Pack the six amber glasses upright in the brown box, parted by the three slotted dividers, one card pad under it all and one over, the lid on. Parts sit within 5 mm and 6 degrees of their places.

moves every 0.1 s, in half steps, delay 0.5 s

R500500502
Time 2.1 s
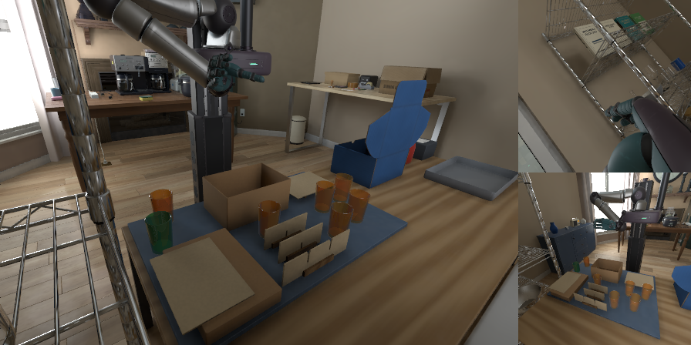C524 R493508407576500435439465429096t515488623i521606624m504606625r487607622l472604602e402469442

hold
Ri501500500r500489501l500498501
R500498502i502500500m501500500r500458494l502476507
Ri502500500m502500500r502437467l506446496
Rm502500500r503449447l507439468
Rr502476456l505461455
Rr501496479l501489465
Rl500501483
Rr500500498
R502502502500500502500r500501496l501500497
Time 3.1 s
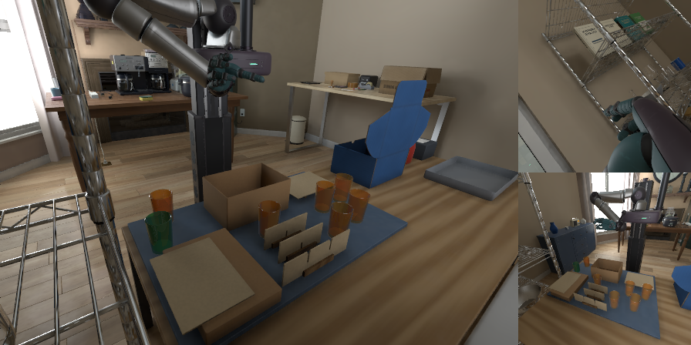C524 R494508407576500435439465429096t515488623i523605624m505606625r488551603l476563606e402469442

R509512503503496508500
R521530502509490517500r500500498e519478480
R531552503515484530500r500500499e538460465
R540576505520478545500e554442452
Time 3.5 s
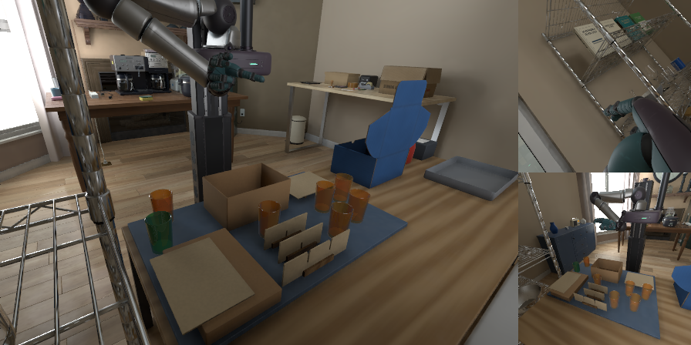C524 R493508407576500435439465429096t515488623i523606624m506606625r490539570l478539562e402469442

R540596507524472557500e571426445
R532610511528468568500e590410443
R516616509530468576500e606398447
R497612505529470584500e624392456
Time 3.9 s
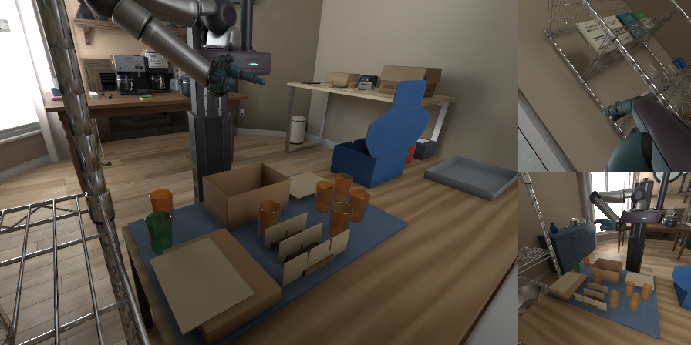C524 R495510407577504437442464427096t515488623i523606624m506606625r490540567l479539560e403468441

R477600496526474587500e636384466
R461580485521478586500e645382480
R448556473517482582500e646384498
R445528463513488575500e641390516
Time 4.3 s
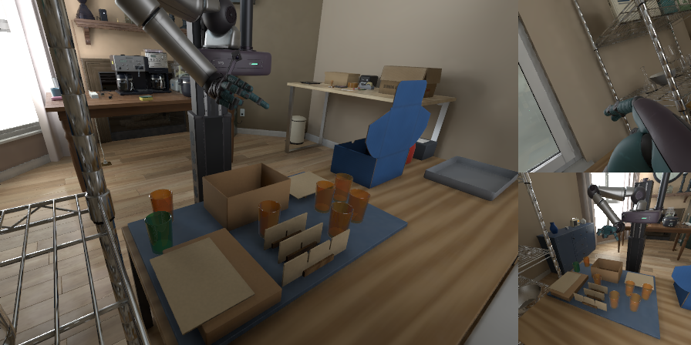C524 R502526409580536451466461415096t515488623i523606624m506606625r490540566l479539560e414457433

R446502457508492568500e631398530
R454482455504496556500e618410538
R464470456502500546500e601422543
R473464462500502536500e583436544
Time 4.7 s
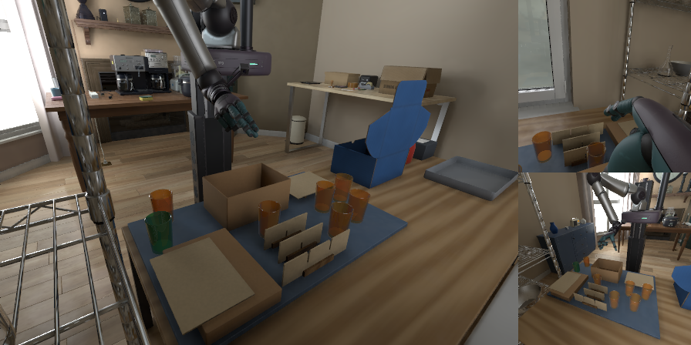C524 R497548408553580474503467405096t515488623i523606624m506606625r490540566l479539560e442434426

R482466469501504526500e564450539
R488472480499502518500e544466531
R494482487e526480518
hold
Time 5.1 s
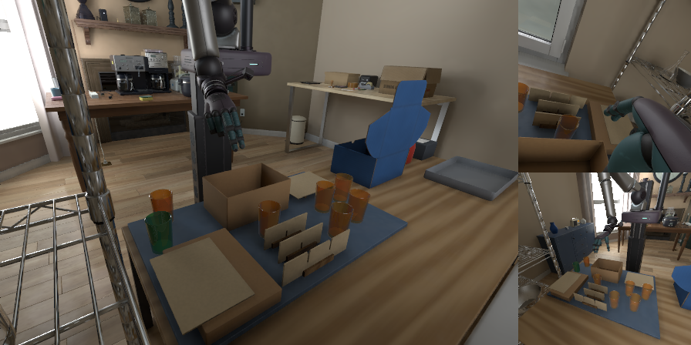C524 R487549401521596480518476405096t515488623i523606624m506606625r490540566l479539560e462418431

hold
hold
hold
hold
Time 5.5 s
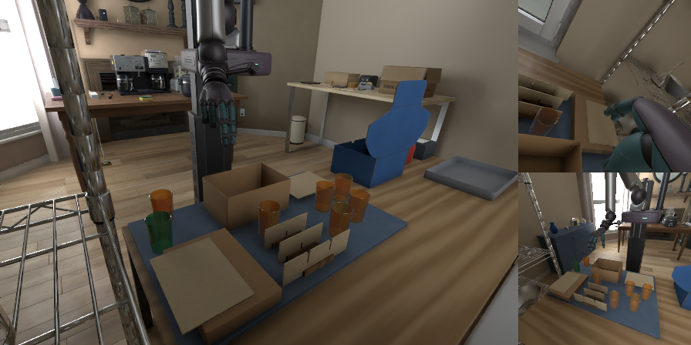C524 R484544396505598480520479404096t515488623i523606624m506606625r490540566l479539560e471411437

hold
R499498504
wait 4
B500494503
B501482508
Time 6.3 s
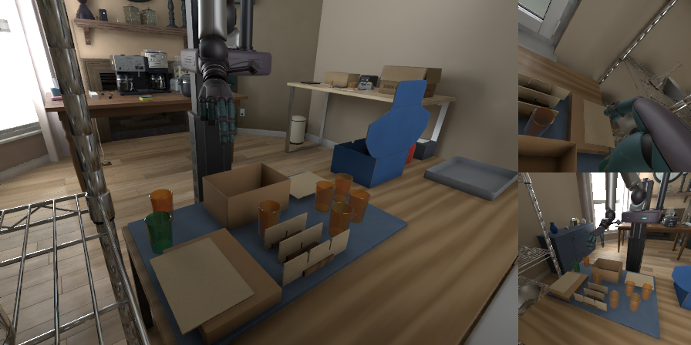C524 R483543395504598480521479404096t515488623i523606624m506606625r490540566l479539560e471411437

B503468515
B504456520
B504446525
B505441527
B505441528
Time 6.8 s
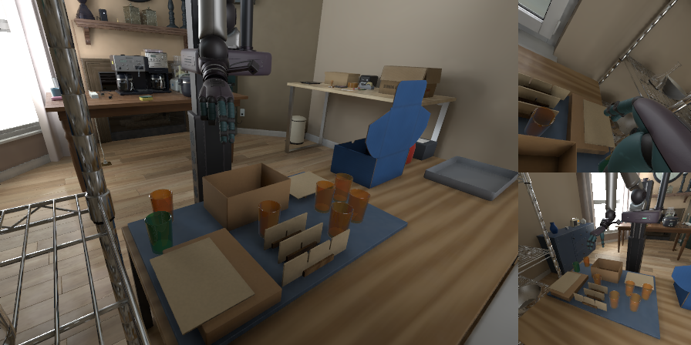C524 R483543396504598480521479404096t515488623i523606624m506606625r490540566l479539560e471411437

B505444526
B504451523
B504461518
B502474513
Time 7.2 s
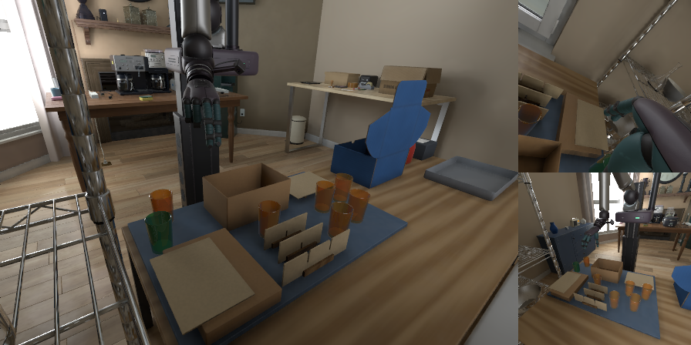C524 R473543386506598480527479406096t515488623i523606624m506606625r490540566l479539560e456411425

B501488506
hold
hold
hold
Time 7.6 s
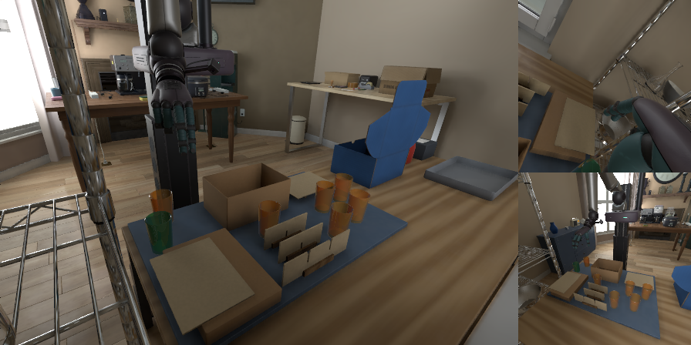C524 R463543374507598481534479408096t515488623i523606624m506606625r490540566l479539560e445411413

hold
hold
hold
hold
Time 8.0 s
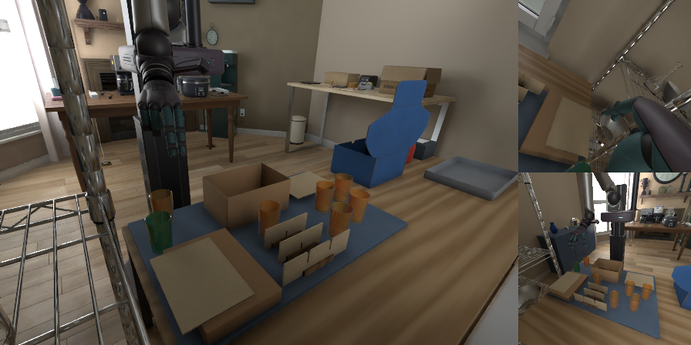C524 R461543372508598481536479409096t515488623i523606624m506606625r490540566l479539560e443411411

hold
R505506491506510499500t500509501i500487501m500491500
R513514479511520496500t500512501i500485501m500488500
R520524466517530495500t500513501i501487500m500488500
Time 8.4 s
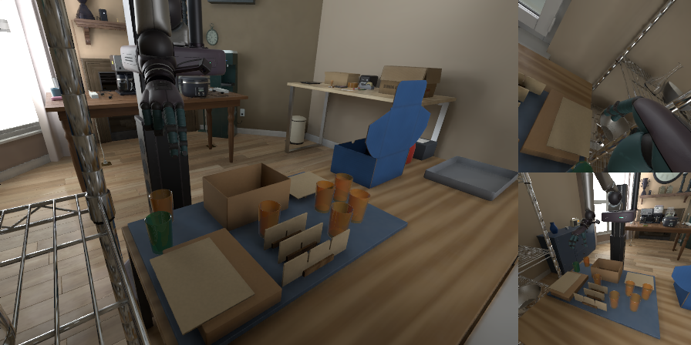C524 R461543372508598481536479409096t515488623i523606624m506606625r490540566l479539560e443411411

R525530459519538495500t500512500i501489500m500488500
R527532457521542494500t500513500i500488500m500488500
R529532456521542494500t500512500i500489500m500488500
R529530456523542494500t500510500i500495500m500490500
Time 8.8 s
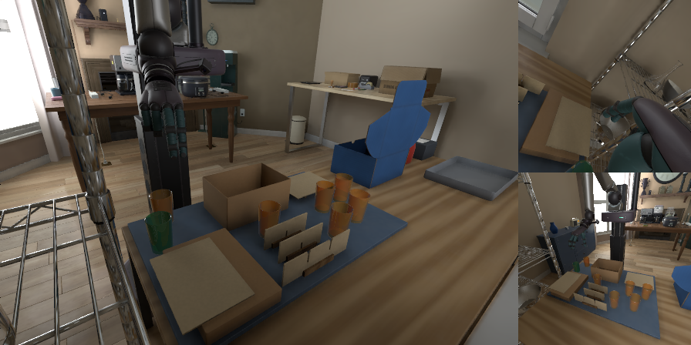C524 R462544371507598483531482407086t515495624i523594626m506599625r490540566l479539560e444411411

R526530455523542494500t500504500i500497500m500495500
R527532457523544492500t500503500m500497500
R527534457523544492500i500497500m500498500l500500499
R529534456521544494500t500508499i500495499m500495499r500500498l500500498
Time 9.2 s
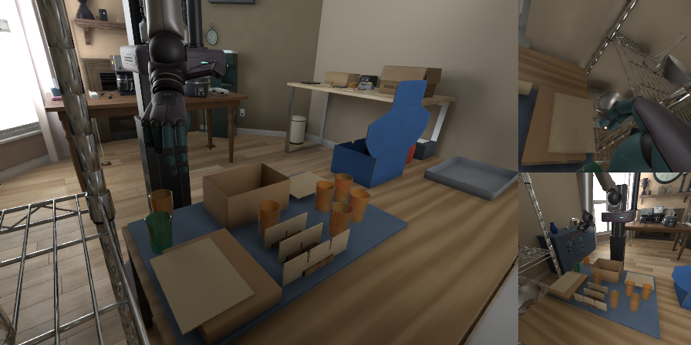C524 R466549365508599492512491401060t515509624i524582625m506586625r490540566l479539560e449414411

R528532454521542494500t500501500i500501500m500499500r500501500l500500499
R530530454521542494500t500499500i500502500r500500501l500500501
R528530452521542492500r500500501l500500501
R528530454521542492500
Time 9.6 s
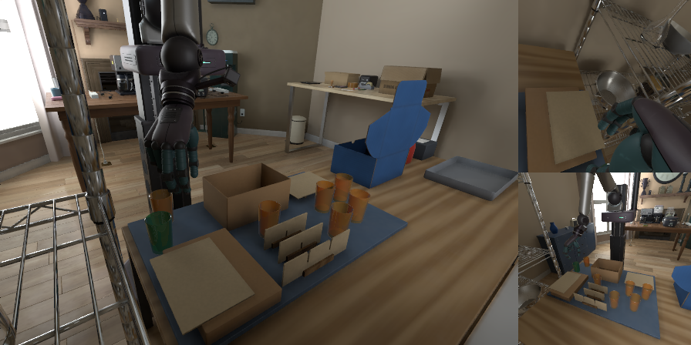C524 R471556356512599505483507402047t515516624i524577625m506578625r490540566l479539560e464420412

R526532455523542494500
R522534453523542494500
R518538452523542494500
R509546446521540494500
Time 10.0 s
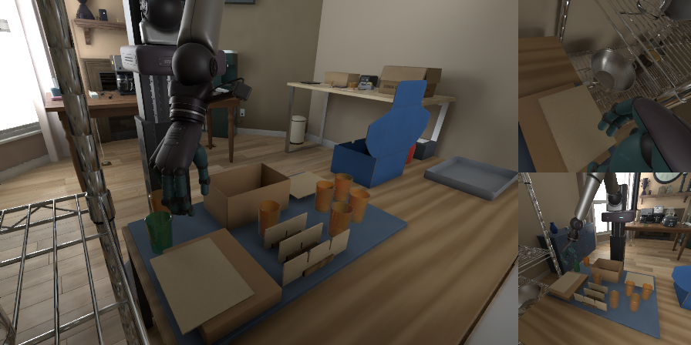C524 R477562349519597515459521411045t515517624i524577625m506577625r490540566l479539560e486435419

R495552440519538495500
R481554440515530495500
R470552444511522496500
R465542453508514497500
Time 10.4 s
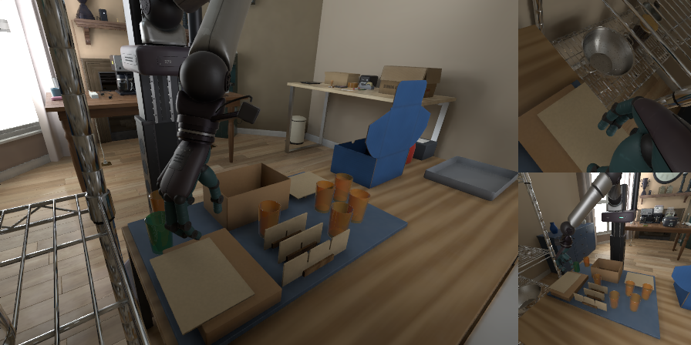C524 R482567341527594522440534427046t515516624i524577625m506577625r490540566l479539560e493453419

R462532460
R464520468
R467514475
R477508486
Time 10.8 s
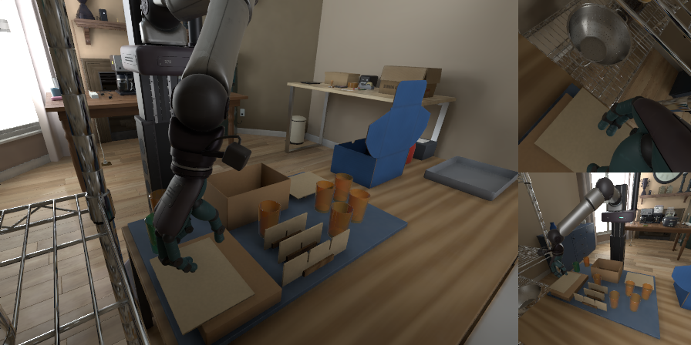C524 R481576331534591526429542444046t515516624i524577625m506577625r490540566l479539560e486468409

hold
hold
hold
R494514499
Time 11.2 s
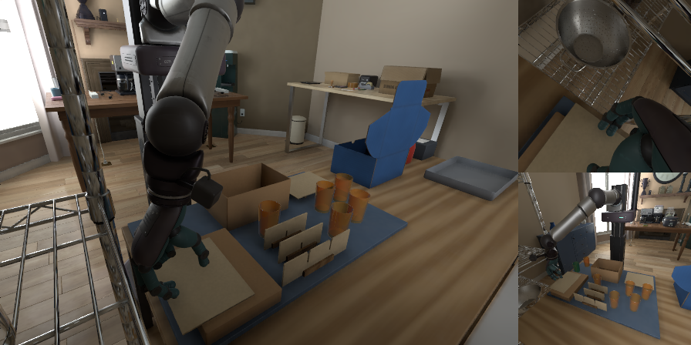C524 R475581325535590526427544447046t515516624i524577625m506577625r490540566l479539560e478475403

R487530496500502500500
R487542496
R493542497
R503534504
R510526510
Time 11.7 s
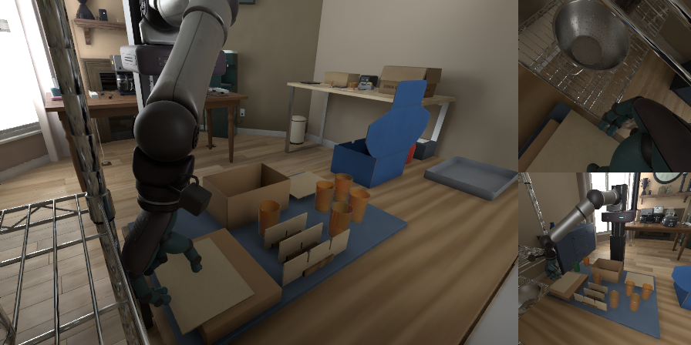C524 R473582324535590526428544447046t515516624i524577625m506577625r490540566l479539560e477476402

R519514517
R522506519
R517500513
hold
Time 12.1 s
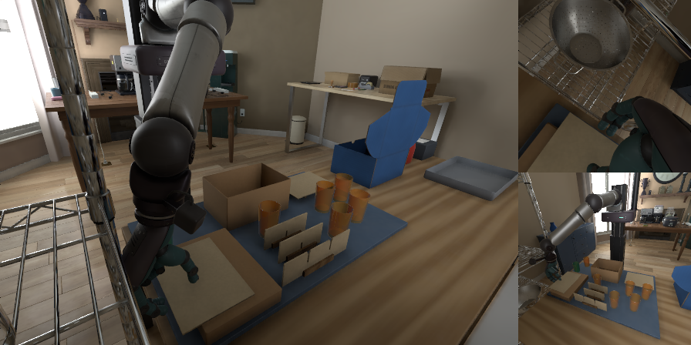C524 R472589323535590526427544448046t515516624i524577625m506577625r490540566l479539560e474482401

R503498504
hold
hold
hold
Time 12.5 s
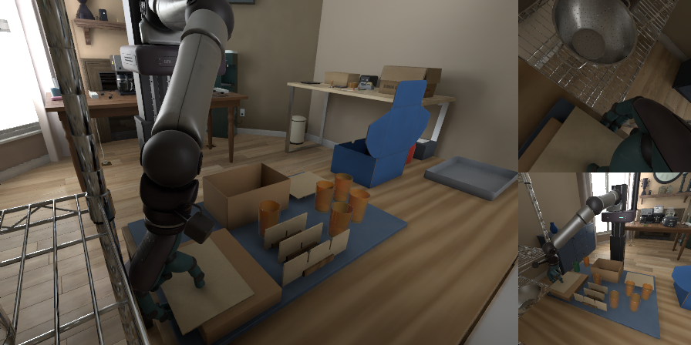C524 R475591325535590526427544448046t515516624i524577625m506577625r490540566l479539560e476483403

R496492501t500506500i500495500m500495500
R494484501
R494476499i500495500m500495500
R496468501t500504500i500495500m500495500
R498458502t500504500i500495500m500495500
R503448504t500504500i500495500m500495500
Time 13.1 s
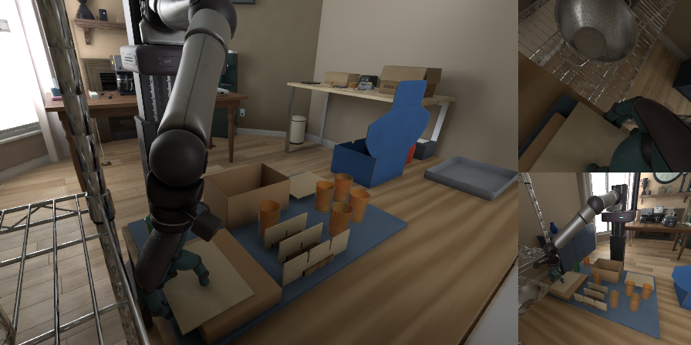C524 R476591326536590526427544448044t515517624i524576625m506576625r490540566l479539560e476483403

R508444509t500504500i500495500m500495500e523460514
R512440512t500504500i500495500m500495500
R517444515t500504500i500495500m500495500
R517448515t500504500i500495500m500495500
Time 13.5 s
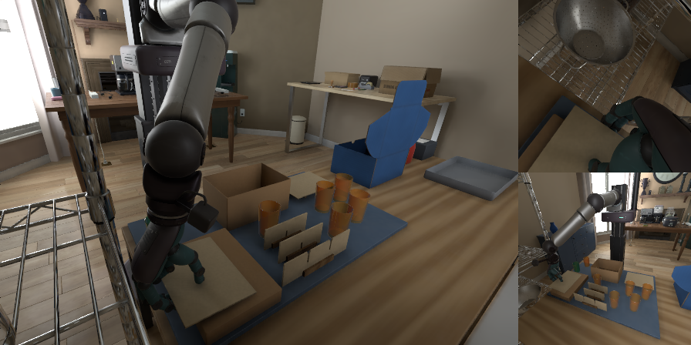C524 R475587325536590526427544447032t515523624i524570625m506570625r490540566l479539560e477480403

R517458515t500504500i500495500m500495500
R514468512t500504500i500495500m500495500
R512478510500498500500t500505500i500495500m500495500
R510482508t500505500i500495500m500494500
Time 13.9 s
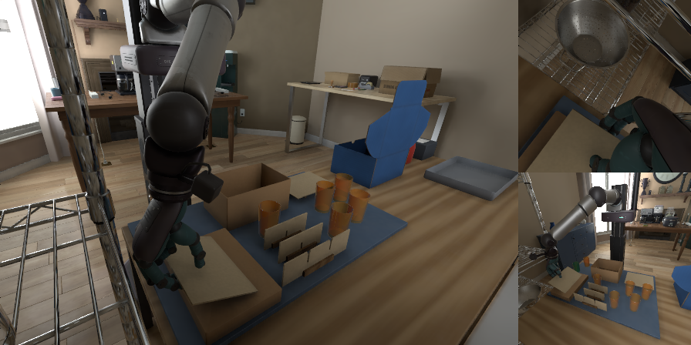C524 R477578327536590526427544448021t515528624i524564625m506564625r490540566l479539560e481473405

R505488507t500505500i500495500m500494500
R505492505t500505500i500494500
R503494506t500505500m500499500
R503494504t500507497i499497498m500496497r500500499l500500499
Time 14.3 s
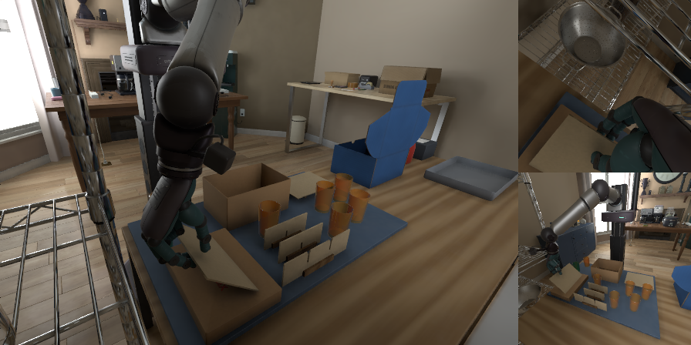C524 R480571329536590526427544447009t515533624i524557626m506557626r490540566l479539560e485466408

R503496504t501515494i498494496m500492495r500500497l501500497
R501496504t502521491i497491495m499489494
R501496504r500500497l501501497
R501494504r500500497l501500497
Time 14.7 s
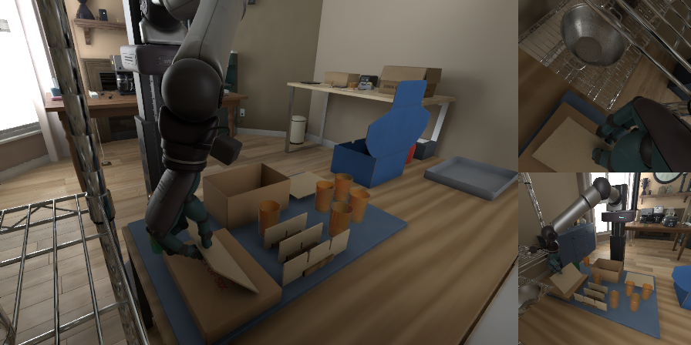C524 R481569330535590526427544447001t515537625i524552626m506552626r490540566l479539560e486464409

R503490504r500500497l500500498
R503480506r500500497l500500498
R505454507
R506424509r500501497l500501498
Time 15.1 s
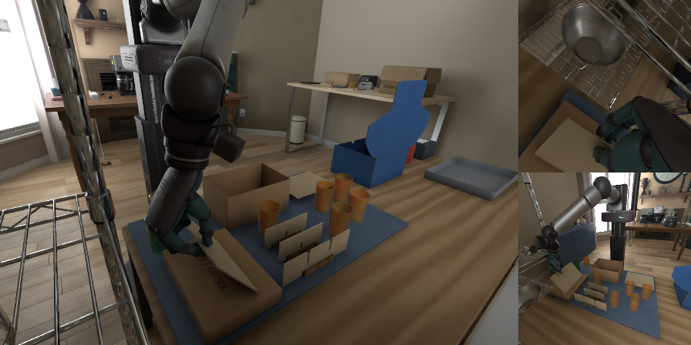C524 R482569330535590526427544447000t515539624i524552625m506551625r490540563l479539557e486464409

R506396513500496500500e516432532
R506386523500488500500
R511408541500476500500r500501498l500501498
R515440560500464500500
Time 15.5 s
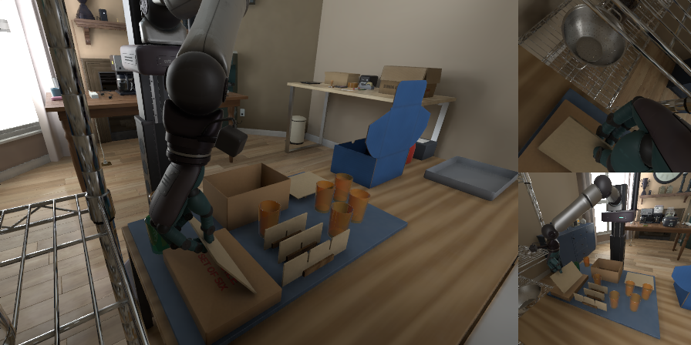C524 R482567331535590526427544447000t515539624i524552625m505551625r490540560l479540554e486463410

R519474574500458500500
R520492578500454500500r499501499l500501500
R522500577500454500500
R522502577500452500500
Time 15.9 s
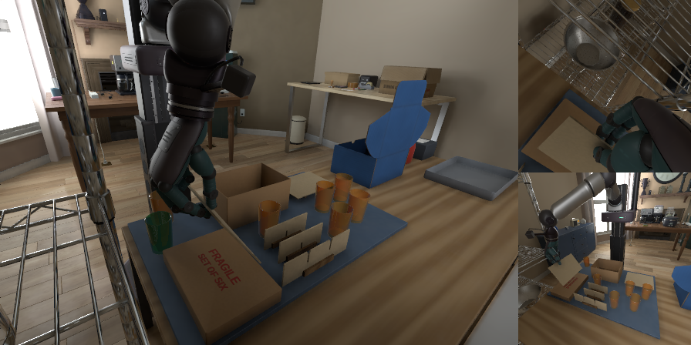C524 R484549334534590527431544443000t515539624i524552625m505551625r490541557l479541552e489448416

R522502579502452500500
R520502580502454500500
R520502578500454500500e500460536
R520502578500454500500
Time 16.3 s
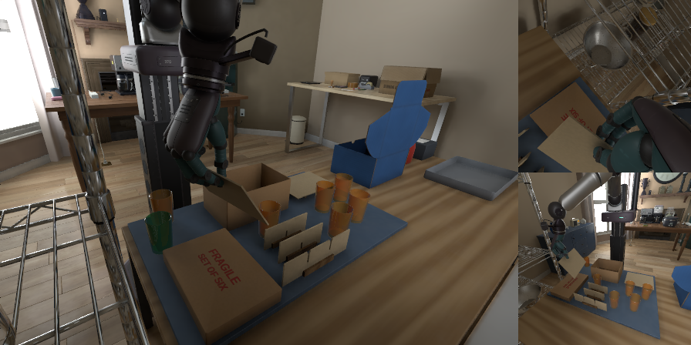C524 R487546345527590534445544428000t515539624i524552625m505551625r490542556l478542551e491440423

R522502579500454500500
R522502579500454500500
R520502580500454500500
R520502580500452500500
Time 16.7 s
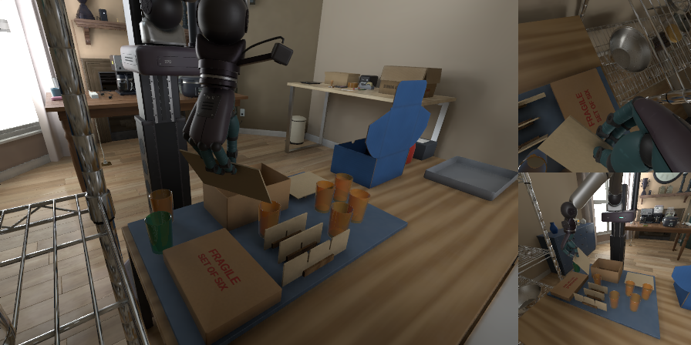C524 R491546361515590541470544415000t515539624i524552625m505551625r490542556l478542551e491429430

R520500580500452500500
R522500579500454500500
R522502579500454500500
R522502579500454500500
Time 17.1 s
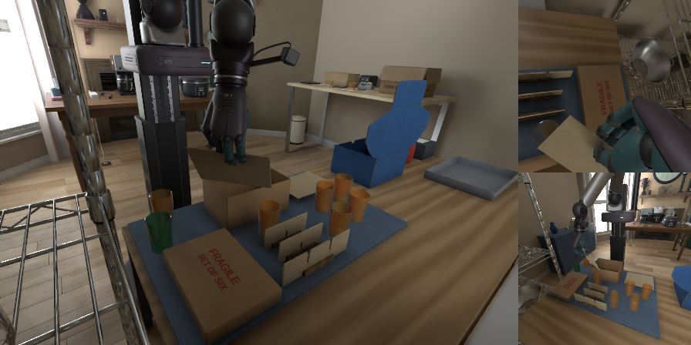C524 R494547374503590543494544410000t515539624i524552625m505551625r490542556l478542551e490422436

R520502580502454500500
R520502580502454500500
R517502574500458500500
R516502566500462500500
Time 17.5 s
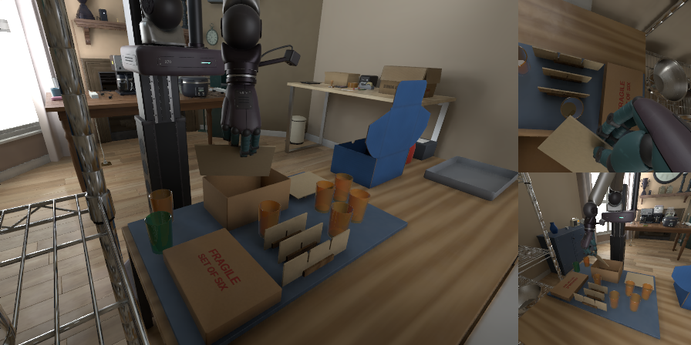C524 R498547388491590542519543412000t515539624i524552625m505551625r490542556l478542551e487416439

R511500553500470500500
R509500537502478500500
R504500522
R499498508500494498500
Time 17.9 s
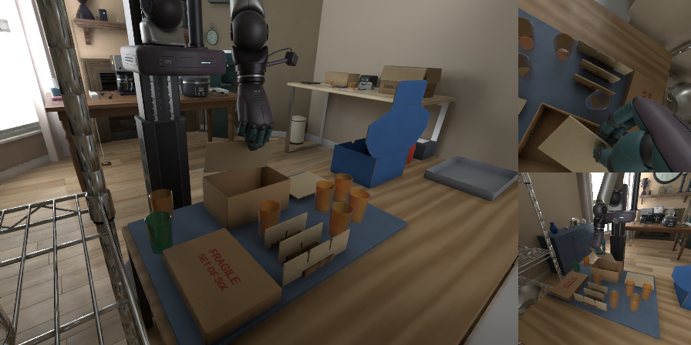C524 R501548401480590539542544420000t515539624i524552625m505551625r490542556l478542551e484412442

R498498502
hold
hold
R496526503500496498500
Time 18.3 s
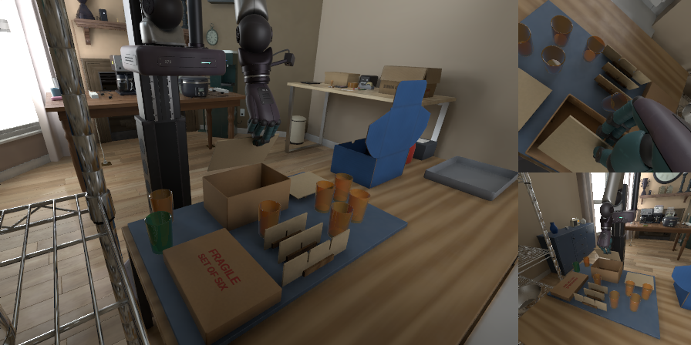C524 R503548408474590535553544428000t515539624i524552625m505551625r490542556l478542551e483410443

R496552503497494496500
R494576503497492496500
R496582501500494498500
R496584503502496500500
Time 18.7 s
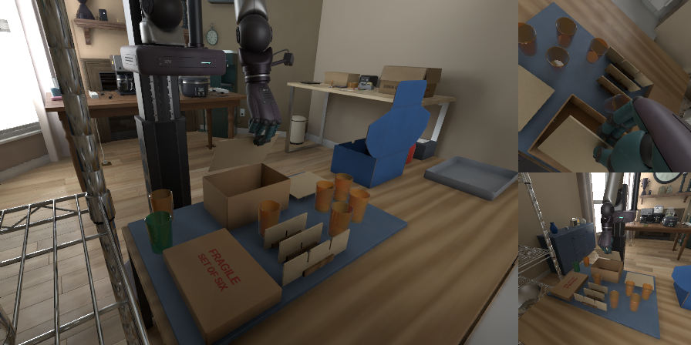C524 R503548408474590535554543428000t515539624i524552625m505551625r490542556l478542551e483410442

R498582502504498501500
R498570502507500505500
R498556500507500505500
R498540498509500506500
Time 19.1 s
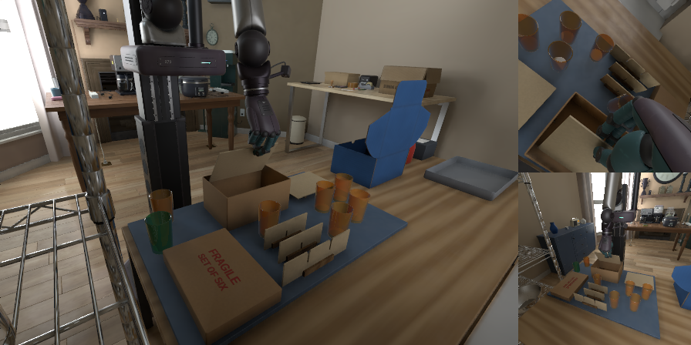C524 R503559409474591533557542430000t515539624i524552625m505551625r490542556l478542551e483417432

R498530500509500506500
R498518500
hold
hold
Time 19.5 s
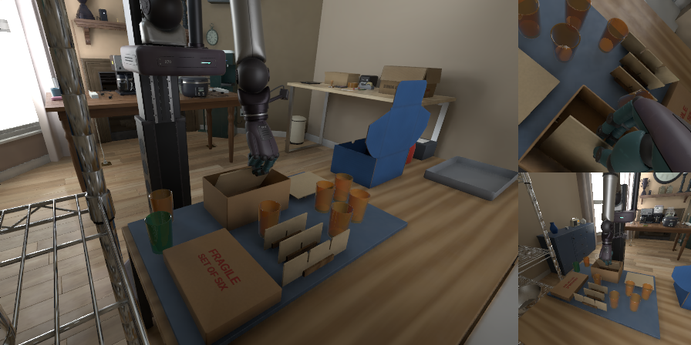C524 R503571409472589536557546432000t515539624i524552625m505551625r490542556l478542551e486427425

Rt501520491r500501500
hold
hold
R498500500493502495500t501510497i499495499m500495498
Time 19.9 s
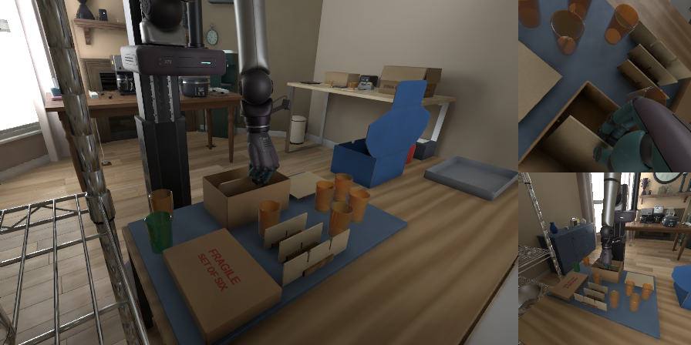C524 R503575409469586540555550434000t515539624i524552625m505551625r490542556l478542551e489432425

R498502500486504490500t500500501i500499500m500499500r500499500
R496502499477508484500t500498500i500502500m500502500
R494504501470508481500t500497500i500505500m500504500e434504428
R494504501468506477500t500490499i501512500m500514500r500499502l500499501
R496502501465504476500t500486500i500514500m500516500r500499504l501498505
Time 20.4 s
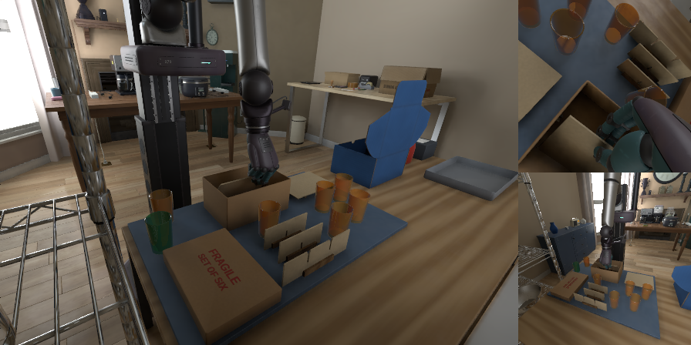C524 R503576409469587539555550433000t515539624i524552625m505551625r490543556l478542551e489432425

R500502500465502474500t500492500i500510500m500511500l500499503
R500502500465502472500m501504500r500499506l501498505
R500502502467500473500l500499504
R500500502469500475500r500500504l501499504
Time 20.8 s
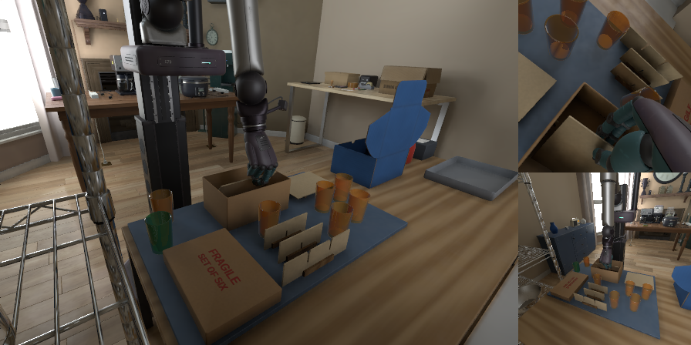C524 R503576408477592530556538427003t515536624i524554625m505554625r490542556l478542551e483431419

R502494500474500480500r500500502
R502486498481500485500r500500502
R503476493493500493500l500500501
R505470491500500500500
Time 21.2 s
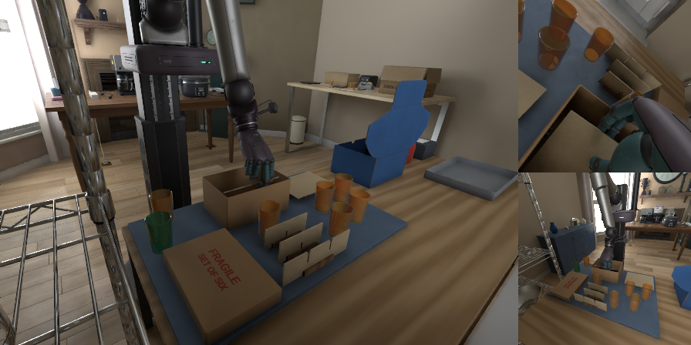C524 R504578407493599509559511420027t515526624i524567625m506568626r490540562l478540556e471440405

R503474491
R501484496502500502500
hold
R498498500
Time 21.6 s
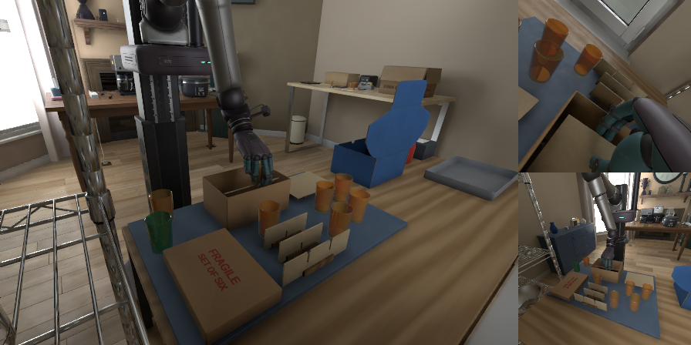C524 R505577407503600495559494420027t515526624i524567625m506568626r490540565l479539559e471444403

hold
hold
R507482484t500504500i500495500m500495500
R520468464502500502500
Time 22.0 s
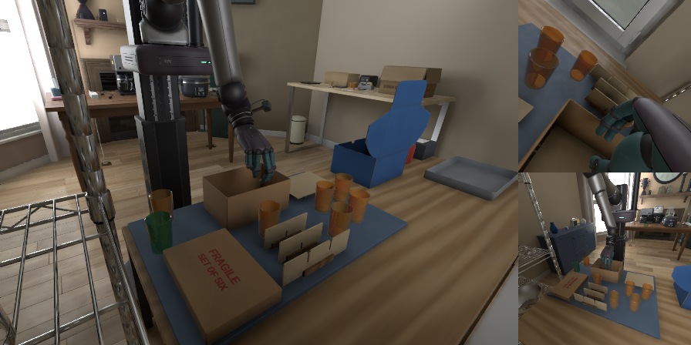C524 R505573406503600495559494420027t515526624i524567625m506568626r490540566l479539560e470440404

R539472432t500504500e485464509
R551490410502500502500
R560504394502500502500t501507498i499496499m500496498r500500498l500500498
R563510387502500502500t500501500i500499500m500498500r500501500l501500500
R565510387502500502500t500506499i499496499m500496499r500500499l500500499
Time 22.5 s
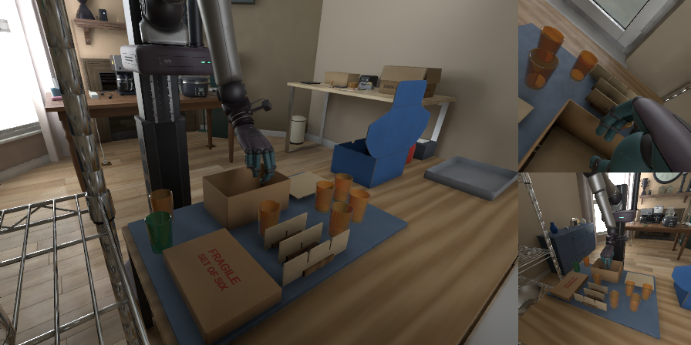C524 R506572404503600496559495420023t515528624i524565625m506565626r490540566l479539560e469437405

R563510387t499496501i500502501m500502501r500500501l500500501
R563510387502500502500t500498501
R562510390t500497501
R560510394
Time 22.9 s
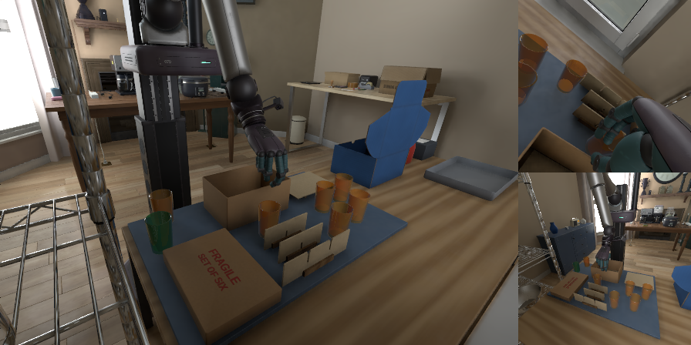C524 R515570389502600497559497420013t516533623i524561625m506561625r490540565l478539559e469436405

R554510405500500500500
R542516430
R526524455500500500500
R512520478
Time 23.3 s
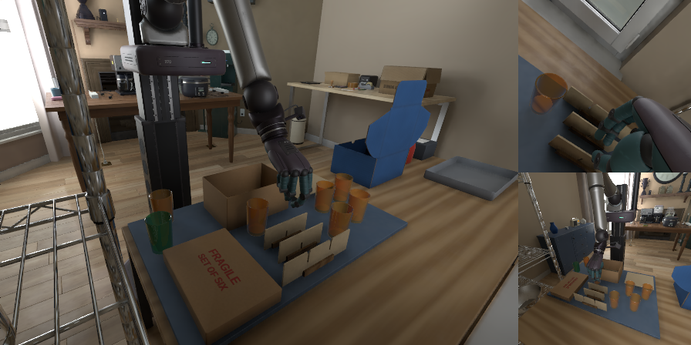C524 R526572369500600499559499419016t515531624i523562626m506562625r490540566l478539560e476441407

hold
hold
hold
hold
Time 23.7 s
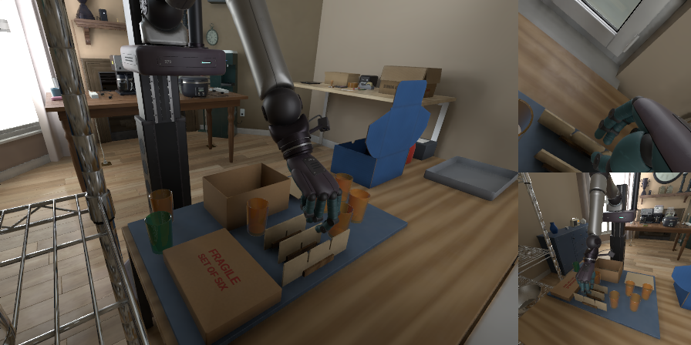C524 R535575354500600500559500420016t515531624i523562626m506562625r490540566l478539560e484450410

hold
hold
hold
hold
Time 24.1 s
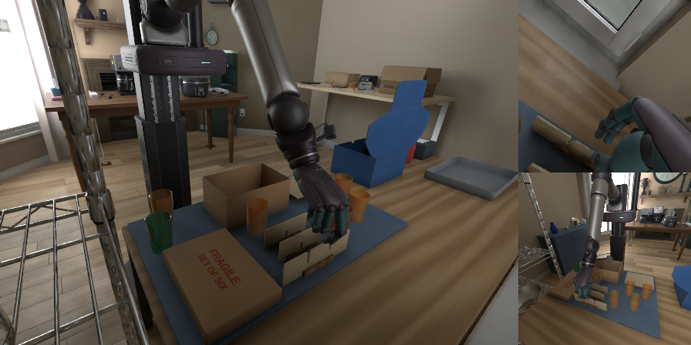C524 R536577352500600500559500419016t515531624i523562626m506562625r490540566l478539560e484452410

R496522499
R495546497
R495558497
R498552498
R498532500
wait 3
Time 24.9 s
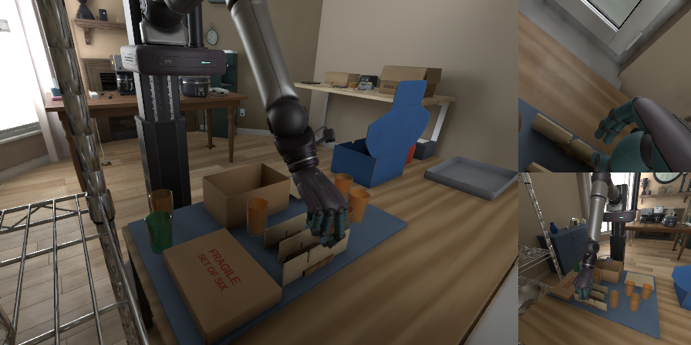C524 R536582352500600500559500419016t515531624i523562626m506562625r490540566l478539560e484458409

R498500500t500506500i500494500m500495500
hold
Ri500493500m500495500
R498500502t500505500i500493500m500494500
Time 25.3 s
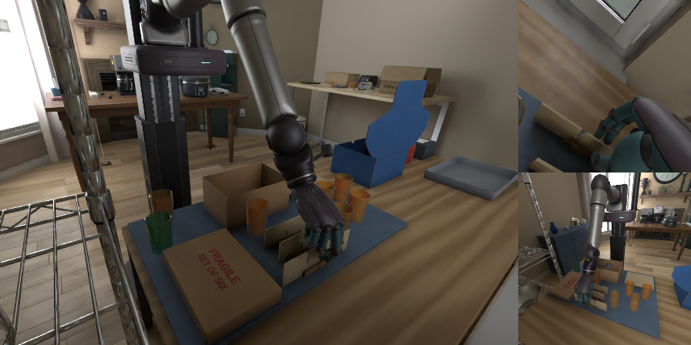C524 R536588352500600500559500419016t515531624i523562626m506562625r490540566l478539560e484462408

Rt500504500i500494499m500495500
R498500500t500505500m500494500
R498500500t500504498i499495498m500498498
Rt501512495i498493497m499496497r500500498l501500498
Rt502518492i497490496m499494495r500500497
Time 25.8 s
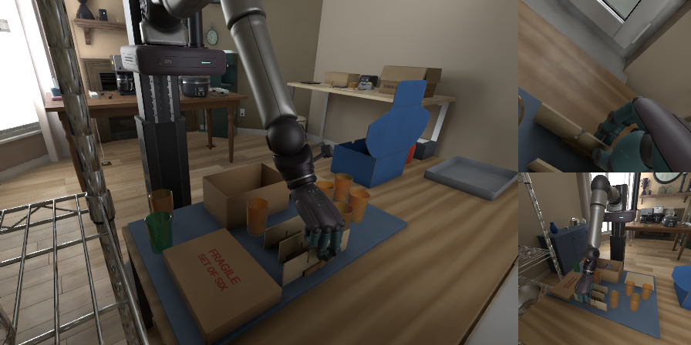C524 R536588352500600500559500419005t515537624i524556626m506557626r490540566l478539560e484462408

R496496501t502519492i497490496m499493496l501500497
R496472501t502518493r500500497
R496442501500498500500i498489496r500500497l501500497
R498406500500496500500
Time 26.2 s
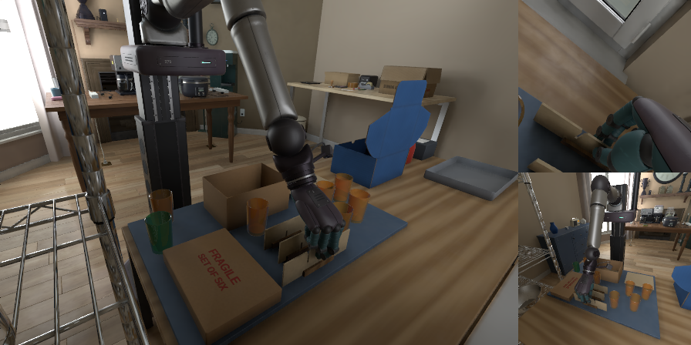C524 R536588352500600500559500419000t515538625i524553626m507553625r490540566l478539560e484462408

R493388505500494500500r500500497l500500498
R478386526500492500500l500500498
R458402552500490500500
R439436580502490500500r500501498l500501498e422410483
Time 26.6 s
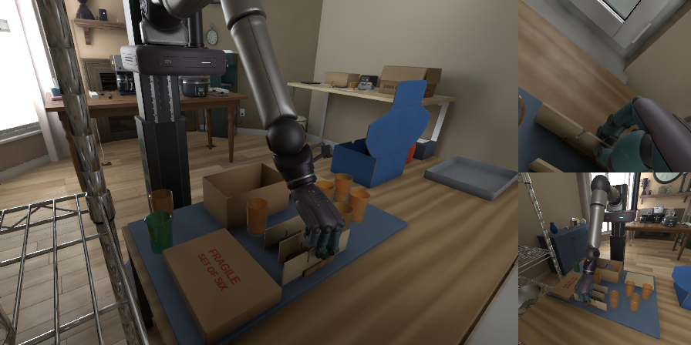C524 R536586352500600500559500419000t515540624i523553626m506553624r490540562l479539556e484459408

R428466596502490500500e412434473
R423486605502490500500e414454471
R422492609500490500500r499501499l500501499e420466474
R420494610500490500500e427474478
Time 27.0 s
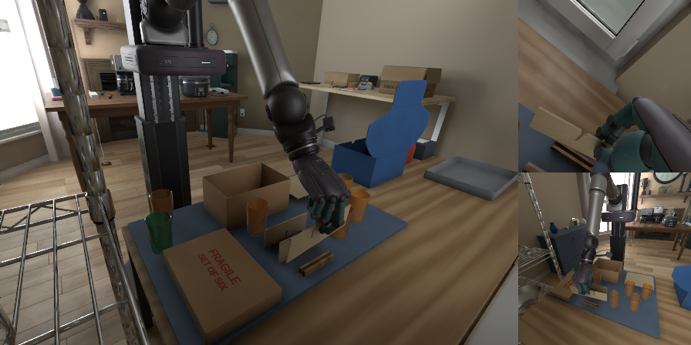C524 R535568354500600500562500422000t515540624i524552626m506553625r490540559l479539554e479441409

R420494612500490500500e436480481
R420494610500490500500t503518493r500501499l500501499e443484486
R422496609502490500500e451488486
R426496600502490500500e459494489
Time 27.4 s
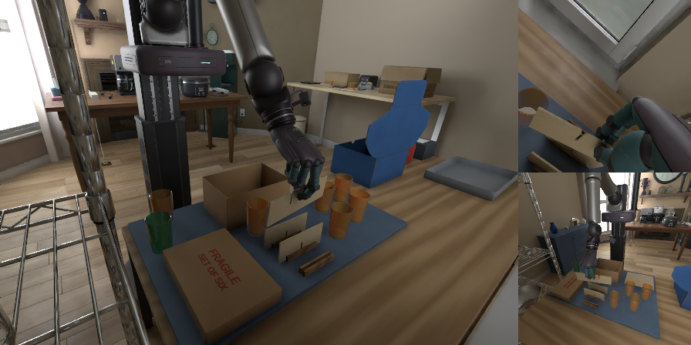C524 R523562370500600500566500425000t515540624i524551626m506553625r490541558l479540552e464431405

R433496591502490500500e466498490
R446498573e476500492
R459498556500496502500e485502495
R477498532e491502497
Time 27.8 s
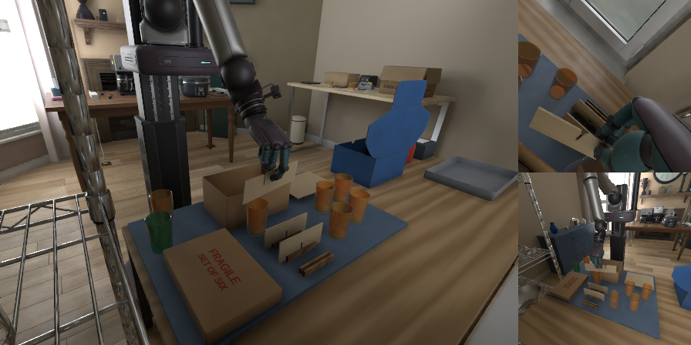C524 R511561386500600499570499429000t515540624i524552626m506553625r490542557l478541551e456428403

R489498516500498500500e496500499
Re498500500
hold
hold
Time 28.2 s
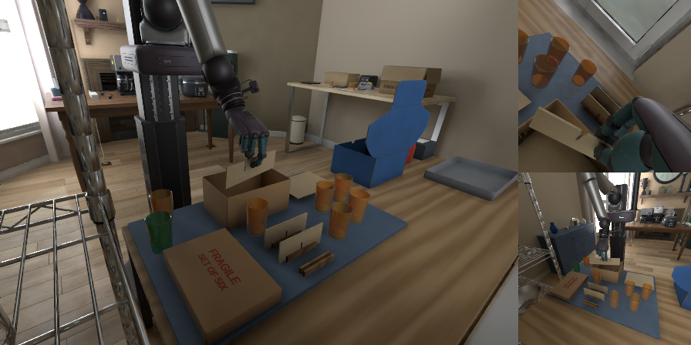C524 R498561403500600500574500433000t515540624i524552626m506553625r490542556l478542551e449428401

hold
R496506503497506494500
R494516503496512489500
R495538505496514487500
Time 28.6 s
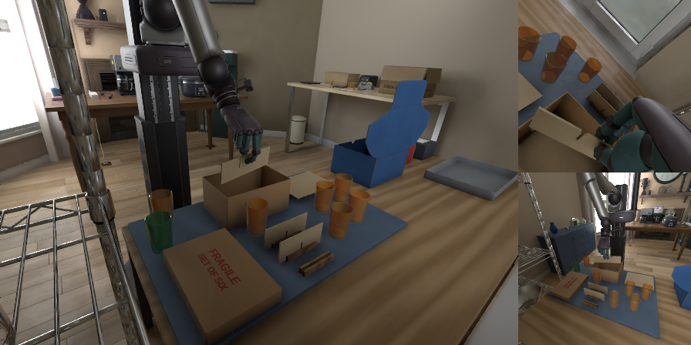C524 R497561406500600500575500434000t515540624i524552626m506553625r490542556l478542551e448428401

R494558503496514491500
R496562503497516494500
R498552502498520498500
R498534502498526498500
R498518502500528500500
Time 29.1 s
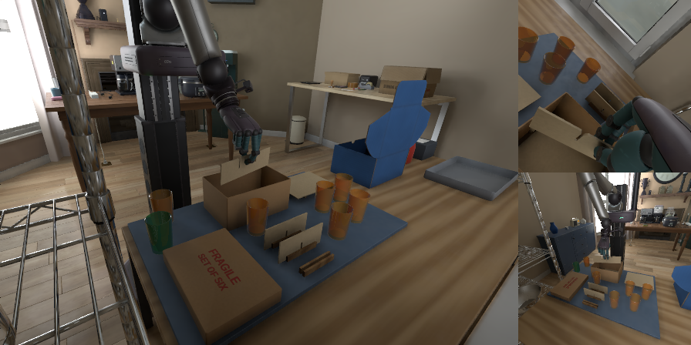C524 R496562406504600498572496431000t515540624i524552626m506553625r490542556l478542551e447433397

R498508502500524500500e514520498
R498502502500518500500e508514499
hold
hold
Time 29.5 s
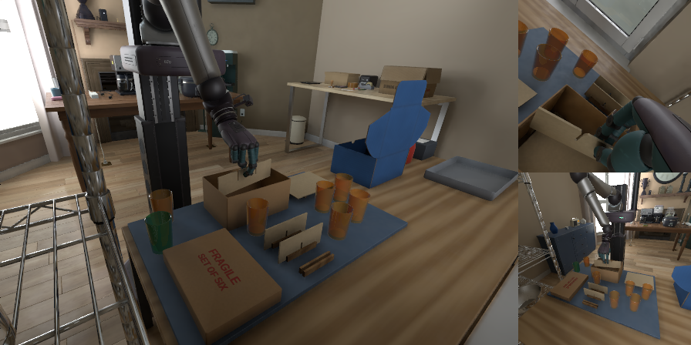C524 R496572406507600496564493424000t515540624i524552626m506553625r490542556l478542551e451446394

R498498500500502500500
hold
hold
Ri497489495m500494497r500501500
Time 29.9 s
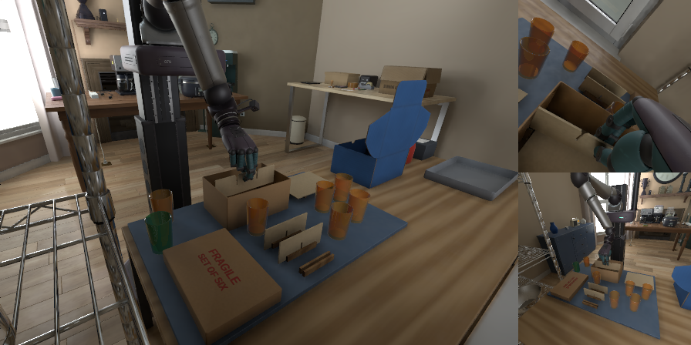C524 R496574407506600496554493416000t515540624i524552626m506553625r490542556l478542551e452449393

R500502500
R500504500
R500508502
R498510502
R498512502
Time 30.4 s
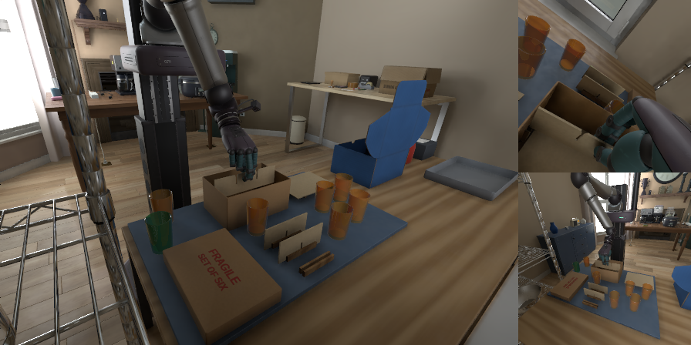C524 R496574406506600495552493415000t515540624i524552626m506553625r490542556l478542551e452448393

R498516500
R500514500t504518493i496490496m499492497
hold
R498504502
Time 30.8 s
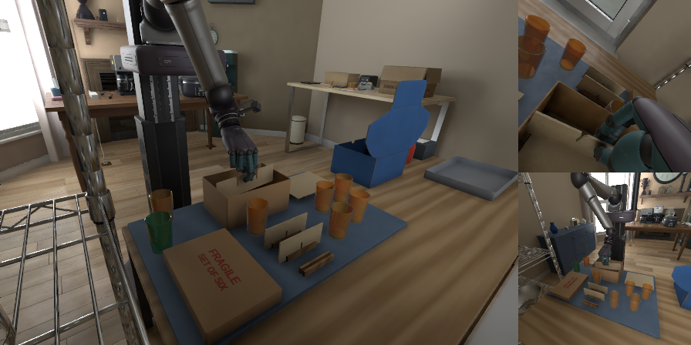C524 R496575406506600495552493415000t515540624i525551625m506554625r490543556l478542551e453450393

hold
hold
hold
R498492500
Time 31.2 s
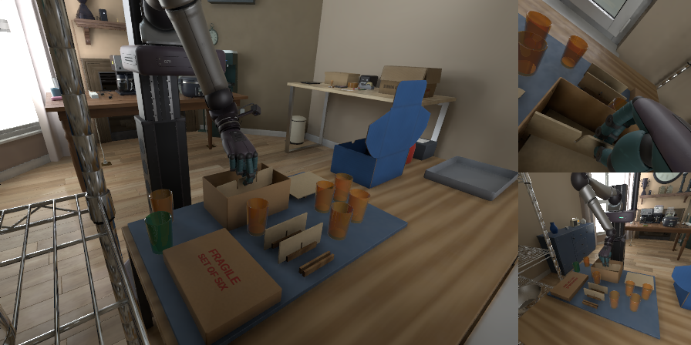C524 R496577406506600495552493415000t515540624i524551625m506554625r490543556l478542551e453452393

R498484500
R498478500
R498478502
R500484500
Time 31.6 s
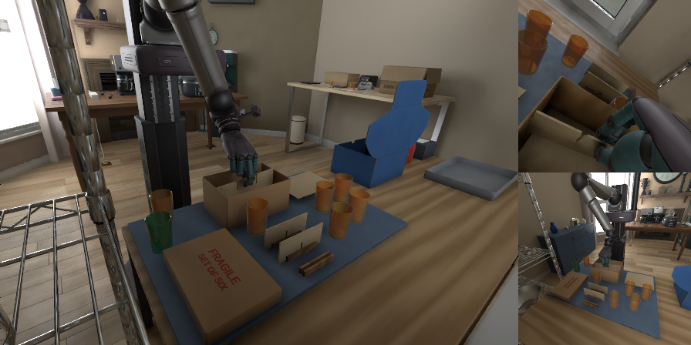C524 R496578406506600495552493415000t515540624i524551626m506554626r490543556l478542551e453452393

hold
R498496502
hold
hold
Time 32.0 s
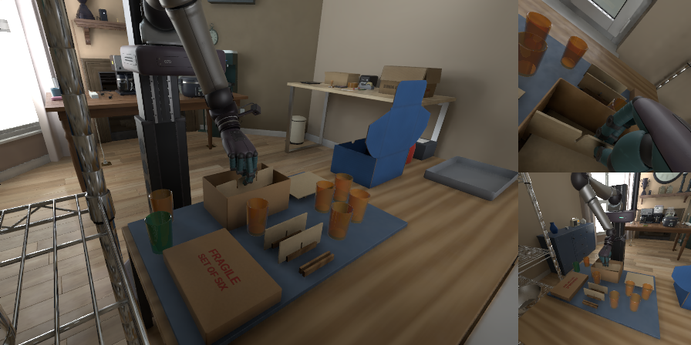C524 R496575406506600495552493415000t515540624i524551626m506554626r490543556l478542551e453450393

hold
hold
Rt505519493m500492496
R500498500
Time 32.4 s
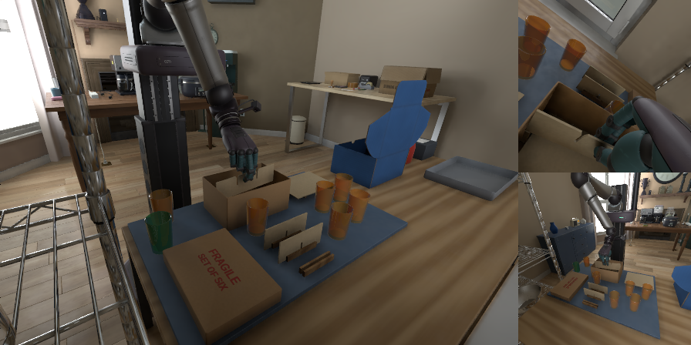C524 R496574406506600495552493415000t515540624i524551626m506554626r490543556l478542551e453448393

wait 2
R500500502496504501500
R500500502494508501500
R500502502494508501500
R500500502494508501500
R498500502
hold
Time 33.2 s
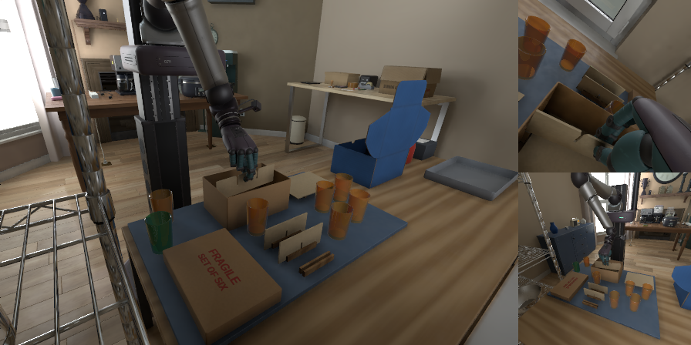C524 R496574406506600495552493415000t515540624i524551626m507554625r490543556l478542551e453448393

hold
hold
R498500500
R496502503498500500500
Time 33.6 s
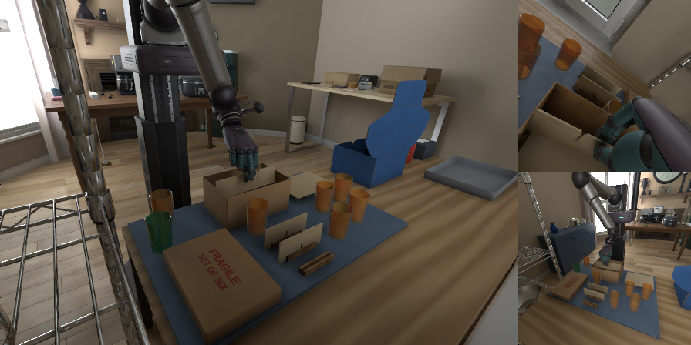C524 R497574407505600491548490413000t515540624i524551626m507554625r490543556l478542551e456450394

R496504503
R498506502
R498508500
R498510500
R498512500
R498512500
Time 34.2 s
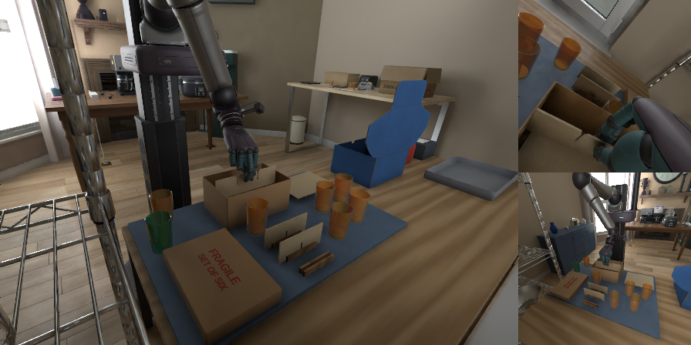C524 R496574407505599491548489413000t515540624i524551626m507554625r490543556l478542551e457451394

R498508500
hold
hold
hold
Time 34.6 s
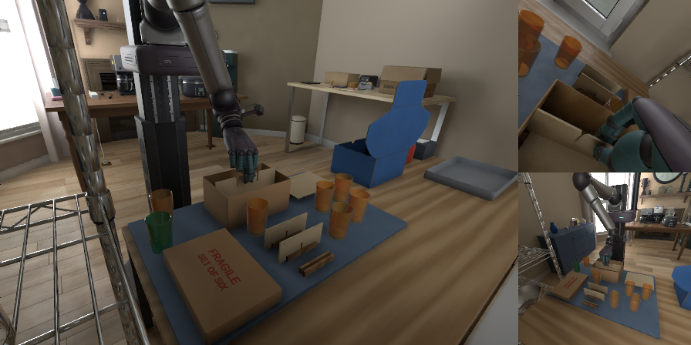C524 R496576407505599490548489413000t515540624i524551626m507554625r490543556l478542551e457453394

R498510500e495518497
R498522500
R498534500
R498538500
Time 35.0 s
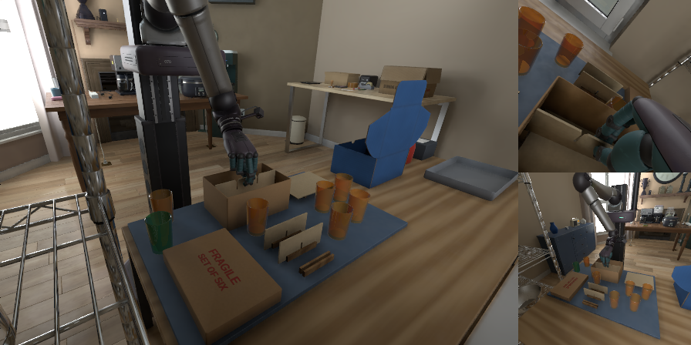C524 R496577407505599490548489413000t515540624i524551626m507554625r490543556l478542551e458454394

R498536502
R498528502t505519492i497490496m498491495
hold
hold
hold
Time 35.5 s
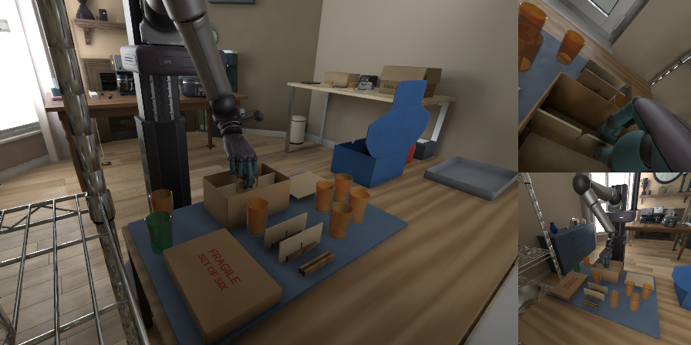C524 R496581406505599490548489413000t515540624i524551626m507554625r490543556l478542551e458459393

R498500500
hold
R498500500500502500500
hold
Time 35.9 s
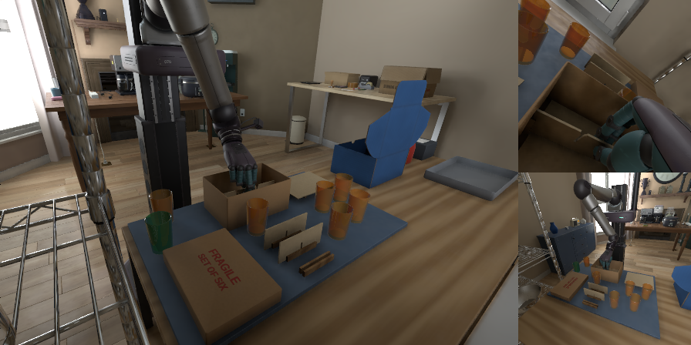C524 R496586407505599490548489413000t515540624i524551626m505554625r490543556l478542551e459463393

hold
hold
Rt503510497i498495498m500495498
R498500500t501500500i500501500m500499500
Rt500498500i500502500m500502500
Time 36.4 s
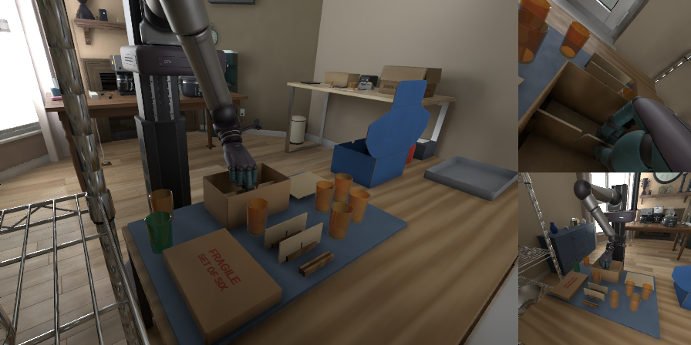C524 R496586407505599490547489413000t515540624i524551626m505554625r490543556l478542551e459463393

Rt500496500i500504500m500504500
R498496502t500492499i501508499m500509499r500499502l500499501
R500490502t500492500i500510500r500498504l501497503
R500466500500498500500t500496500i500507500m501504500r500499503l500499504
R503440495502496502500r500499506l500499503
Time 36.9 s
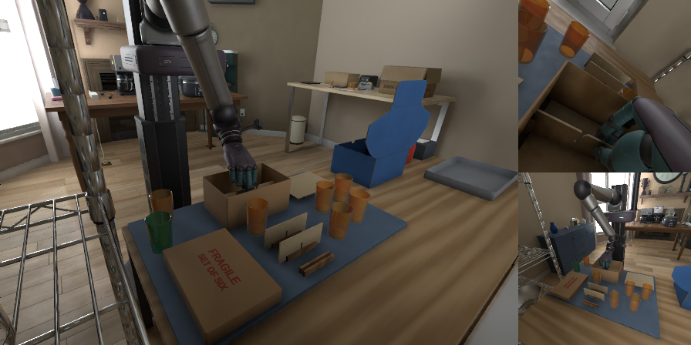C524 R496586407504599490547489413001t515538624i524553626m505555626r490543556l478542551e459463393

R515414483502494502500r500499505l501499505
R533404466505494503500r500499505e479384520
R553418446505492503500r500500502l501500504
R571440429507492503500r500500502l500500502
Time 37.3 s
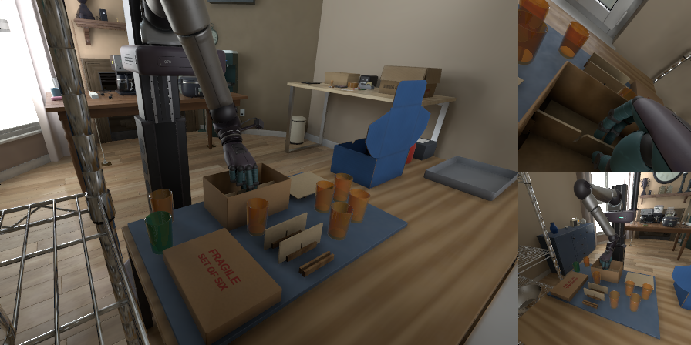C524 R496585407504599490547489413017t515530624i524562626m506563625r490541559l478540553e459461393

R583466418507490503500
R590484413507490503500
R590496411507490503500
R588504413504492501500e539510513
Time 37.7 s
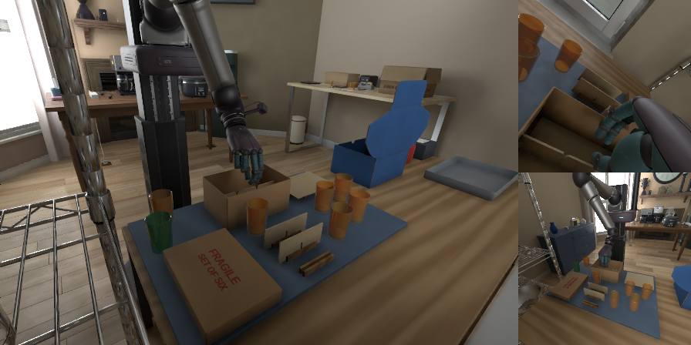C524 R501570402503600492551492414017t515531624i524563626m506563625r490540565l479539558e456444396

R573526428504492501500e537534504
R552546448504494501500
R529554470
R512548486502498500500
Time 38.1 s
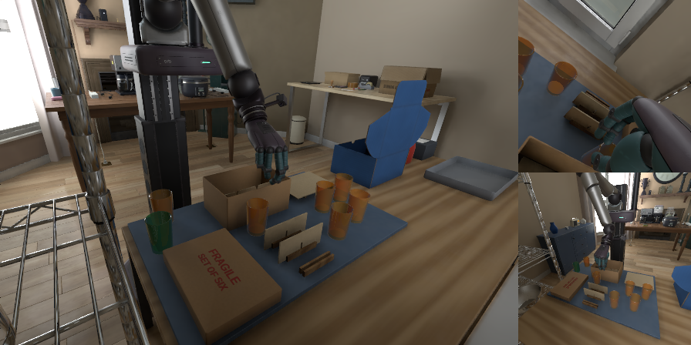C524 R516567387501600497556497417017t515531624i524563626m506563625r490540566l479539559e460437400

R503532495500498500500
hold
hold
hold
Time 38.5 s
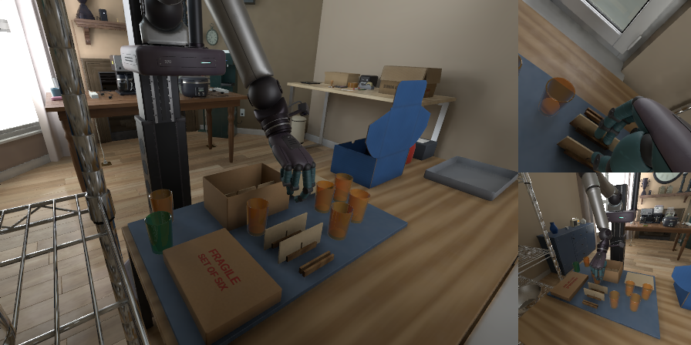C524 R527573377500600500559500419017t515531624i524563626m506563625r490540566l479539560e466443400

hold
R498516500
R498532498
R498544498500498498500
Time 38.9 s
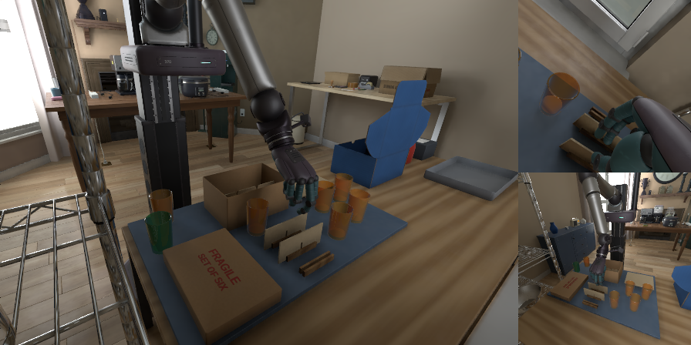C524 R527577376500600500560500420017t515531624i524563626m506563625r490540566l479539560e467447399

R498542498
R498538500
R498530500500500500500
R498520502
hold
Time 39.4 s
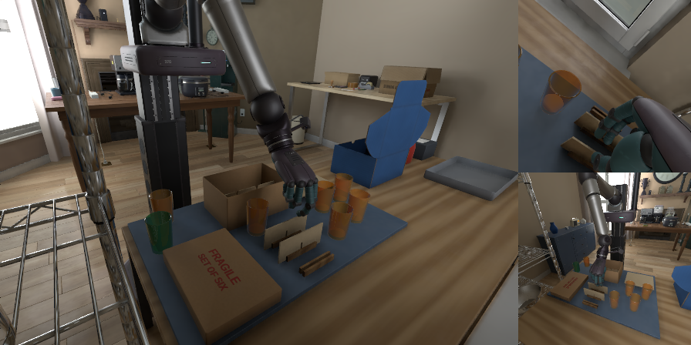C524 R527580376500600500560500420017t515531624i524563626m506563625r490540566l479539560e467452398

hold
hold
Rt500504500i500494500m500495500
R498500500
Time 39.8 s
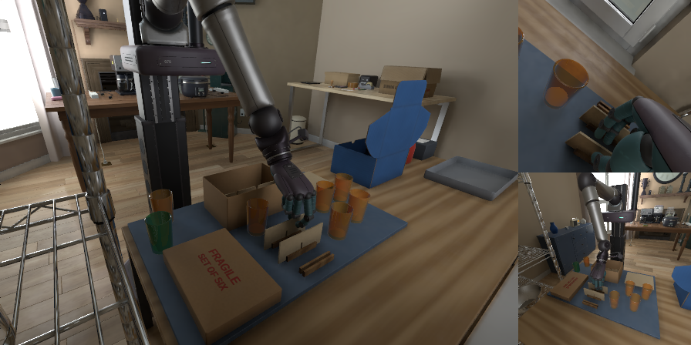C524 R527587376500600500560500420017t515531624i524563626m506563625r490540566l479539560e467457397

Rt500504500i500494500m500494500
R498500502t500504500i500494500m500494500
R498500502t500504500i500494500m500494500
Rt500504500i500494499m500494499
Rt500502500
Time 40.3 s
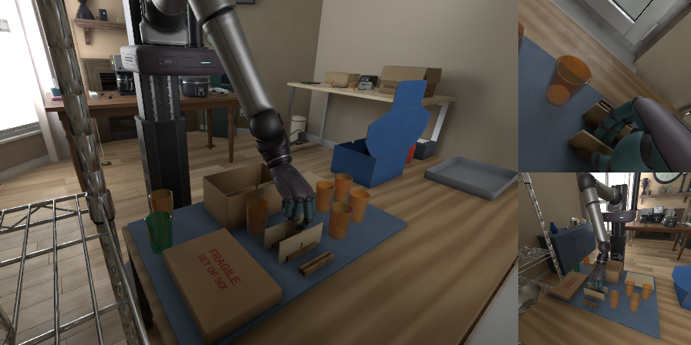C524 R527588376500600500560500420013t515533624i524560626m506560626r490540566l479539560e467458397

Rt501507497i499496498r500500499
R498500500t502514495i498494498m499495497r500500497l501500498
R498496500t502519492i497492496m499493495
R498474500500504500500t502518493r500500497l501500497e494478501
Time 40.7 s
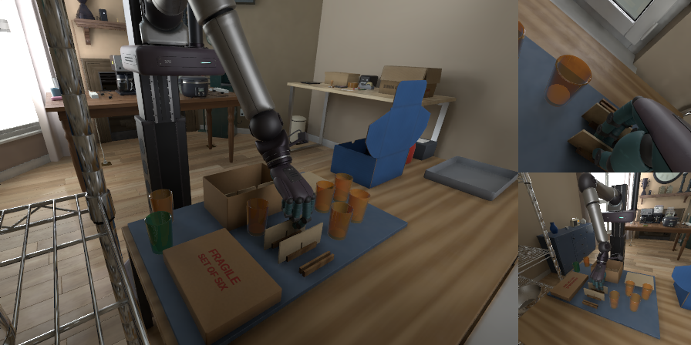C524 R527588376500600500560500420002t515537624i524554626m506554626r490540566l479539560e467458397

R496448501500508500500i497491496m499492496r500500497l501500497e499454508
R496422501500522500500r500500497e508428521
R496408501500534500500r500500497l500500498
R496406503500542500500r500500497l500500498
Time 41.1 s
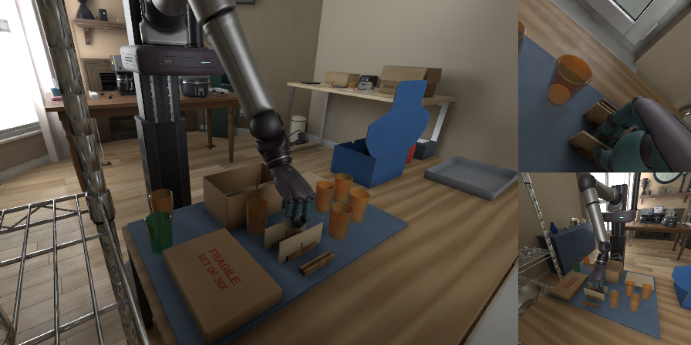C524 R527588376500600500560500420000t515538624i524552625m507552625r490540565l479539559e467458397

R491410506500546500500
R484424511500546500500r500501497l500501498
R475440517500546500500
R463456523500546502500
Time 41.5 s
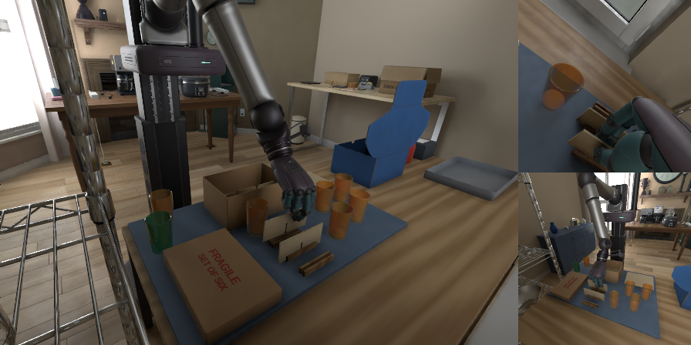C524 R527581376500600500556500417000t515539624i523552625m506552625r490540561l480539555e467452398

R458470528500546502500
R451482531500546502500r499501499l500501499
R447490534500546500500
R443494536500548500500
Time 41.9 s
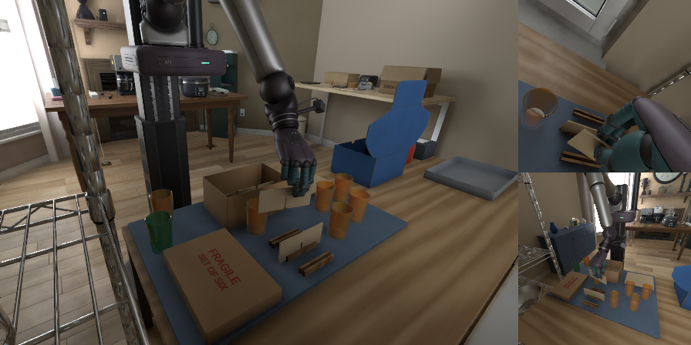C524 R526565377501600500530499404000t515539624i523552625m506552625r491540558l479539553e470435406

R442498537500548500500r500502499l500501499e500498500
R442498537500546500500e498500498
R442500537500546500500
R442498537500546500500
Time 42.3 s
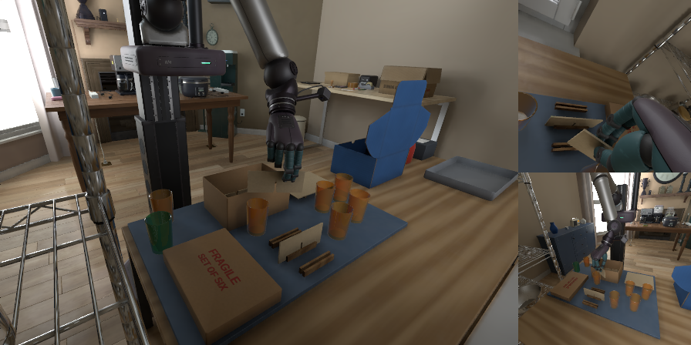C524 R519560382500600500503500400000t515539624i523552625m506552625r490541557l479540552e471431409

R442498537500546502500
R443498536502544502500
R447500534502542500500
R458504526500536500500
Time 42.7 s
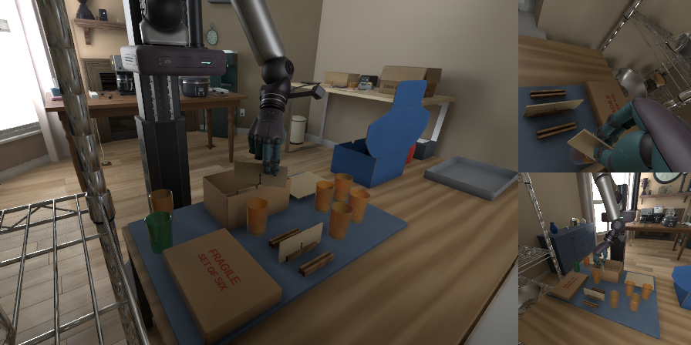C524 R509560388501600500475500403000t515539624i523552625m506552625r490543556l478542551e471431409

R469508520500528500500
R482508511
R491504506500508500500
hold
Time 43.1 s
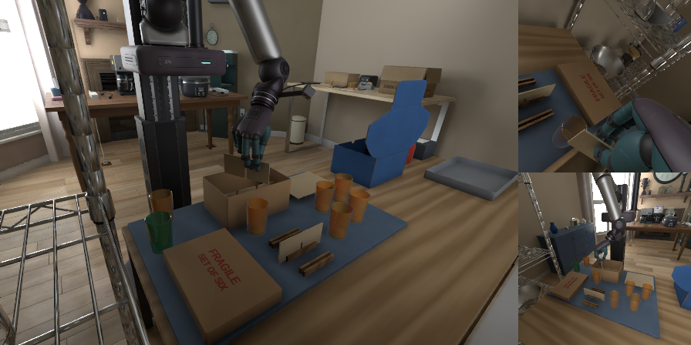C524 R501560393500600500453500412000t515539624i523552625m506552625r490543556l478542551e471430409

hold
hold
R500518502497500505500
R500534502492502510500
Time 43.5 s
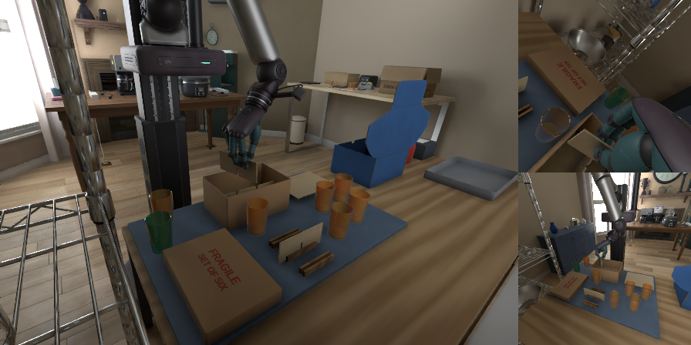C524 R495561397500600500437500422000t515539624i523552625m506552625r490543556l478542551e471431409

R498546502492508510500
R498546500495516505500t501517494
R493534497498526500500
R491520495500534498500
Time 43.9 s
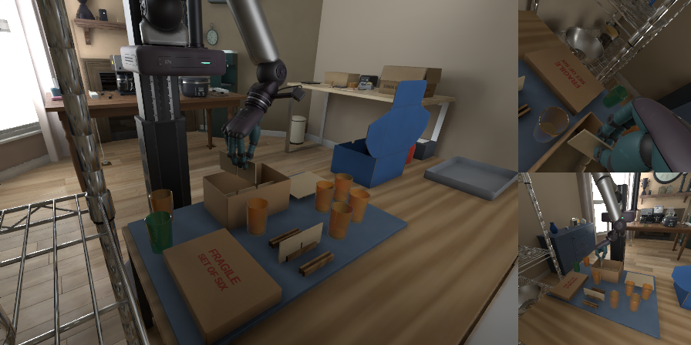C524 R495561397500600499437499423000t515539624i523552625m506552625r490543556l478542551e471432409

R491510495500532500500
R493508495500524500500
R495512497500514500500
R496518499
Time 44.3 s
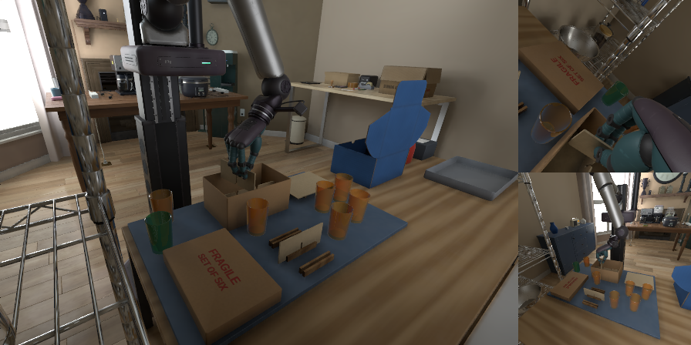C524 R495569397495600496431494428000t514539624i523552625m506552625r490543556l478542551e477441408

R496528501
R498540502
R498552500
R498560500
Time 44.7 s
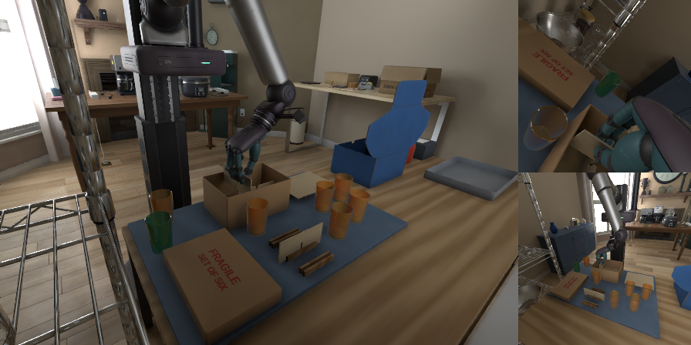C524 R494571396495600497420494440000t514539624i523552625m506552625r490543556l478542551e476444406

R498556500
R498544500
R498526500
hold
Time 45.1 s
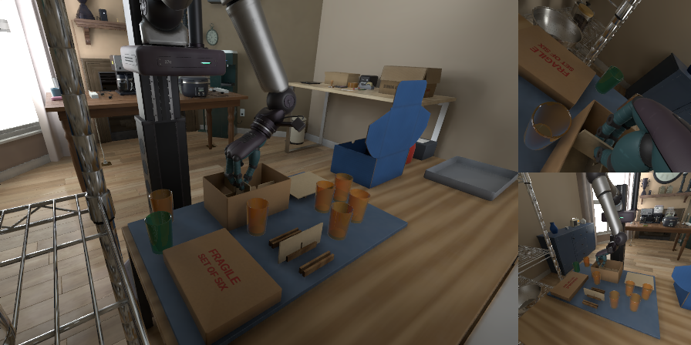C524 R494577396495600497420494440000t514539624i523552625m506552625r490543556l478542551e478449406

hold
R498500500
hold
hold
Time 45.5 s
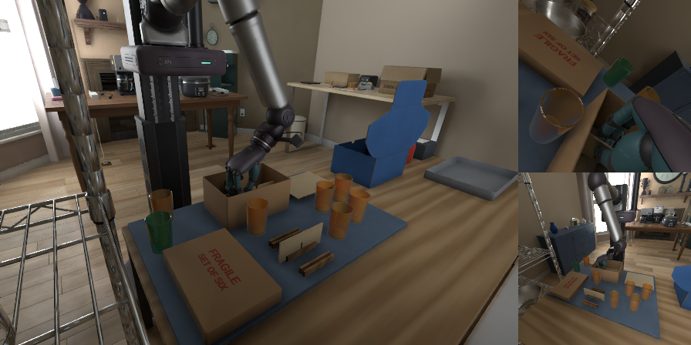C524 R494586396495600497420494441000t514539624i523552625m506552625r490543556l478542551e480457406

R498500500t501509497i499496499m500496498
Rt501500500i500499500m500499500
Rt500498500i500502500m500502500
Rt500496500i500504500m500504500
R498498500t500493500i501512501m500510500r500499502l500499501
R498490500500498500500t500493500i500509500m500509500r500496504l501498505
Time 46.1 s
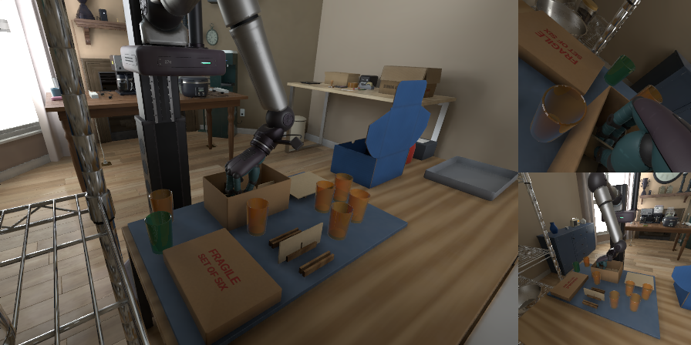C524 R494586396495600497420494440000t514539624i523552625m506552625r490543556l478542551e480457406

R498462500500488500500t501497500m500506500r500499505l500499504
R498430500500478500500i500501499r500499503l501498504
R503406495502466500500r500501505l500499504
R510398490502458500500l501499504
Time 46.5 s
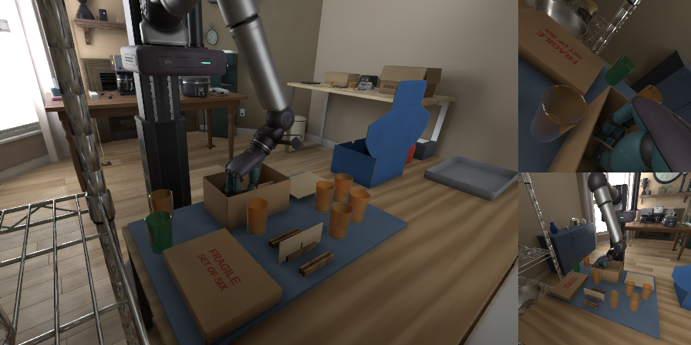C524 R494586396495600497420494440008t514535624i523557626m506557625r490543556l478541551e480457406

R519406482502454500500l500501503
R528420477502452500500r500500502l501500502
R538438471502452500500l500500501
R545450468502450500500r500499501
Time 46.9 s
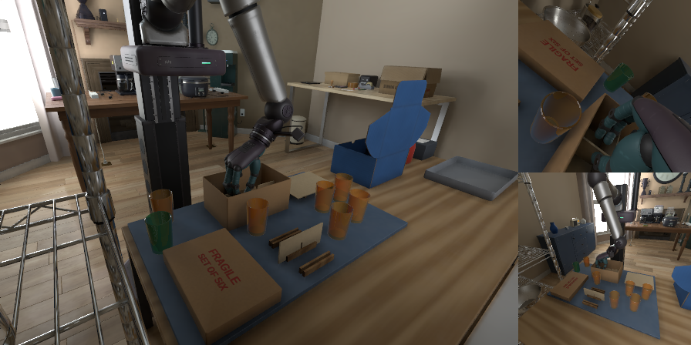C524 R494577396495600496427494432017t515531624i524563625m506563625r490541561l479539556e479448407

R550464463502450500500r500499501
R554474460502452498500
R557484455502452498500
R561490453502452498500
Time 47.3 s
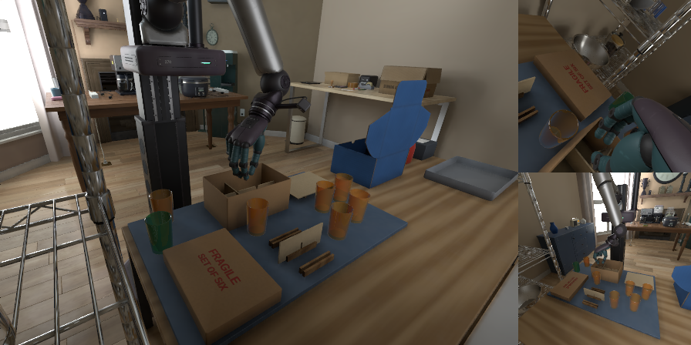C524 R499563392496600497448495414016t515531624i524563625m506563625r490541565l479539560e474434410

R561494453502452500500
R563498452502452500500
R563500452502450500500
R563504452502450498500
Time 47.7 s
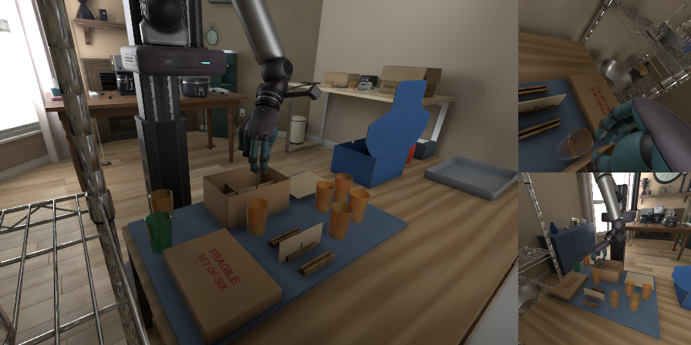C524 R508558386498600497475497403016t515531624i524563625m506563625r490540566l478539560e472430411

R559512455502450498500
R554522460502452498500
R547536465502452498500e497546474
R541550468502452498500e497556470
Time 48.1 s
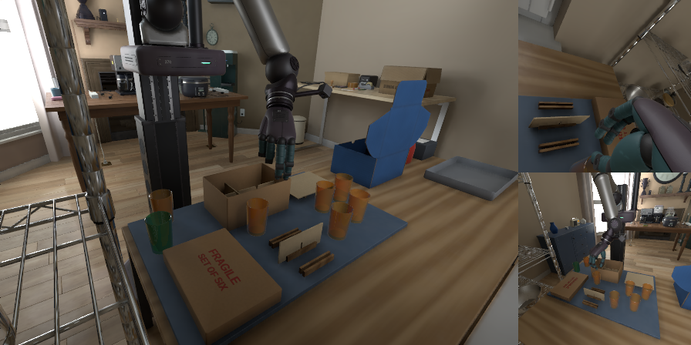C524 R518558378498600498500498400016t515531624i524563625m506563625r490540566l478539560e471430410

R530564476502456498500e496568468
R520572484502460498500e495570470
R511570492502468498500e495568474
R504558497500476498500e492560477
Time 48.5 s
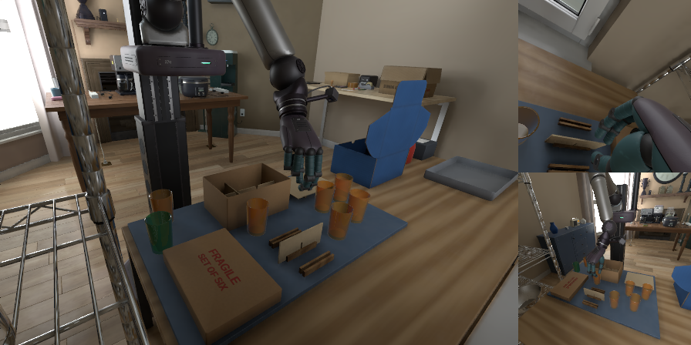C524 R530561370499600499532500405016t515531624i524563625m506563625r490540566l478539560e470436406

R500536500e491540483
R498516500e494522491
R498504500500498500500e497508496
Re500502500
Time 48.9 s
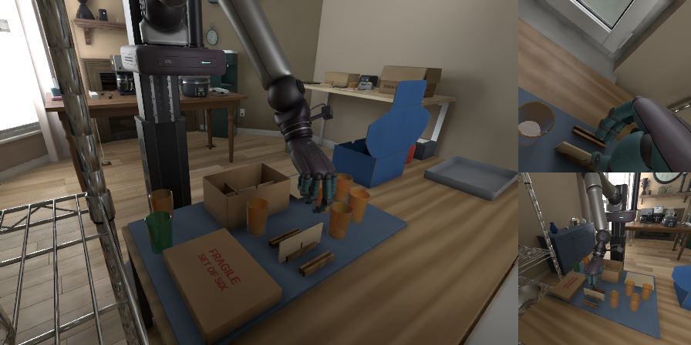C524 R534571367499600500553501415016t515532624i524563625m506563625r490540566l478539560e470444402

hold
hold
R498522500
R498544498500500498500
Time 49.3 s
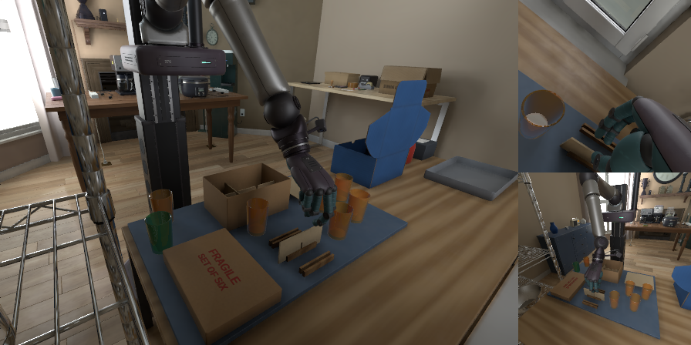C524 R534577366500600500559500420016t515532624i524563625m506563625r490540566l478539560e469451399

R496558499
R498550498
R498532500
hold
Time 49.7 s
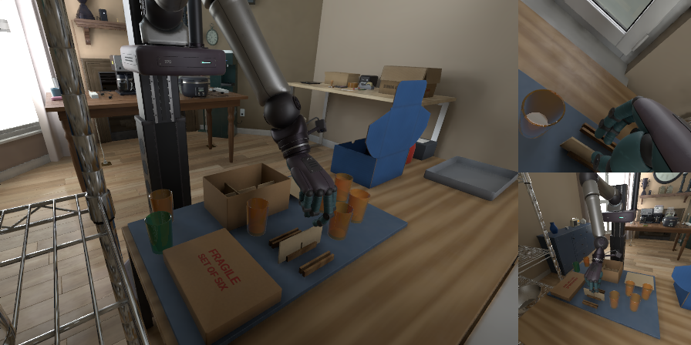C524 R534578366500600500560500420016t515532624i524563625m506563625r490540566l478539560e469451399

hold
hold
hold
R498500500t500504500i500495500m500495500
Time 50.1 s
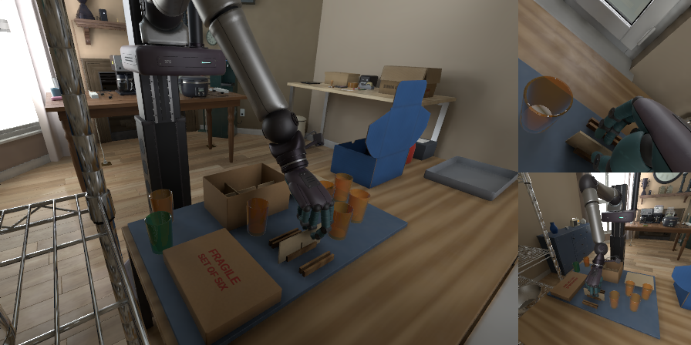C524 R534587366500600500560500420016t515532624i524563625m506563625r490540566l478539560e469461398

hold
R498500502i500495500m500495500
Rt500503500i500495500m500495500
R498500502t500503500i500495500m500495500
Rt500503500i500495500m500495500
Rt500504501i500495500m500495500
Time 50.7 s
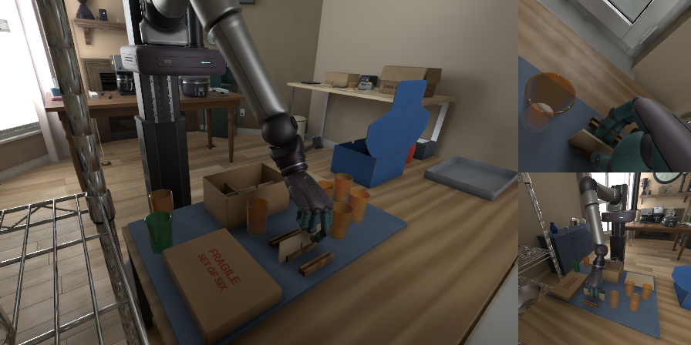C524 R534588366500600500560500420012t515533624i524560625m506560626r490540566l478539560e469462398

Rt500502499i499498499m500499499
R498500500t501509497i498496498m500496498r500500498l501501498
R498496500t502516493i498494497m500494496r500500497
R498474500500504500500t502518493i498492497m499492496l501500497
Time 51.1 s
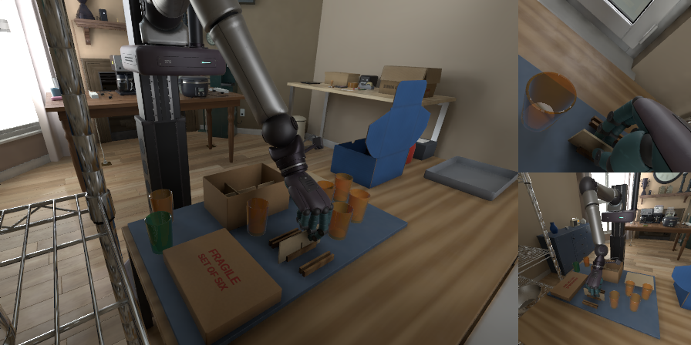C524 R534588366500600500560500420003t515537624i524554626m506554626r490540566l478539560e469462398

R496444501500510500500i498491496m499491495r500500497l500500497
R498416500500522500500r500500497e512424520
R496402503500534500500r500500497l500500498e515414528
R494404509500544500500r500500497l501501498
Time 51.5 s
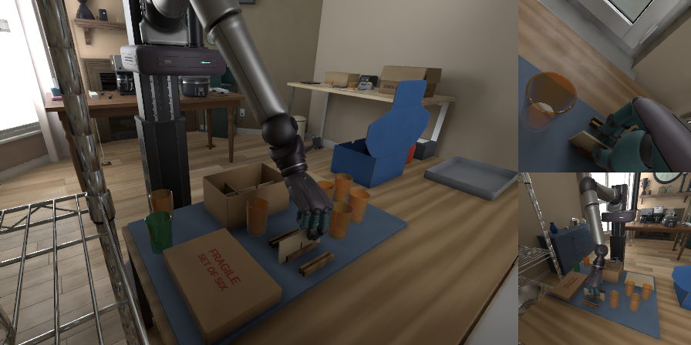C524 R534588366500600500560500420000t515538624i523553625m506553625r490540565l479539559e469462398

R487416517500548502500
R479434530500548502500r500501497l500501498
R471452542500548502500
R465470553500548500500
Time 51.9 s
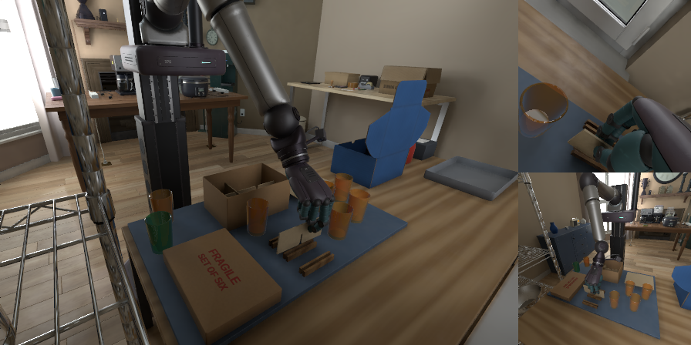C524 R534581366500600500555500417000t515539624i523552625m506552625r490540562l479540556e470455399

R460482560500548500500r499501499l500501498
R457490565500548500500
R457494567500548500500
R455496569500548502500r500501499
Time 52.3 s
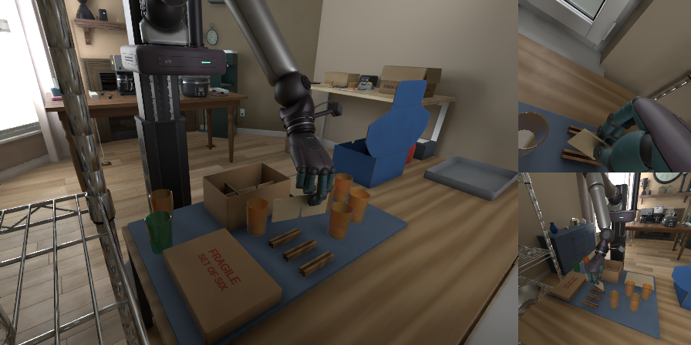C524 R533566368500600500531500405000t515539624i523552625m506552625r491540559l479541553e472442404

R455496569500546502500
R455496569500546502500
R455496567500548500500
R455496567500548500500
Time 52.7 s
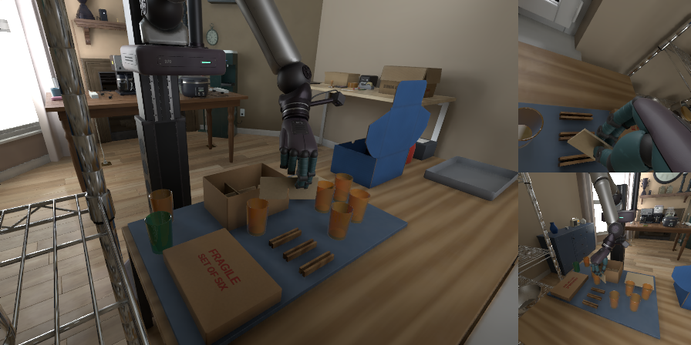C524 R526562379501600500499500400000t515539624i523552625m506552625r490542557l478542551e475436409

R457496567500548500500
R458496562502544500500
R463496555502538500500
R469498544500530502500
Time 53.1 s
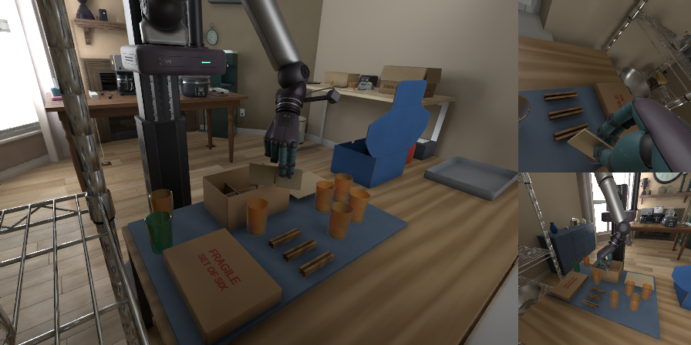C524 R519562391500600500472500404000t515539624i523552625m506552625r490542556l478542551e478435412

R477498530500522502500
R487498519500514502500
hold
hold
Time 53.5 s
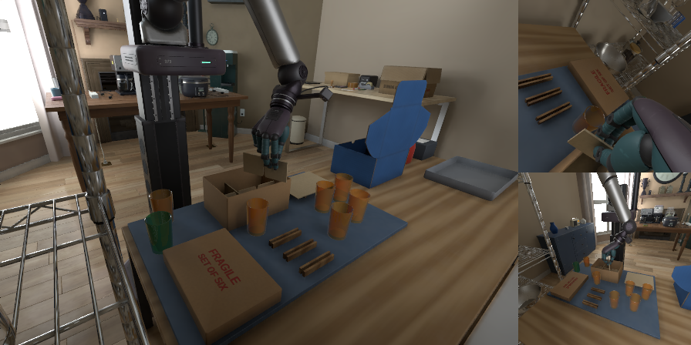C524 R513561401501600499449500414000t515539624i523552625m506552625r490542556l478542551e479435413

hold
R498520500496498503500
R498538502493500507500
R498550500493508507500t501517493i499492497r500501500
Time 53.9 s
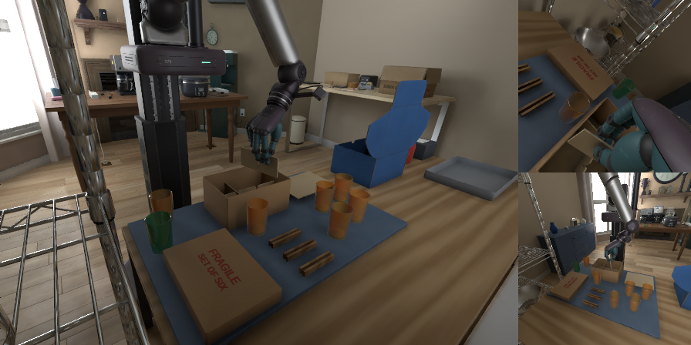C524 R508561407500600500436500423000t515539624i523552625m506552625r490542556l478542551e480435414

R496546499495518505500
R493532497498528500500
R491518495500532498500
R491508495500530500500
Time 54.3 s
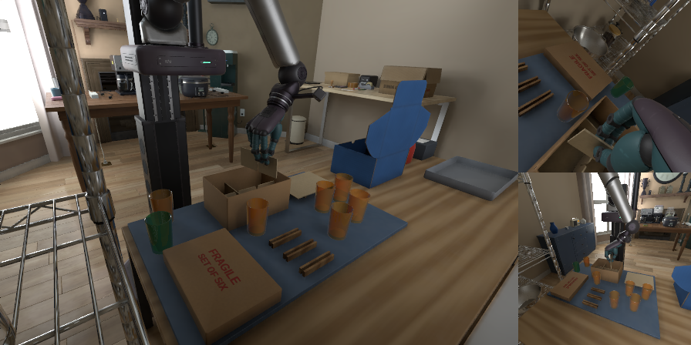C524 R508564407498600498436497423000t515539624i523552625m506552625r490542556l478542551e482438414

R493508497500524500500
R496512499
R496518499
R496530501
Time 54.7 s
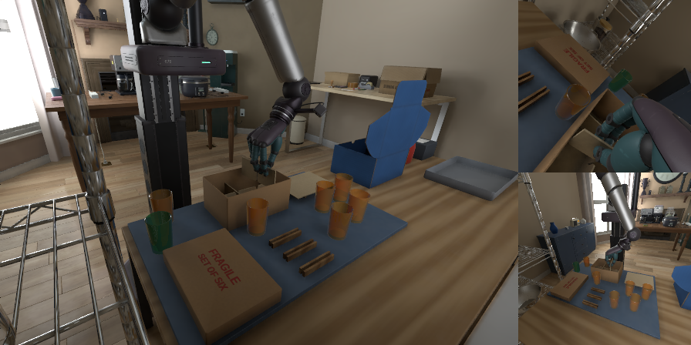C524 R508570407496600497427495432000t515539624i525552625m506552625r490543556l478542551e485445413

R498540500
R498552500
R498558500
R496556501
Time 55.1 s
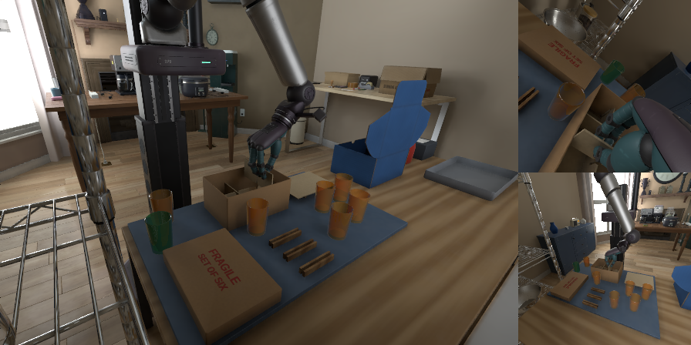C524 R507572406495600497420495440000t515539624i525552625m506552625r490543556l478542551e485448412

R496544501
R498526500
hold
hold
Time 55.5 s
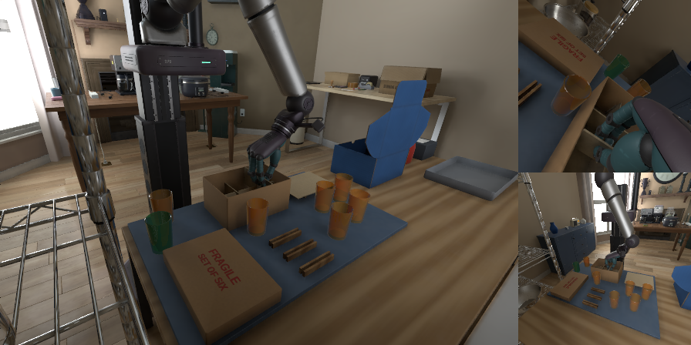C524 R507580406495600497420494440000t515539624i525552625m506552625r490543556l478542551e488455412

hold
hold
R498500500t501509497i499496498m500496498
Rt499500500i500499500m500499500
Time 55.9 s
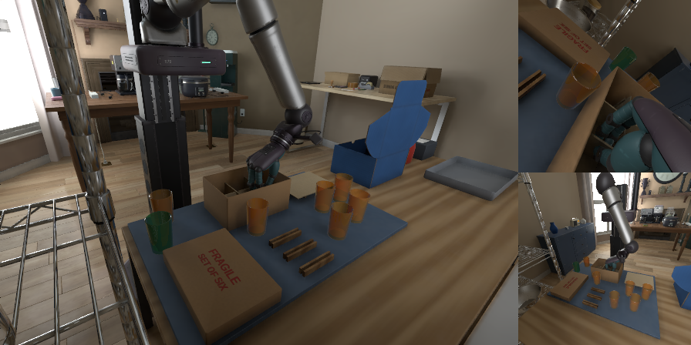C524 R507586406495600497420494440000t515539624i525552625m506552625r490543556l478542551e489460413

Rt500498500i500502500m500502500
Rt500496500i500504500m500504500
R498498500t500494500i500510500m500509500r500499502l500499501
R496492501t500493500i499508500r500500504l501497503
R496464501499494496500t500497500i499505500m500505500r500499504l500498505
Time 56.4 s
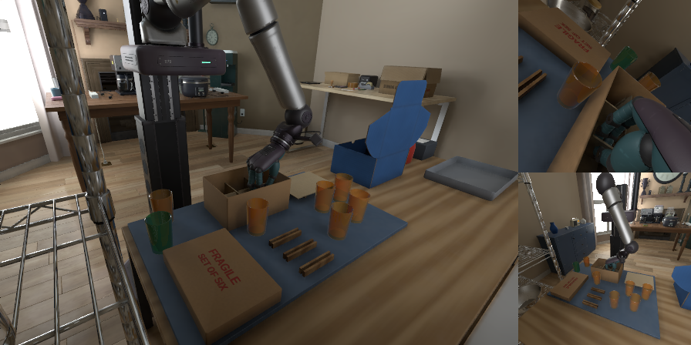C524 R507587406495600497420495440000t515539624i525553625m507553625r490543556l478542551e489460413

R496434499499486492500m500501500r500497504
R494408489498476486500r500498504l500500502
R490398475497468482500r500499505l501500502
R486410456496464478500
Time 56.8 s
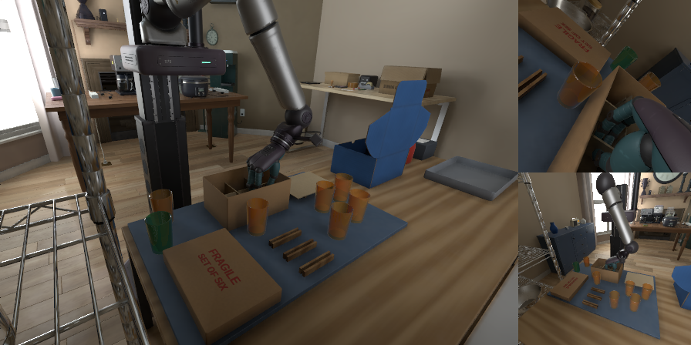C524 R507586406495600497420495440013t515533624i525561625m507560625r490542558l478540552e489460413

R483430440496462478500l500500502
R480456424496460478500l500500502
R479474414494460479500e435458475
R477488407494460479500l500500502
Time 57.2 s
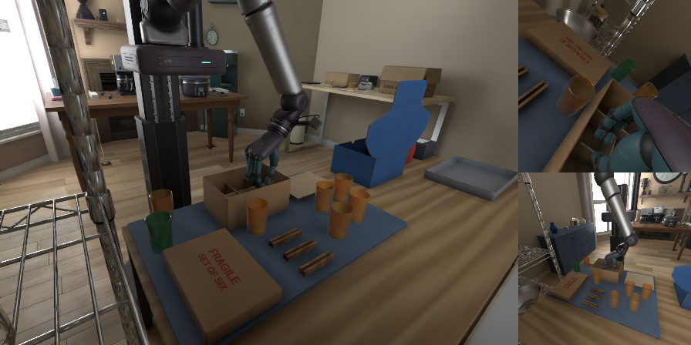C524 R507573404502600496427499431015t515532624i524562625m507562625r490540563l478539556e484445412

R477498407494460479500
R479512416496462478500
R482526432497466482500
R486538456498474486500
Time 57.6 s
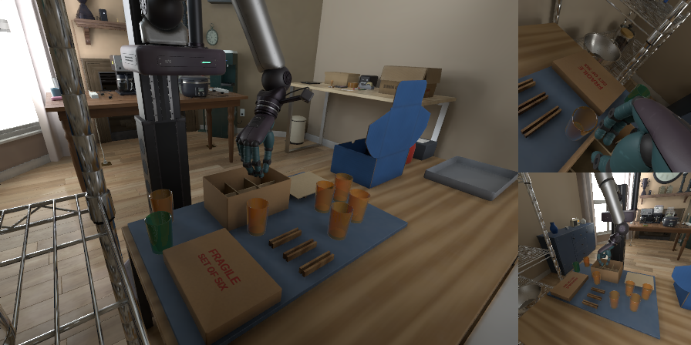C524 R506564394515599495443505418015t515532624i524562625m507562625r490540566l479539558e476434411

R492540475498482488500
R494530491499490492500
R497516496
hold
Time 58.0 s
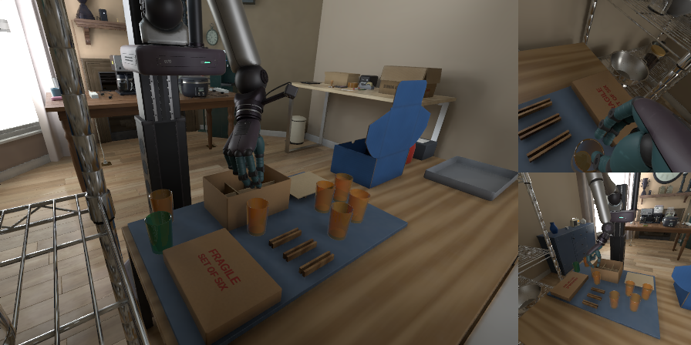C524 R503565379527596498464508407015t515532624i524562625m507562625r490540566l478539560e465431405

hold
hold
R498520502498500500500
R498540502
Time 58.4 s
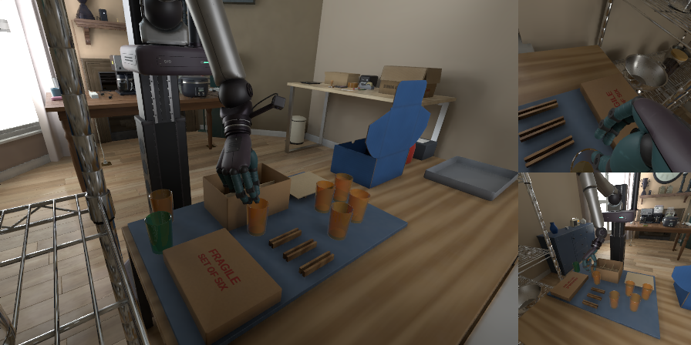C524 R502571375533594500475509404015t515532624i524562625m507562625r490540566l478539560e459438399

R498550502
R498544500
R498528500
hold
hold
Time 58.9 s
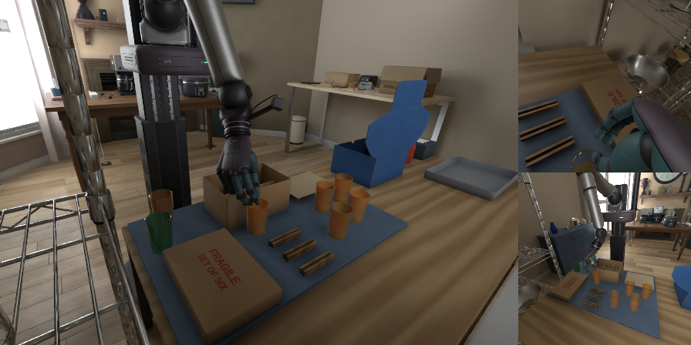C524 R502573375533594500475509404015t515532624i524562625m507562625r490540566l478539560e459441398

hold
hold
Rt500503500i500496500m500495500
R498500500
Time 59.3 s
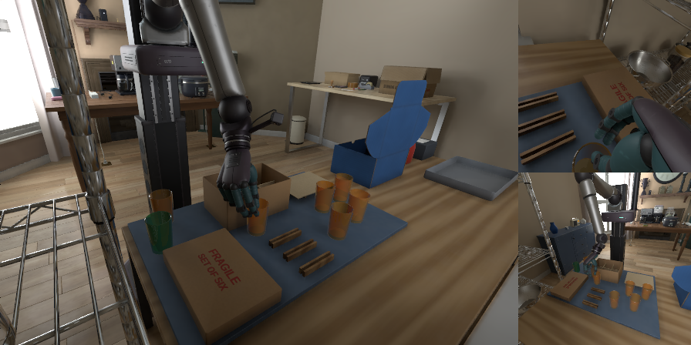C524 R502580374533594499475508404015t515532624i524562625m507562625r490540566l478539560e460447396

Rt500503500i500495500m500495500
R500500500t500503501i500495500m500494500
Rt500503500i500495500m500495500
R498500502t500504500i500495500m500495500
Rt500505500i500496500
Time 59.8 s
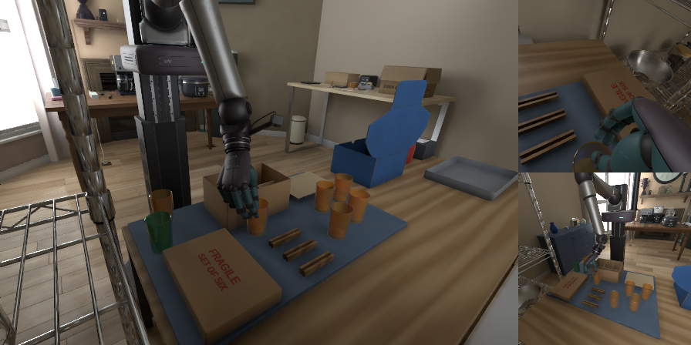C524 R502580375533594499475508404010t515534624i524559625m507558626r490540566l478539560e460447396

R498500502t500501500i500498500m500498499
Rt500507497i499497498m499496497l501500499
R498496500t501514494i498494497m499492496r500500497l501500497
R498468502t502520492i497492496m499490495
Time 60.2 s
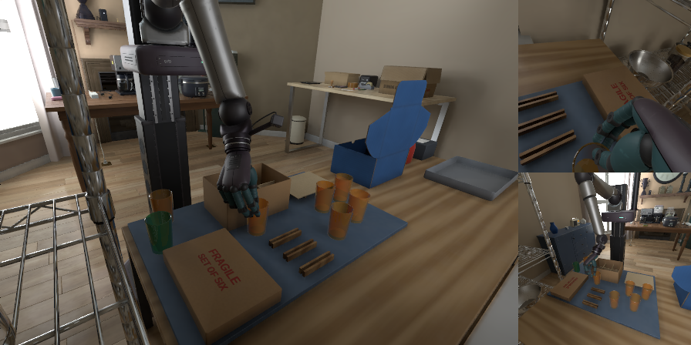C524 R502580374533594499475508404001t515537624i524553625m507553626r490540566l478539560e461447396

R498432500t502518493r500500497l501500497
R498396502t502518493i498492497r500500497l501500497e483402531
R497374505500498500500e477384545
R497366517500496500500r500500497l500500498e476376557
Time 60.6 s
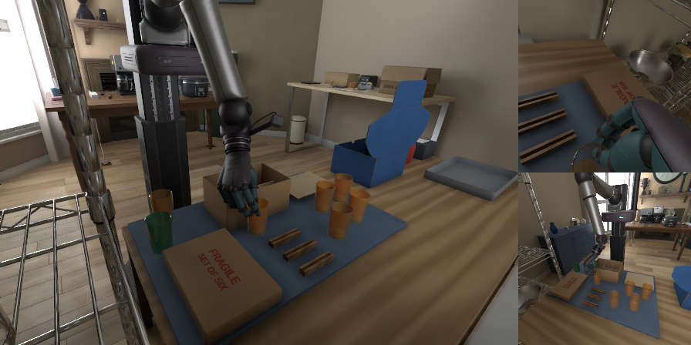C524 R502580375533594499475508404000t515538624i524551625m506551625r490540565l479539559e461448396

R500368533500492500500r500500497l500500498e477378567
R503386562500488500500e482394568
R506410590500482500500r500501498l500501498e485414564
R506442615502476502500e495444552
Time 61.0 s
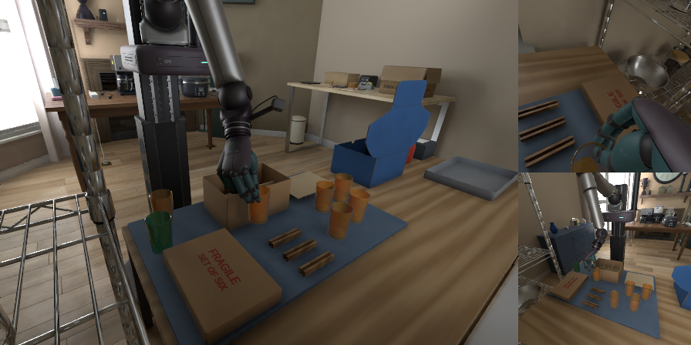C524 R502566375533594499475508403000t516539624i523551625m508551625r490540561l480539555e458434401

R506468627502474502500
R507488633500472500500r499501499l500501499
R507502631500472500500
R506528613500476500500
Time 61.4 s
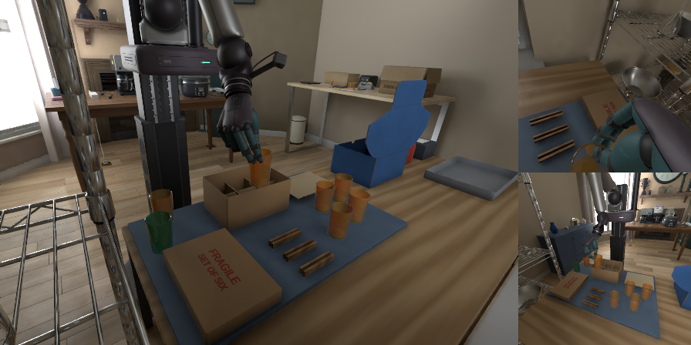C524 R502546384533594501481508402000t516539624i523551625m508551625r491540558l479540553e455415412

R503550587502482500500t501519492r500501499l500501499
R502560555
R499554529502494500500
R498534511
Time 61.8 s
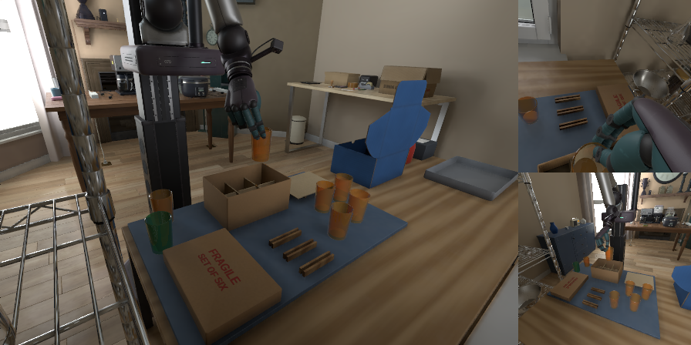C524 R504542406532595506497508400000t516539624i523551625m508551625r490541557l479541552e457411417

hold
hold
hold
hold
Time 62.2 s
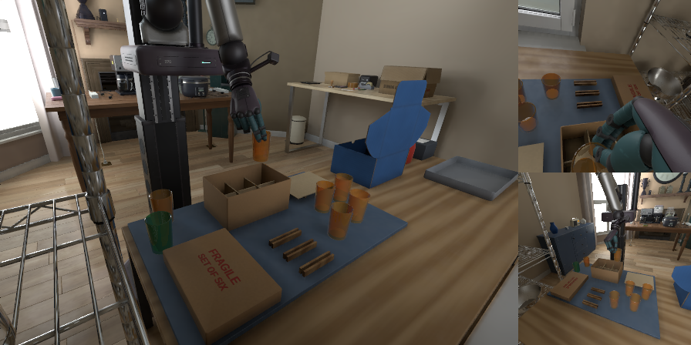C524 R505551417531595509505508400000t516539624i523551625m508551625r490542556l478542551e464420412

hold
hold
R498498498
hold
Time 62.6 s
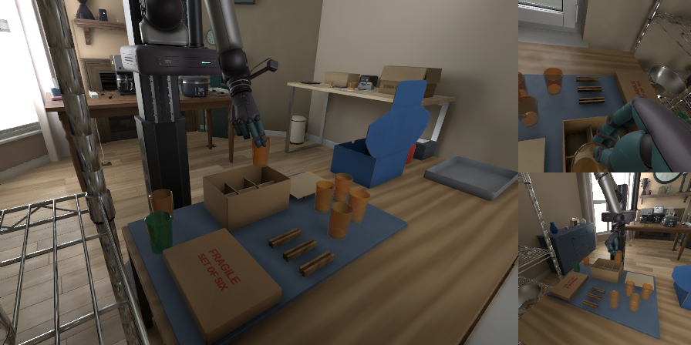C524 R505553418531595510506508401000t516539624i523551625m508551625r490542556l478542551e466423411

hold
R497526496502500500500
R497554494
R497584494502500502500e521592456
R498596498e525606457
R496594501i498493497m498490495r500501500e524604465
R496582503
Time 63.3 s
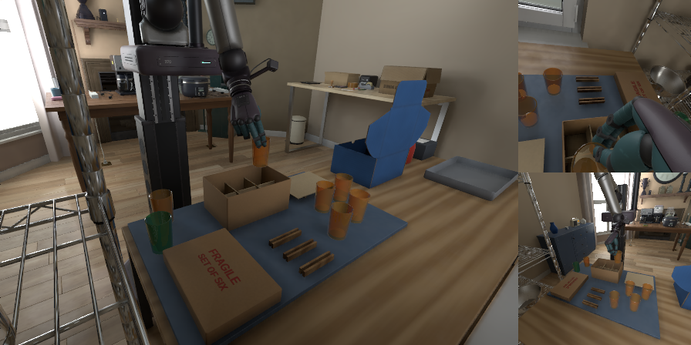C524 R505553417531595510505508401000t516539624i523551625m508551625r490542556l478542551e465423411

R496562503
R498542502
R496522501
hold
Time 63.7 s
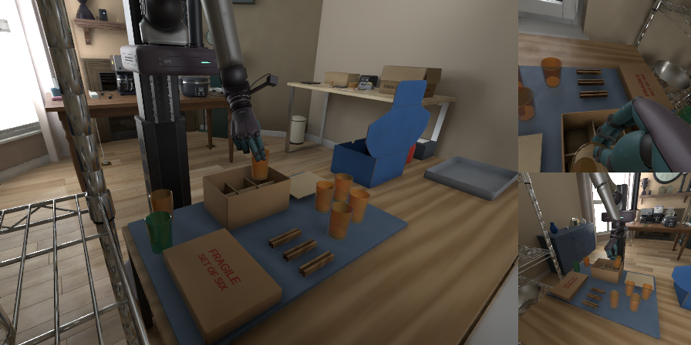C524 R505568416530595511505510401000t516539624i523551625m508551625r490542556l478542551e470440404

hold
hold
R498500500t501514495i499495498m497491495
Rt500505499i500498500m499497499
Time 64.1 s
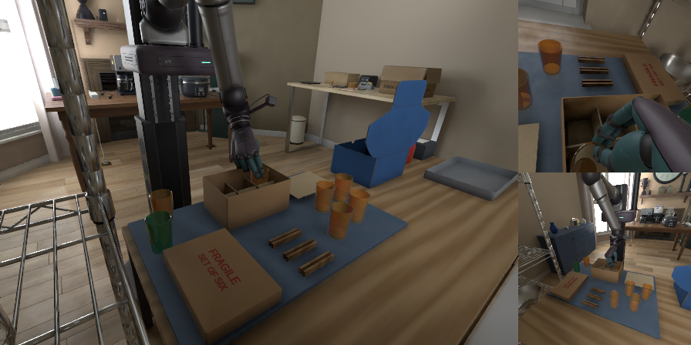C524 R505578417530595511505510401000t516539624i523551625m508551625r490543556l478542551e472449402

Rt500499500i500501500m501501500
Rt500497500i500503500m501504500
R498498500t500496500i500505500m501505500
R500492500t499493500i501510500m500512500r500498503l500498504
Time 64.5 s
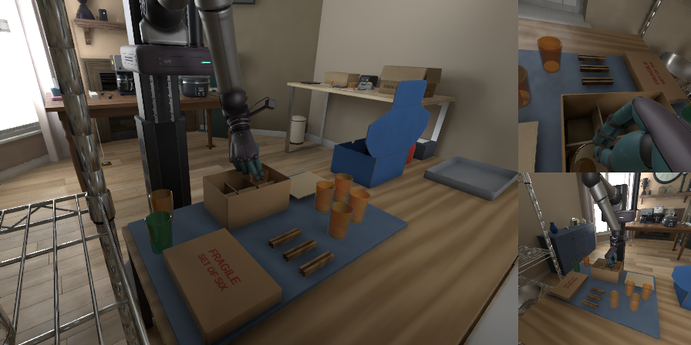C524 R504579417530595511505510401000t516539624i523551625m508551625r490543556l478542551e472450402

R506466497500496498500i500507500m499508500r500497504l500499503
R519440495500492498500t500499500m498505500r500498506l501498506
R552436485500486498500t500501500l500499503
R587448474500482500500r500500502l500500503
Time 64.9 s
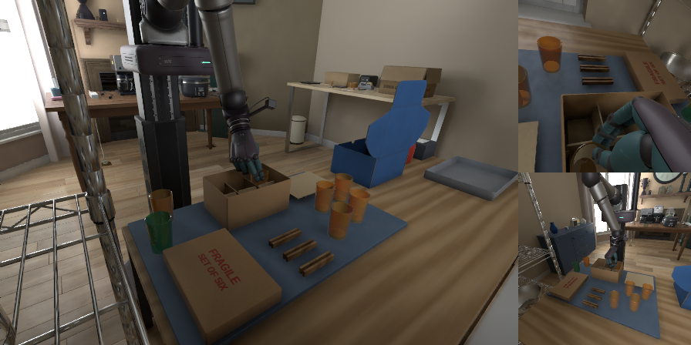C524 R504579417530595511505510401004t516536624i523554625m508554625r490543556l478542551e472450402

R616470467500482498500r500500502l500500502
R629484463500482498500r500500502
R633494462500482498500
R631496462498482498500r500500502l501500501
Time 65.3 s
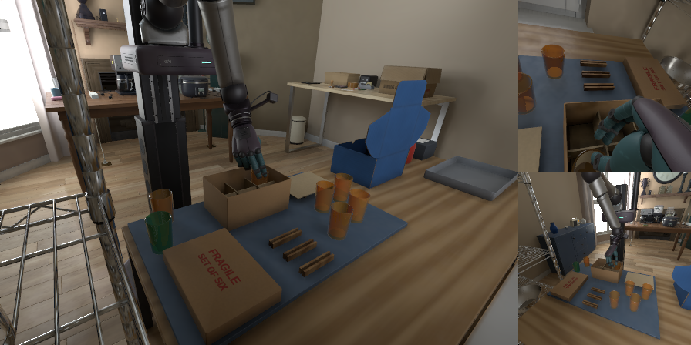C524 R507573416531594512508510401016t515531624i523561625m507562625r490540561l478540555e471445403

R626496464498482498500r500500502e544516529
R614498468498484498500l500500501
R587508474500486498500
R556518484500490498500
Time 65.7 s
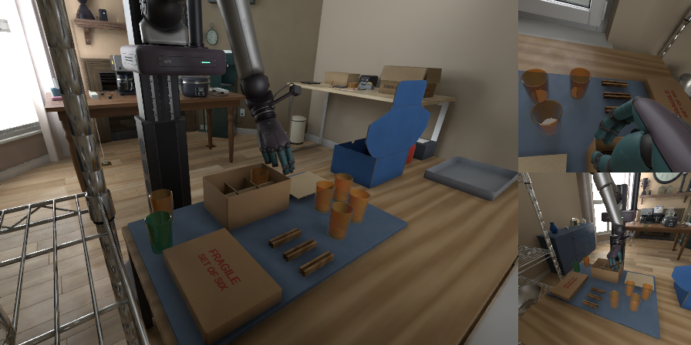C524 R529568409530594515520509402015t515532624i523561625m507562625r490540564l478540558e477437410

R527518491
hold
hold
hold
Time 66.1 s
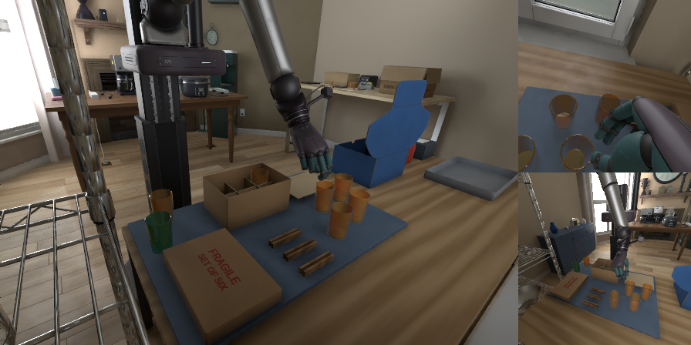C524 R549568404528594517530508405015t515532624i523561625m507562625r490540566l478540559e484439415

hold
R498520498
R498542498500500498500
R498552498
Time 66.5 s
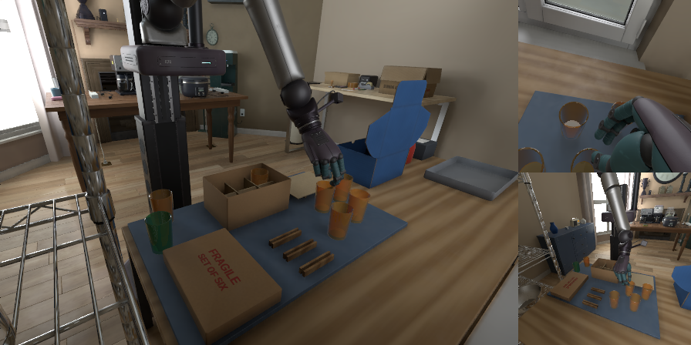C524 R553571403528594518532508406015t515532624i523561625m507562625r490540566l478540559e486442415

R496546501
R496528501
hold
hold
hold
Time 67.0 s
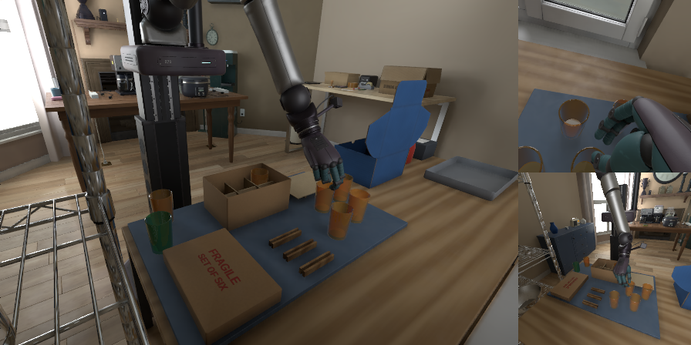C524 R553576403529594518532508406015t515532624i523561625m507562625r490540566l478540559e487448414

R498500500t500505500i500496500m500495500
hold
Rt500505500i500495500m500495500
R498500500t500504500i500495500m500494500
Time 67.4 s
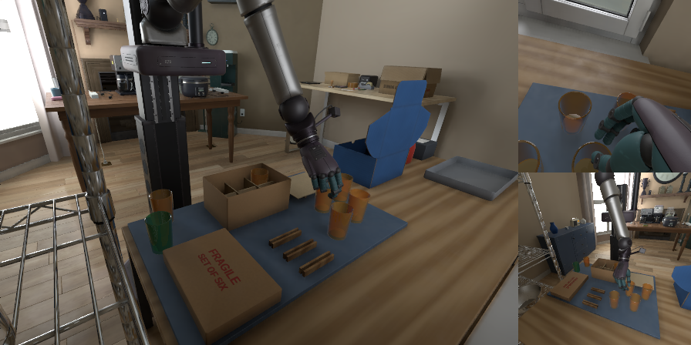C524 R553580403529594518532508406015t515532624i523561625m507562625r490540566l478540559e487451413

Rt500504500i500495500m500495500
Rt500504500i500495500m500495500
Rt500501500i500498500m499499500
R498500500t500508497i499497498m499496498r500500499
Rt501516494i498494497m499493496r500500497l501500498
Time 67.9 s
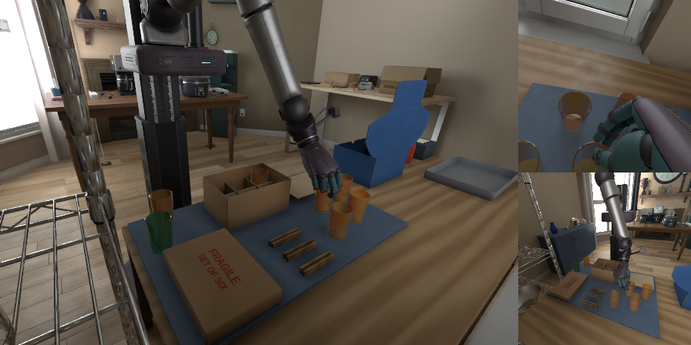C524 R553580403529594518532508406005t515537624i523557625m507557625r490540566l478540559e487452413

R496496501t502520491i498492496m499491494
R496466501500502500500t502518492m499491495r500500497l501501497
R494430501500504500500t502518492i498491496r500500497
R486394500500506500500t502518493l500500498
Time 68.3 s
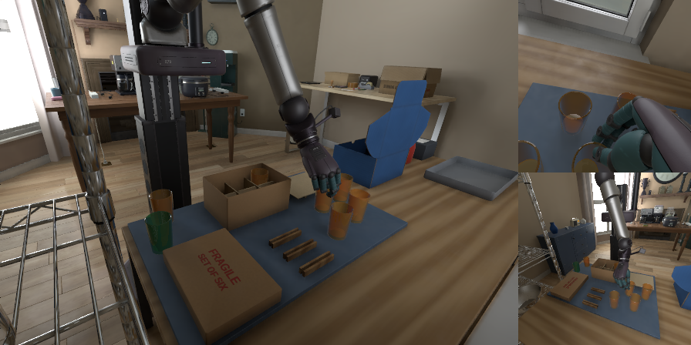C524 R553580402529594518532508406000t515539625i524553626m506553626r490540566l478540559e487452413

R470376503500510500500r500500497l500500498
R442380506500512500500
R416396509500514500500r500500497l500501498
R388428510502514500500e428420496
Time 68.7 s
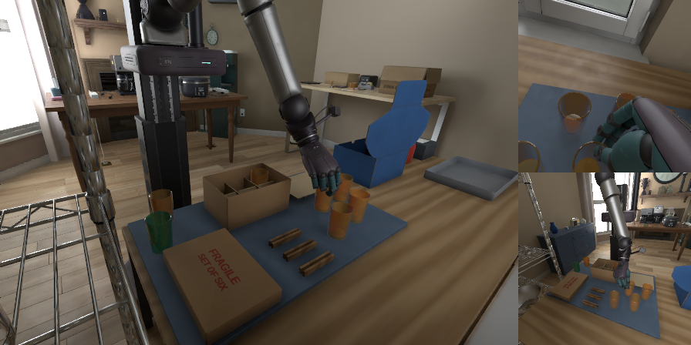C524 R553576402529594517531508405000t515541624i523552625m505552625r490540562l479540556e487448414

R372456511502514500500r500501498l500501498e424444481
R362480510502514502500e426464472
R360490513500514502500e427478468
R358496513500514500500r499501499l500500499e429486466
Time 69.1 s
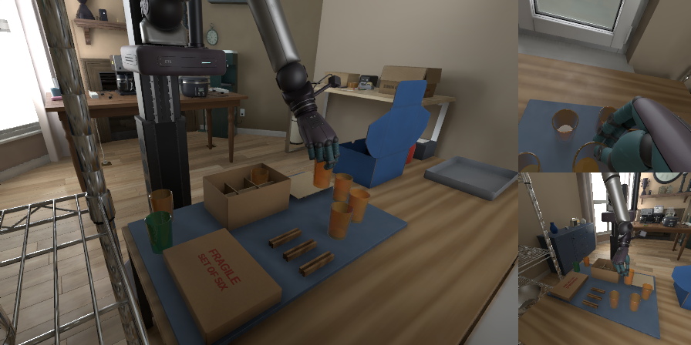C524 R547558403530594515526507404000t515541624i523552625m505552625r490540560l479540554e483433417

R358498513500514500500e427492466
R362500512500512500500e429494468
R374502512502512500500r500501499
R402508509502510500500
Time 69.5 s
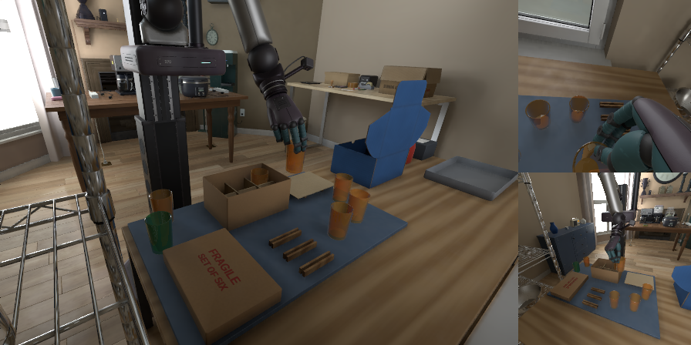C524 R523551405531594513516508402000t515541624i523552625m505552625r491541557l478541552e467420414

R432516506500508500500
R462516505
R484510503500502500500
hold
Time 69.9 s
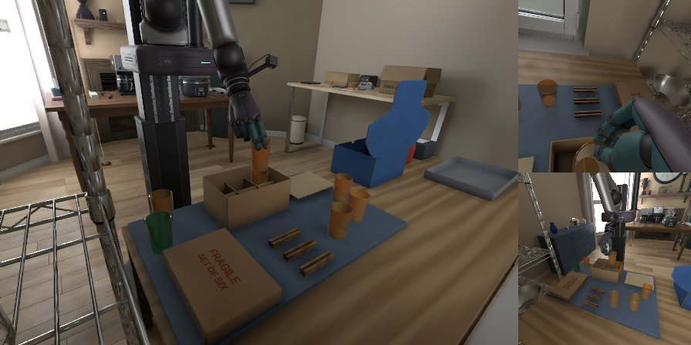C524 R500551406532594510509508401000t515541624i523552625m505552625r490542556l478541551e455419409

hold
hold
R498526502502500502500
R498554502504500501500
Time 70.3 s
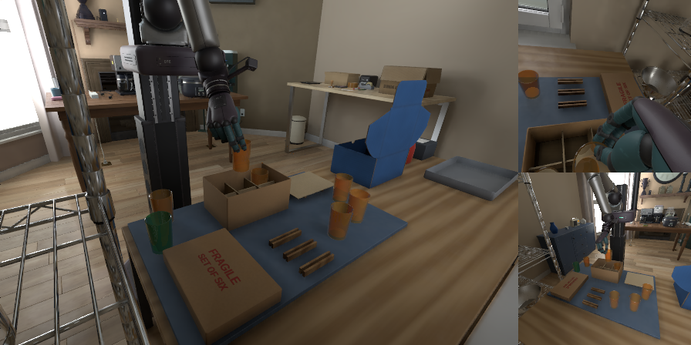C524 R491553407533594509505508400000t515541624i523552625m505552625r490542556l478541551e451422405

R500584502
R500596500
R498594502
R496580503
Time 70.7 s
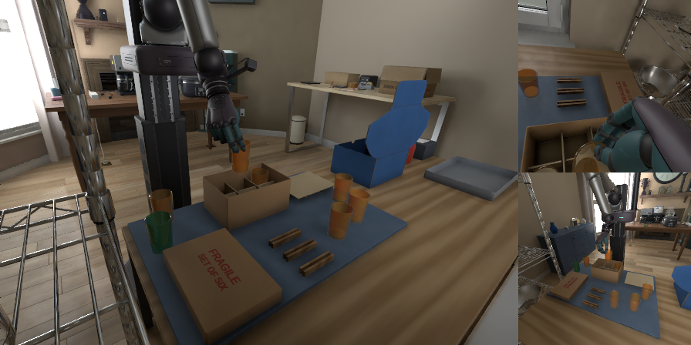C524 R491554407533594510505508400000t515541624i523552625m505552625r490542556l478541551e451423404

R496560503t501518493r500501500
R498542500
R498522500
hold
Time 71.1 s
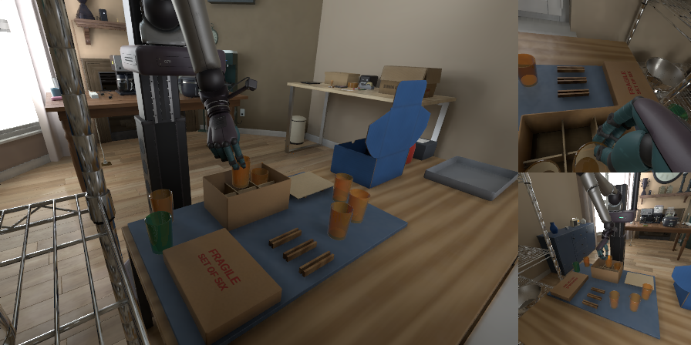C524 R491570407532594511505510401000t515541624i523552625m505552625r490542556l478541551e455439397

hold
hold
hold
hold
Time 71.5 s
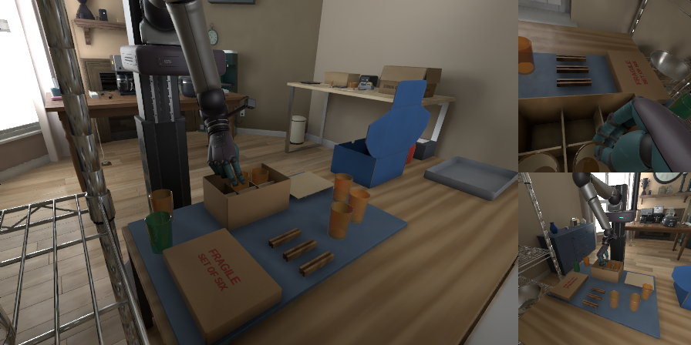C524 R491578407532594511505510401000t514541624i523552625m505552625r490543556l478541551e457448395

R498500502
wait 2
Rt501514495i499493498m500493497
R498502502t500505498i500498499m500498499
Rt500499500i500501500m500501500
R500500502t500497500i500503500m500503500
R500498502t500495500i500505500m500505500
R500492500500498500500t500493500i500508500m500508500r500498503l500499501
R496470499497492507500i500506500r500497504l501498505
R489446494494482513500m501504500r500498507l500499504
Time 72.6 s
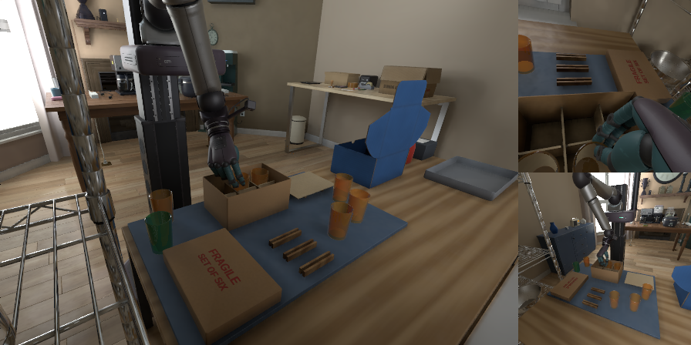C524 R491579407532594511505510401000t515540624i523553625m505553625r490543556l478541551e457449394

R475438486489474520500m501501500l500499503e504410532
R457446475488468524500r500500504l500500502
R439466466487466529500
R430480458487464529500r500500502l501500502
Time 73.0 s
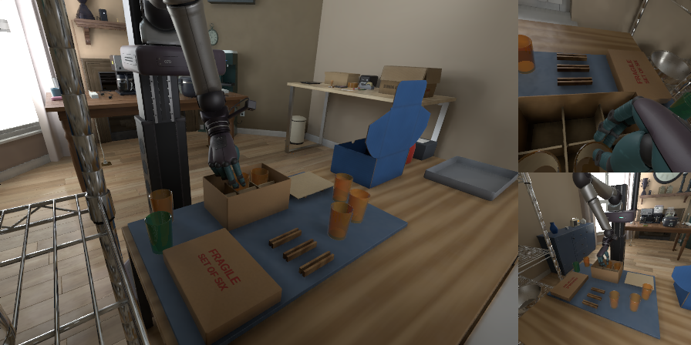C524 R491578407532594511506510401010t514534624i523559625m505559625r490542558l478541552e457449395

R423492455487464529500r500500502
R421496453487464529500l500500502
R419498455487464529500
R419498453487464529500l500500501
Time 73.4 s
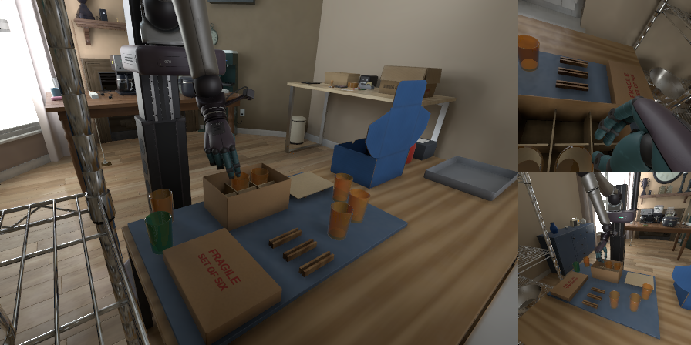C524 R486569405519598510520506402015t515532624i523561625m506562625r490540564l478540556e458437399

R417500456487464529500
R419500455487464529500
R424500459486466527500
R430502462486468525500
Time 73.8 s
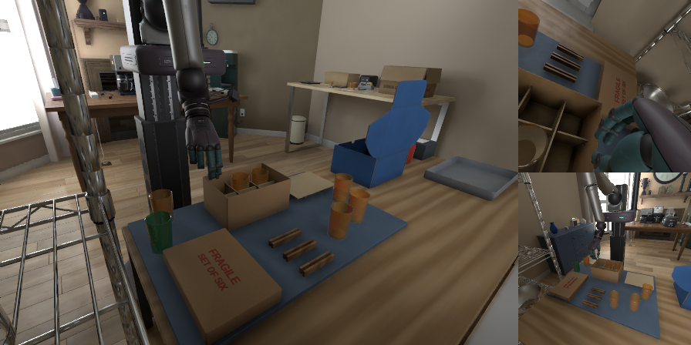C524 R471568395498600503542504409015t515532624i523561625m506562625r490540566l478539559e455429402

R446512473490474522500
R465522484493480518500
R482520493496488511500
hold
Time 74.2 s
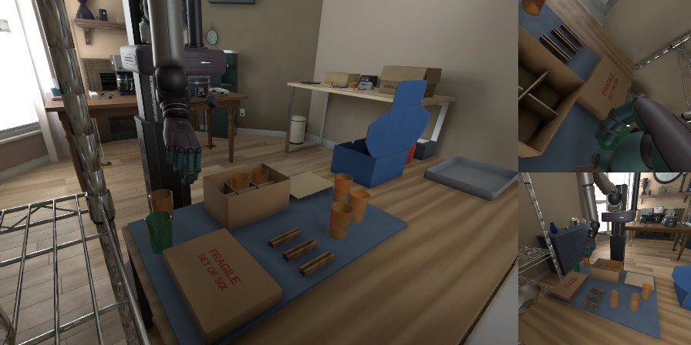C524 R458568388483598494557505418015t515532624i523561625m506562625r490540566l478539559e453428402

hold
hold
R498520500
R498540500498500498500
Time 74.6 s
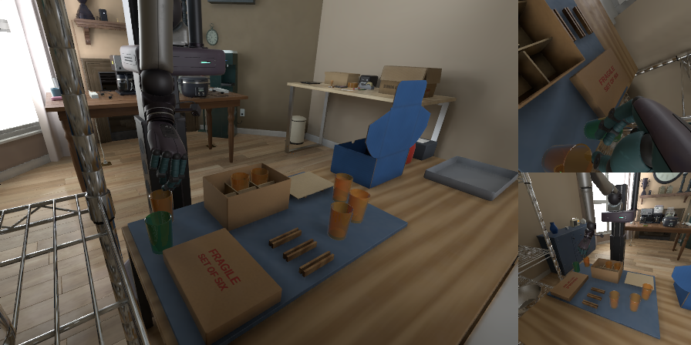C524 R449571383473595485569509428015t515532624i523561625m506562625r490540566l478539559e454432400

R500550500
R500544500
R500528500
hold
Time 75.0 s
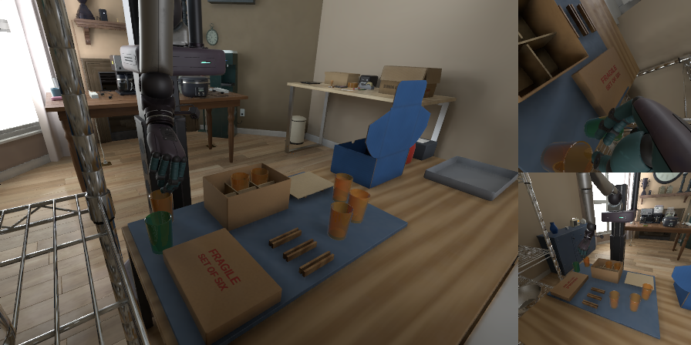C524 R449572383472595485569509428015t515532624i523561625m506562625r490540566l478539559e454433400

hold
hold
hold
R498500500t500504500i500496500m500495500
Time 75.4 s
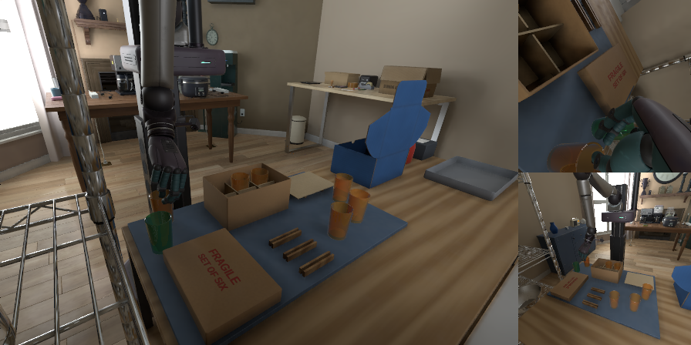C524 R449579383473595484569508428015t515532624i523561625m506562625r490540566l478539559e455441396

hold
R498502502t500504500i500496500m500495500
Rt500504500i500496500m500495500
Rt500504500i500496500m500495500
Rt500504500i500496500m500495500
Rt500504500i500495500
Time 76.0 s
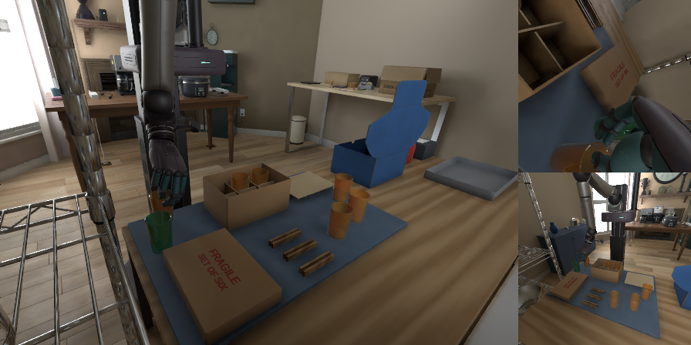C524 R449580383473595484569508428011t515534624i523560625m506559625r490540566l478539559e455442396

R500500502t501503499i500499500m500498499
Rt501511496i499497498m499496497r500500498l500500499
R498496500500498500500t502518492i498494496m499492495r500500497l501500497
R498468500500494500500t502519492i498492496m499491495e487464508
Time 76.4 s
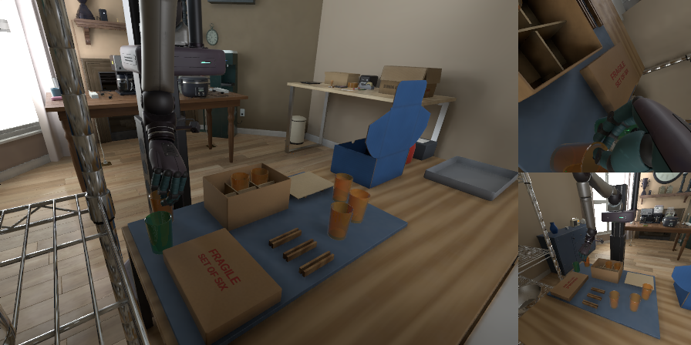C524 R449580383473595484569508428001t515538624i523555625m506553626r490540566l478539559e455443396

R500432502500490500500i498491497r500500497e478426522
R514398510500484500500t502517493i498490496r500500497l500500498
R530384521500478500500l500500498
R555392537502472500500i498491496r500500497l500501498
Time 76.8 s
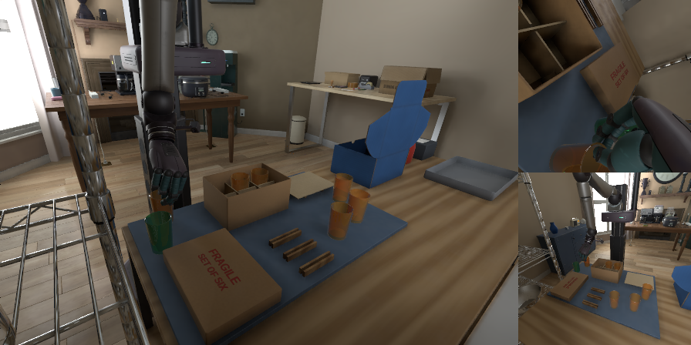C524 R449580383473595484569508428000t515540624i523553625m506552625r490540565l478539559e455443396

R580410549502468500500
R600440559502466500500r500501497l500501498
R609464564500466500500
R609484564500470500500
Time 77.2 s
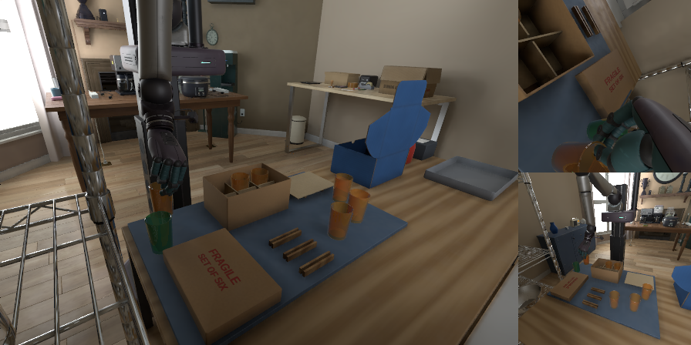C524 R450569383474595482574508433000t515541624i523553625m506552625r490540561l479540555e453427402

R600492561500474500500r499501498l500501498
R580496549500478500500
R559498536500484500500
R532498521t501517493r500502499
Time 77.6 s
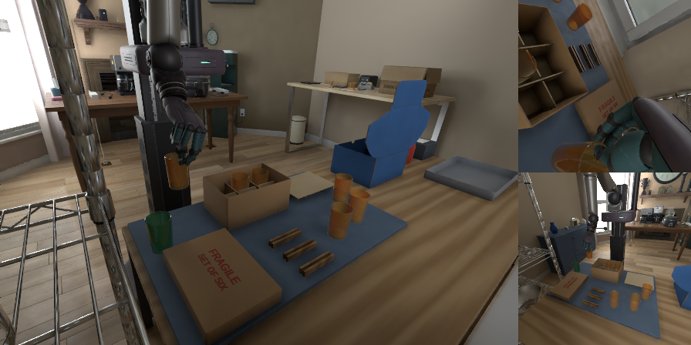C524 R464555391478595478585508448000t515541624i523553625m506552625r490541558l479541553e458414414

R514498510
hold
hold
hold
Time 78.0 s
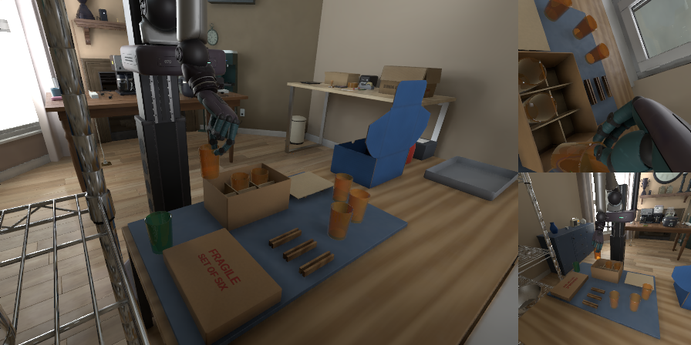C524 R480553400481595475591508460000t515541624i523553625m506552625r490542556l478542551e466413420

R498526498505498503500
R499556496509498505500
R499584496509500505500
R500596498
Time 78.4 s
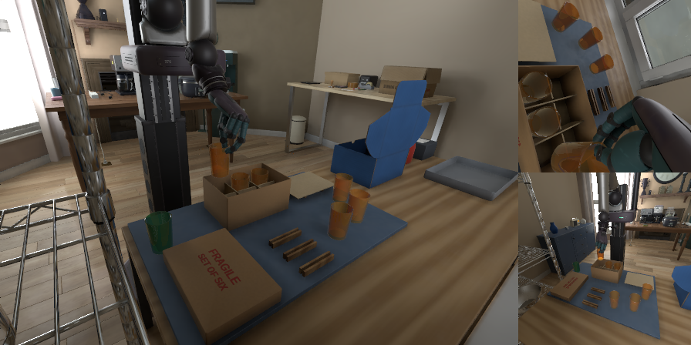C524 R484553402481595474593508464000t515541624i523553625m506552625r490543556l478542551e469413422

R498592500
R496580503
R496560503
R498542500
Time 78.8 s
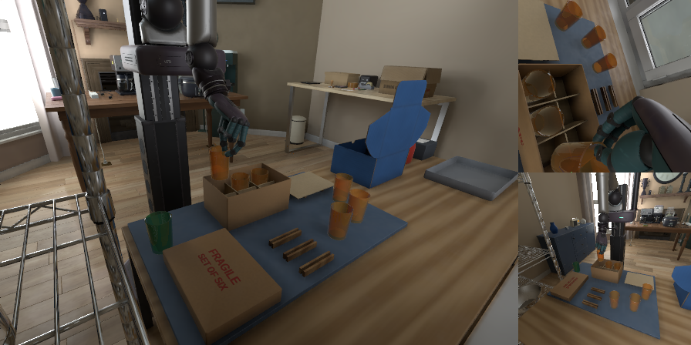C524 R484559402480595477593511465000t515541624i523553625m506552625r490543556l478542551e471420417

R498524500
hold
hold
hold
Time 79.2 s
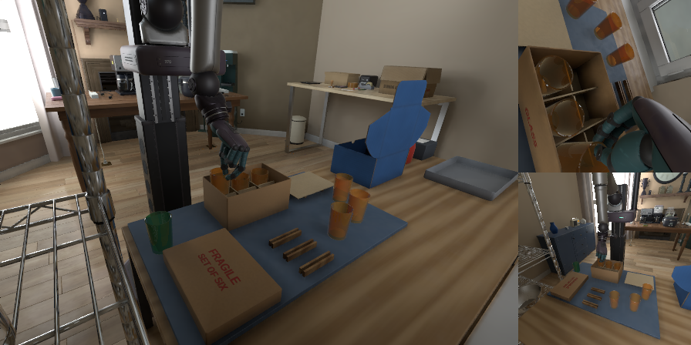C524 R484574402479595478593512465000t515541624i523553625m506552625r490543556l478542551e476435411

Rt500513495i499493497m500494497
R498500500t500504498i500498499m500498499
Rt500499500i500501500m500501500
R498498500t500497500i500503500m500503500
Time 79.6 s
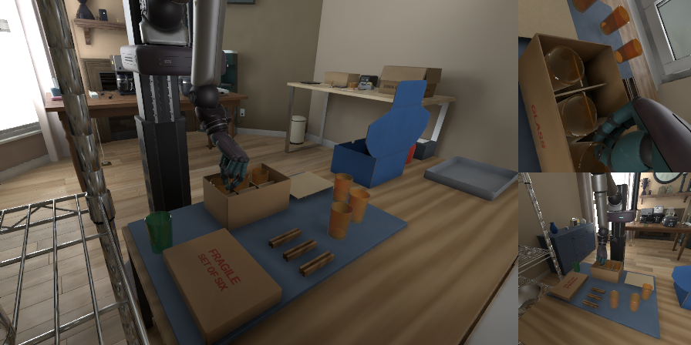C524 R484579402479595478593512465000t515541624i523553625m506552625r490543556l478542551e477439410

Rt500496500i500505500m500505500
R498492502t500493500i500507500m500509500r500498504l500498504
R505466503501506494500t500495500m500507500r500499503l500499503
R518438507504514487500r500498507l501498506
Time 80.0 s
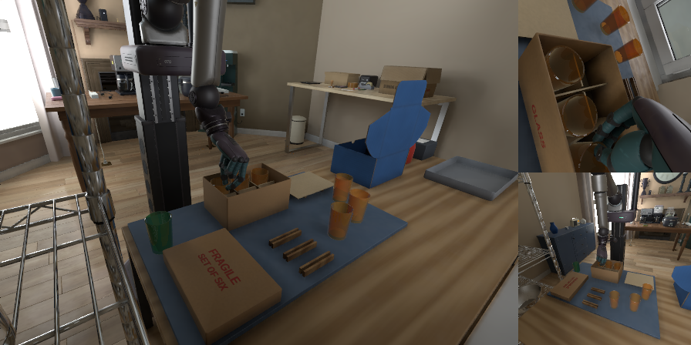C524 R484579402479595478593512465000t515539624i524554625m506552625r490543556l478542551e477439410

R550434518505524481500r500499504
R583448530508530476500t500500501r500500504l500500503
R611470539508532474500r500500502l500500502
R623486541510532474500r500500502l500500502
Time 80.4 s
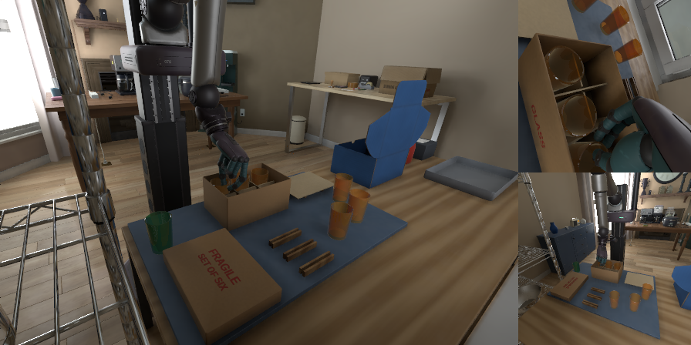C524 R484577402480596479593512464012t515533624i524560625m506560625r490542559l478540553e477437410

R628494544508532474500e549514534
R626498545508532474500r500500502e549520534
R626498547508532474500r500499501
R626498545507532472500r500499501
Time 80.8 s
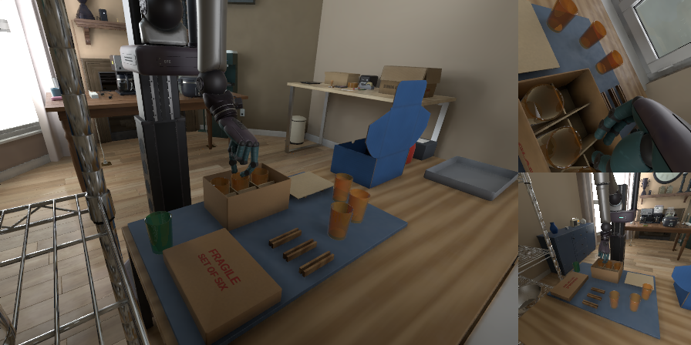C524 R497568406489598485587502450014t515532625i524562625m506562625r490541563l478540558e477429415

R626498547509532472500
R626498545509534472500
R626498545508532474500
R626498545508532474500
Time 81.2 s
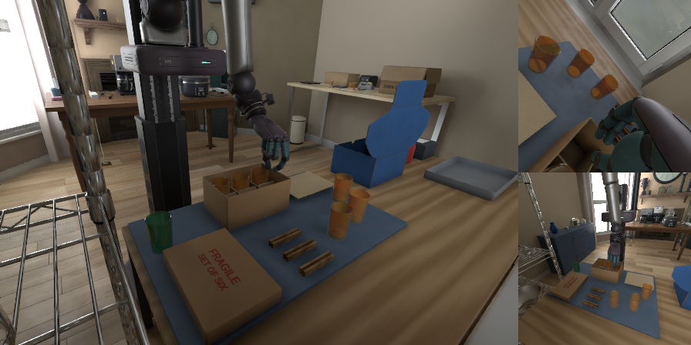C524 R517568413500599490577494436014t515533625i524562625m506562625r490541565l478539559e484431420

R620498546508530474500
R609500540508528476500
R581510530507524481500
R553522521503518485500
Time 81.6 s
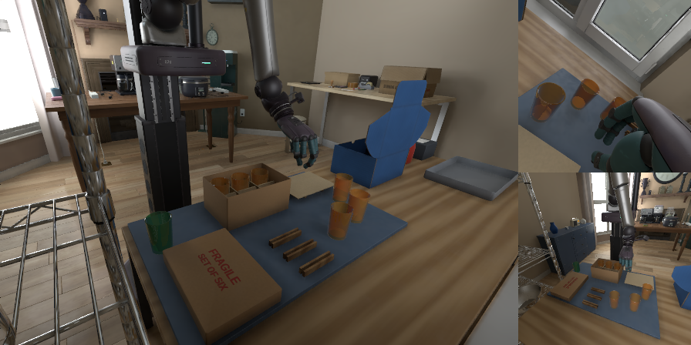C524 R542568421516599494559486421014t515533625i524562625m506562625r490540566l478539559e494437428

R524520512
hold
R500502502502502498500
hold
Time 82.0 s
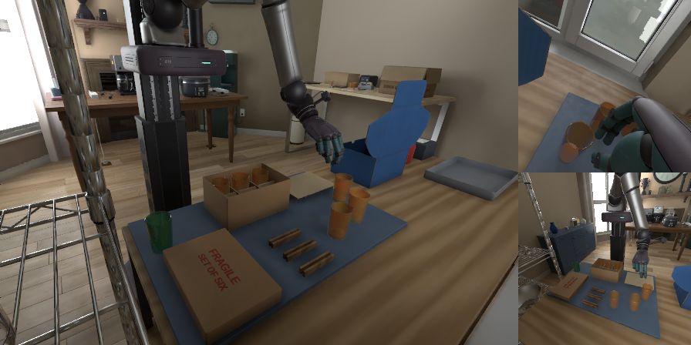C524 R562568428528596495543483411014t515533625i524562625m506562625r490540566l478539559e501444435

hold
R500520498
R499540496
R498550498498500500500
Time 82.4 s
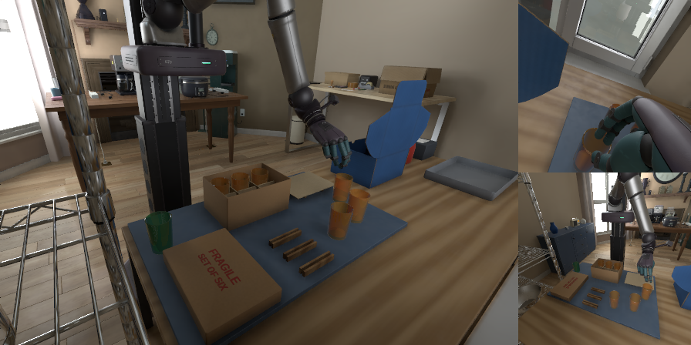C524 R565571430531595494538482409014t515533625i524562625m506562625r490540566l478539559e503448436

R498544498
R496528501
hold
hold
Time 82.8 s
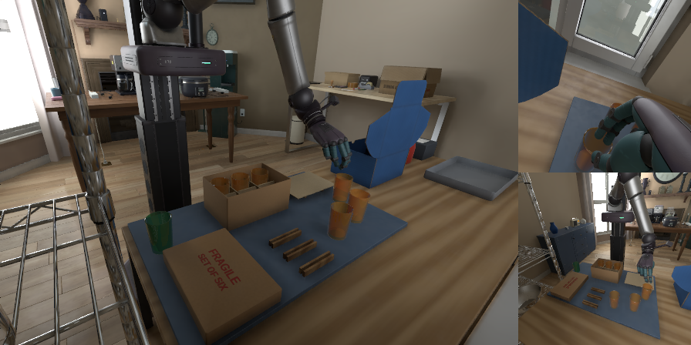C524 R566572430532595494537482409014t515533625i524562625m506562625r490540566l478539559e503449436

hold
hold
hold
R498500500t500506500i500497501m500496501
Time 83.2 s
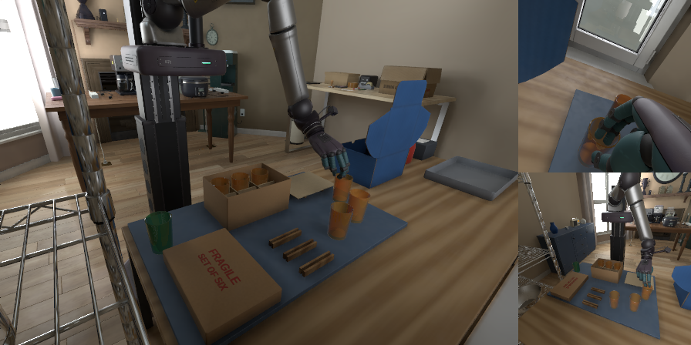C524 R566580429531595494537482409014t515533625i524562625m506562625r490540566l478539559e505457436

hold
Rt500506499i500495500m500495500
R500500500t500506500i500493500m500494500
R498500500t500505500m500494500
Rt500501499i500499499m500499499
Rt501509496i499496497m499497497r500500499
R498502500t502516493i498493497m499494496r500500497l501500497
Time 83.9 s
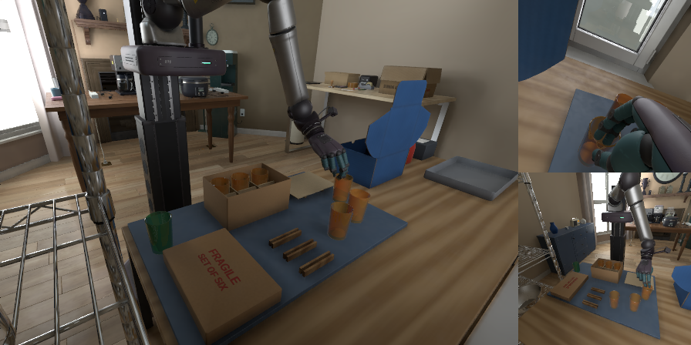C524 R566580429531595494537481409007t515537625i524559626m506558626r490540566l478539559e505457436

Rt503520491i498490496m499491495
R496494501t502519492r500500497
R496468499500504498500t502518493r500500497l501500498e493478493
R494434499500508498500m499491496l501501498
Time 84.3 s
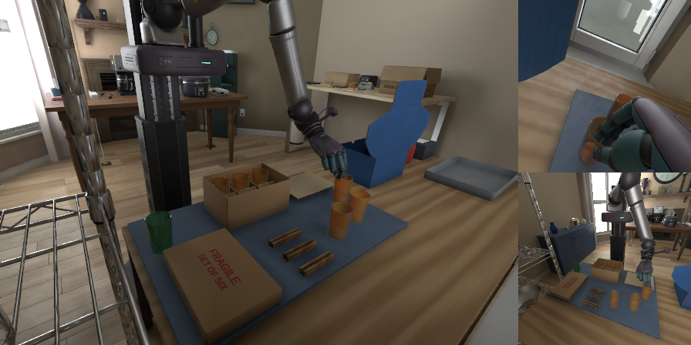C524 R566580429531595494537481409003t515538625i524556626m507556626r490540566l478539559e505457436

R482400493500514498500r500500497l500500498
R468384489500518500500r500500497l500500498
R441392478500522500500
R417408468500524500500r500501498l500501498
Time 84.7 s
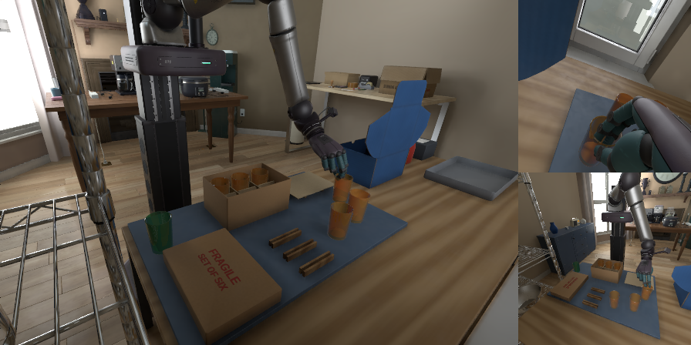C524 R566580429531595494537482409000t515541624i524555625m506556625r490540562l479539556e505457436

R395438460500526500500
R384462454500526500500
R377482451500524502500r499501499l500501499
R375492449500524500500
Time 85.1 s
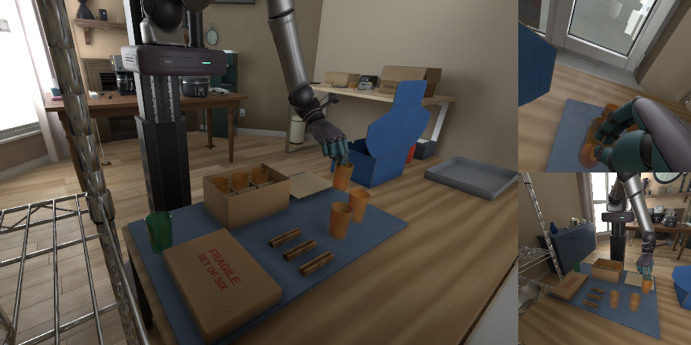C524 R563564428532594491530481406000t515541624i524555625m506556625r490540559l479540554e500441435

R375496449500524500500e463484462
R373498449500524500500r500501499e462488460
R373498449500524500500e460490460
R374500451500524500500e461492462
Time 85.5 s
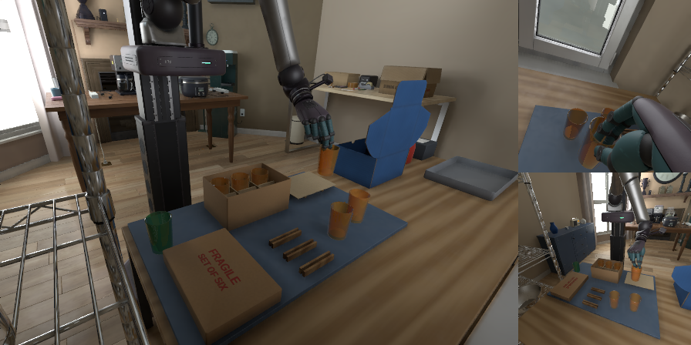C524 R545554421530594487515481403000t515541624i524555625m506556625r490541558l479541552e493431431

R376498451500524500500e459492463
R376498451500522500500e457494463
R384498454500522500500e457494463
R395498458500520502500
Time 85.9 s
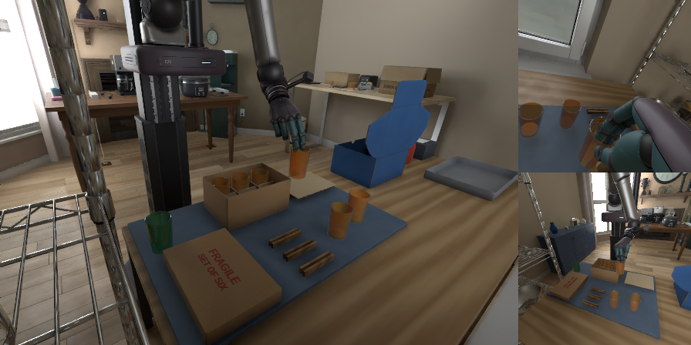C524 R524554412528595483502482402000t515541624i524555625m506556625r490542557l478541551e486428424

R417498466500516502500
R437498477500512500500
R461498487
hold
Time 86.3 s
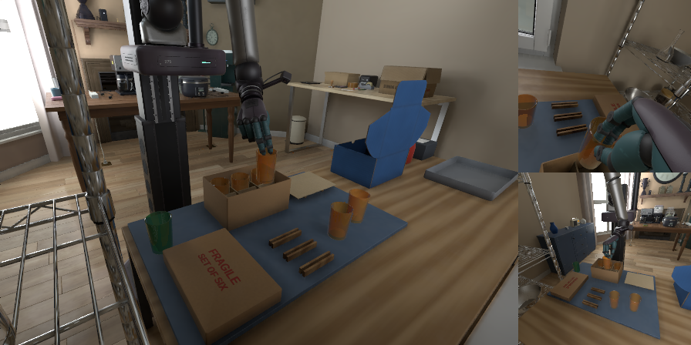C524 R503554403525595479488482402000t515541624i524555625m506556625r490542556l478541551e479427418

hold
hold
hold
R502528502494500501500
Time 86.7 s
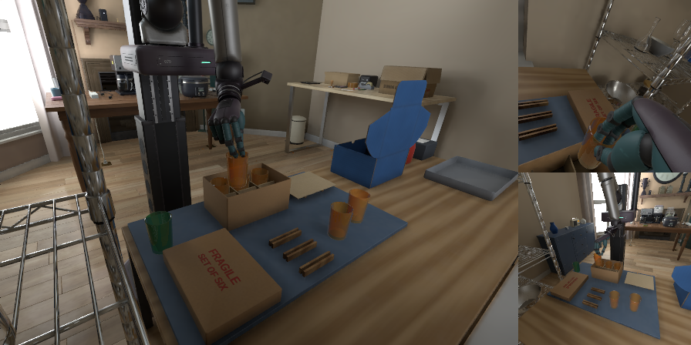C524 R490554397523595478479482404000t515541624i524555625m506556625r490542556l478541551e474426414

R504556501490500502500
R503586504
R500594502
R496590503498500500500
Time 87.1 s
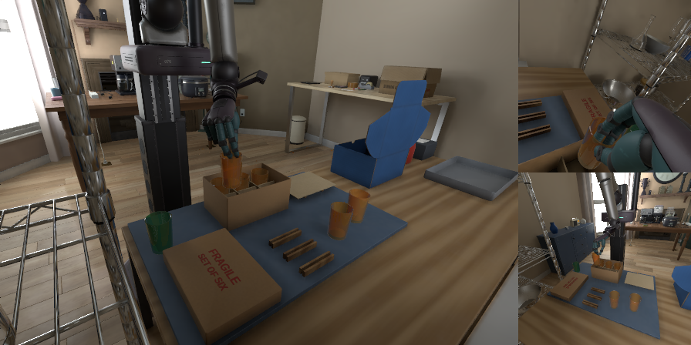C524 R488554397523595477479482404000t515541624i524555625m506556625r490542556l478541551e474426414

R498578500
R496560501
R498540500
R498522500
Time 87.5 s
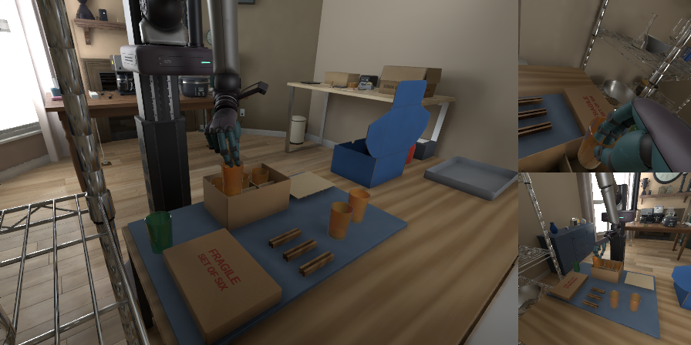C524 R489564397522594474479478405000t515541624i524555625m506556625r490542556l478541551e481441411

hold
hold
hold
R498500500t502514495i498492497m500493497r500501499
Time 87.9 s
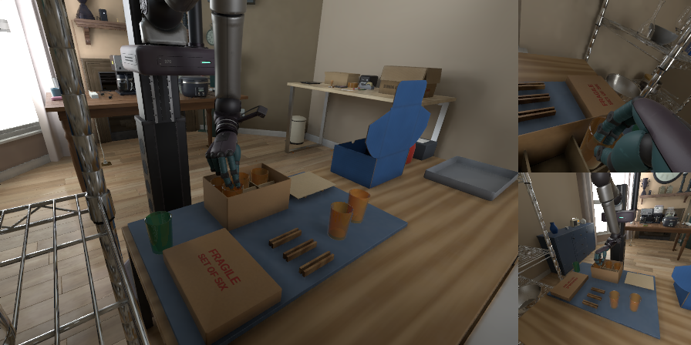C524 R489577397522594473479478405000t515541624i524555625m506556625r490542556l478541551e484454409

Rt501505499i499497499m500498499r500501500
Rt500499500i500501500m500501500r500499500
Rt500497500i500503500m500503500r500499500
R498498500t500495500i500505500m500505500
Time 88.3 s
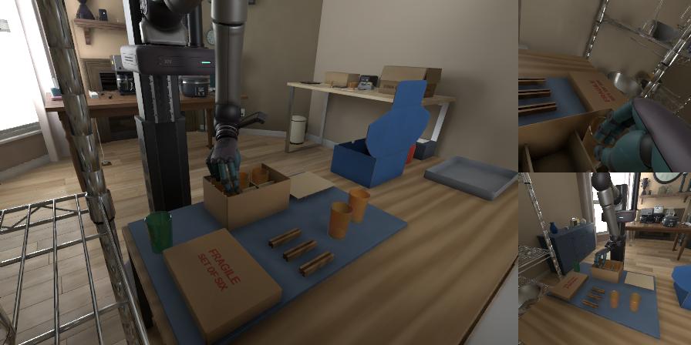C524 R489579397522594473479478405001t515540624i524556625m506556625r490543556l478541551e484455409

R498492500t500493500i500506500m500505500r500500503l500499501
R504468499500498500500i500503500m500503500r500499504l500498505
R514446498500494500500t500497500r500499508l500499504
R543438492502490500500
R575446489502486500500l501500502
R602466482502484500500r500500502
R616482479502484500500l500500502
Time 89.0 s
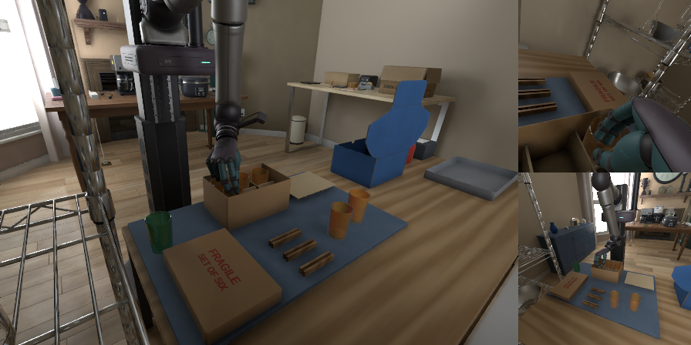C524 R489578397522594473479478405011t514535624i524561625m506561625r490542557l478541551e484455409

R620494479502484500500r500500501l500500502
R622496478502484500500e517500517
R620498479502486500500e517506515
R622498478502486500500l500500501
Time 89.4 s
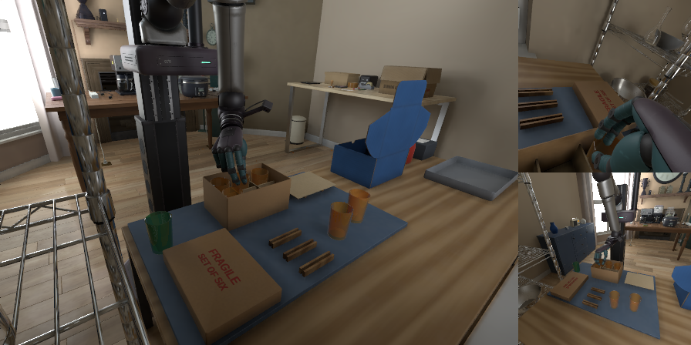C524 R498569395523594475485478404015t514532624i524561625m506562625r490540565l478540556e484442413

R620498479502486500500
R620498479502484500500
R612498480502484498500l501499501
R600500482502486498500
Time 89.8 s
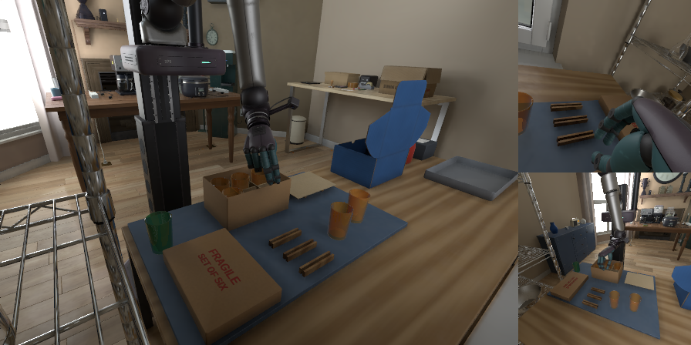C524 R519568391525594479494479402015t514532624i524561625m506562625r490540566l478540558e487441417

R573510487502490498500
R545520492500492500500
R520520497
hold
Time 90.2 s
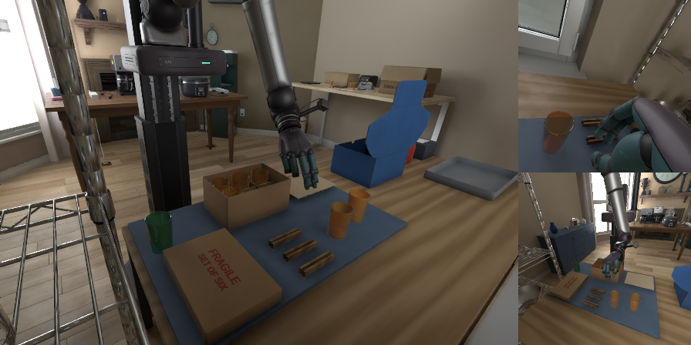C524 R540568388527595482502481402015t514532624i524561625m506562625r490540566l478540559e491444420

R500502500
hold
hold
R496518501
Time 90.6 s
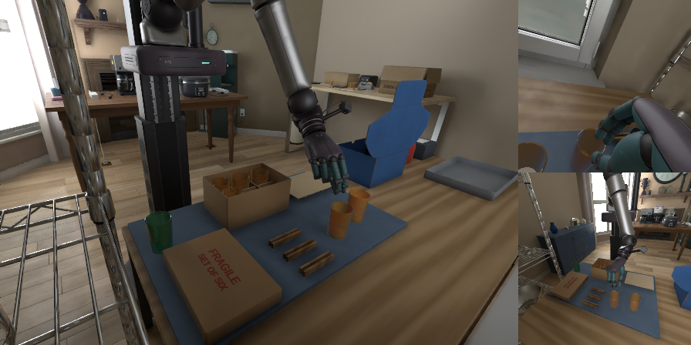C524 R552570386528595485508482402015t514532624i524561625m506562625r490540566l479539560e493449421

R496538499502500498500
R496548499
R498542498
R498526500
hold
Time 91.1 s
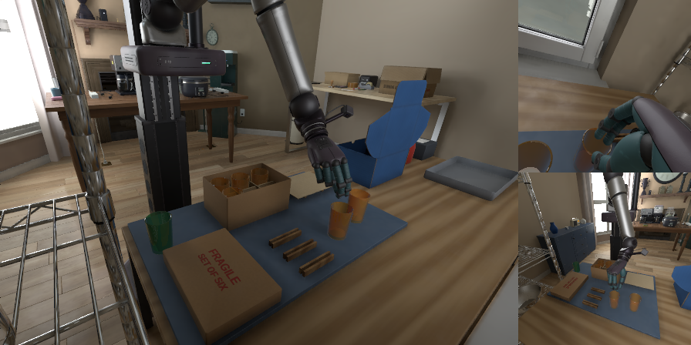C524 R553571386528595484509481402015t514532624i524561625m506562625r490540566l479539560e494450421

R498502500
hold
hold
hold
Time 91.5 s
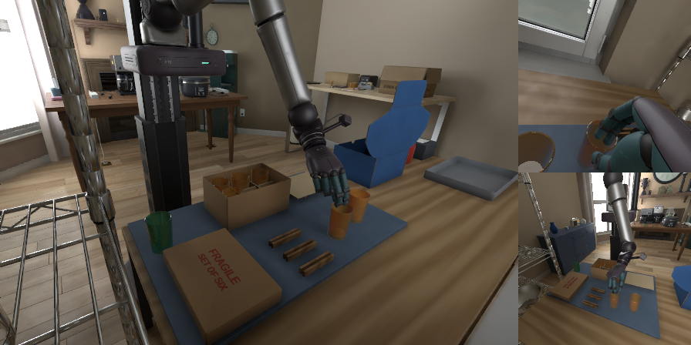C524 R553579386529595485509482402015t514532624i524561625m506562625r490540566l479539560e495457420

hold
hold
R496498499
hold
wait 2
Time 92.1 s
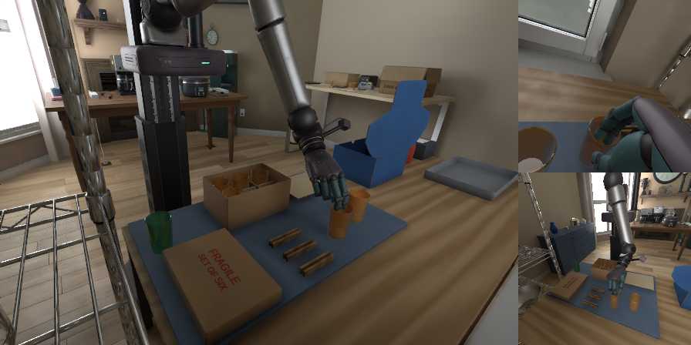C524 R553580386529595485509482402015t514532624i524561625m506562625r490540566l479539560e495457420

hold
Rt501505500i500495500m500495500
R498500500
Ri500495500m500495500
R498500502t500504500i500495500m500494500
Rt500504500i500495500m500494500
Rt500501500i500494500m500500499
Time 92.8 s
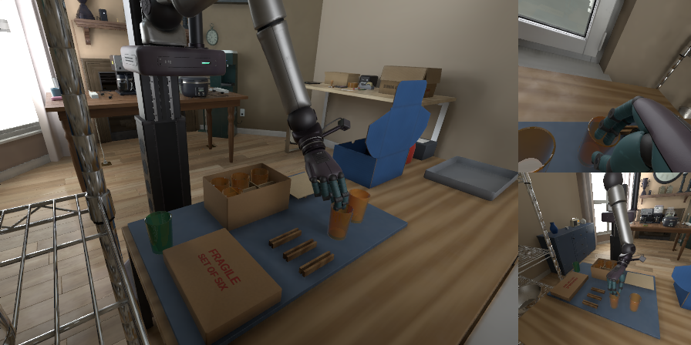C524 R553580385529595485509482402015t514532624i524561625m506562625r490540566l479539560e495457420

R498500500t500507497i499497498m500497497l500500499
Rt501515494i498495497m499494496r500500497l500500497
Rl501500497
R496494501i499495498m499492497r500500497
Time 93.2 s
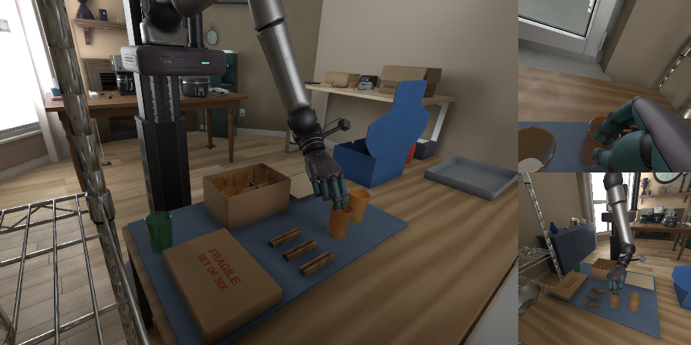C524 R553580385529595485509482402003t515537625i524555626m506555626r490540566l479539560e495458420

R494470501500502500500t502512496i499494498r500500497l501501497
R494440501
R487408504500504500500r500500497
R472390511500506500500t501513495i498493497r500500497l500500498
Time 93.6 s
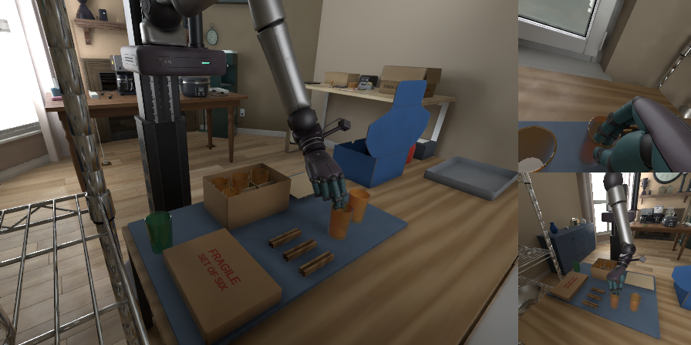C524 R553580386529595485509482402001t515539624i523554625m506555625r490540564l479539558e495458420

R449392521500508500500t501515495i498492497m500492496l500500498
R426406531500508500500t502517493i498491496m500491495r500501497l500500498
R407432539500508500500t502518493m499490495l500501498e460422503
R392456544500508500500
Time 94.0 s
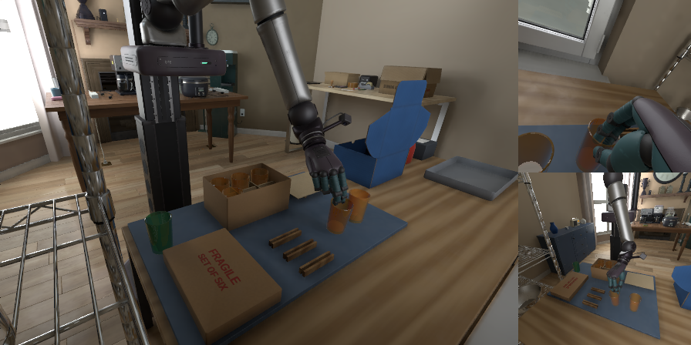C524 R552573386529595485508482402000t515539624i524554625m506554626r490540561l480540555e494450420

R384478547500508500500r499501499
R381490550500508500500
R381496550500508500500r499501499l500501499
R383496549500508500500
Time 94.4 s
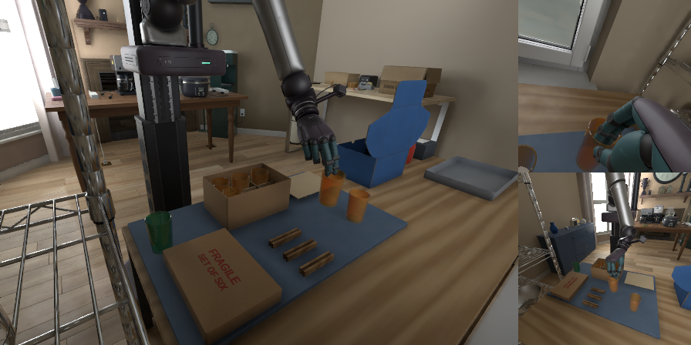C524 R542556390528595483503482402000t515539624i523554625m507554626r491541557l479540552e487433422

R390496544
R401498540500506500500
R422498532
R441500525500504502500
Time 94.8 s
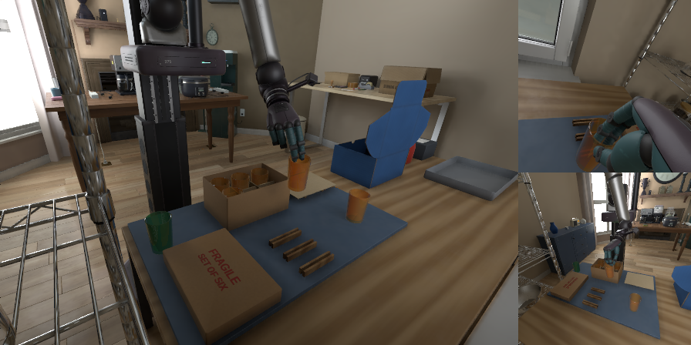C524 R522554398527594482498482402000t515539624i523554625m506554626r490542556l479541551e483427421

R464500515
hold
R492498501
hold
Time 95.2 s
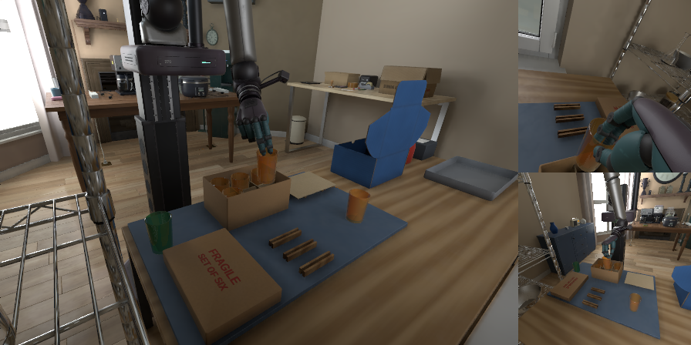C524 R505553405527594481495482402000t515539624i523554625m506554626r490542556l478542551e481426420

hold
R498498500
R498506500494500499500
R500518500488500500500t501517493r500501500
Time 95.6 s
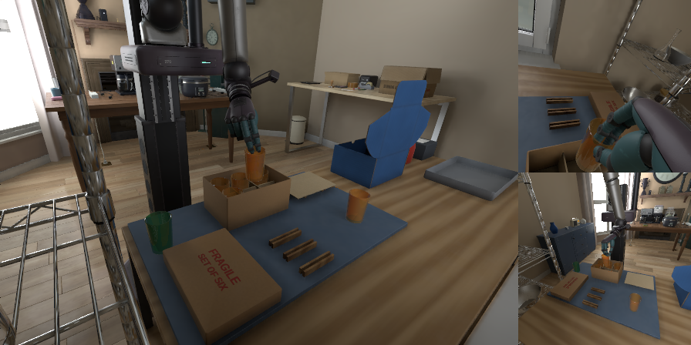C524 R501554407526595481494482402000t515539624i523554625m506554626r490542556l478542551e481427420

R500540502482500501500
R500562502484500501500
R498578500488500500500
R498584500e535606490
R498580500e522590486
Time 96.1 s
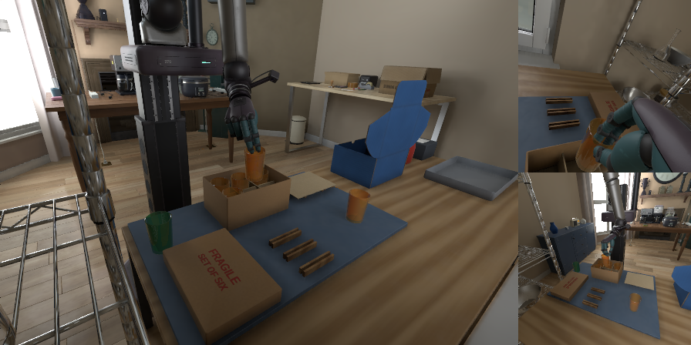C524 R501554407526594479494480402000t515539624i523554625m506554626r490542556l478542551e483429420

R496568501
R496552501
R498536500
R498522500
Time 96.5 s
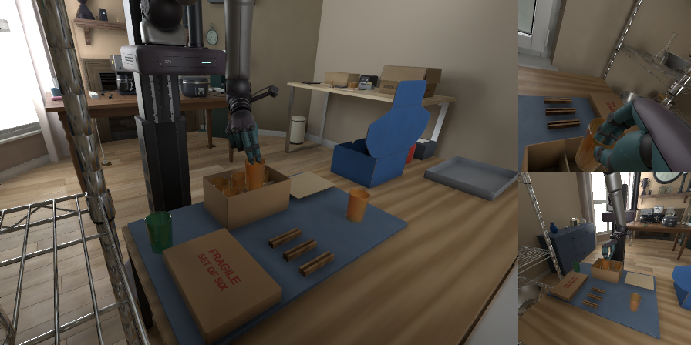C524 R501565406525592472494472404000t515539624i523554625m506554626r490543556l478542551e491445419

R498510500
hold
R498500500
hold
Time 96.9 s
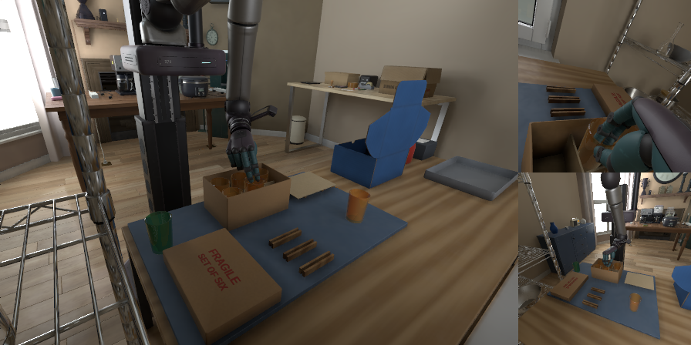C524 R501576406525592471494472404000t515539624i523554625m506554626r490543556l478542551e493457418

hold
R498500500t500508497i499495498m500495497
Rt500501500i500500501m500499500
Rt500498500i500502500m500502500
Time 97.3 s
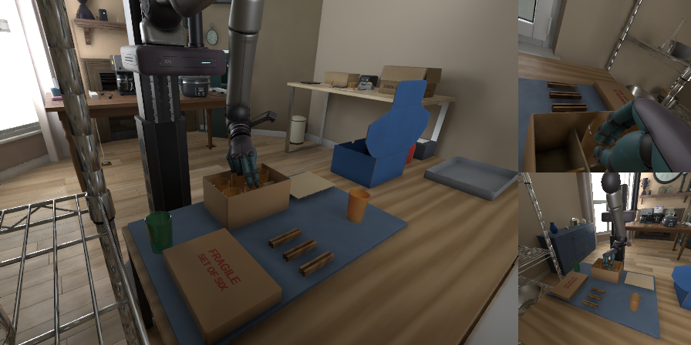C524 R501579406525592471494472404000t515539624i523554625m506554626r490543556l478542551e493458418

R498498500t500496500i500504500m500504500
R498498500t500496500i500506500m500505500
R498492500500498500500i500504500
R500472500499490504500i500503500m500503500r500498502l500499501
R506450499495482509500t500499500r500497504l500498505
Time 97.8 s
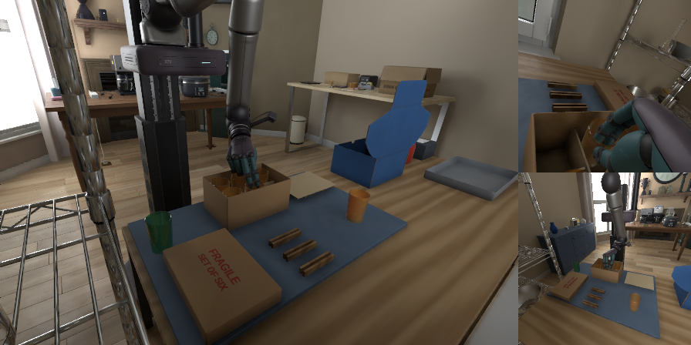C524 R501579406525592471494472404003t515538624i523555626m506556626r490543556l478542551e493458418

R522442498494472513500t500499500r500498506l500499504
R540446497493464516500l501499506
R558464496491460518500t500499501
R570478494491460518500r500500502l501499504
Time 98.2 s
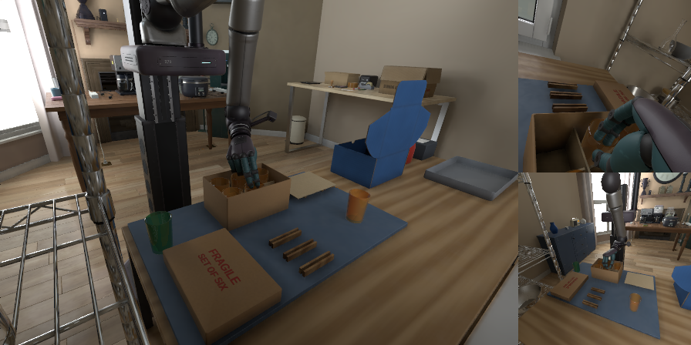C524 R501578406525592471495472404011t515534624i523560626m506560626r490543556l478542551e493458418

R578490492491460518500t500499500r500500502l500500502
R584494491491460516500r500500502
R584496493493458516500r500500502l500500501
R584496491493458518500r500500502
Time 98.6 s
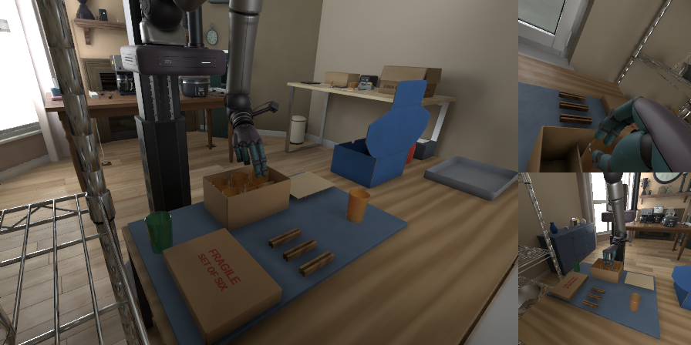C524 R506569406523593472513469406013t515533624i523561625m506561626r490540562l478540556e493448421

R584498491493460518500
R584498491491460518500
R584498493491460516500
R584496493491460516500
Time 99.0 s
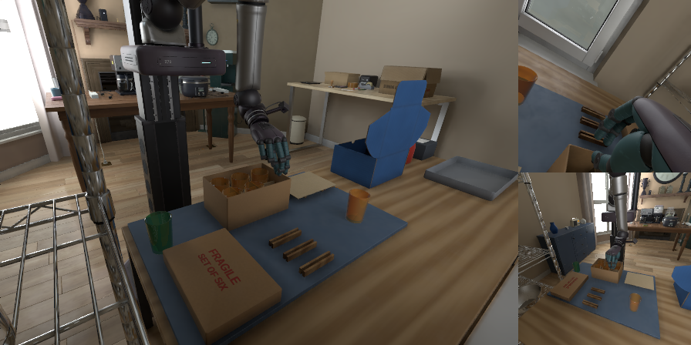C524 R522568404519594472542466415014t515532624i523561625m506561626r490540565l478539559e496442428

R584496491491460518500
R584496493493460518500
R584496491493458518500
R582498494493460516500
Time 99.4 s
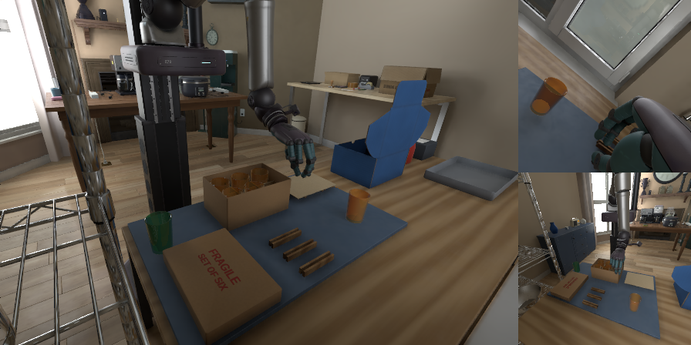C524 R536568403516595472564469430014t515532624i523561625m506561626r490540566l478539560e498440432

R578500492493462516500
R568502494492464514500
R550512495494470511500
R528520497495478509500
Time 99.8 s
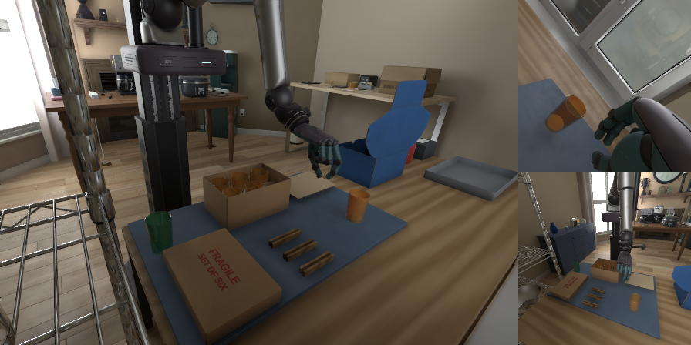C524 R551568402513595471582474449014t515532624i523561625m506561626r490540566l478539560e500440435

R512518500
R502508500498494502500
hold
R498498500
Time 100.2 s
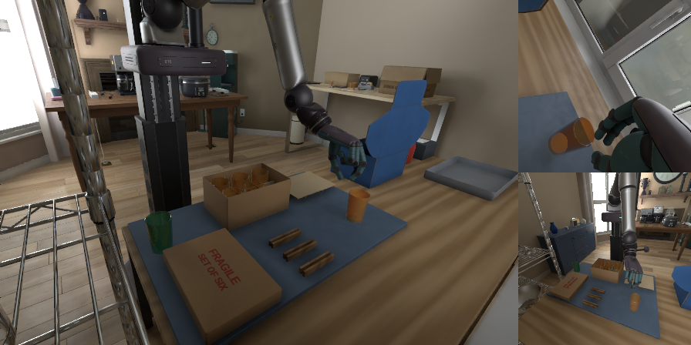C524 R563568400511595469593480469014t515532624i523561625m506561626r490540566l478539560e501442435

hold
hold
R498520498
R497540496
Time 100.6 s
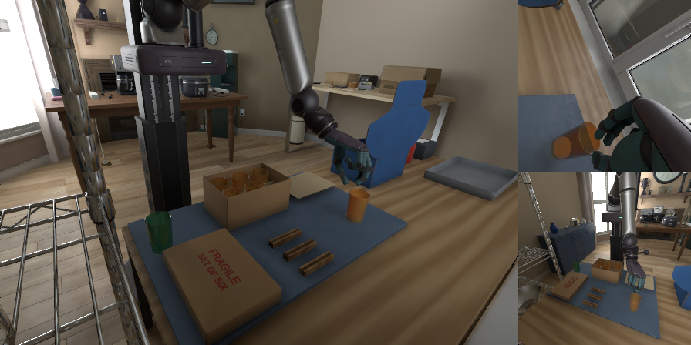C524 R565571400510594469595482474014t515532624i523561625m506561626r490540566l478539560e502445435

R497550496
R498544498
R498526500
hold
hold
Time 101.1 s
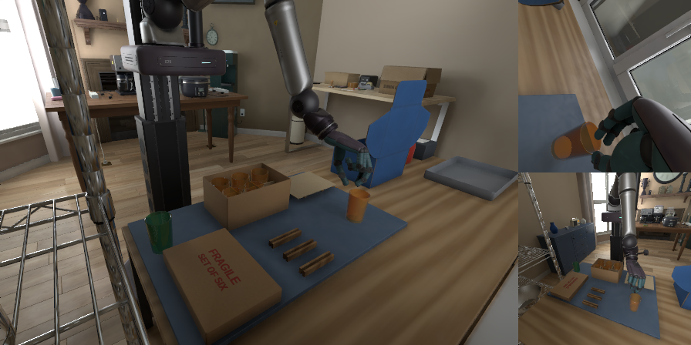C524 R565574400510594469595482474014t515532624i523561625m506561626r490540566l478539560e502448434

hold
R498500500t500504500i500495500m500494499
hold
R498500502t500504500i500494500
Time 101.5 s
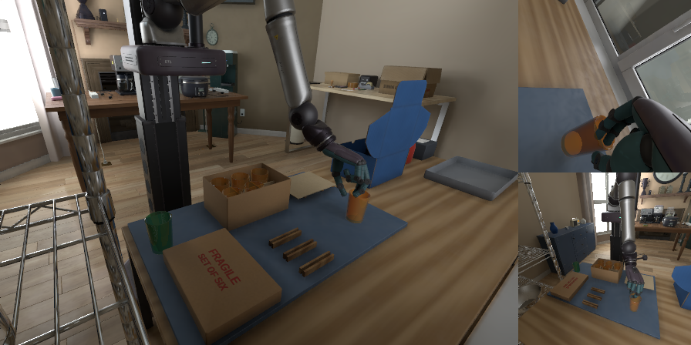C524 R565580400510594469595482474014t515532624i523561625m506561626r490540566l478539560e503453433

Rt500504500i500494500m500495500
Rt500504500i500494499
R496500501t500499500i500499499m500496500
Rt501505498i499497499m500499499
Rt502513495i499495498m500496497r500500498l501500498
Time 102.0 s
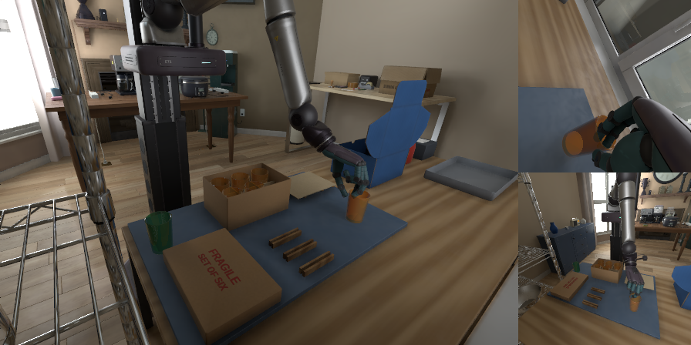C524 R565580400510594469595482474006t515535624i523557626m506556625r490540566l478539560e503453433

R498500500t502520493i498490497m500494496r500500497
R498496498t502519493i498490496m499492496l501500497
R496470499500498498500m499491496r500500497
R494438499500494498500m499491495r500500497l501500497
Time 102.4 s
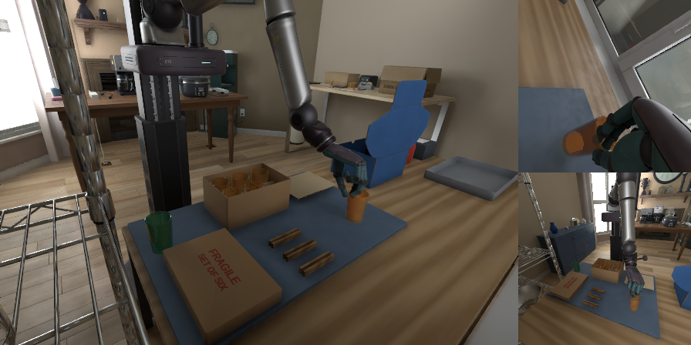C524 R565580400510594469595482474003t515536624i524554625m506553625r490540566l478539560e503454434

R484404503500490498500
R468388506500486500500t503518493r500500497l500500498
R441392510502482500500l500500498
R417406515502480500500
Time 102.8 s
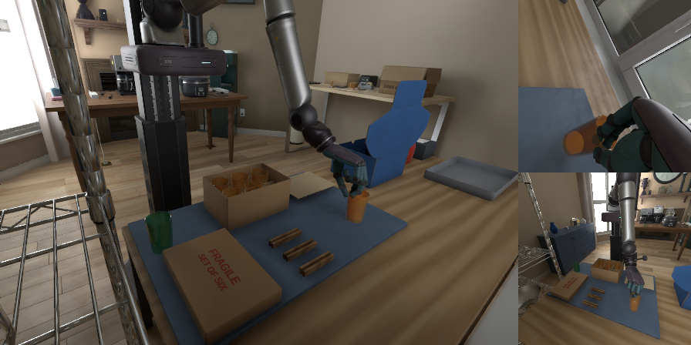C524 R565580400510594469595482474000t515538624i524552625m506554625r490540563l479539557e503453433

R393434517500480500500r500501498l500501498
R382458521500480500500
R374480524500480500500
R370492525502480500500r500501499l500501499e425476444
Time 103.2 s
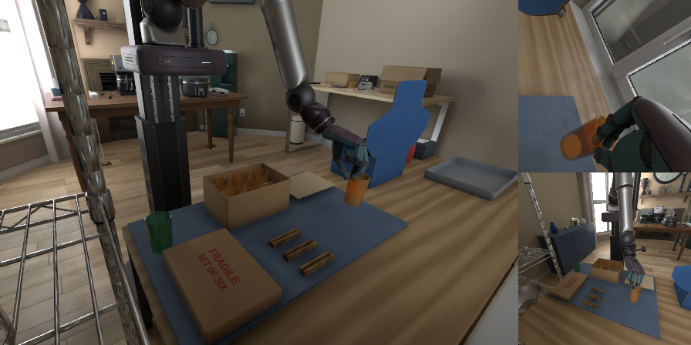C524 R561563401513594469596481481000t515538624i524552625m506554625r490540560l479539554e496437431

R368498523502480500500
R370498523502480500500
R380498523502482500500r499501499l500501499
R392498521500484500500
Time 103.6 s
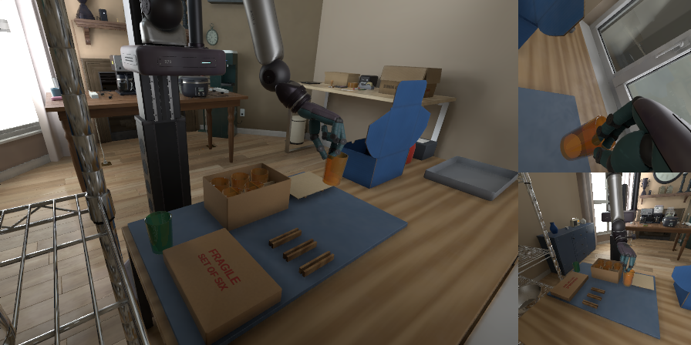C524 R545554403516594471598481491000t515538624i524552625m506554625r490540558l479540552e486427425

R414500517500488500500
R435500512500490500500
R463500507
hold
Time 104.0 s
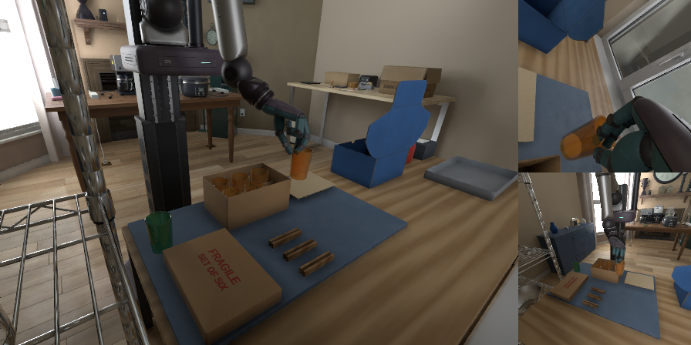C524 R521554408520594473598481504000t515538624i524552625m506554625r490541557l478541552e471422415

hold
R496498503
hold
hold
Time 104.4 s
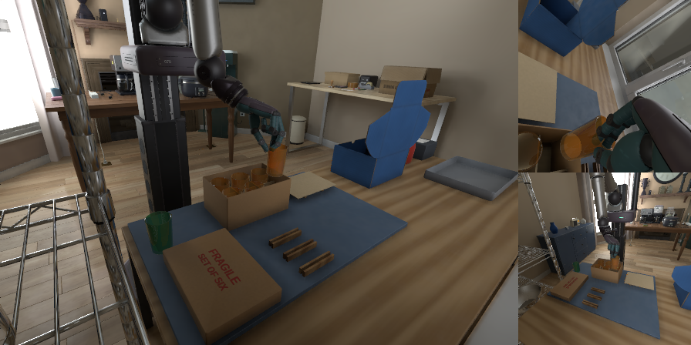C524 R510554410521594474598481510000t515538624i524552625m506554625r490542556l478542551e466422412

R500526498501500494500
R499554496502500489500
R499584496
R497594496501500494500t504518493m499490495r500501499
R498590500
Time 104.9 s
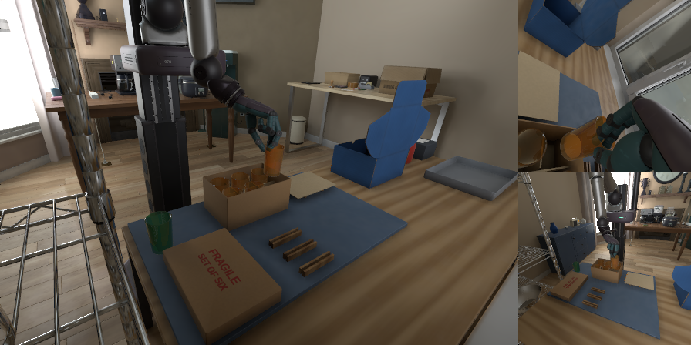C524 R508554410521594475598481511000t515538624i524552625m506554625r490542556l478542551e465422411

R496578503
R498558502
R498540502
R498520500
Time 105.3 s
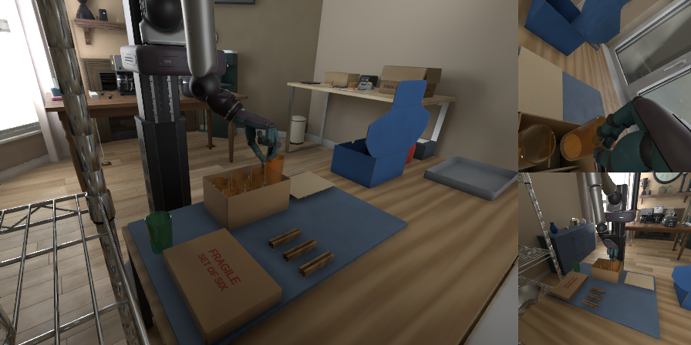C524 R509566409525594476597477511000t515538624i524552625m506554625r490542556l478542551e467436404

hold
R498500500
hold
hold
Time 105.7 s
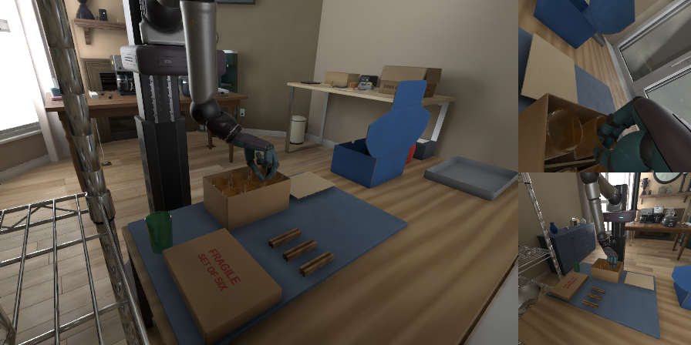C524 R509577409526593476596476511000t515538624i524552625m506554625r490543556l478542551e469448401

R498500502t502509497i499496498m500495497
Rt499500500i500499500m500499500
Rt500498500i500502500m500502500
R498498500t500496500i500504500m500504500
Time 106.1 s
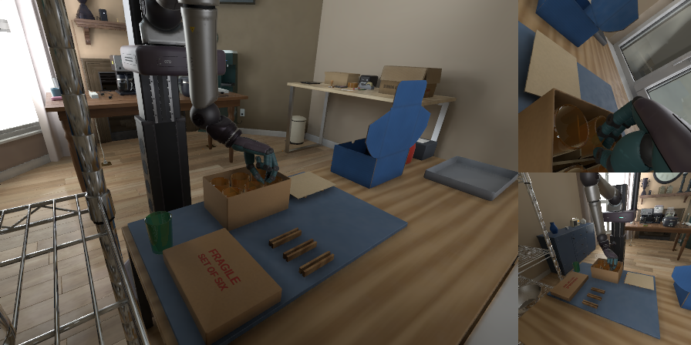C524 R509578410526594476597476511001t515538624i524553625m506554625r490543556l478542551e470449400

Rt500495500i500510500m500507500r500499502l500499501
R500492500500502500500t500494500m500506500r500498506l501497503
R502466502504510501500t500498500i500505500m500503500r500499504l500499504
R508440509507518503500r500499503l501499503
R520426519511530502500i499499500r500499505l500501504
R534430533513538504500l501499504
R551448546515542503500r500500504l501499504
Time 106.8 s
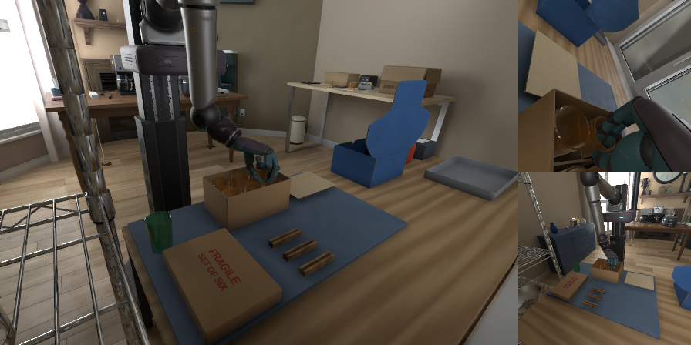C524 R509578410526593476596476511012t515533624i524559626m506560625r490542557l478541551e470449400

R561468556515542505500
R566484563515542505500r500500501
R571494567515544505500
R571498569515544505500
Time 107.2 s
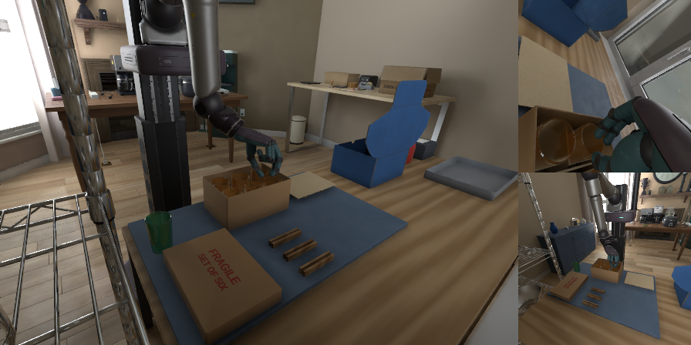C524 R510571410523595477597477501015t515532624i524562625m506561625r490540561l478540555e470441403

R569502567517544505500
R566510563517544505500
R561520558515544505500
R554538553515544505500
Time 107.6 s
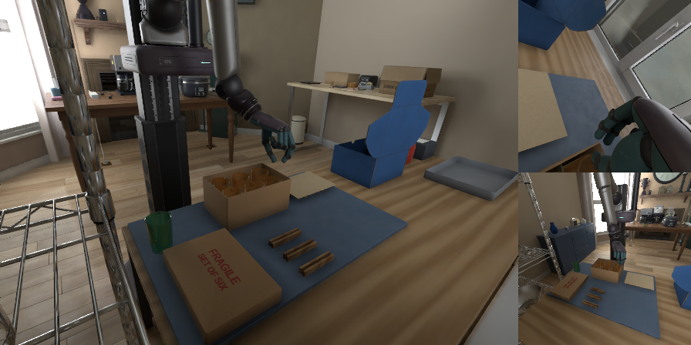C524 R521564420514597481594481472015t515532624i523561626m506561625r490540566l479539559e481433415

R547554547515544505500
R534570533515542505500e545572523
R522580522513536504500
R510574510511528502500
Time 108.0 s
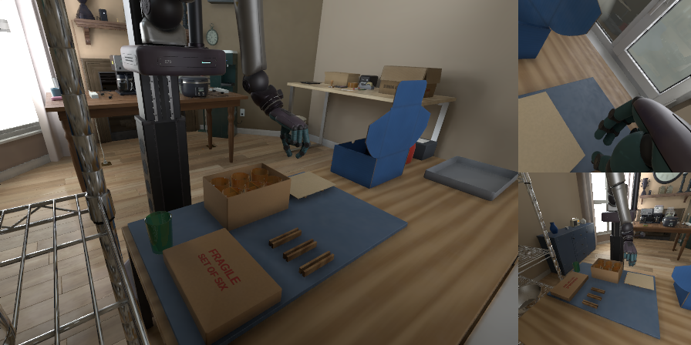C524 R533565432507599488584488447015t515532624i523561626m506561625r490540566l479539559e492434427

R503560506506520501500
R500536500
R498516500
hold
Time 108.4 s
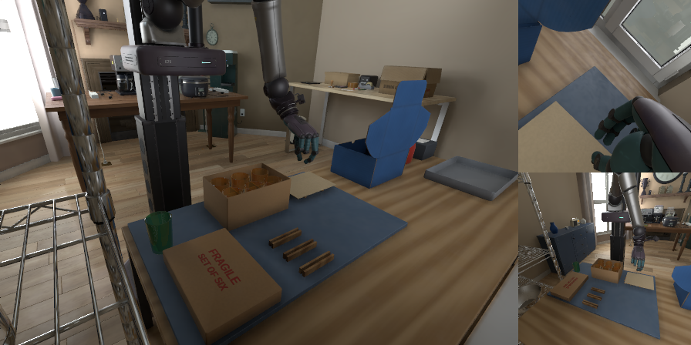C524 R541575440502600496568496427015t515532624i523561626m506561625r490540566l479539559e500445432

R498498500500500500500
R498498500
hold
Rt500498501i501504500m500501500
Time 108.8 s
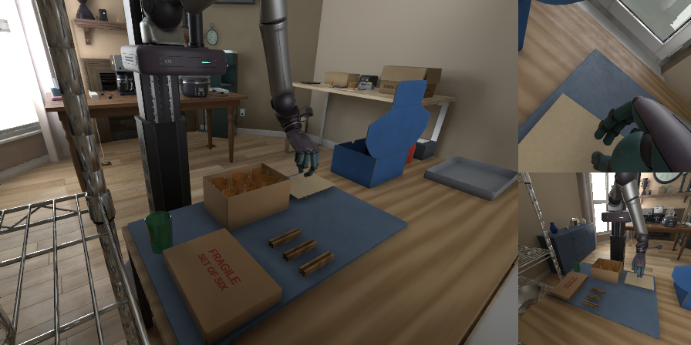C524 R542585441500600500559500420015t515532624i523561626m506561625r490540566l479539559e503452432

Rt500483503i501522501m500512502r500500506l500500502
Rt500459499i500546494m500536499r498510529l500499515
Rt500443487i498557484m499554490r495545548l497520540
Rt498451482i497542484m498553482r496578535l492562539
Rt497470483i497522488r498575512l490584508
Rt501487490i498510493m499516491r502549491l490565485
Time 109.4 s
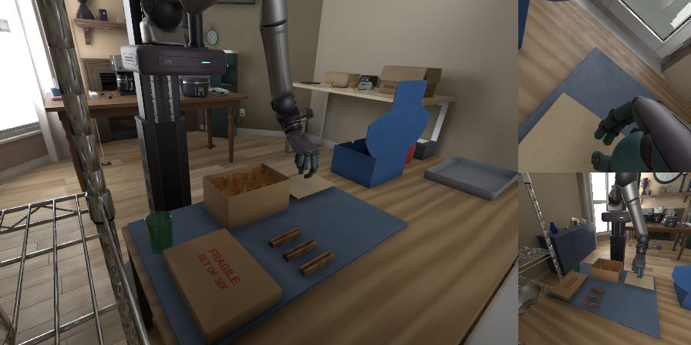C524 R542585441500600500559500419018t515530625i524564626m506562625r490540566l479539559e503453433

Rt502495495m499506496l498530479
Rr501509494l501508491
R498508500t501504504i500496503m500495504r501497503l504498502
R498526500i500496504m500495504r500496504l502498503
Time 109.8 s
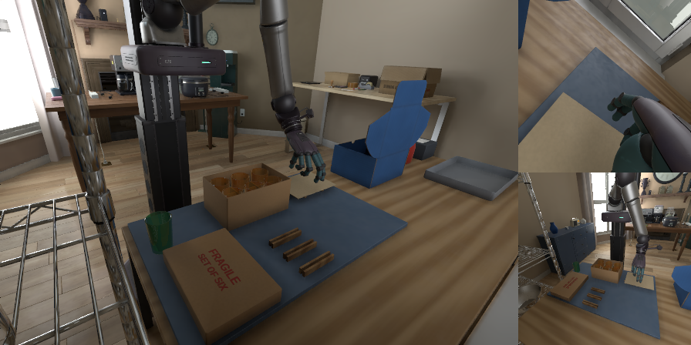C524 R542585441500600500559500419096t514472613i522623612m505620614r485597616l474577606e503453433

R498540500t500504504m500495504
R500546500i500501500m500501500l501498502
R498542500t500504502i500499501m500499501
R498538500t500501501i500498502
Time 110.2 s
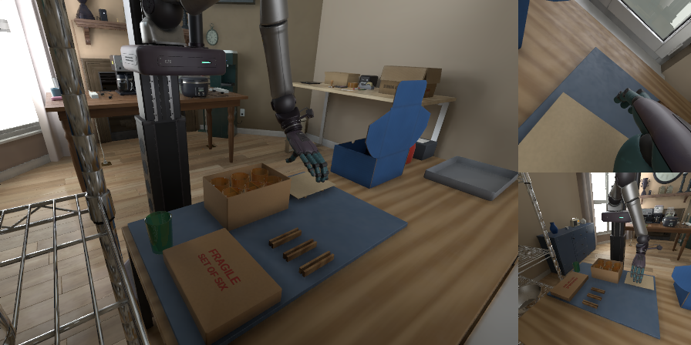C524 R542585441500600500559500419096t515464606i521629607m504630608r487629605l469624584e503453433

R498526500t500502501i500497502
Rt500507504i500494503m500497501
R498504500t499500500i500498501m500500501
Rt500503502i500497502m500499501
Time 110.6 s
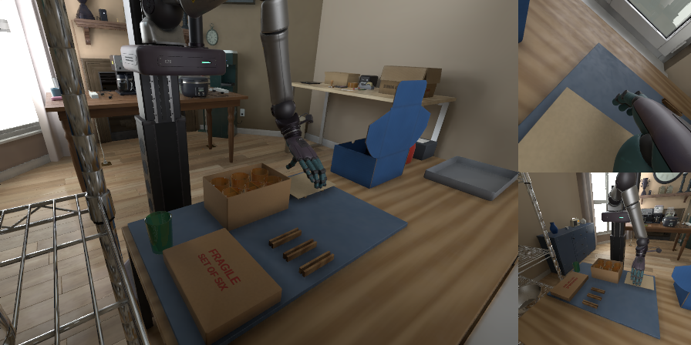C524 R543592441500600500559500420096t515468611i521626611m504626612r487625610l471620589e504460433

Rt500496498i501503499m500501500
hold
Rt500501501i500496503m500494504r500494505l501497503
R498500500t500509506m500489508r500489508l501492508
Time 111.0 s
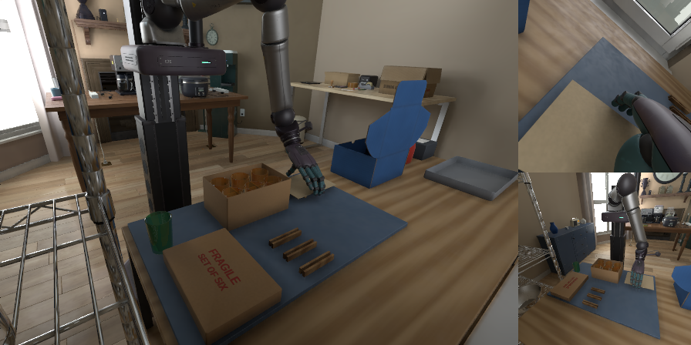C524 R543596441500600500559500419096t515473614i521621614m504623613r487625610l471620589e505463433

Rt500510506i500494504r500492506l501491508
R498502500i500496503m500495503r500494504l500496503
Rt500501501i500499501m500499500r500499500l500496503
Rt500503501i500496502m500498500r500497501
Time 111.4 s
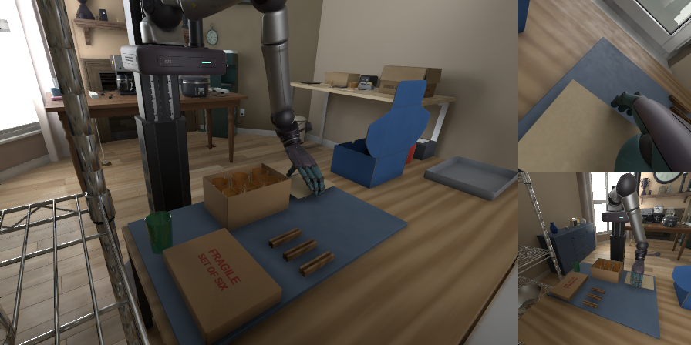C524 R543596441500600500559500419096t515471613i521623613m504624614r487625610l471620589e505463433

R498502502t500511503i500493502m500496500r501496501
Rt501514505i500492503m500495501r501497501
R496500501t500514505i500488505m500491503l500499500
Rt500516505r500497501l500498501
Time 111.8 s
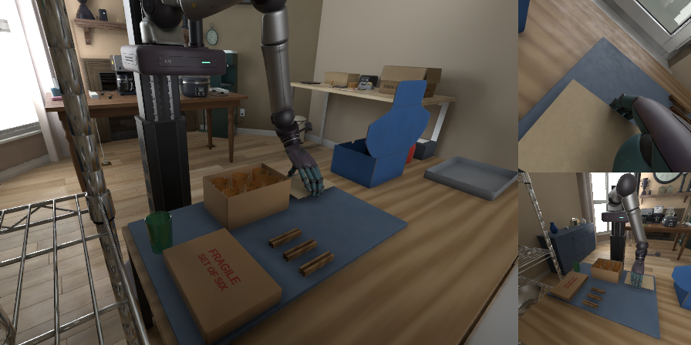C524 R543596441500600500559500419096t515476617i521617617m504615621r487616617l473610599e505463433

R496494499t500517505r500498501
R496468499t499518505m500493502
R493438497
R486406492
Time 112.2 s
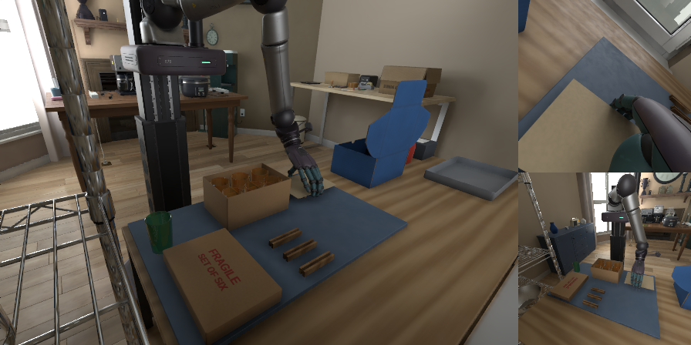C524 R543597441500600500559500419096t516478617i521616618m504614621r488615617l473607601e505463434

R475390484t498515504r500496501e466398482
R454394468t497513504i500489504
R433408453t497511503i500490504
R414436438t497511503m501492502r500498501
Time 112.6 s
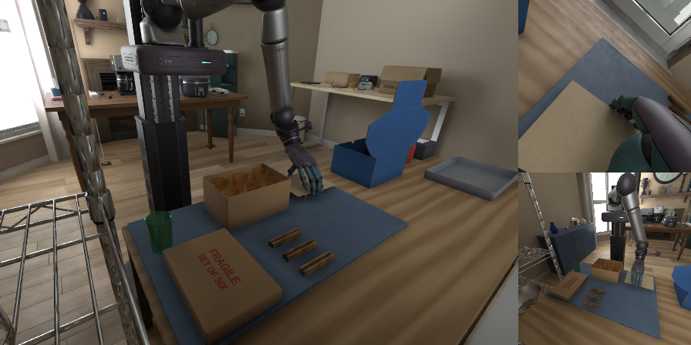C524 R542592440500600500559500419096t516479618i521616618m504614621r487616617l473602603e504459433

R403458432t497510503i500491504m501493502
R398478427t497509503
R395490425r500497501e429482433
R393496424t498507502i500492503m500494501e425490432
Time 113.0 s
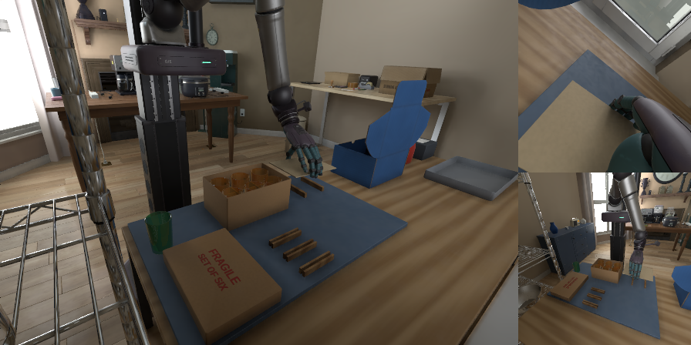C524 R536575436501600500559500419096t516479618i521616618m504614621r487615616l473602603e497442429

R393496425t499507502i499494503e421492433
R400496430t499505501i499494502m500495501e425492442
R412498438e428494450
R430500451t498504501e440496462
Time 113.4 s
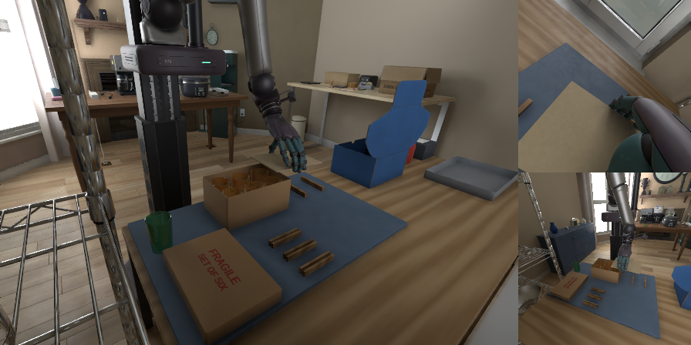C524 R520570424500600500559500420096t515479618i521616618m504614622r487616616l473602603e486435419

R447498465t498507502i500493503e455496474
R468498479t498513504i500490504m500493502e473498484
Rt498514505m500492502r501497501e487498494
Ri500489504
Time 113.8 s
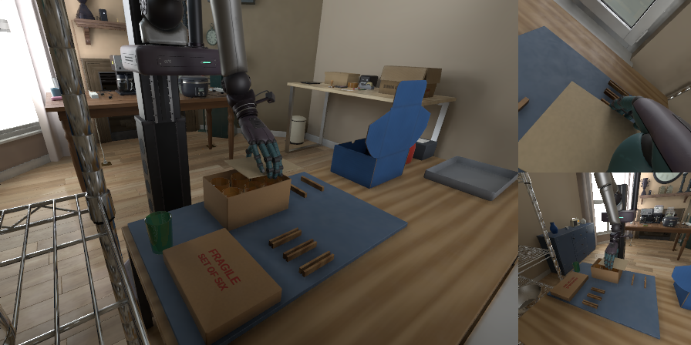C524 R503569411500600500559500420096t515479618i521616618m504614621r487616616l473603603e473434409

Rt498513504i500490504
Rt499512504i500492504m501494502r500497501
Rt499511503i500493503m501495501
R498502500502500498500t499509503i500493503
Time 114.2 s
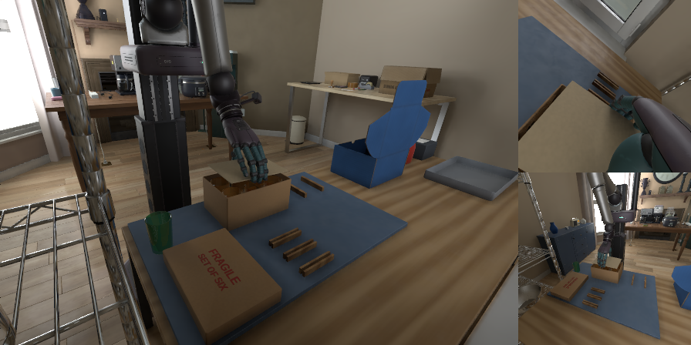C524 R496569406500600500559500419096t515479618i521616618m504614622r487616616l473603603e467433405

R498510502505500493500t499506502i500494502m500495501
R498516502506500491500t499505501i500495502
R498520502i499494502m500495501
R498516500503500495500
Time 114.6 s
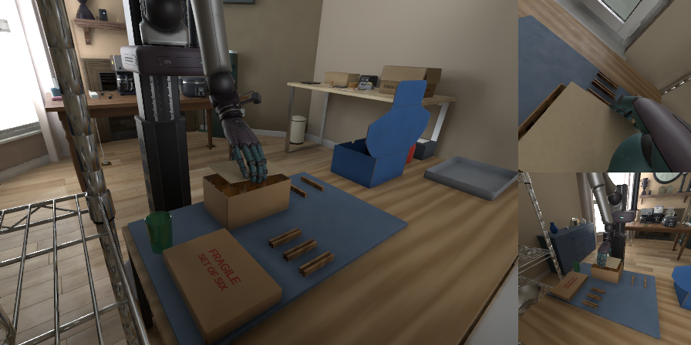C524 R496569406500600500559500419096t515479618i521616619m504614622r488616616l473603603e467433405

Rt498508502i500493503
Rt498512504i500491504m500493501r500496502
Rt498514504i500490504l499502499
hold
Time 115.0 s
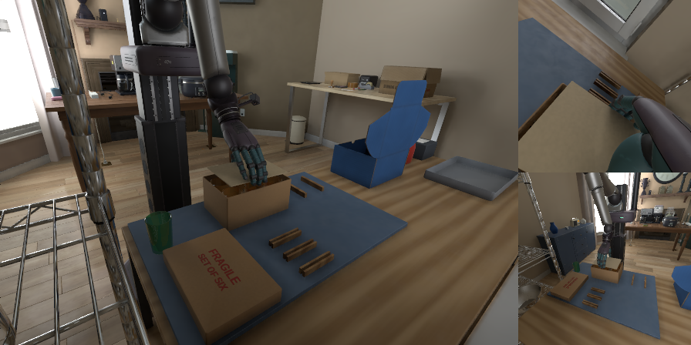C524 R496571407504600503559500419096t515479618i521616618m504614622r488616616l473603603e465435403

Rr500495502
Rt499510504i500492504m501494502r500496502
Rt499503501i500497501m500498500r500499501l500499500
Rt499499499i500501499m500501499r500501499l501500500
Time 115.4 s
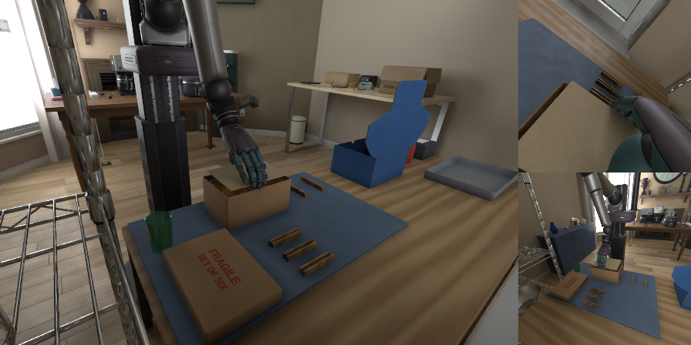C524 R496573407505600504559500420096t516479618i521616618m504614621r487616616l473603603e464438401

Rt503497498i500503497m500503497r500504497l500502498
Rt501495497i500505496m500505496r500505496l500505497
Rt500495497i500505496m500507495r500506496l500512490
Rt497497498i500502499m500505497r500503498
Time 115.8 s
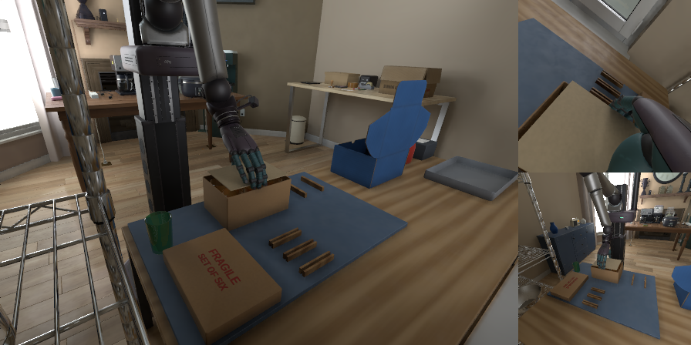C524 R496573407505600504559500420096t516478618i521617618m504614621r487616617l472604602e464438401

Rt498499499m500502499l499508493
Ri500498501
Rm500499500l499504497
hold
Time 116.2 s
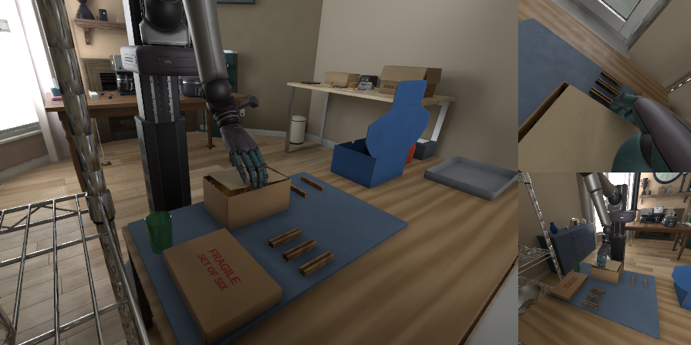C524 R496573407505600504559500420096t517474615i521622614m504620617r487621613l473609599e464438401

hold
R498476498500502500500t500505503i500496503m500495503r500494504l500496504
R497454492500506500500l500496504
R493442475500518500500i500496503m500496503l500496504
R491448459500528502500i500497502m500498502
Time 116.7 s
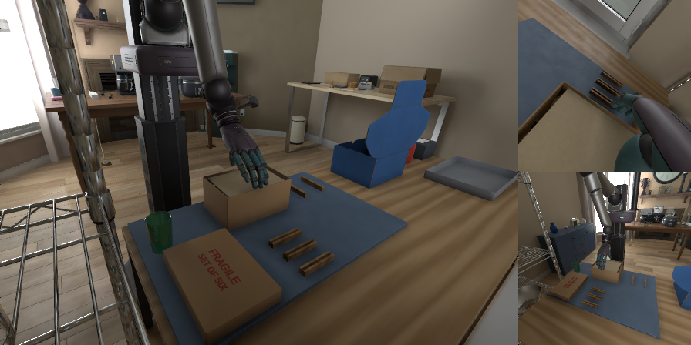C524 R496573407505600504559500420096t515473614i521621614m504622616r487622612l472616593e464438401

R489458447500536502500t500501501
R490468443500538502500t500501501i500499500
R491476447500536502500t500507502i500495502m500496501
R492480453500532500500t500500499i500500501m500499501
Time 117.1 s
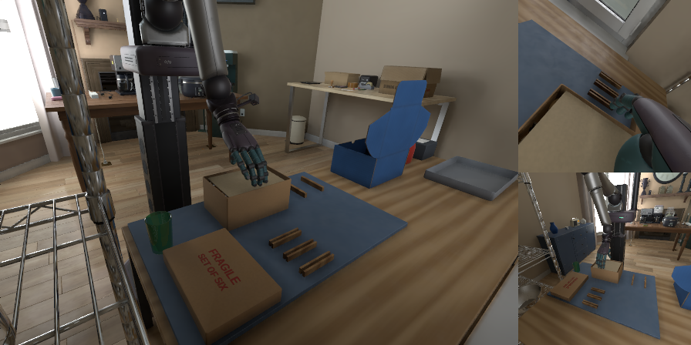C524 R496570406505600504558500419096t515476616i521618617m504618618r487618615l472614595e463434403

R492484465500524500500t500503501i500500501m500499500
R493488473500518500500t500497499i500502500m500502500
hold
Ri500500499
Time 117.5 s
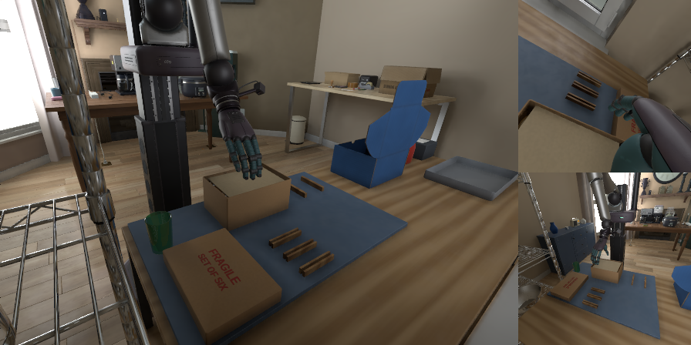C524 R495562397504600503540501408096t515479618i521615618m504616620r487616616l472613596e462424409

hold
R498498500
Ri500501500
hold
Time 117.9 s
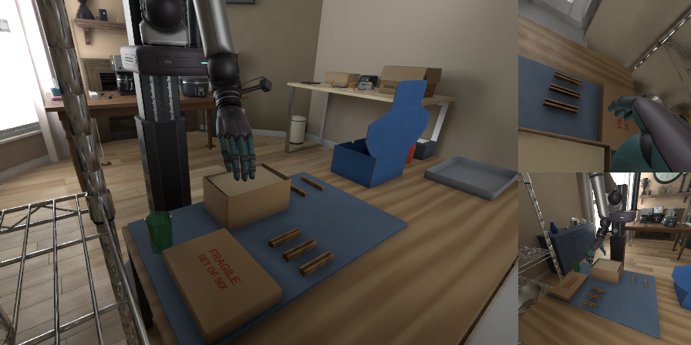C524 R494559391505600503526501404096t515480618i521615619m504615620r487616616l472613596e463422411

Ri501492504m500506499r500489504l500494504
Ri501488504m500512495r499488504l497494505
Ri502488504m500511495r498488504l496490507
Ri504488503m500509496r495488503l496490506
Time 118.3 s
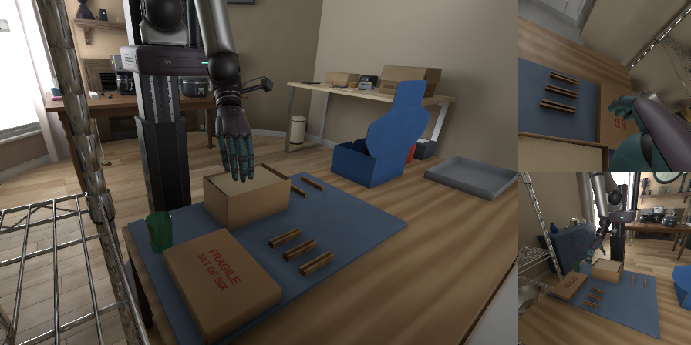C524 R494559390505600503526501403096t515479618i521615619m504616620r487616616l472613596e463421411

Ri504488503r496488502l497490506
Ri503488502m500503500r498488502l497489505
Ri501488501m500503499r501488501l498489504
Ri500488501m500503500r501488500l498489504
Ri499488500m500504499r502488500l499489503
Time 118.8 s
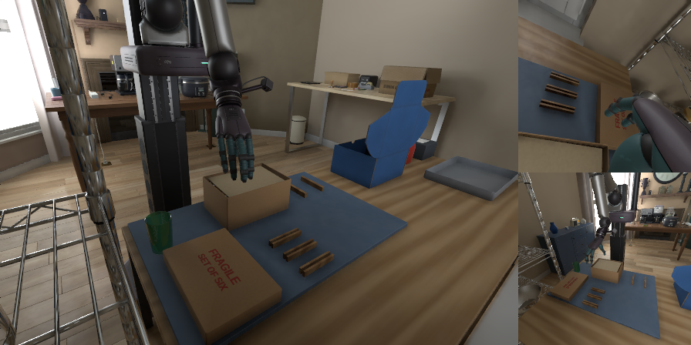C524 R494559390505600503526501403096t515479618i524601624m504628616r485602621l468602604e463421411

Ri499488499m500503499r502488499l501489502
Ri498488499m500504498r502489498l502490502
Ri498488498m500504498r501489498l503490501
Ri498489498r501489497l504490500
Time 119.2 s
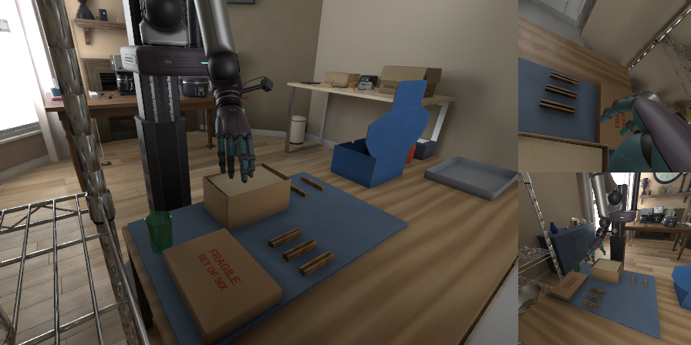C524 R494559390505600503526501403096t515479618i526587626m504632615r483588623l465590609e463421411

Ri499489497m500503499r501489497l504490500
R498500498500502500500i499489496m500503499r502489496l504490499
R497508484500512500500i499489496m500503499r502490496l504490499
R496516466500524502500i498490495m500503498r501490495l504491498e517518495
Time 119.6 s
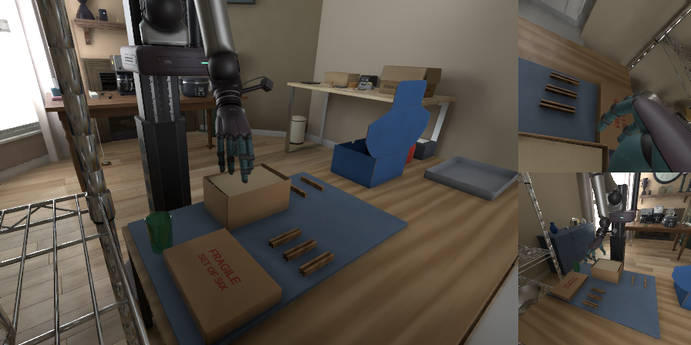C524 R494559390505600503526501403096t515479618i524570625m504638613r485571621l466576612e463421411

R493526448500536502500i498490495m500504498r501490495l504491498
R491532437500544502500i498490494r501491494l504491497
R490536433500546502500i499491494m500503498r501491494l504491497
R492536430500548502500i499491494m500503498r501492494l504491496
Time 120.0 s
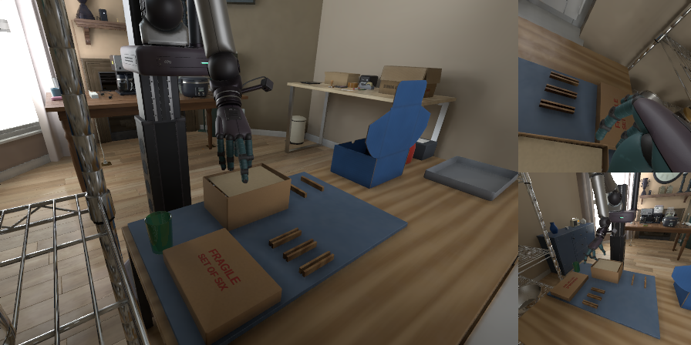C524 R494559390505600503524502403096t515479618i523556620m504642611r487557616l471562611e463422411

R492536430498548502500i499491493r502492493l504491496
R494536430498548502500i499492493r501492493l504492495
R492538430498548502500i499494494r501493493l504492495
R491538428500550502500i499496495r501493492l504492494
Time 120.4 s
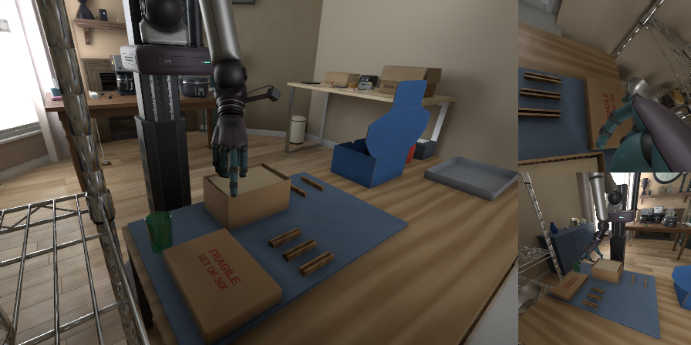C524 R493564381504600502504502400096t515479618i520545614m504646609r488547610l475552609e466425410

R491538428500550502500i500497496r501494492l504493494
R491536428500550502500i500498496r501494492l504495495
R492536430500548502500i500499497r501495492l503496496
R490536433500548502500i500499497r501495491l503497496
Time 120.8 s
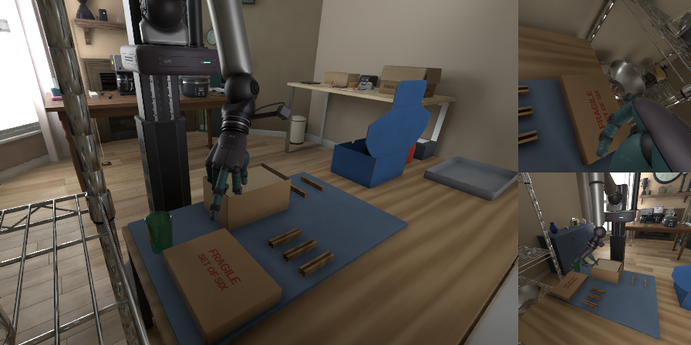C524 R492571367503600501473502404096t515479618i519533605m504648607r490535601l479540603e473435408

R491534437500546502500i500500497r500496491
R492530443500542502500i500500497r500497492l502499497
R494524454500532502500i500500497r500498494l502500498
R494516468500522500500i500499497r500499495l502500498
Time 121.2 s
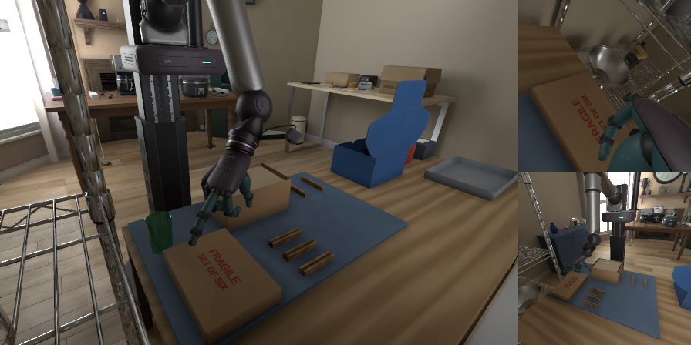C524 R491578355502600500446501416096t515479618i519530600m504648607r491528591l481532597e472446403

R497510482500512500500i500499496r500500496l502500497
R499504492500506500500r500501496
Ri500500497r500501496l503500497
R498498500i500500497r500501496l503500497
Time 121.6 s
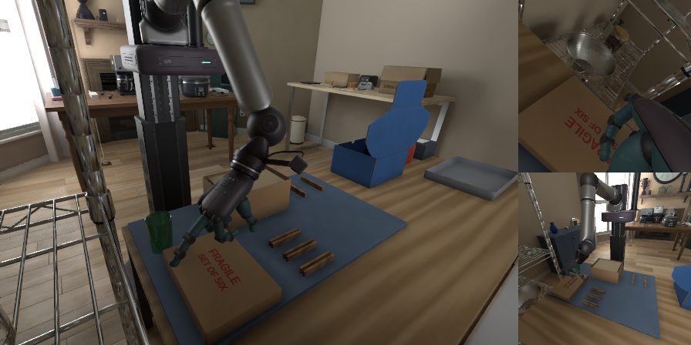C524 R490583345501600500428501431095t515479618i519530596m504648607r492524582l482529593e470456399

Ri500500497r500501496l502500497
Ri500500497r500501496l502500497
R498510500
R500534500i500500498r500501498l502500498
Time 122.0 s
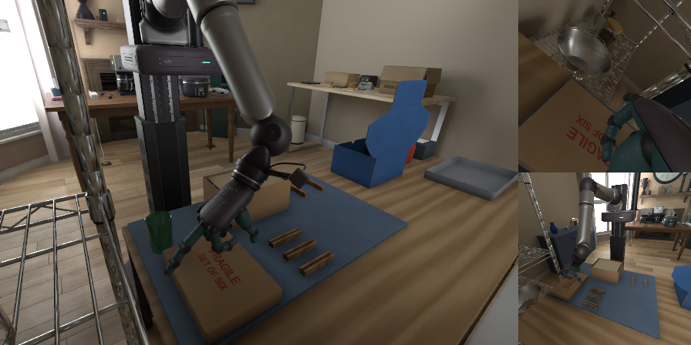C524 R489585342500600501423501436095t515479618i519529592m504648607r492525577l482528589e469462398

R500550502r499501498l502500498
R500554502i500501498l502500498
R500540502r499501498l502500498
R498522500i500501498r500501498l502500498
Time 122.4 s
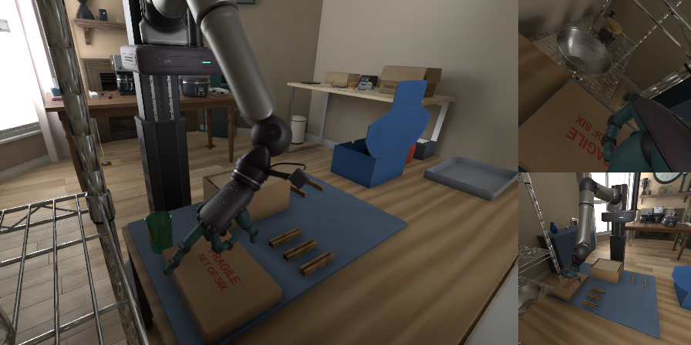C524 R489585342500600501423501436095t515479618i519529588m504648607r492527573l483527585e469462398

Ri500500498r500501498l502500498
R498500500500500498500i500500498r500501498l502500498
Ri500500498r500501498l502500498
R498498502i500500498
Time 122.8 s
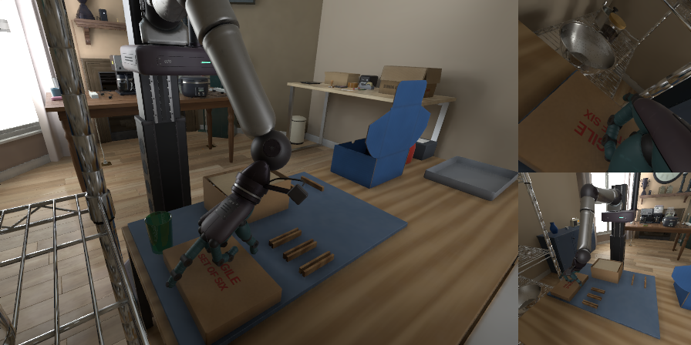C524 R490593342500600501423501436095t515479618i519530586m504648607r491528570l483527583e470471398

Rr500501498l502500498
Ri500501498m500497503
Rm500494505r499501498l502501498
Ri500501498m500494505r499501499
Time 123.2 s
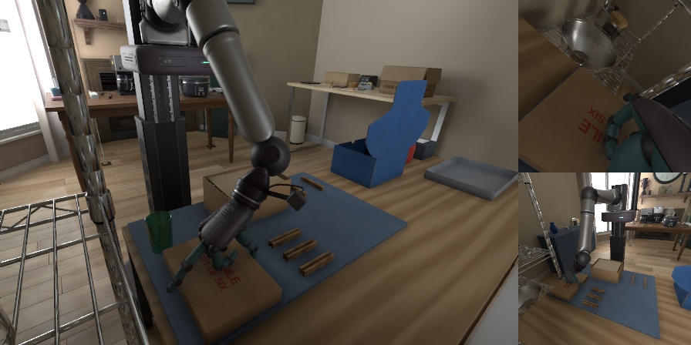C524 R490595342501600501423501436095t515479618i519530583m504648607r491529567l483527581e470472398

Ri500500498m500494505r499501499l502501498
Ri500500498m500494505r500501499l502500498
Ri500501498m500493505r500501499l502500498
Rm500493505r500501499l502500498
Ri500501498r500501499
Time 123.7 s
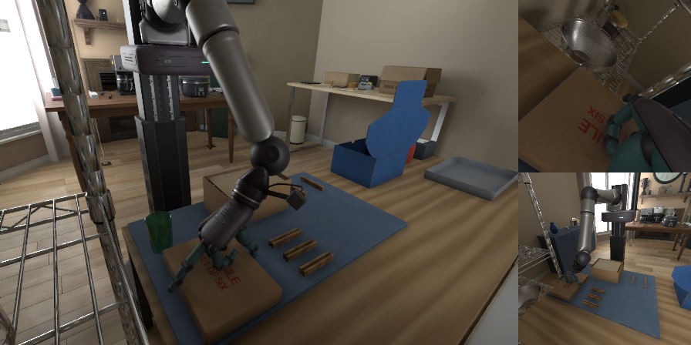C524 R490595342501600501423501436094t515479618i519531581m504646610r491530565l483526579e470472398

Rm499493504r500501499l501500498
Ri500501498m499493504r500501499
Rr499501499
Ri500501498r499501499l502501498
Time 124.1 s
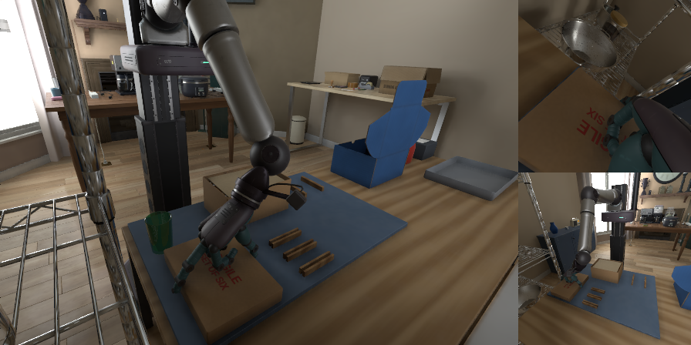C524 R489594342501600500423501436092t515478618i519532577m504639615r491532563l483527576e470471398

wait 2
R498490502500498500500
R498474502500494500500
R498440500500482500500
R498408500500472500500
R499390506500462500500
R499390516500456500500
R500410533500452500500
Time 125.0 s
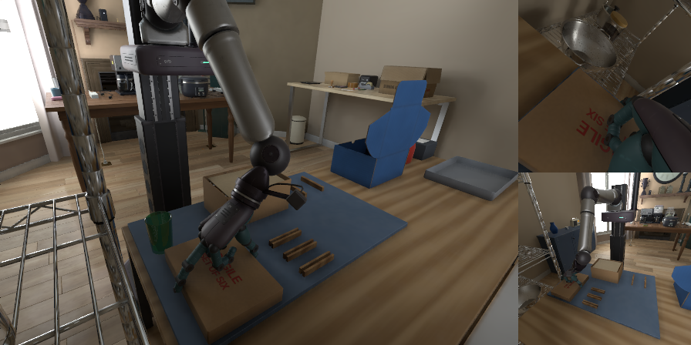C524 R490594342501600501423501436092t516478617i519533574m503637616r490534562l483527573e470470398

R501432549500452500500
R503456564500452500500e515424538
R505474576500452500500e521436541
R507486584500452500500e525452538
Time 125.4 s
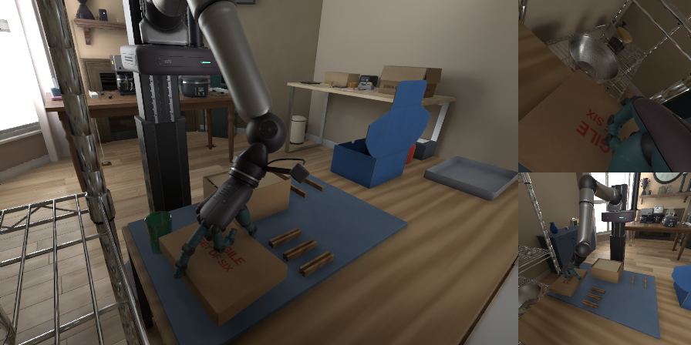C524 R490582342501600501433501426092t516478617i519533574m503637616r490534562l483527573e468457398

R506494588500452500500e517464529
R506496590500452500500e505472519
R506498592502452500500
R506498590500452498500
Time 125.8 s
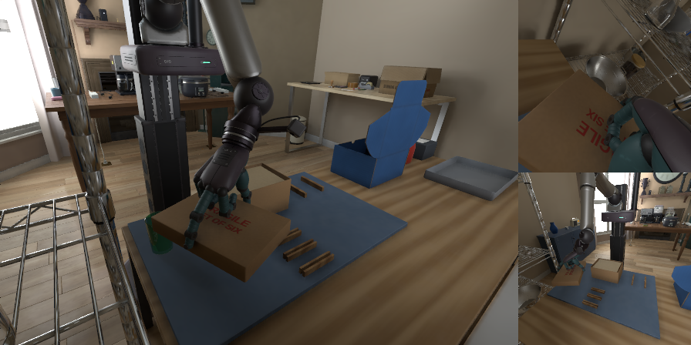C524 R490569349500600500456500410092t516478617i519533574m503637616r490534562l483527573e467439403

R506498590500452498500
R508498590500452498500
R508498590500452500500
R508498590500452500500
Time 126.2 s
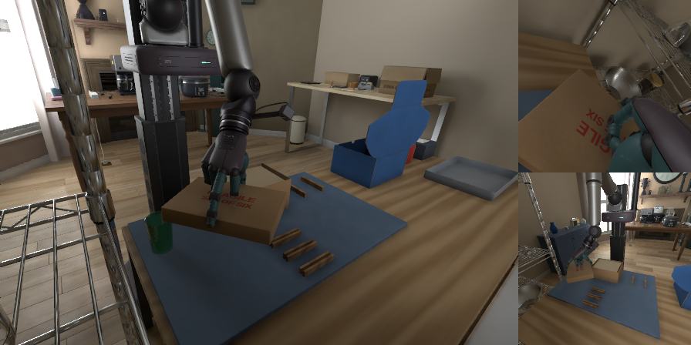C524 R492567365500600500487500401092t516478617i519533574m503637616r490534562l483527573e470431409

R506498590500452500500
R506498590500452500500
R506498588502452500500
R505500584502456500500
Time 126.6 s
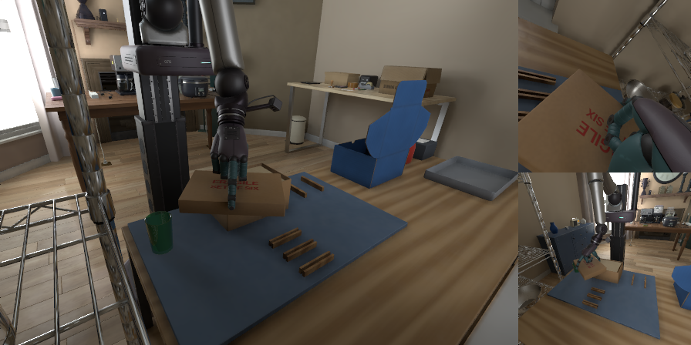C524 R493567379500600500512500401092t516478617i519533574m503637616r490534562l483527573e468429408

R505498576502460498500
R503498560500468498500
R501498542500476500500
R500498524
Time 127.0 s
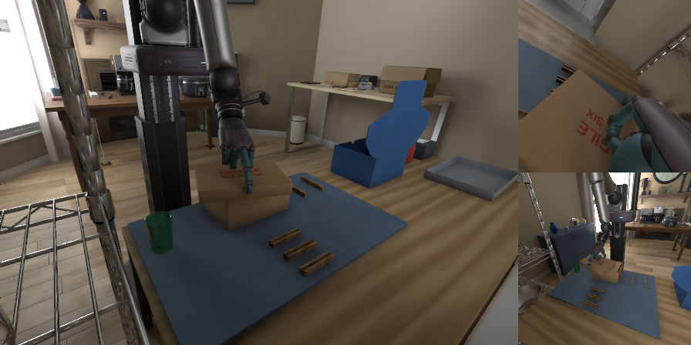C524 R494567396500600500543500410092t516478617i519533574m503637616r490534562l483527573e466429407

R500500512500494500500
hold
hold
hold
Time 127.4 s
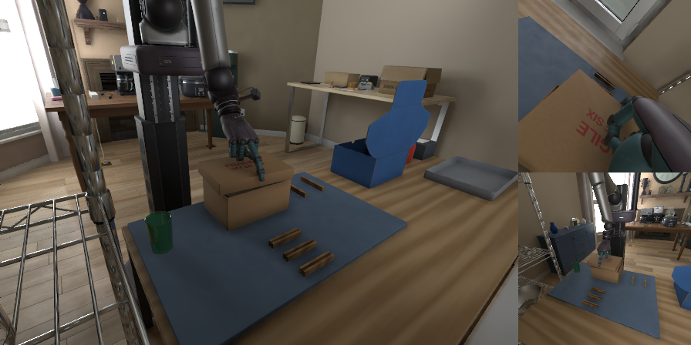C524 R495567408500600500562500421092t516478617i519533574m503637616r490534562l483527573e467430407

R498508498
R500516498498500498500
R500520498
R500520500
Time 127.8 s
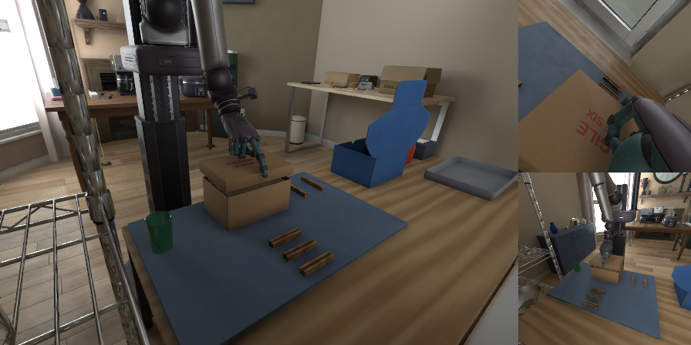C524 R496567410500600500565500424092t516478617i519533574m503637616r490534562l483527573e467431407

R498520500
R498520500
R498524500e502530487
R498528500e501534486
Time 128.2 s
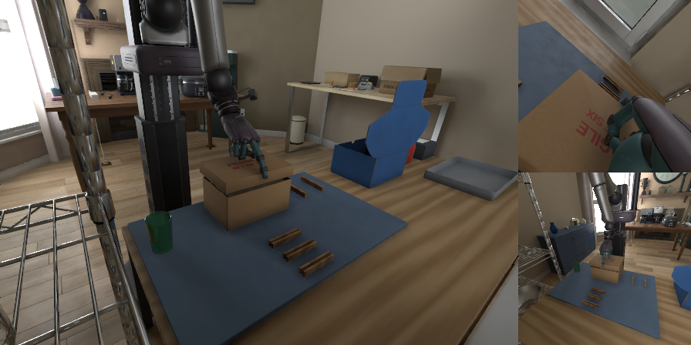C524 R496568410500600499565499424092t516478617i519533574m503637616r490534562l483527573e468433406

R498526500
R498522500
R498514500
hold
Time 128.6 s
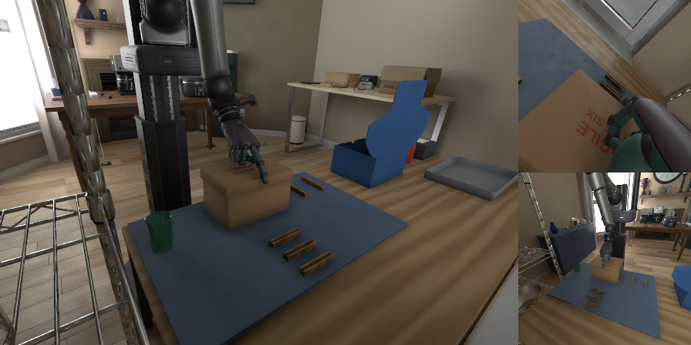C524 R496572410501600499565499424092t516478617i519533574m503637616r490534562l483527573e469437404

hold
hold
Ri500501498m500506495r500501499l501500498
hold
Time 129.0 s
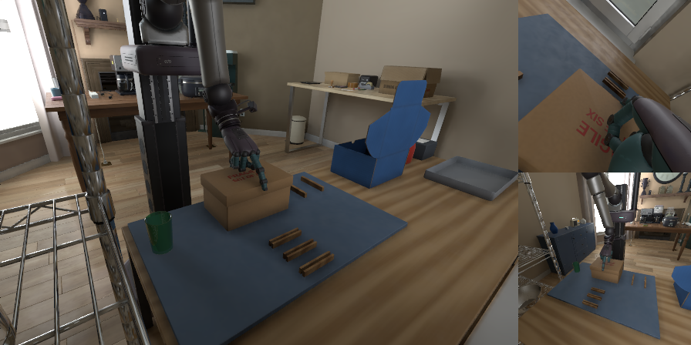C524 R496576410500600499565499424092t516478617i519533574m503637616r490534562l483527573e469442402

Rm500506495r500501499
Rt501500500i501501498m500504497r500502499l501501498
Rm500502499
Rl501501498
Ri500501498m500501499r499501499l501501498
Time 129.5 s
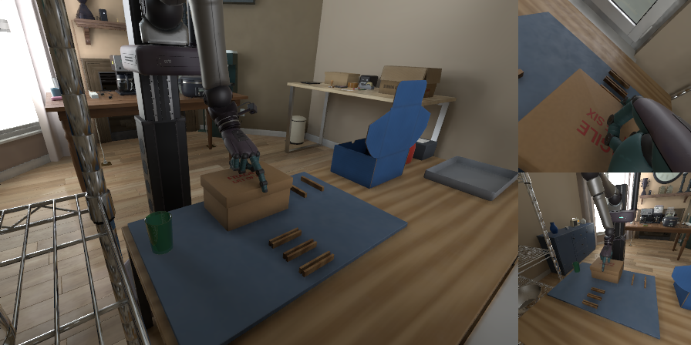C524 R496577410500600499565499424094t516478618i519534573m503641613r491535561l482527572e469442402

Rt499500500m500502499l501501498
Rl501501498
Ri500501499l501500498
Ri500501499l501500498
Ri500501499l501501498
Ri500501499l501501498
Ri500501499l501501498
R498484502t499503502i501503529m502468511r499503536l497515531
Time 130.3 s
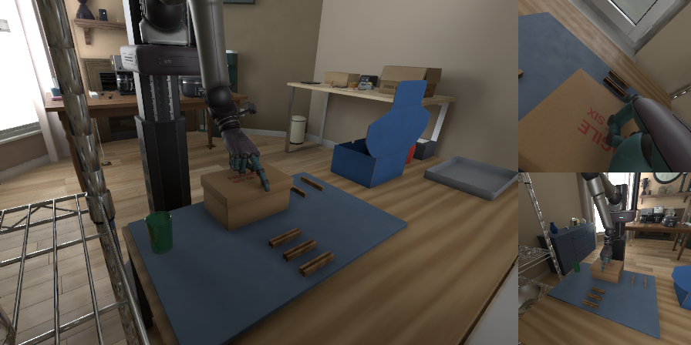C524 R496577410501600499565499424096t516478618i520537568m502647609r490537558l482529567e469442402

R496458503t504497499i502546555m502476508r498543560l492562540
R494428501497500496500t503496498i502582543r495577551l488581524
R488408502493500495500t498498497i500576516m501488502r498574522l493566498
R486394499488500490500t496499498i499540495m500492500r500545497l499532486
R482390493483500485500t497500499i499512495m500496500r501518494l501512492
R482400491480500481500m500499500
R482418493483500483500
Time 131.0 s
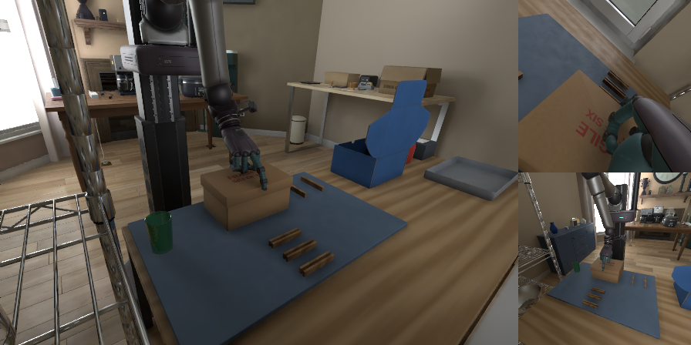C524 R496573410501600499565498424096t517476617i521556614m504630615r489555609l474564608e468437404

R487446494488500488500
R493470497
hold
R498496500
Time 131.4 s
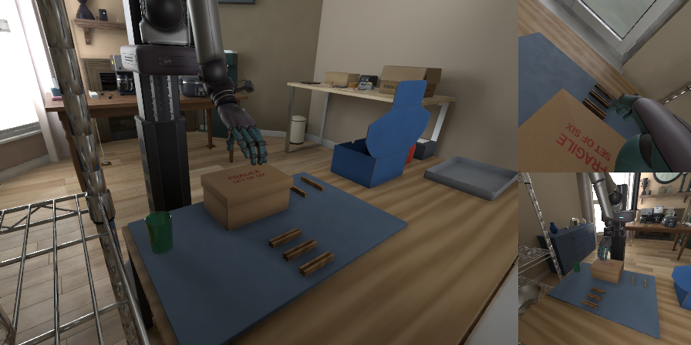C524 R494558409506600493565491424096t515475615i521617617m504618617r488617615l471614595e463425408

hold
hold
hold
hold
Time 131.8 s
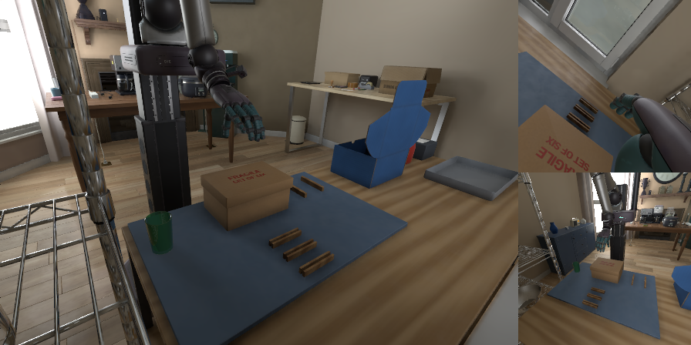C524 R493547408513598485564480426096t515475615i521619616m504619617r487620613l471616594e458418411

hold
hold
hold
hold
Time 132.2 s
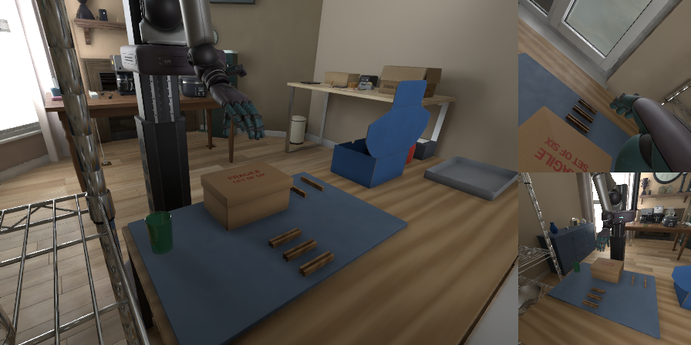C524 R493547407514598484564479426096t515475615i521619616m504619617r487620613l471616594e458418411

hold
hold
hold
hold
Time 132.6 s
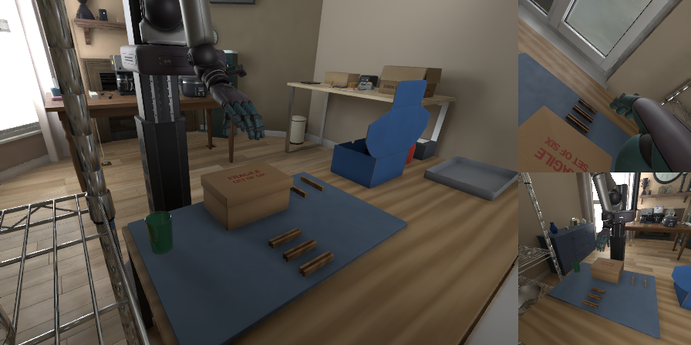C524 R493547407514598485564479426096t515475615i521619616m504619617r487620613l471616594e458418411

done
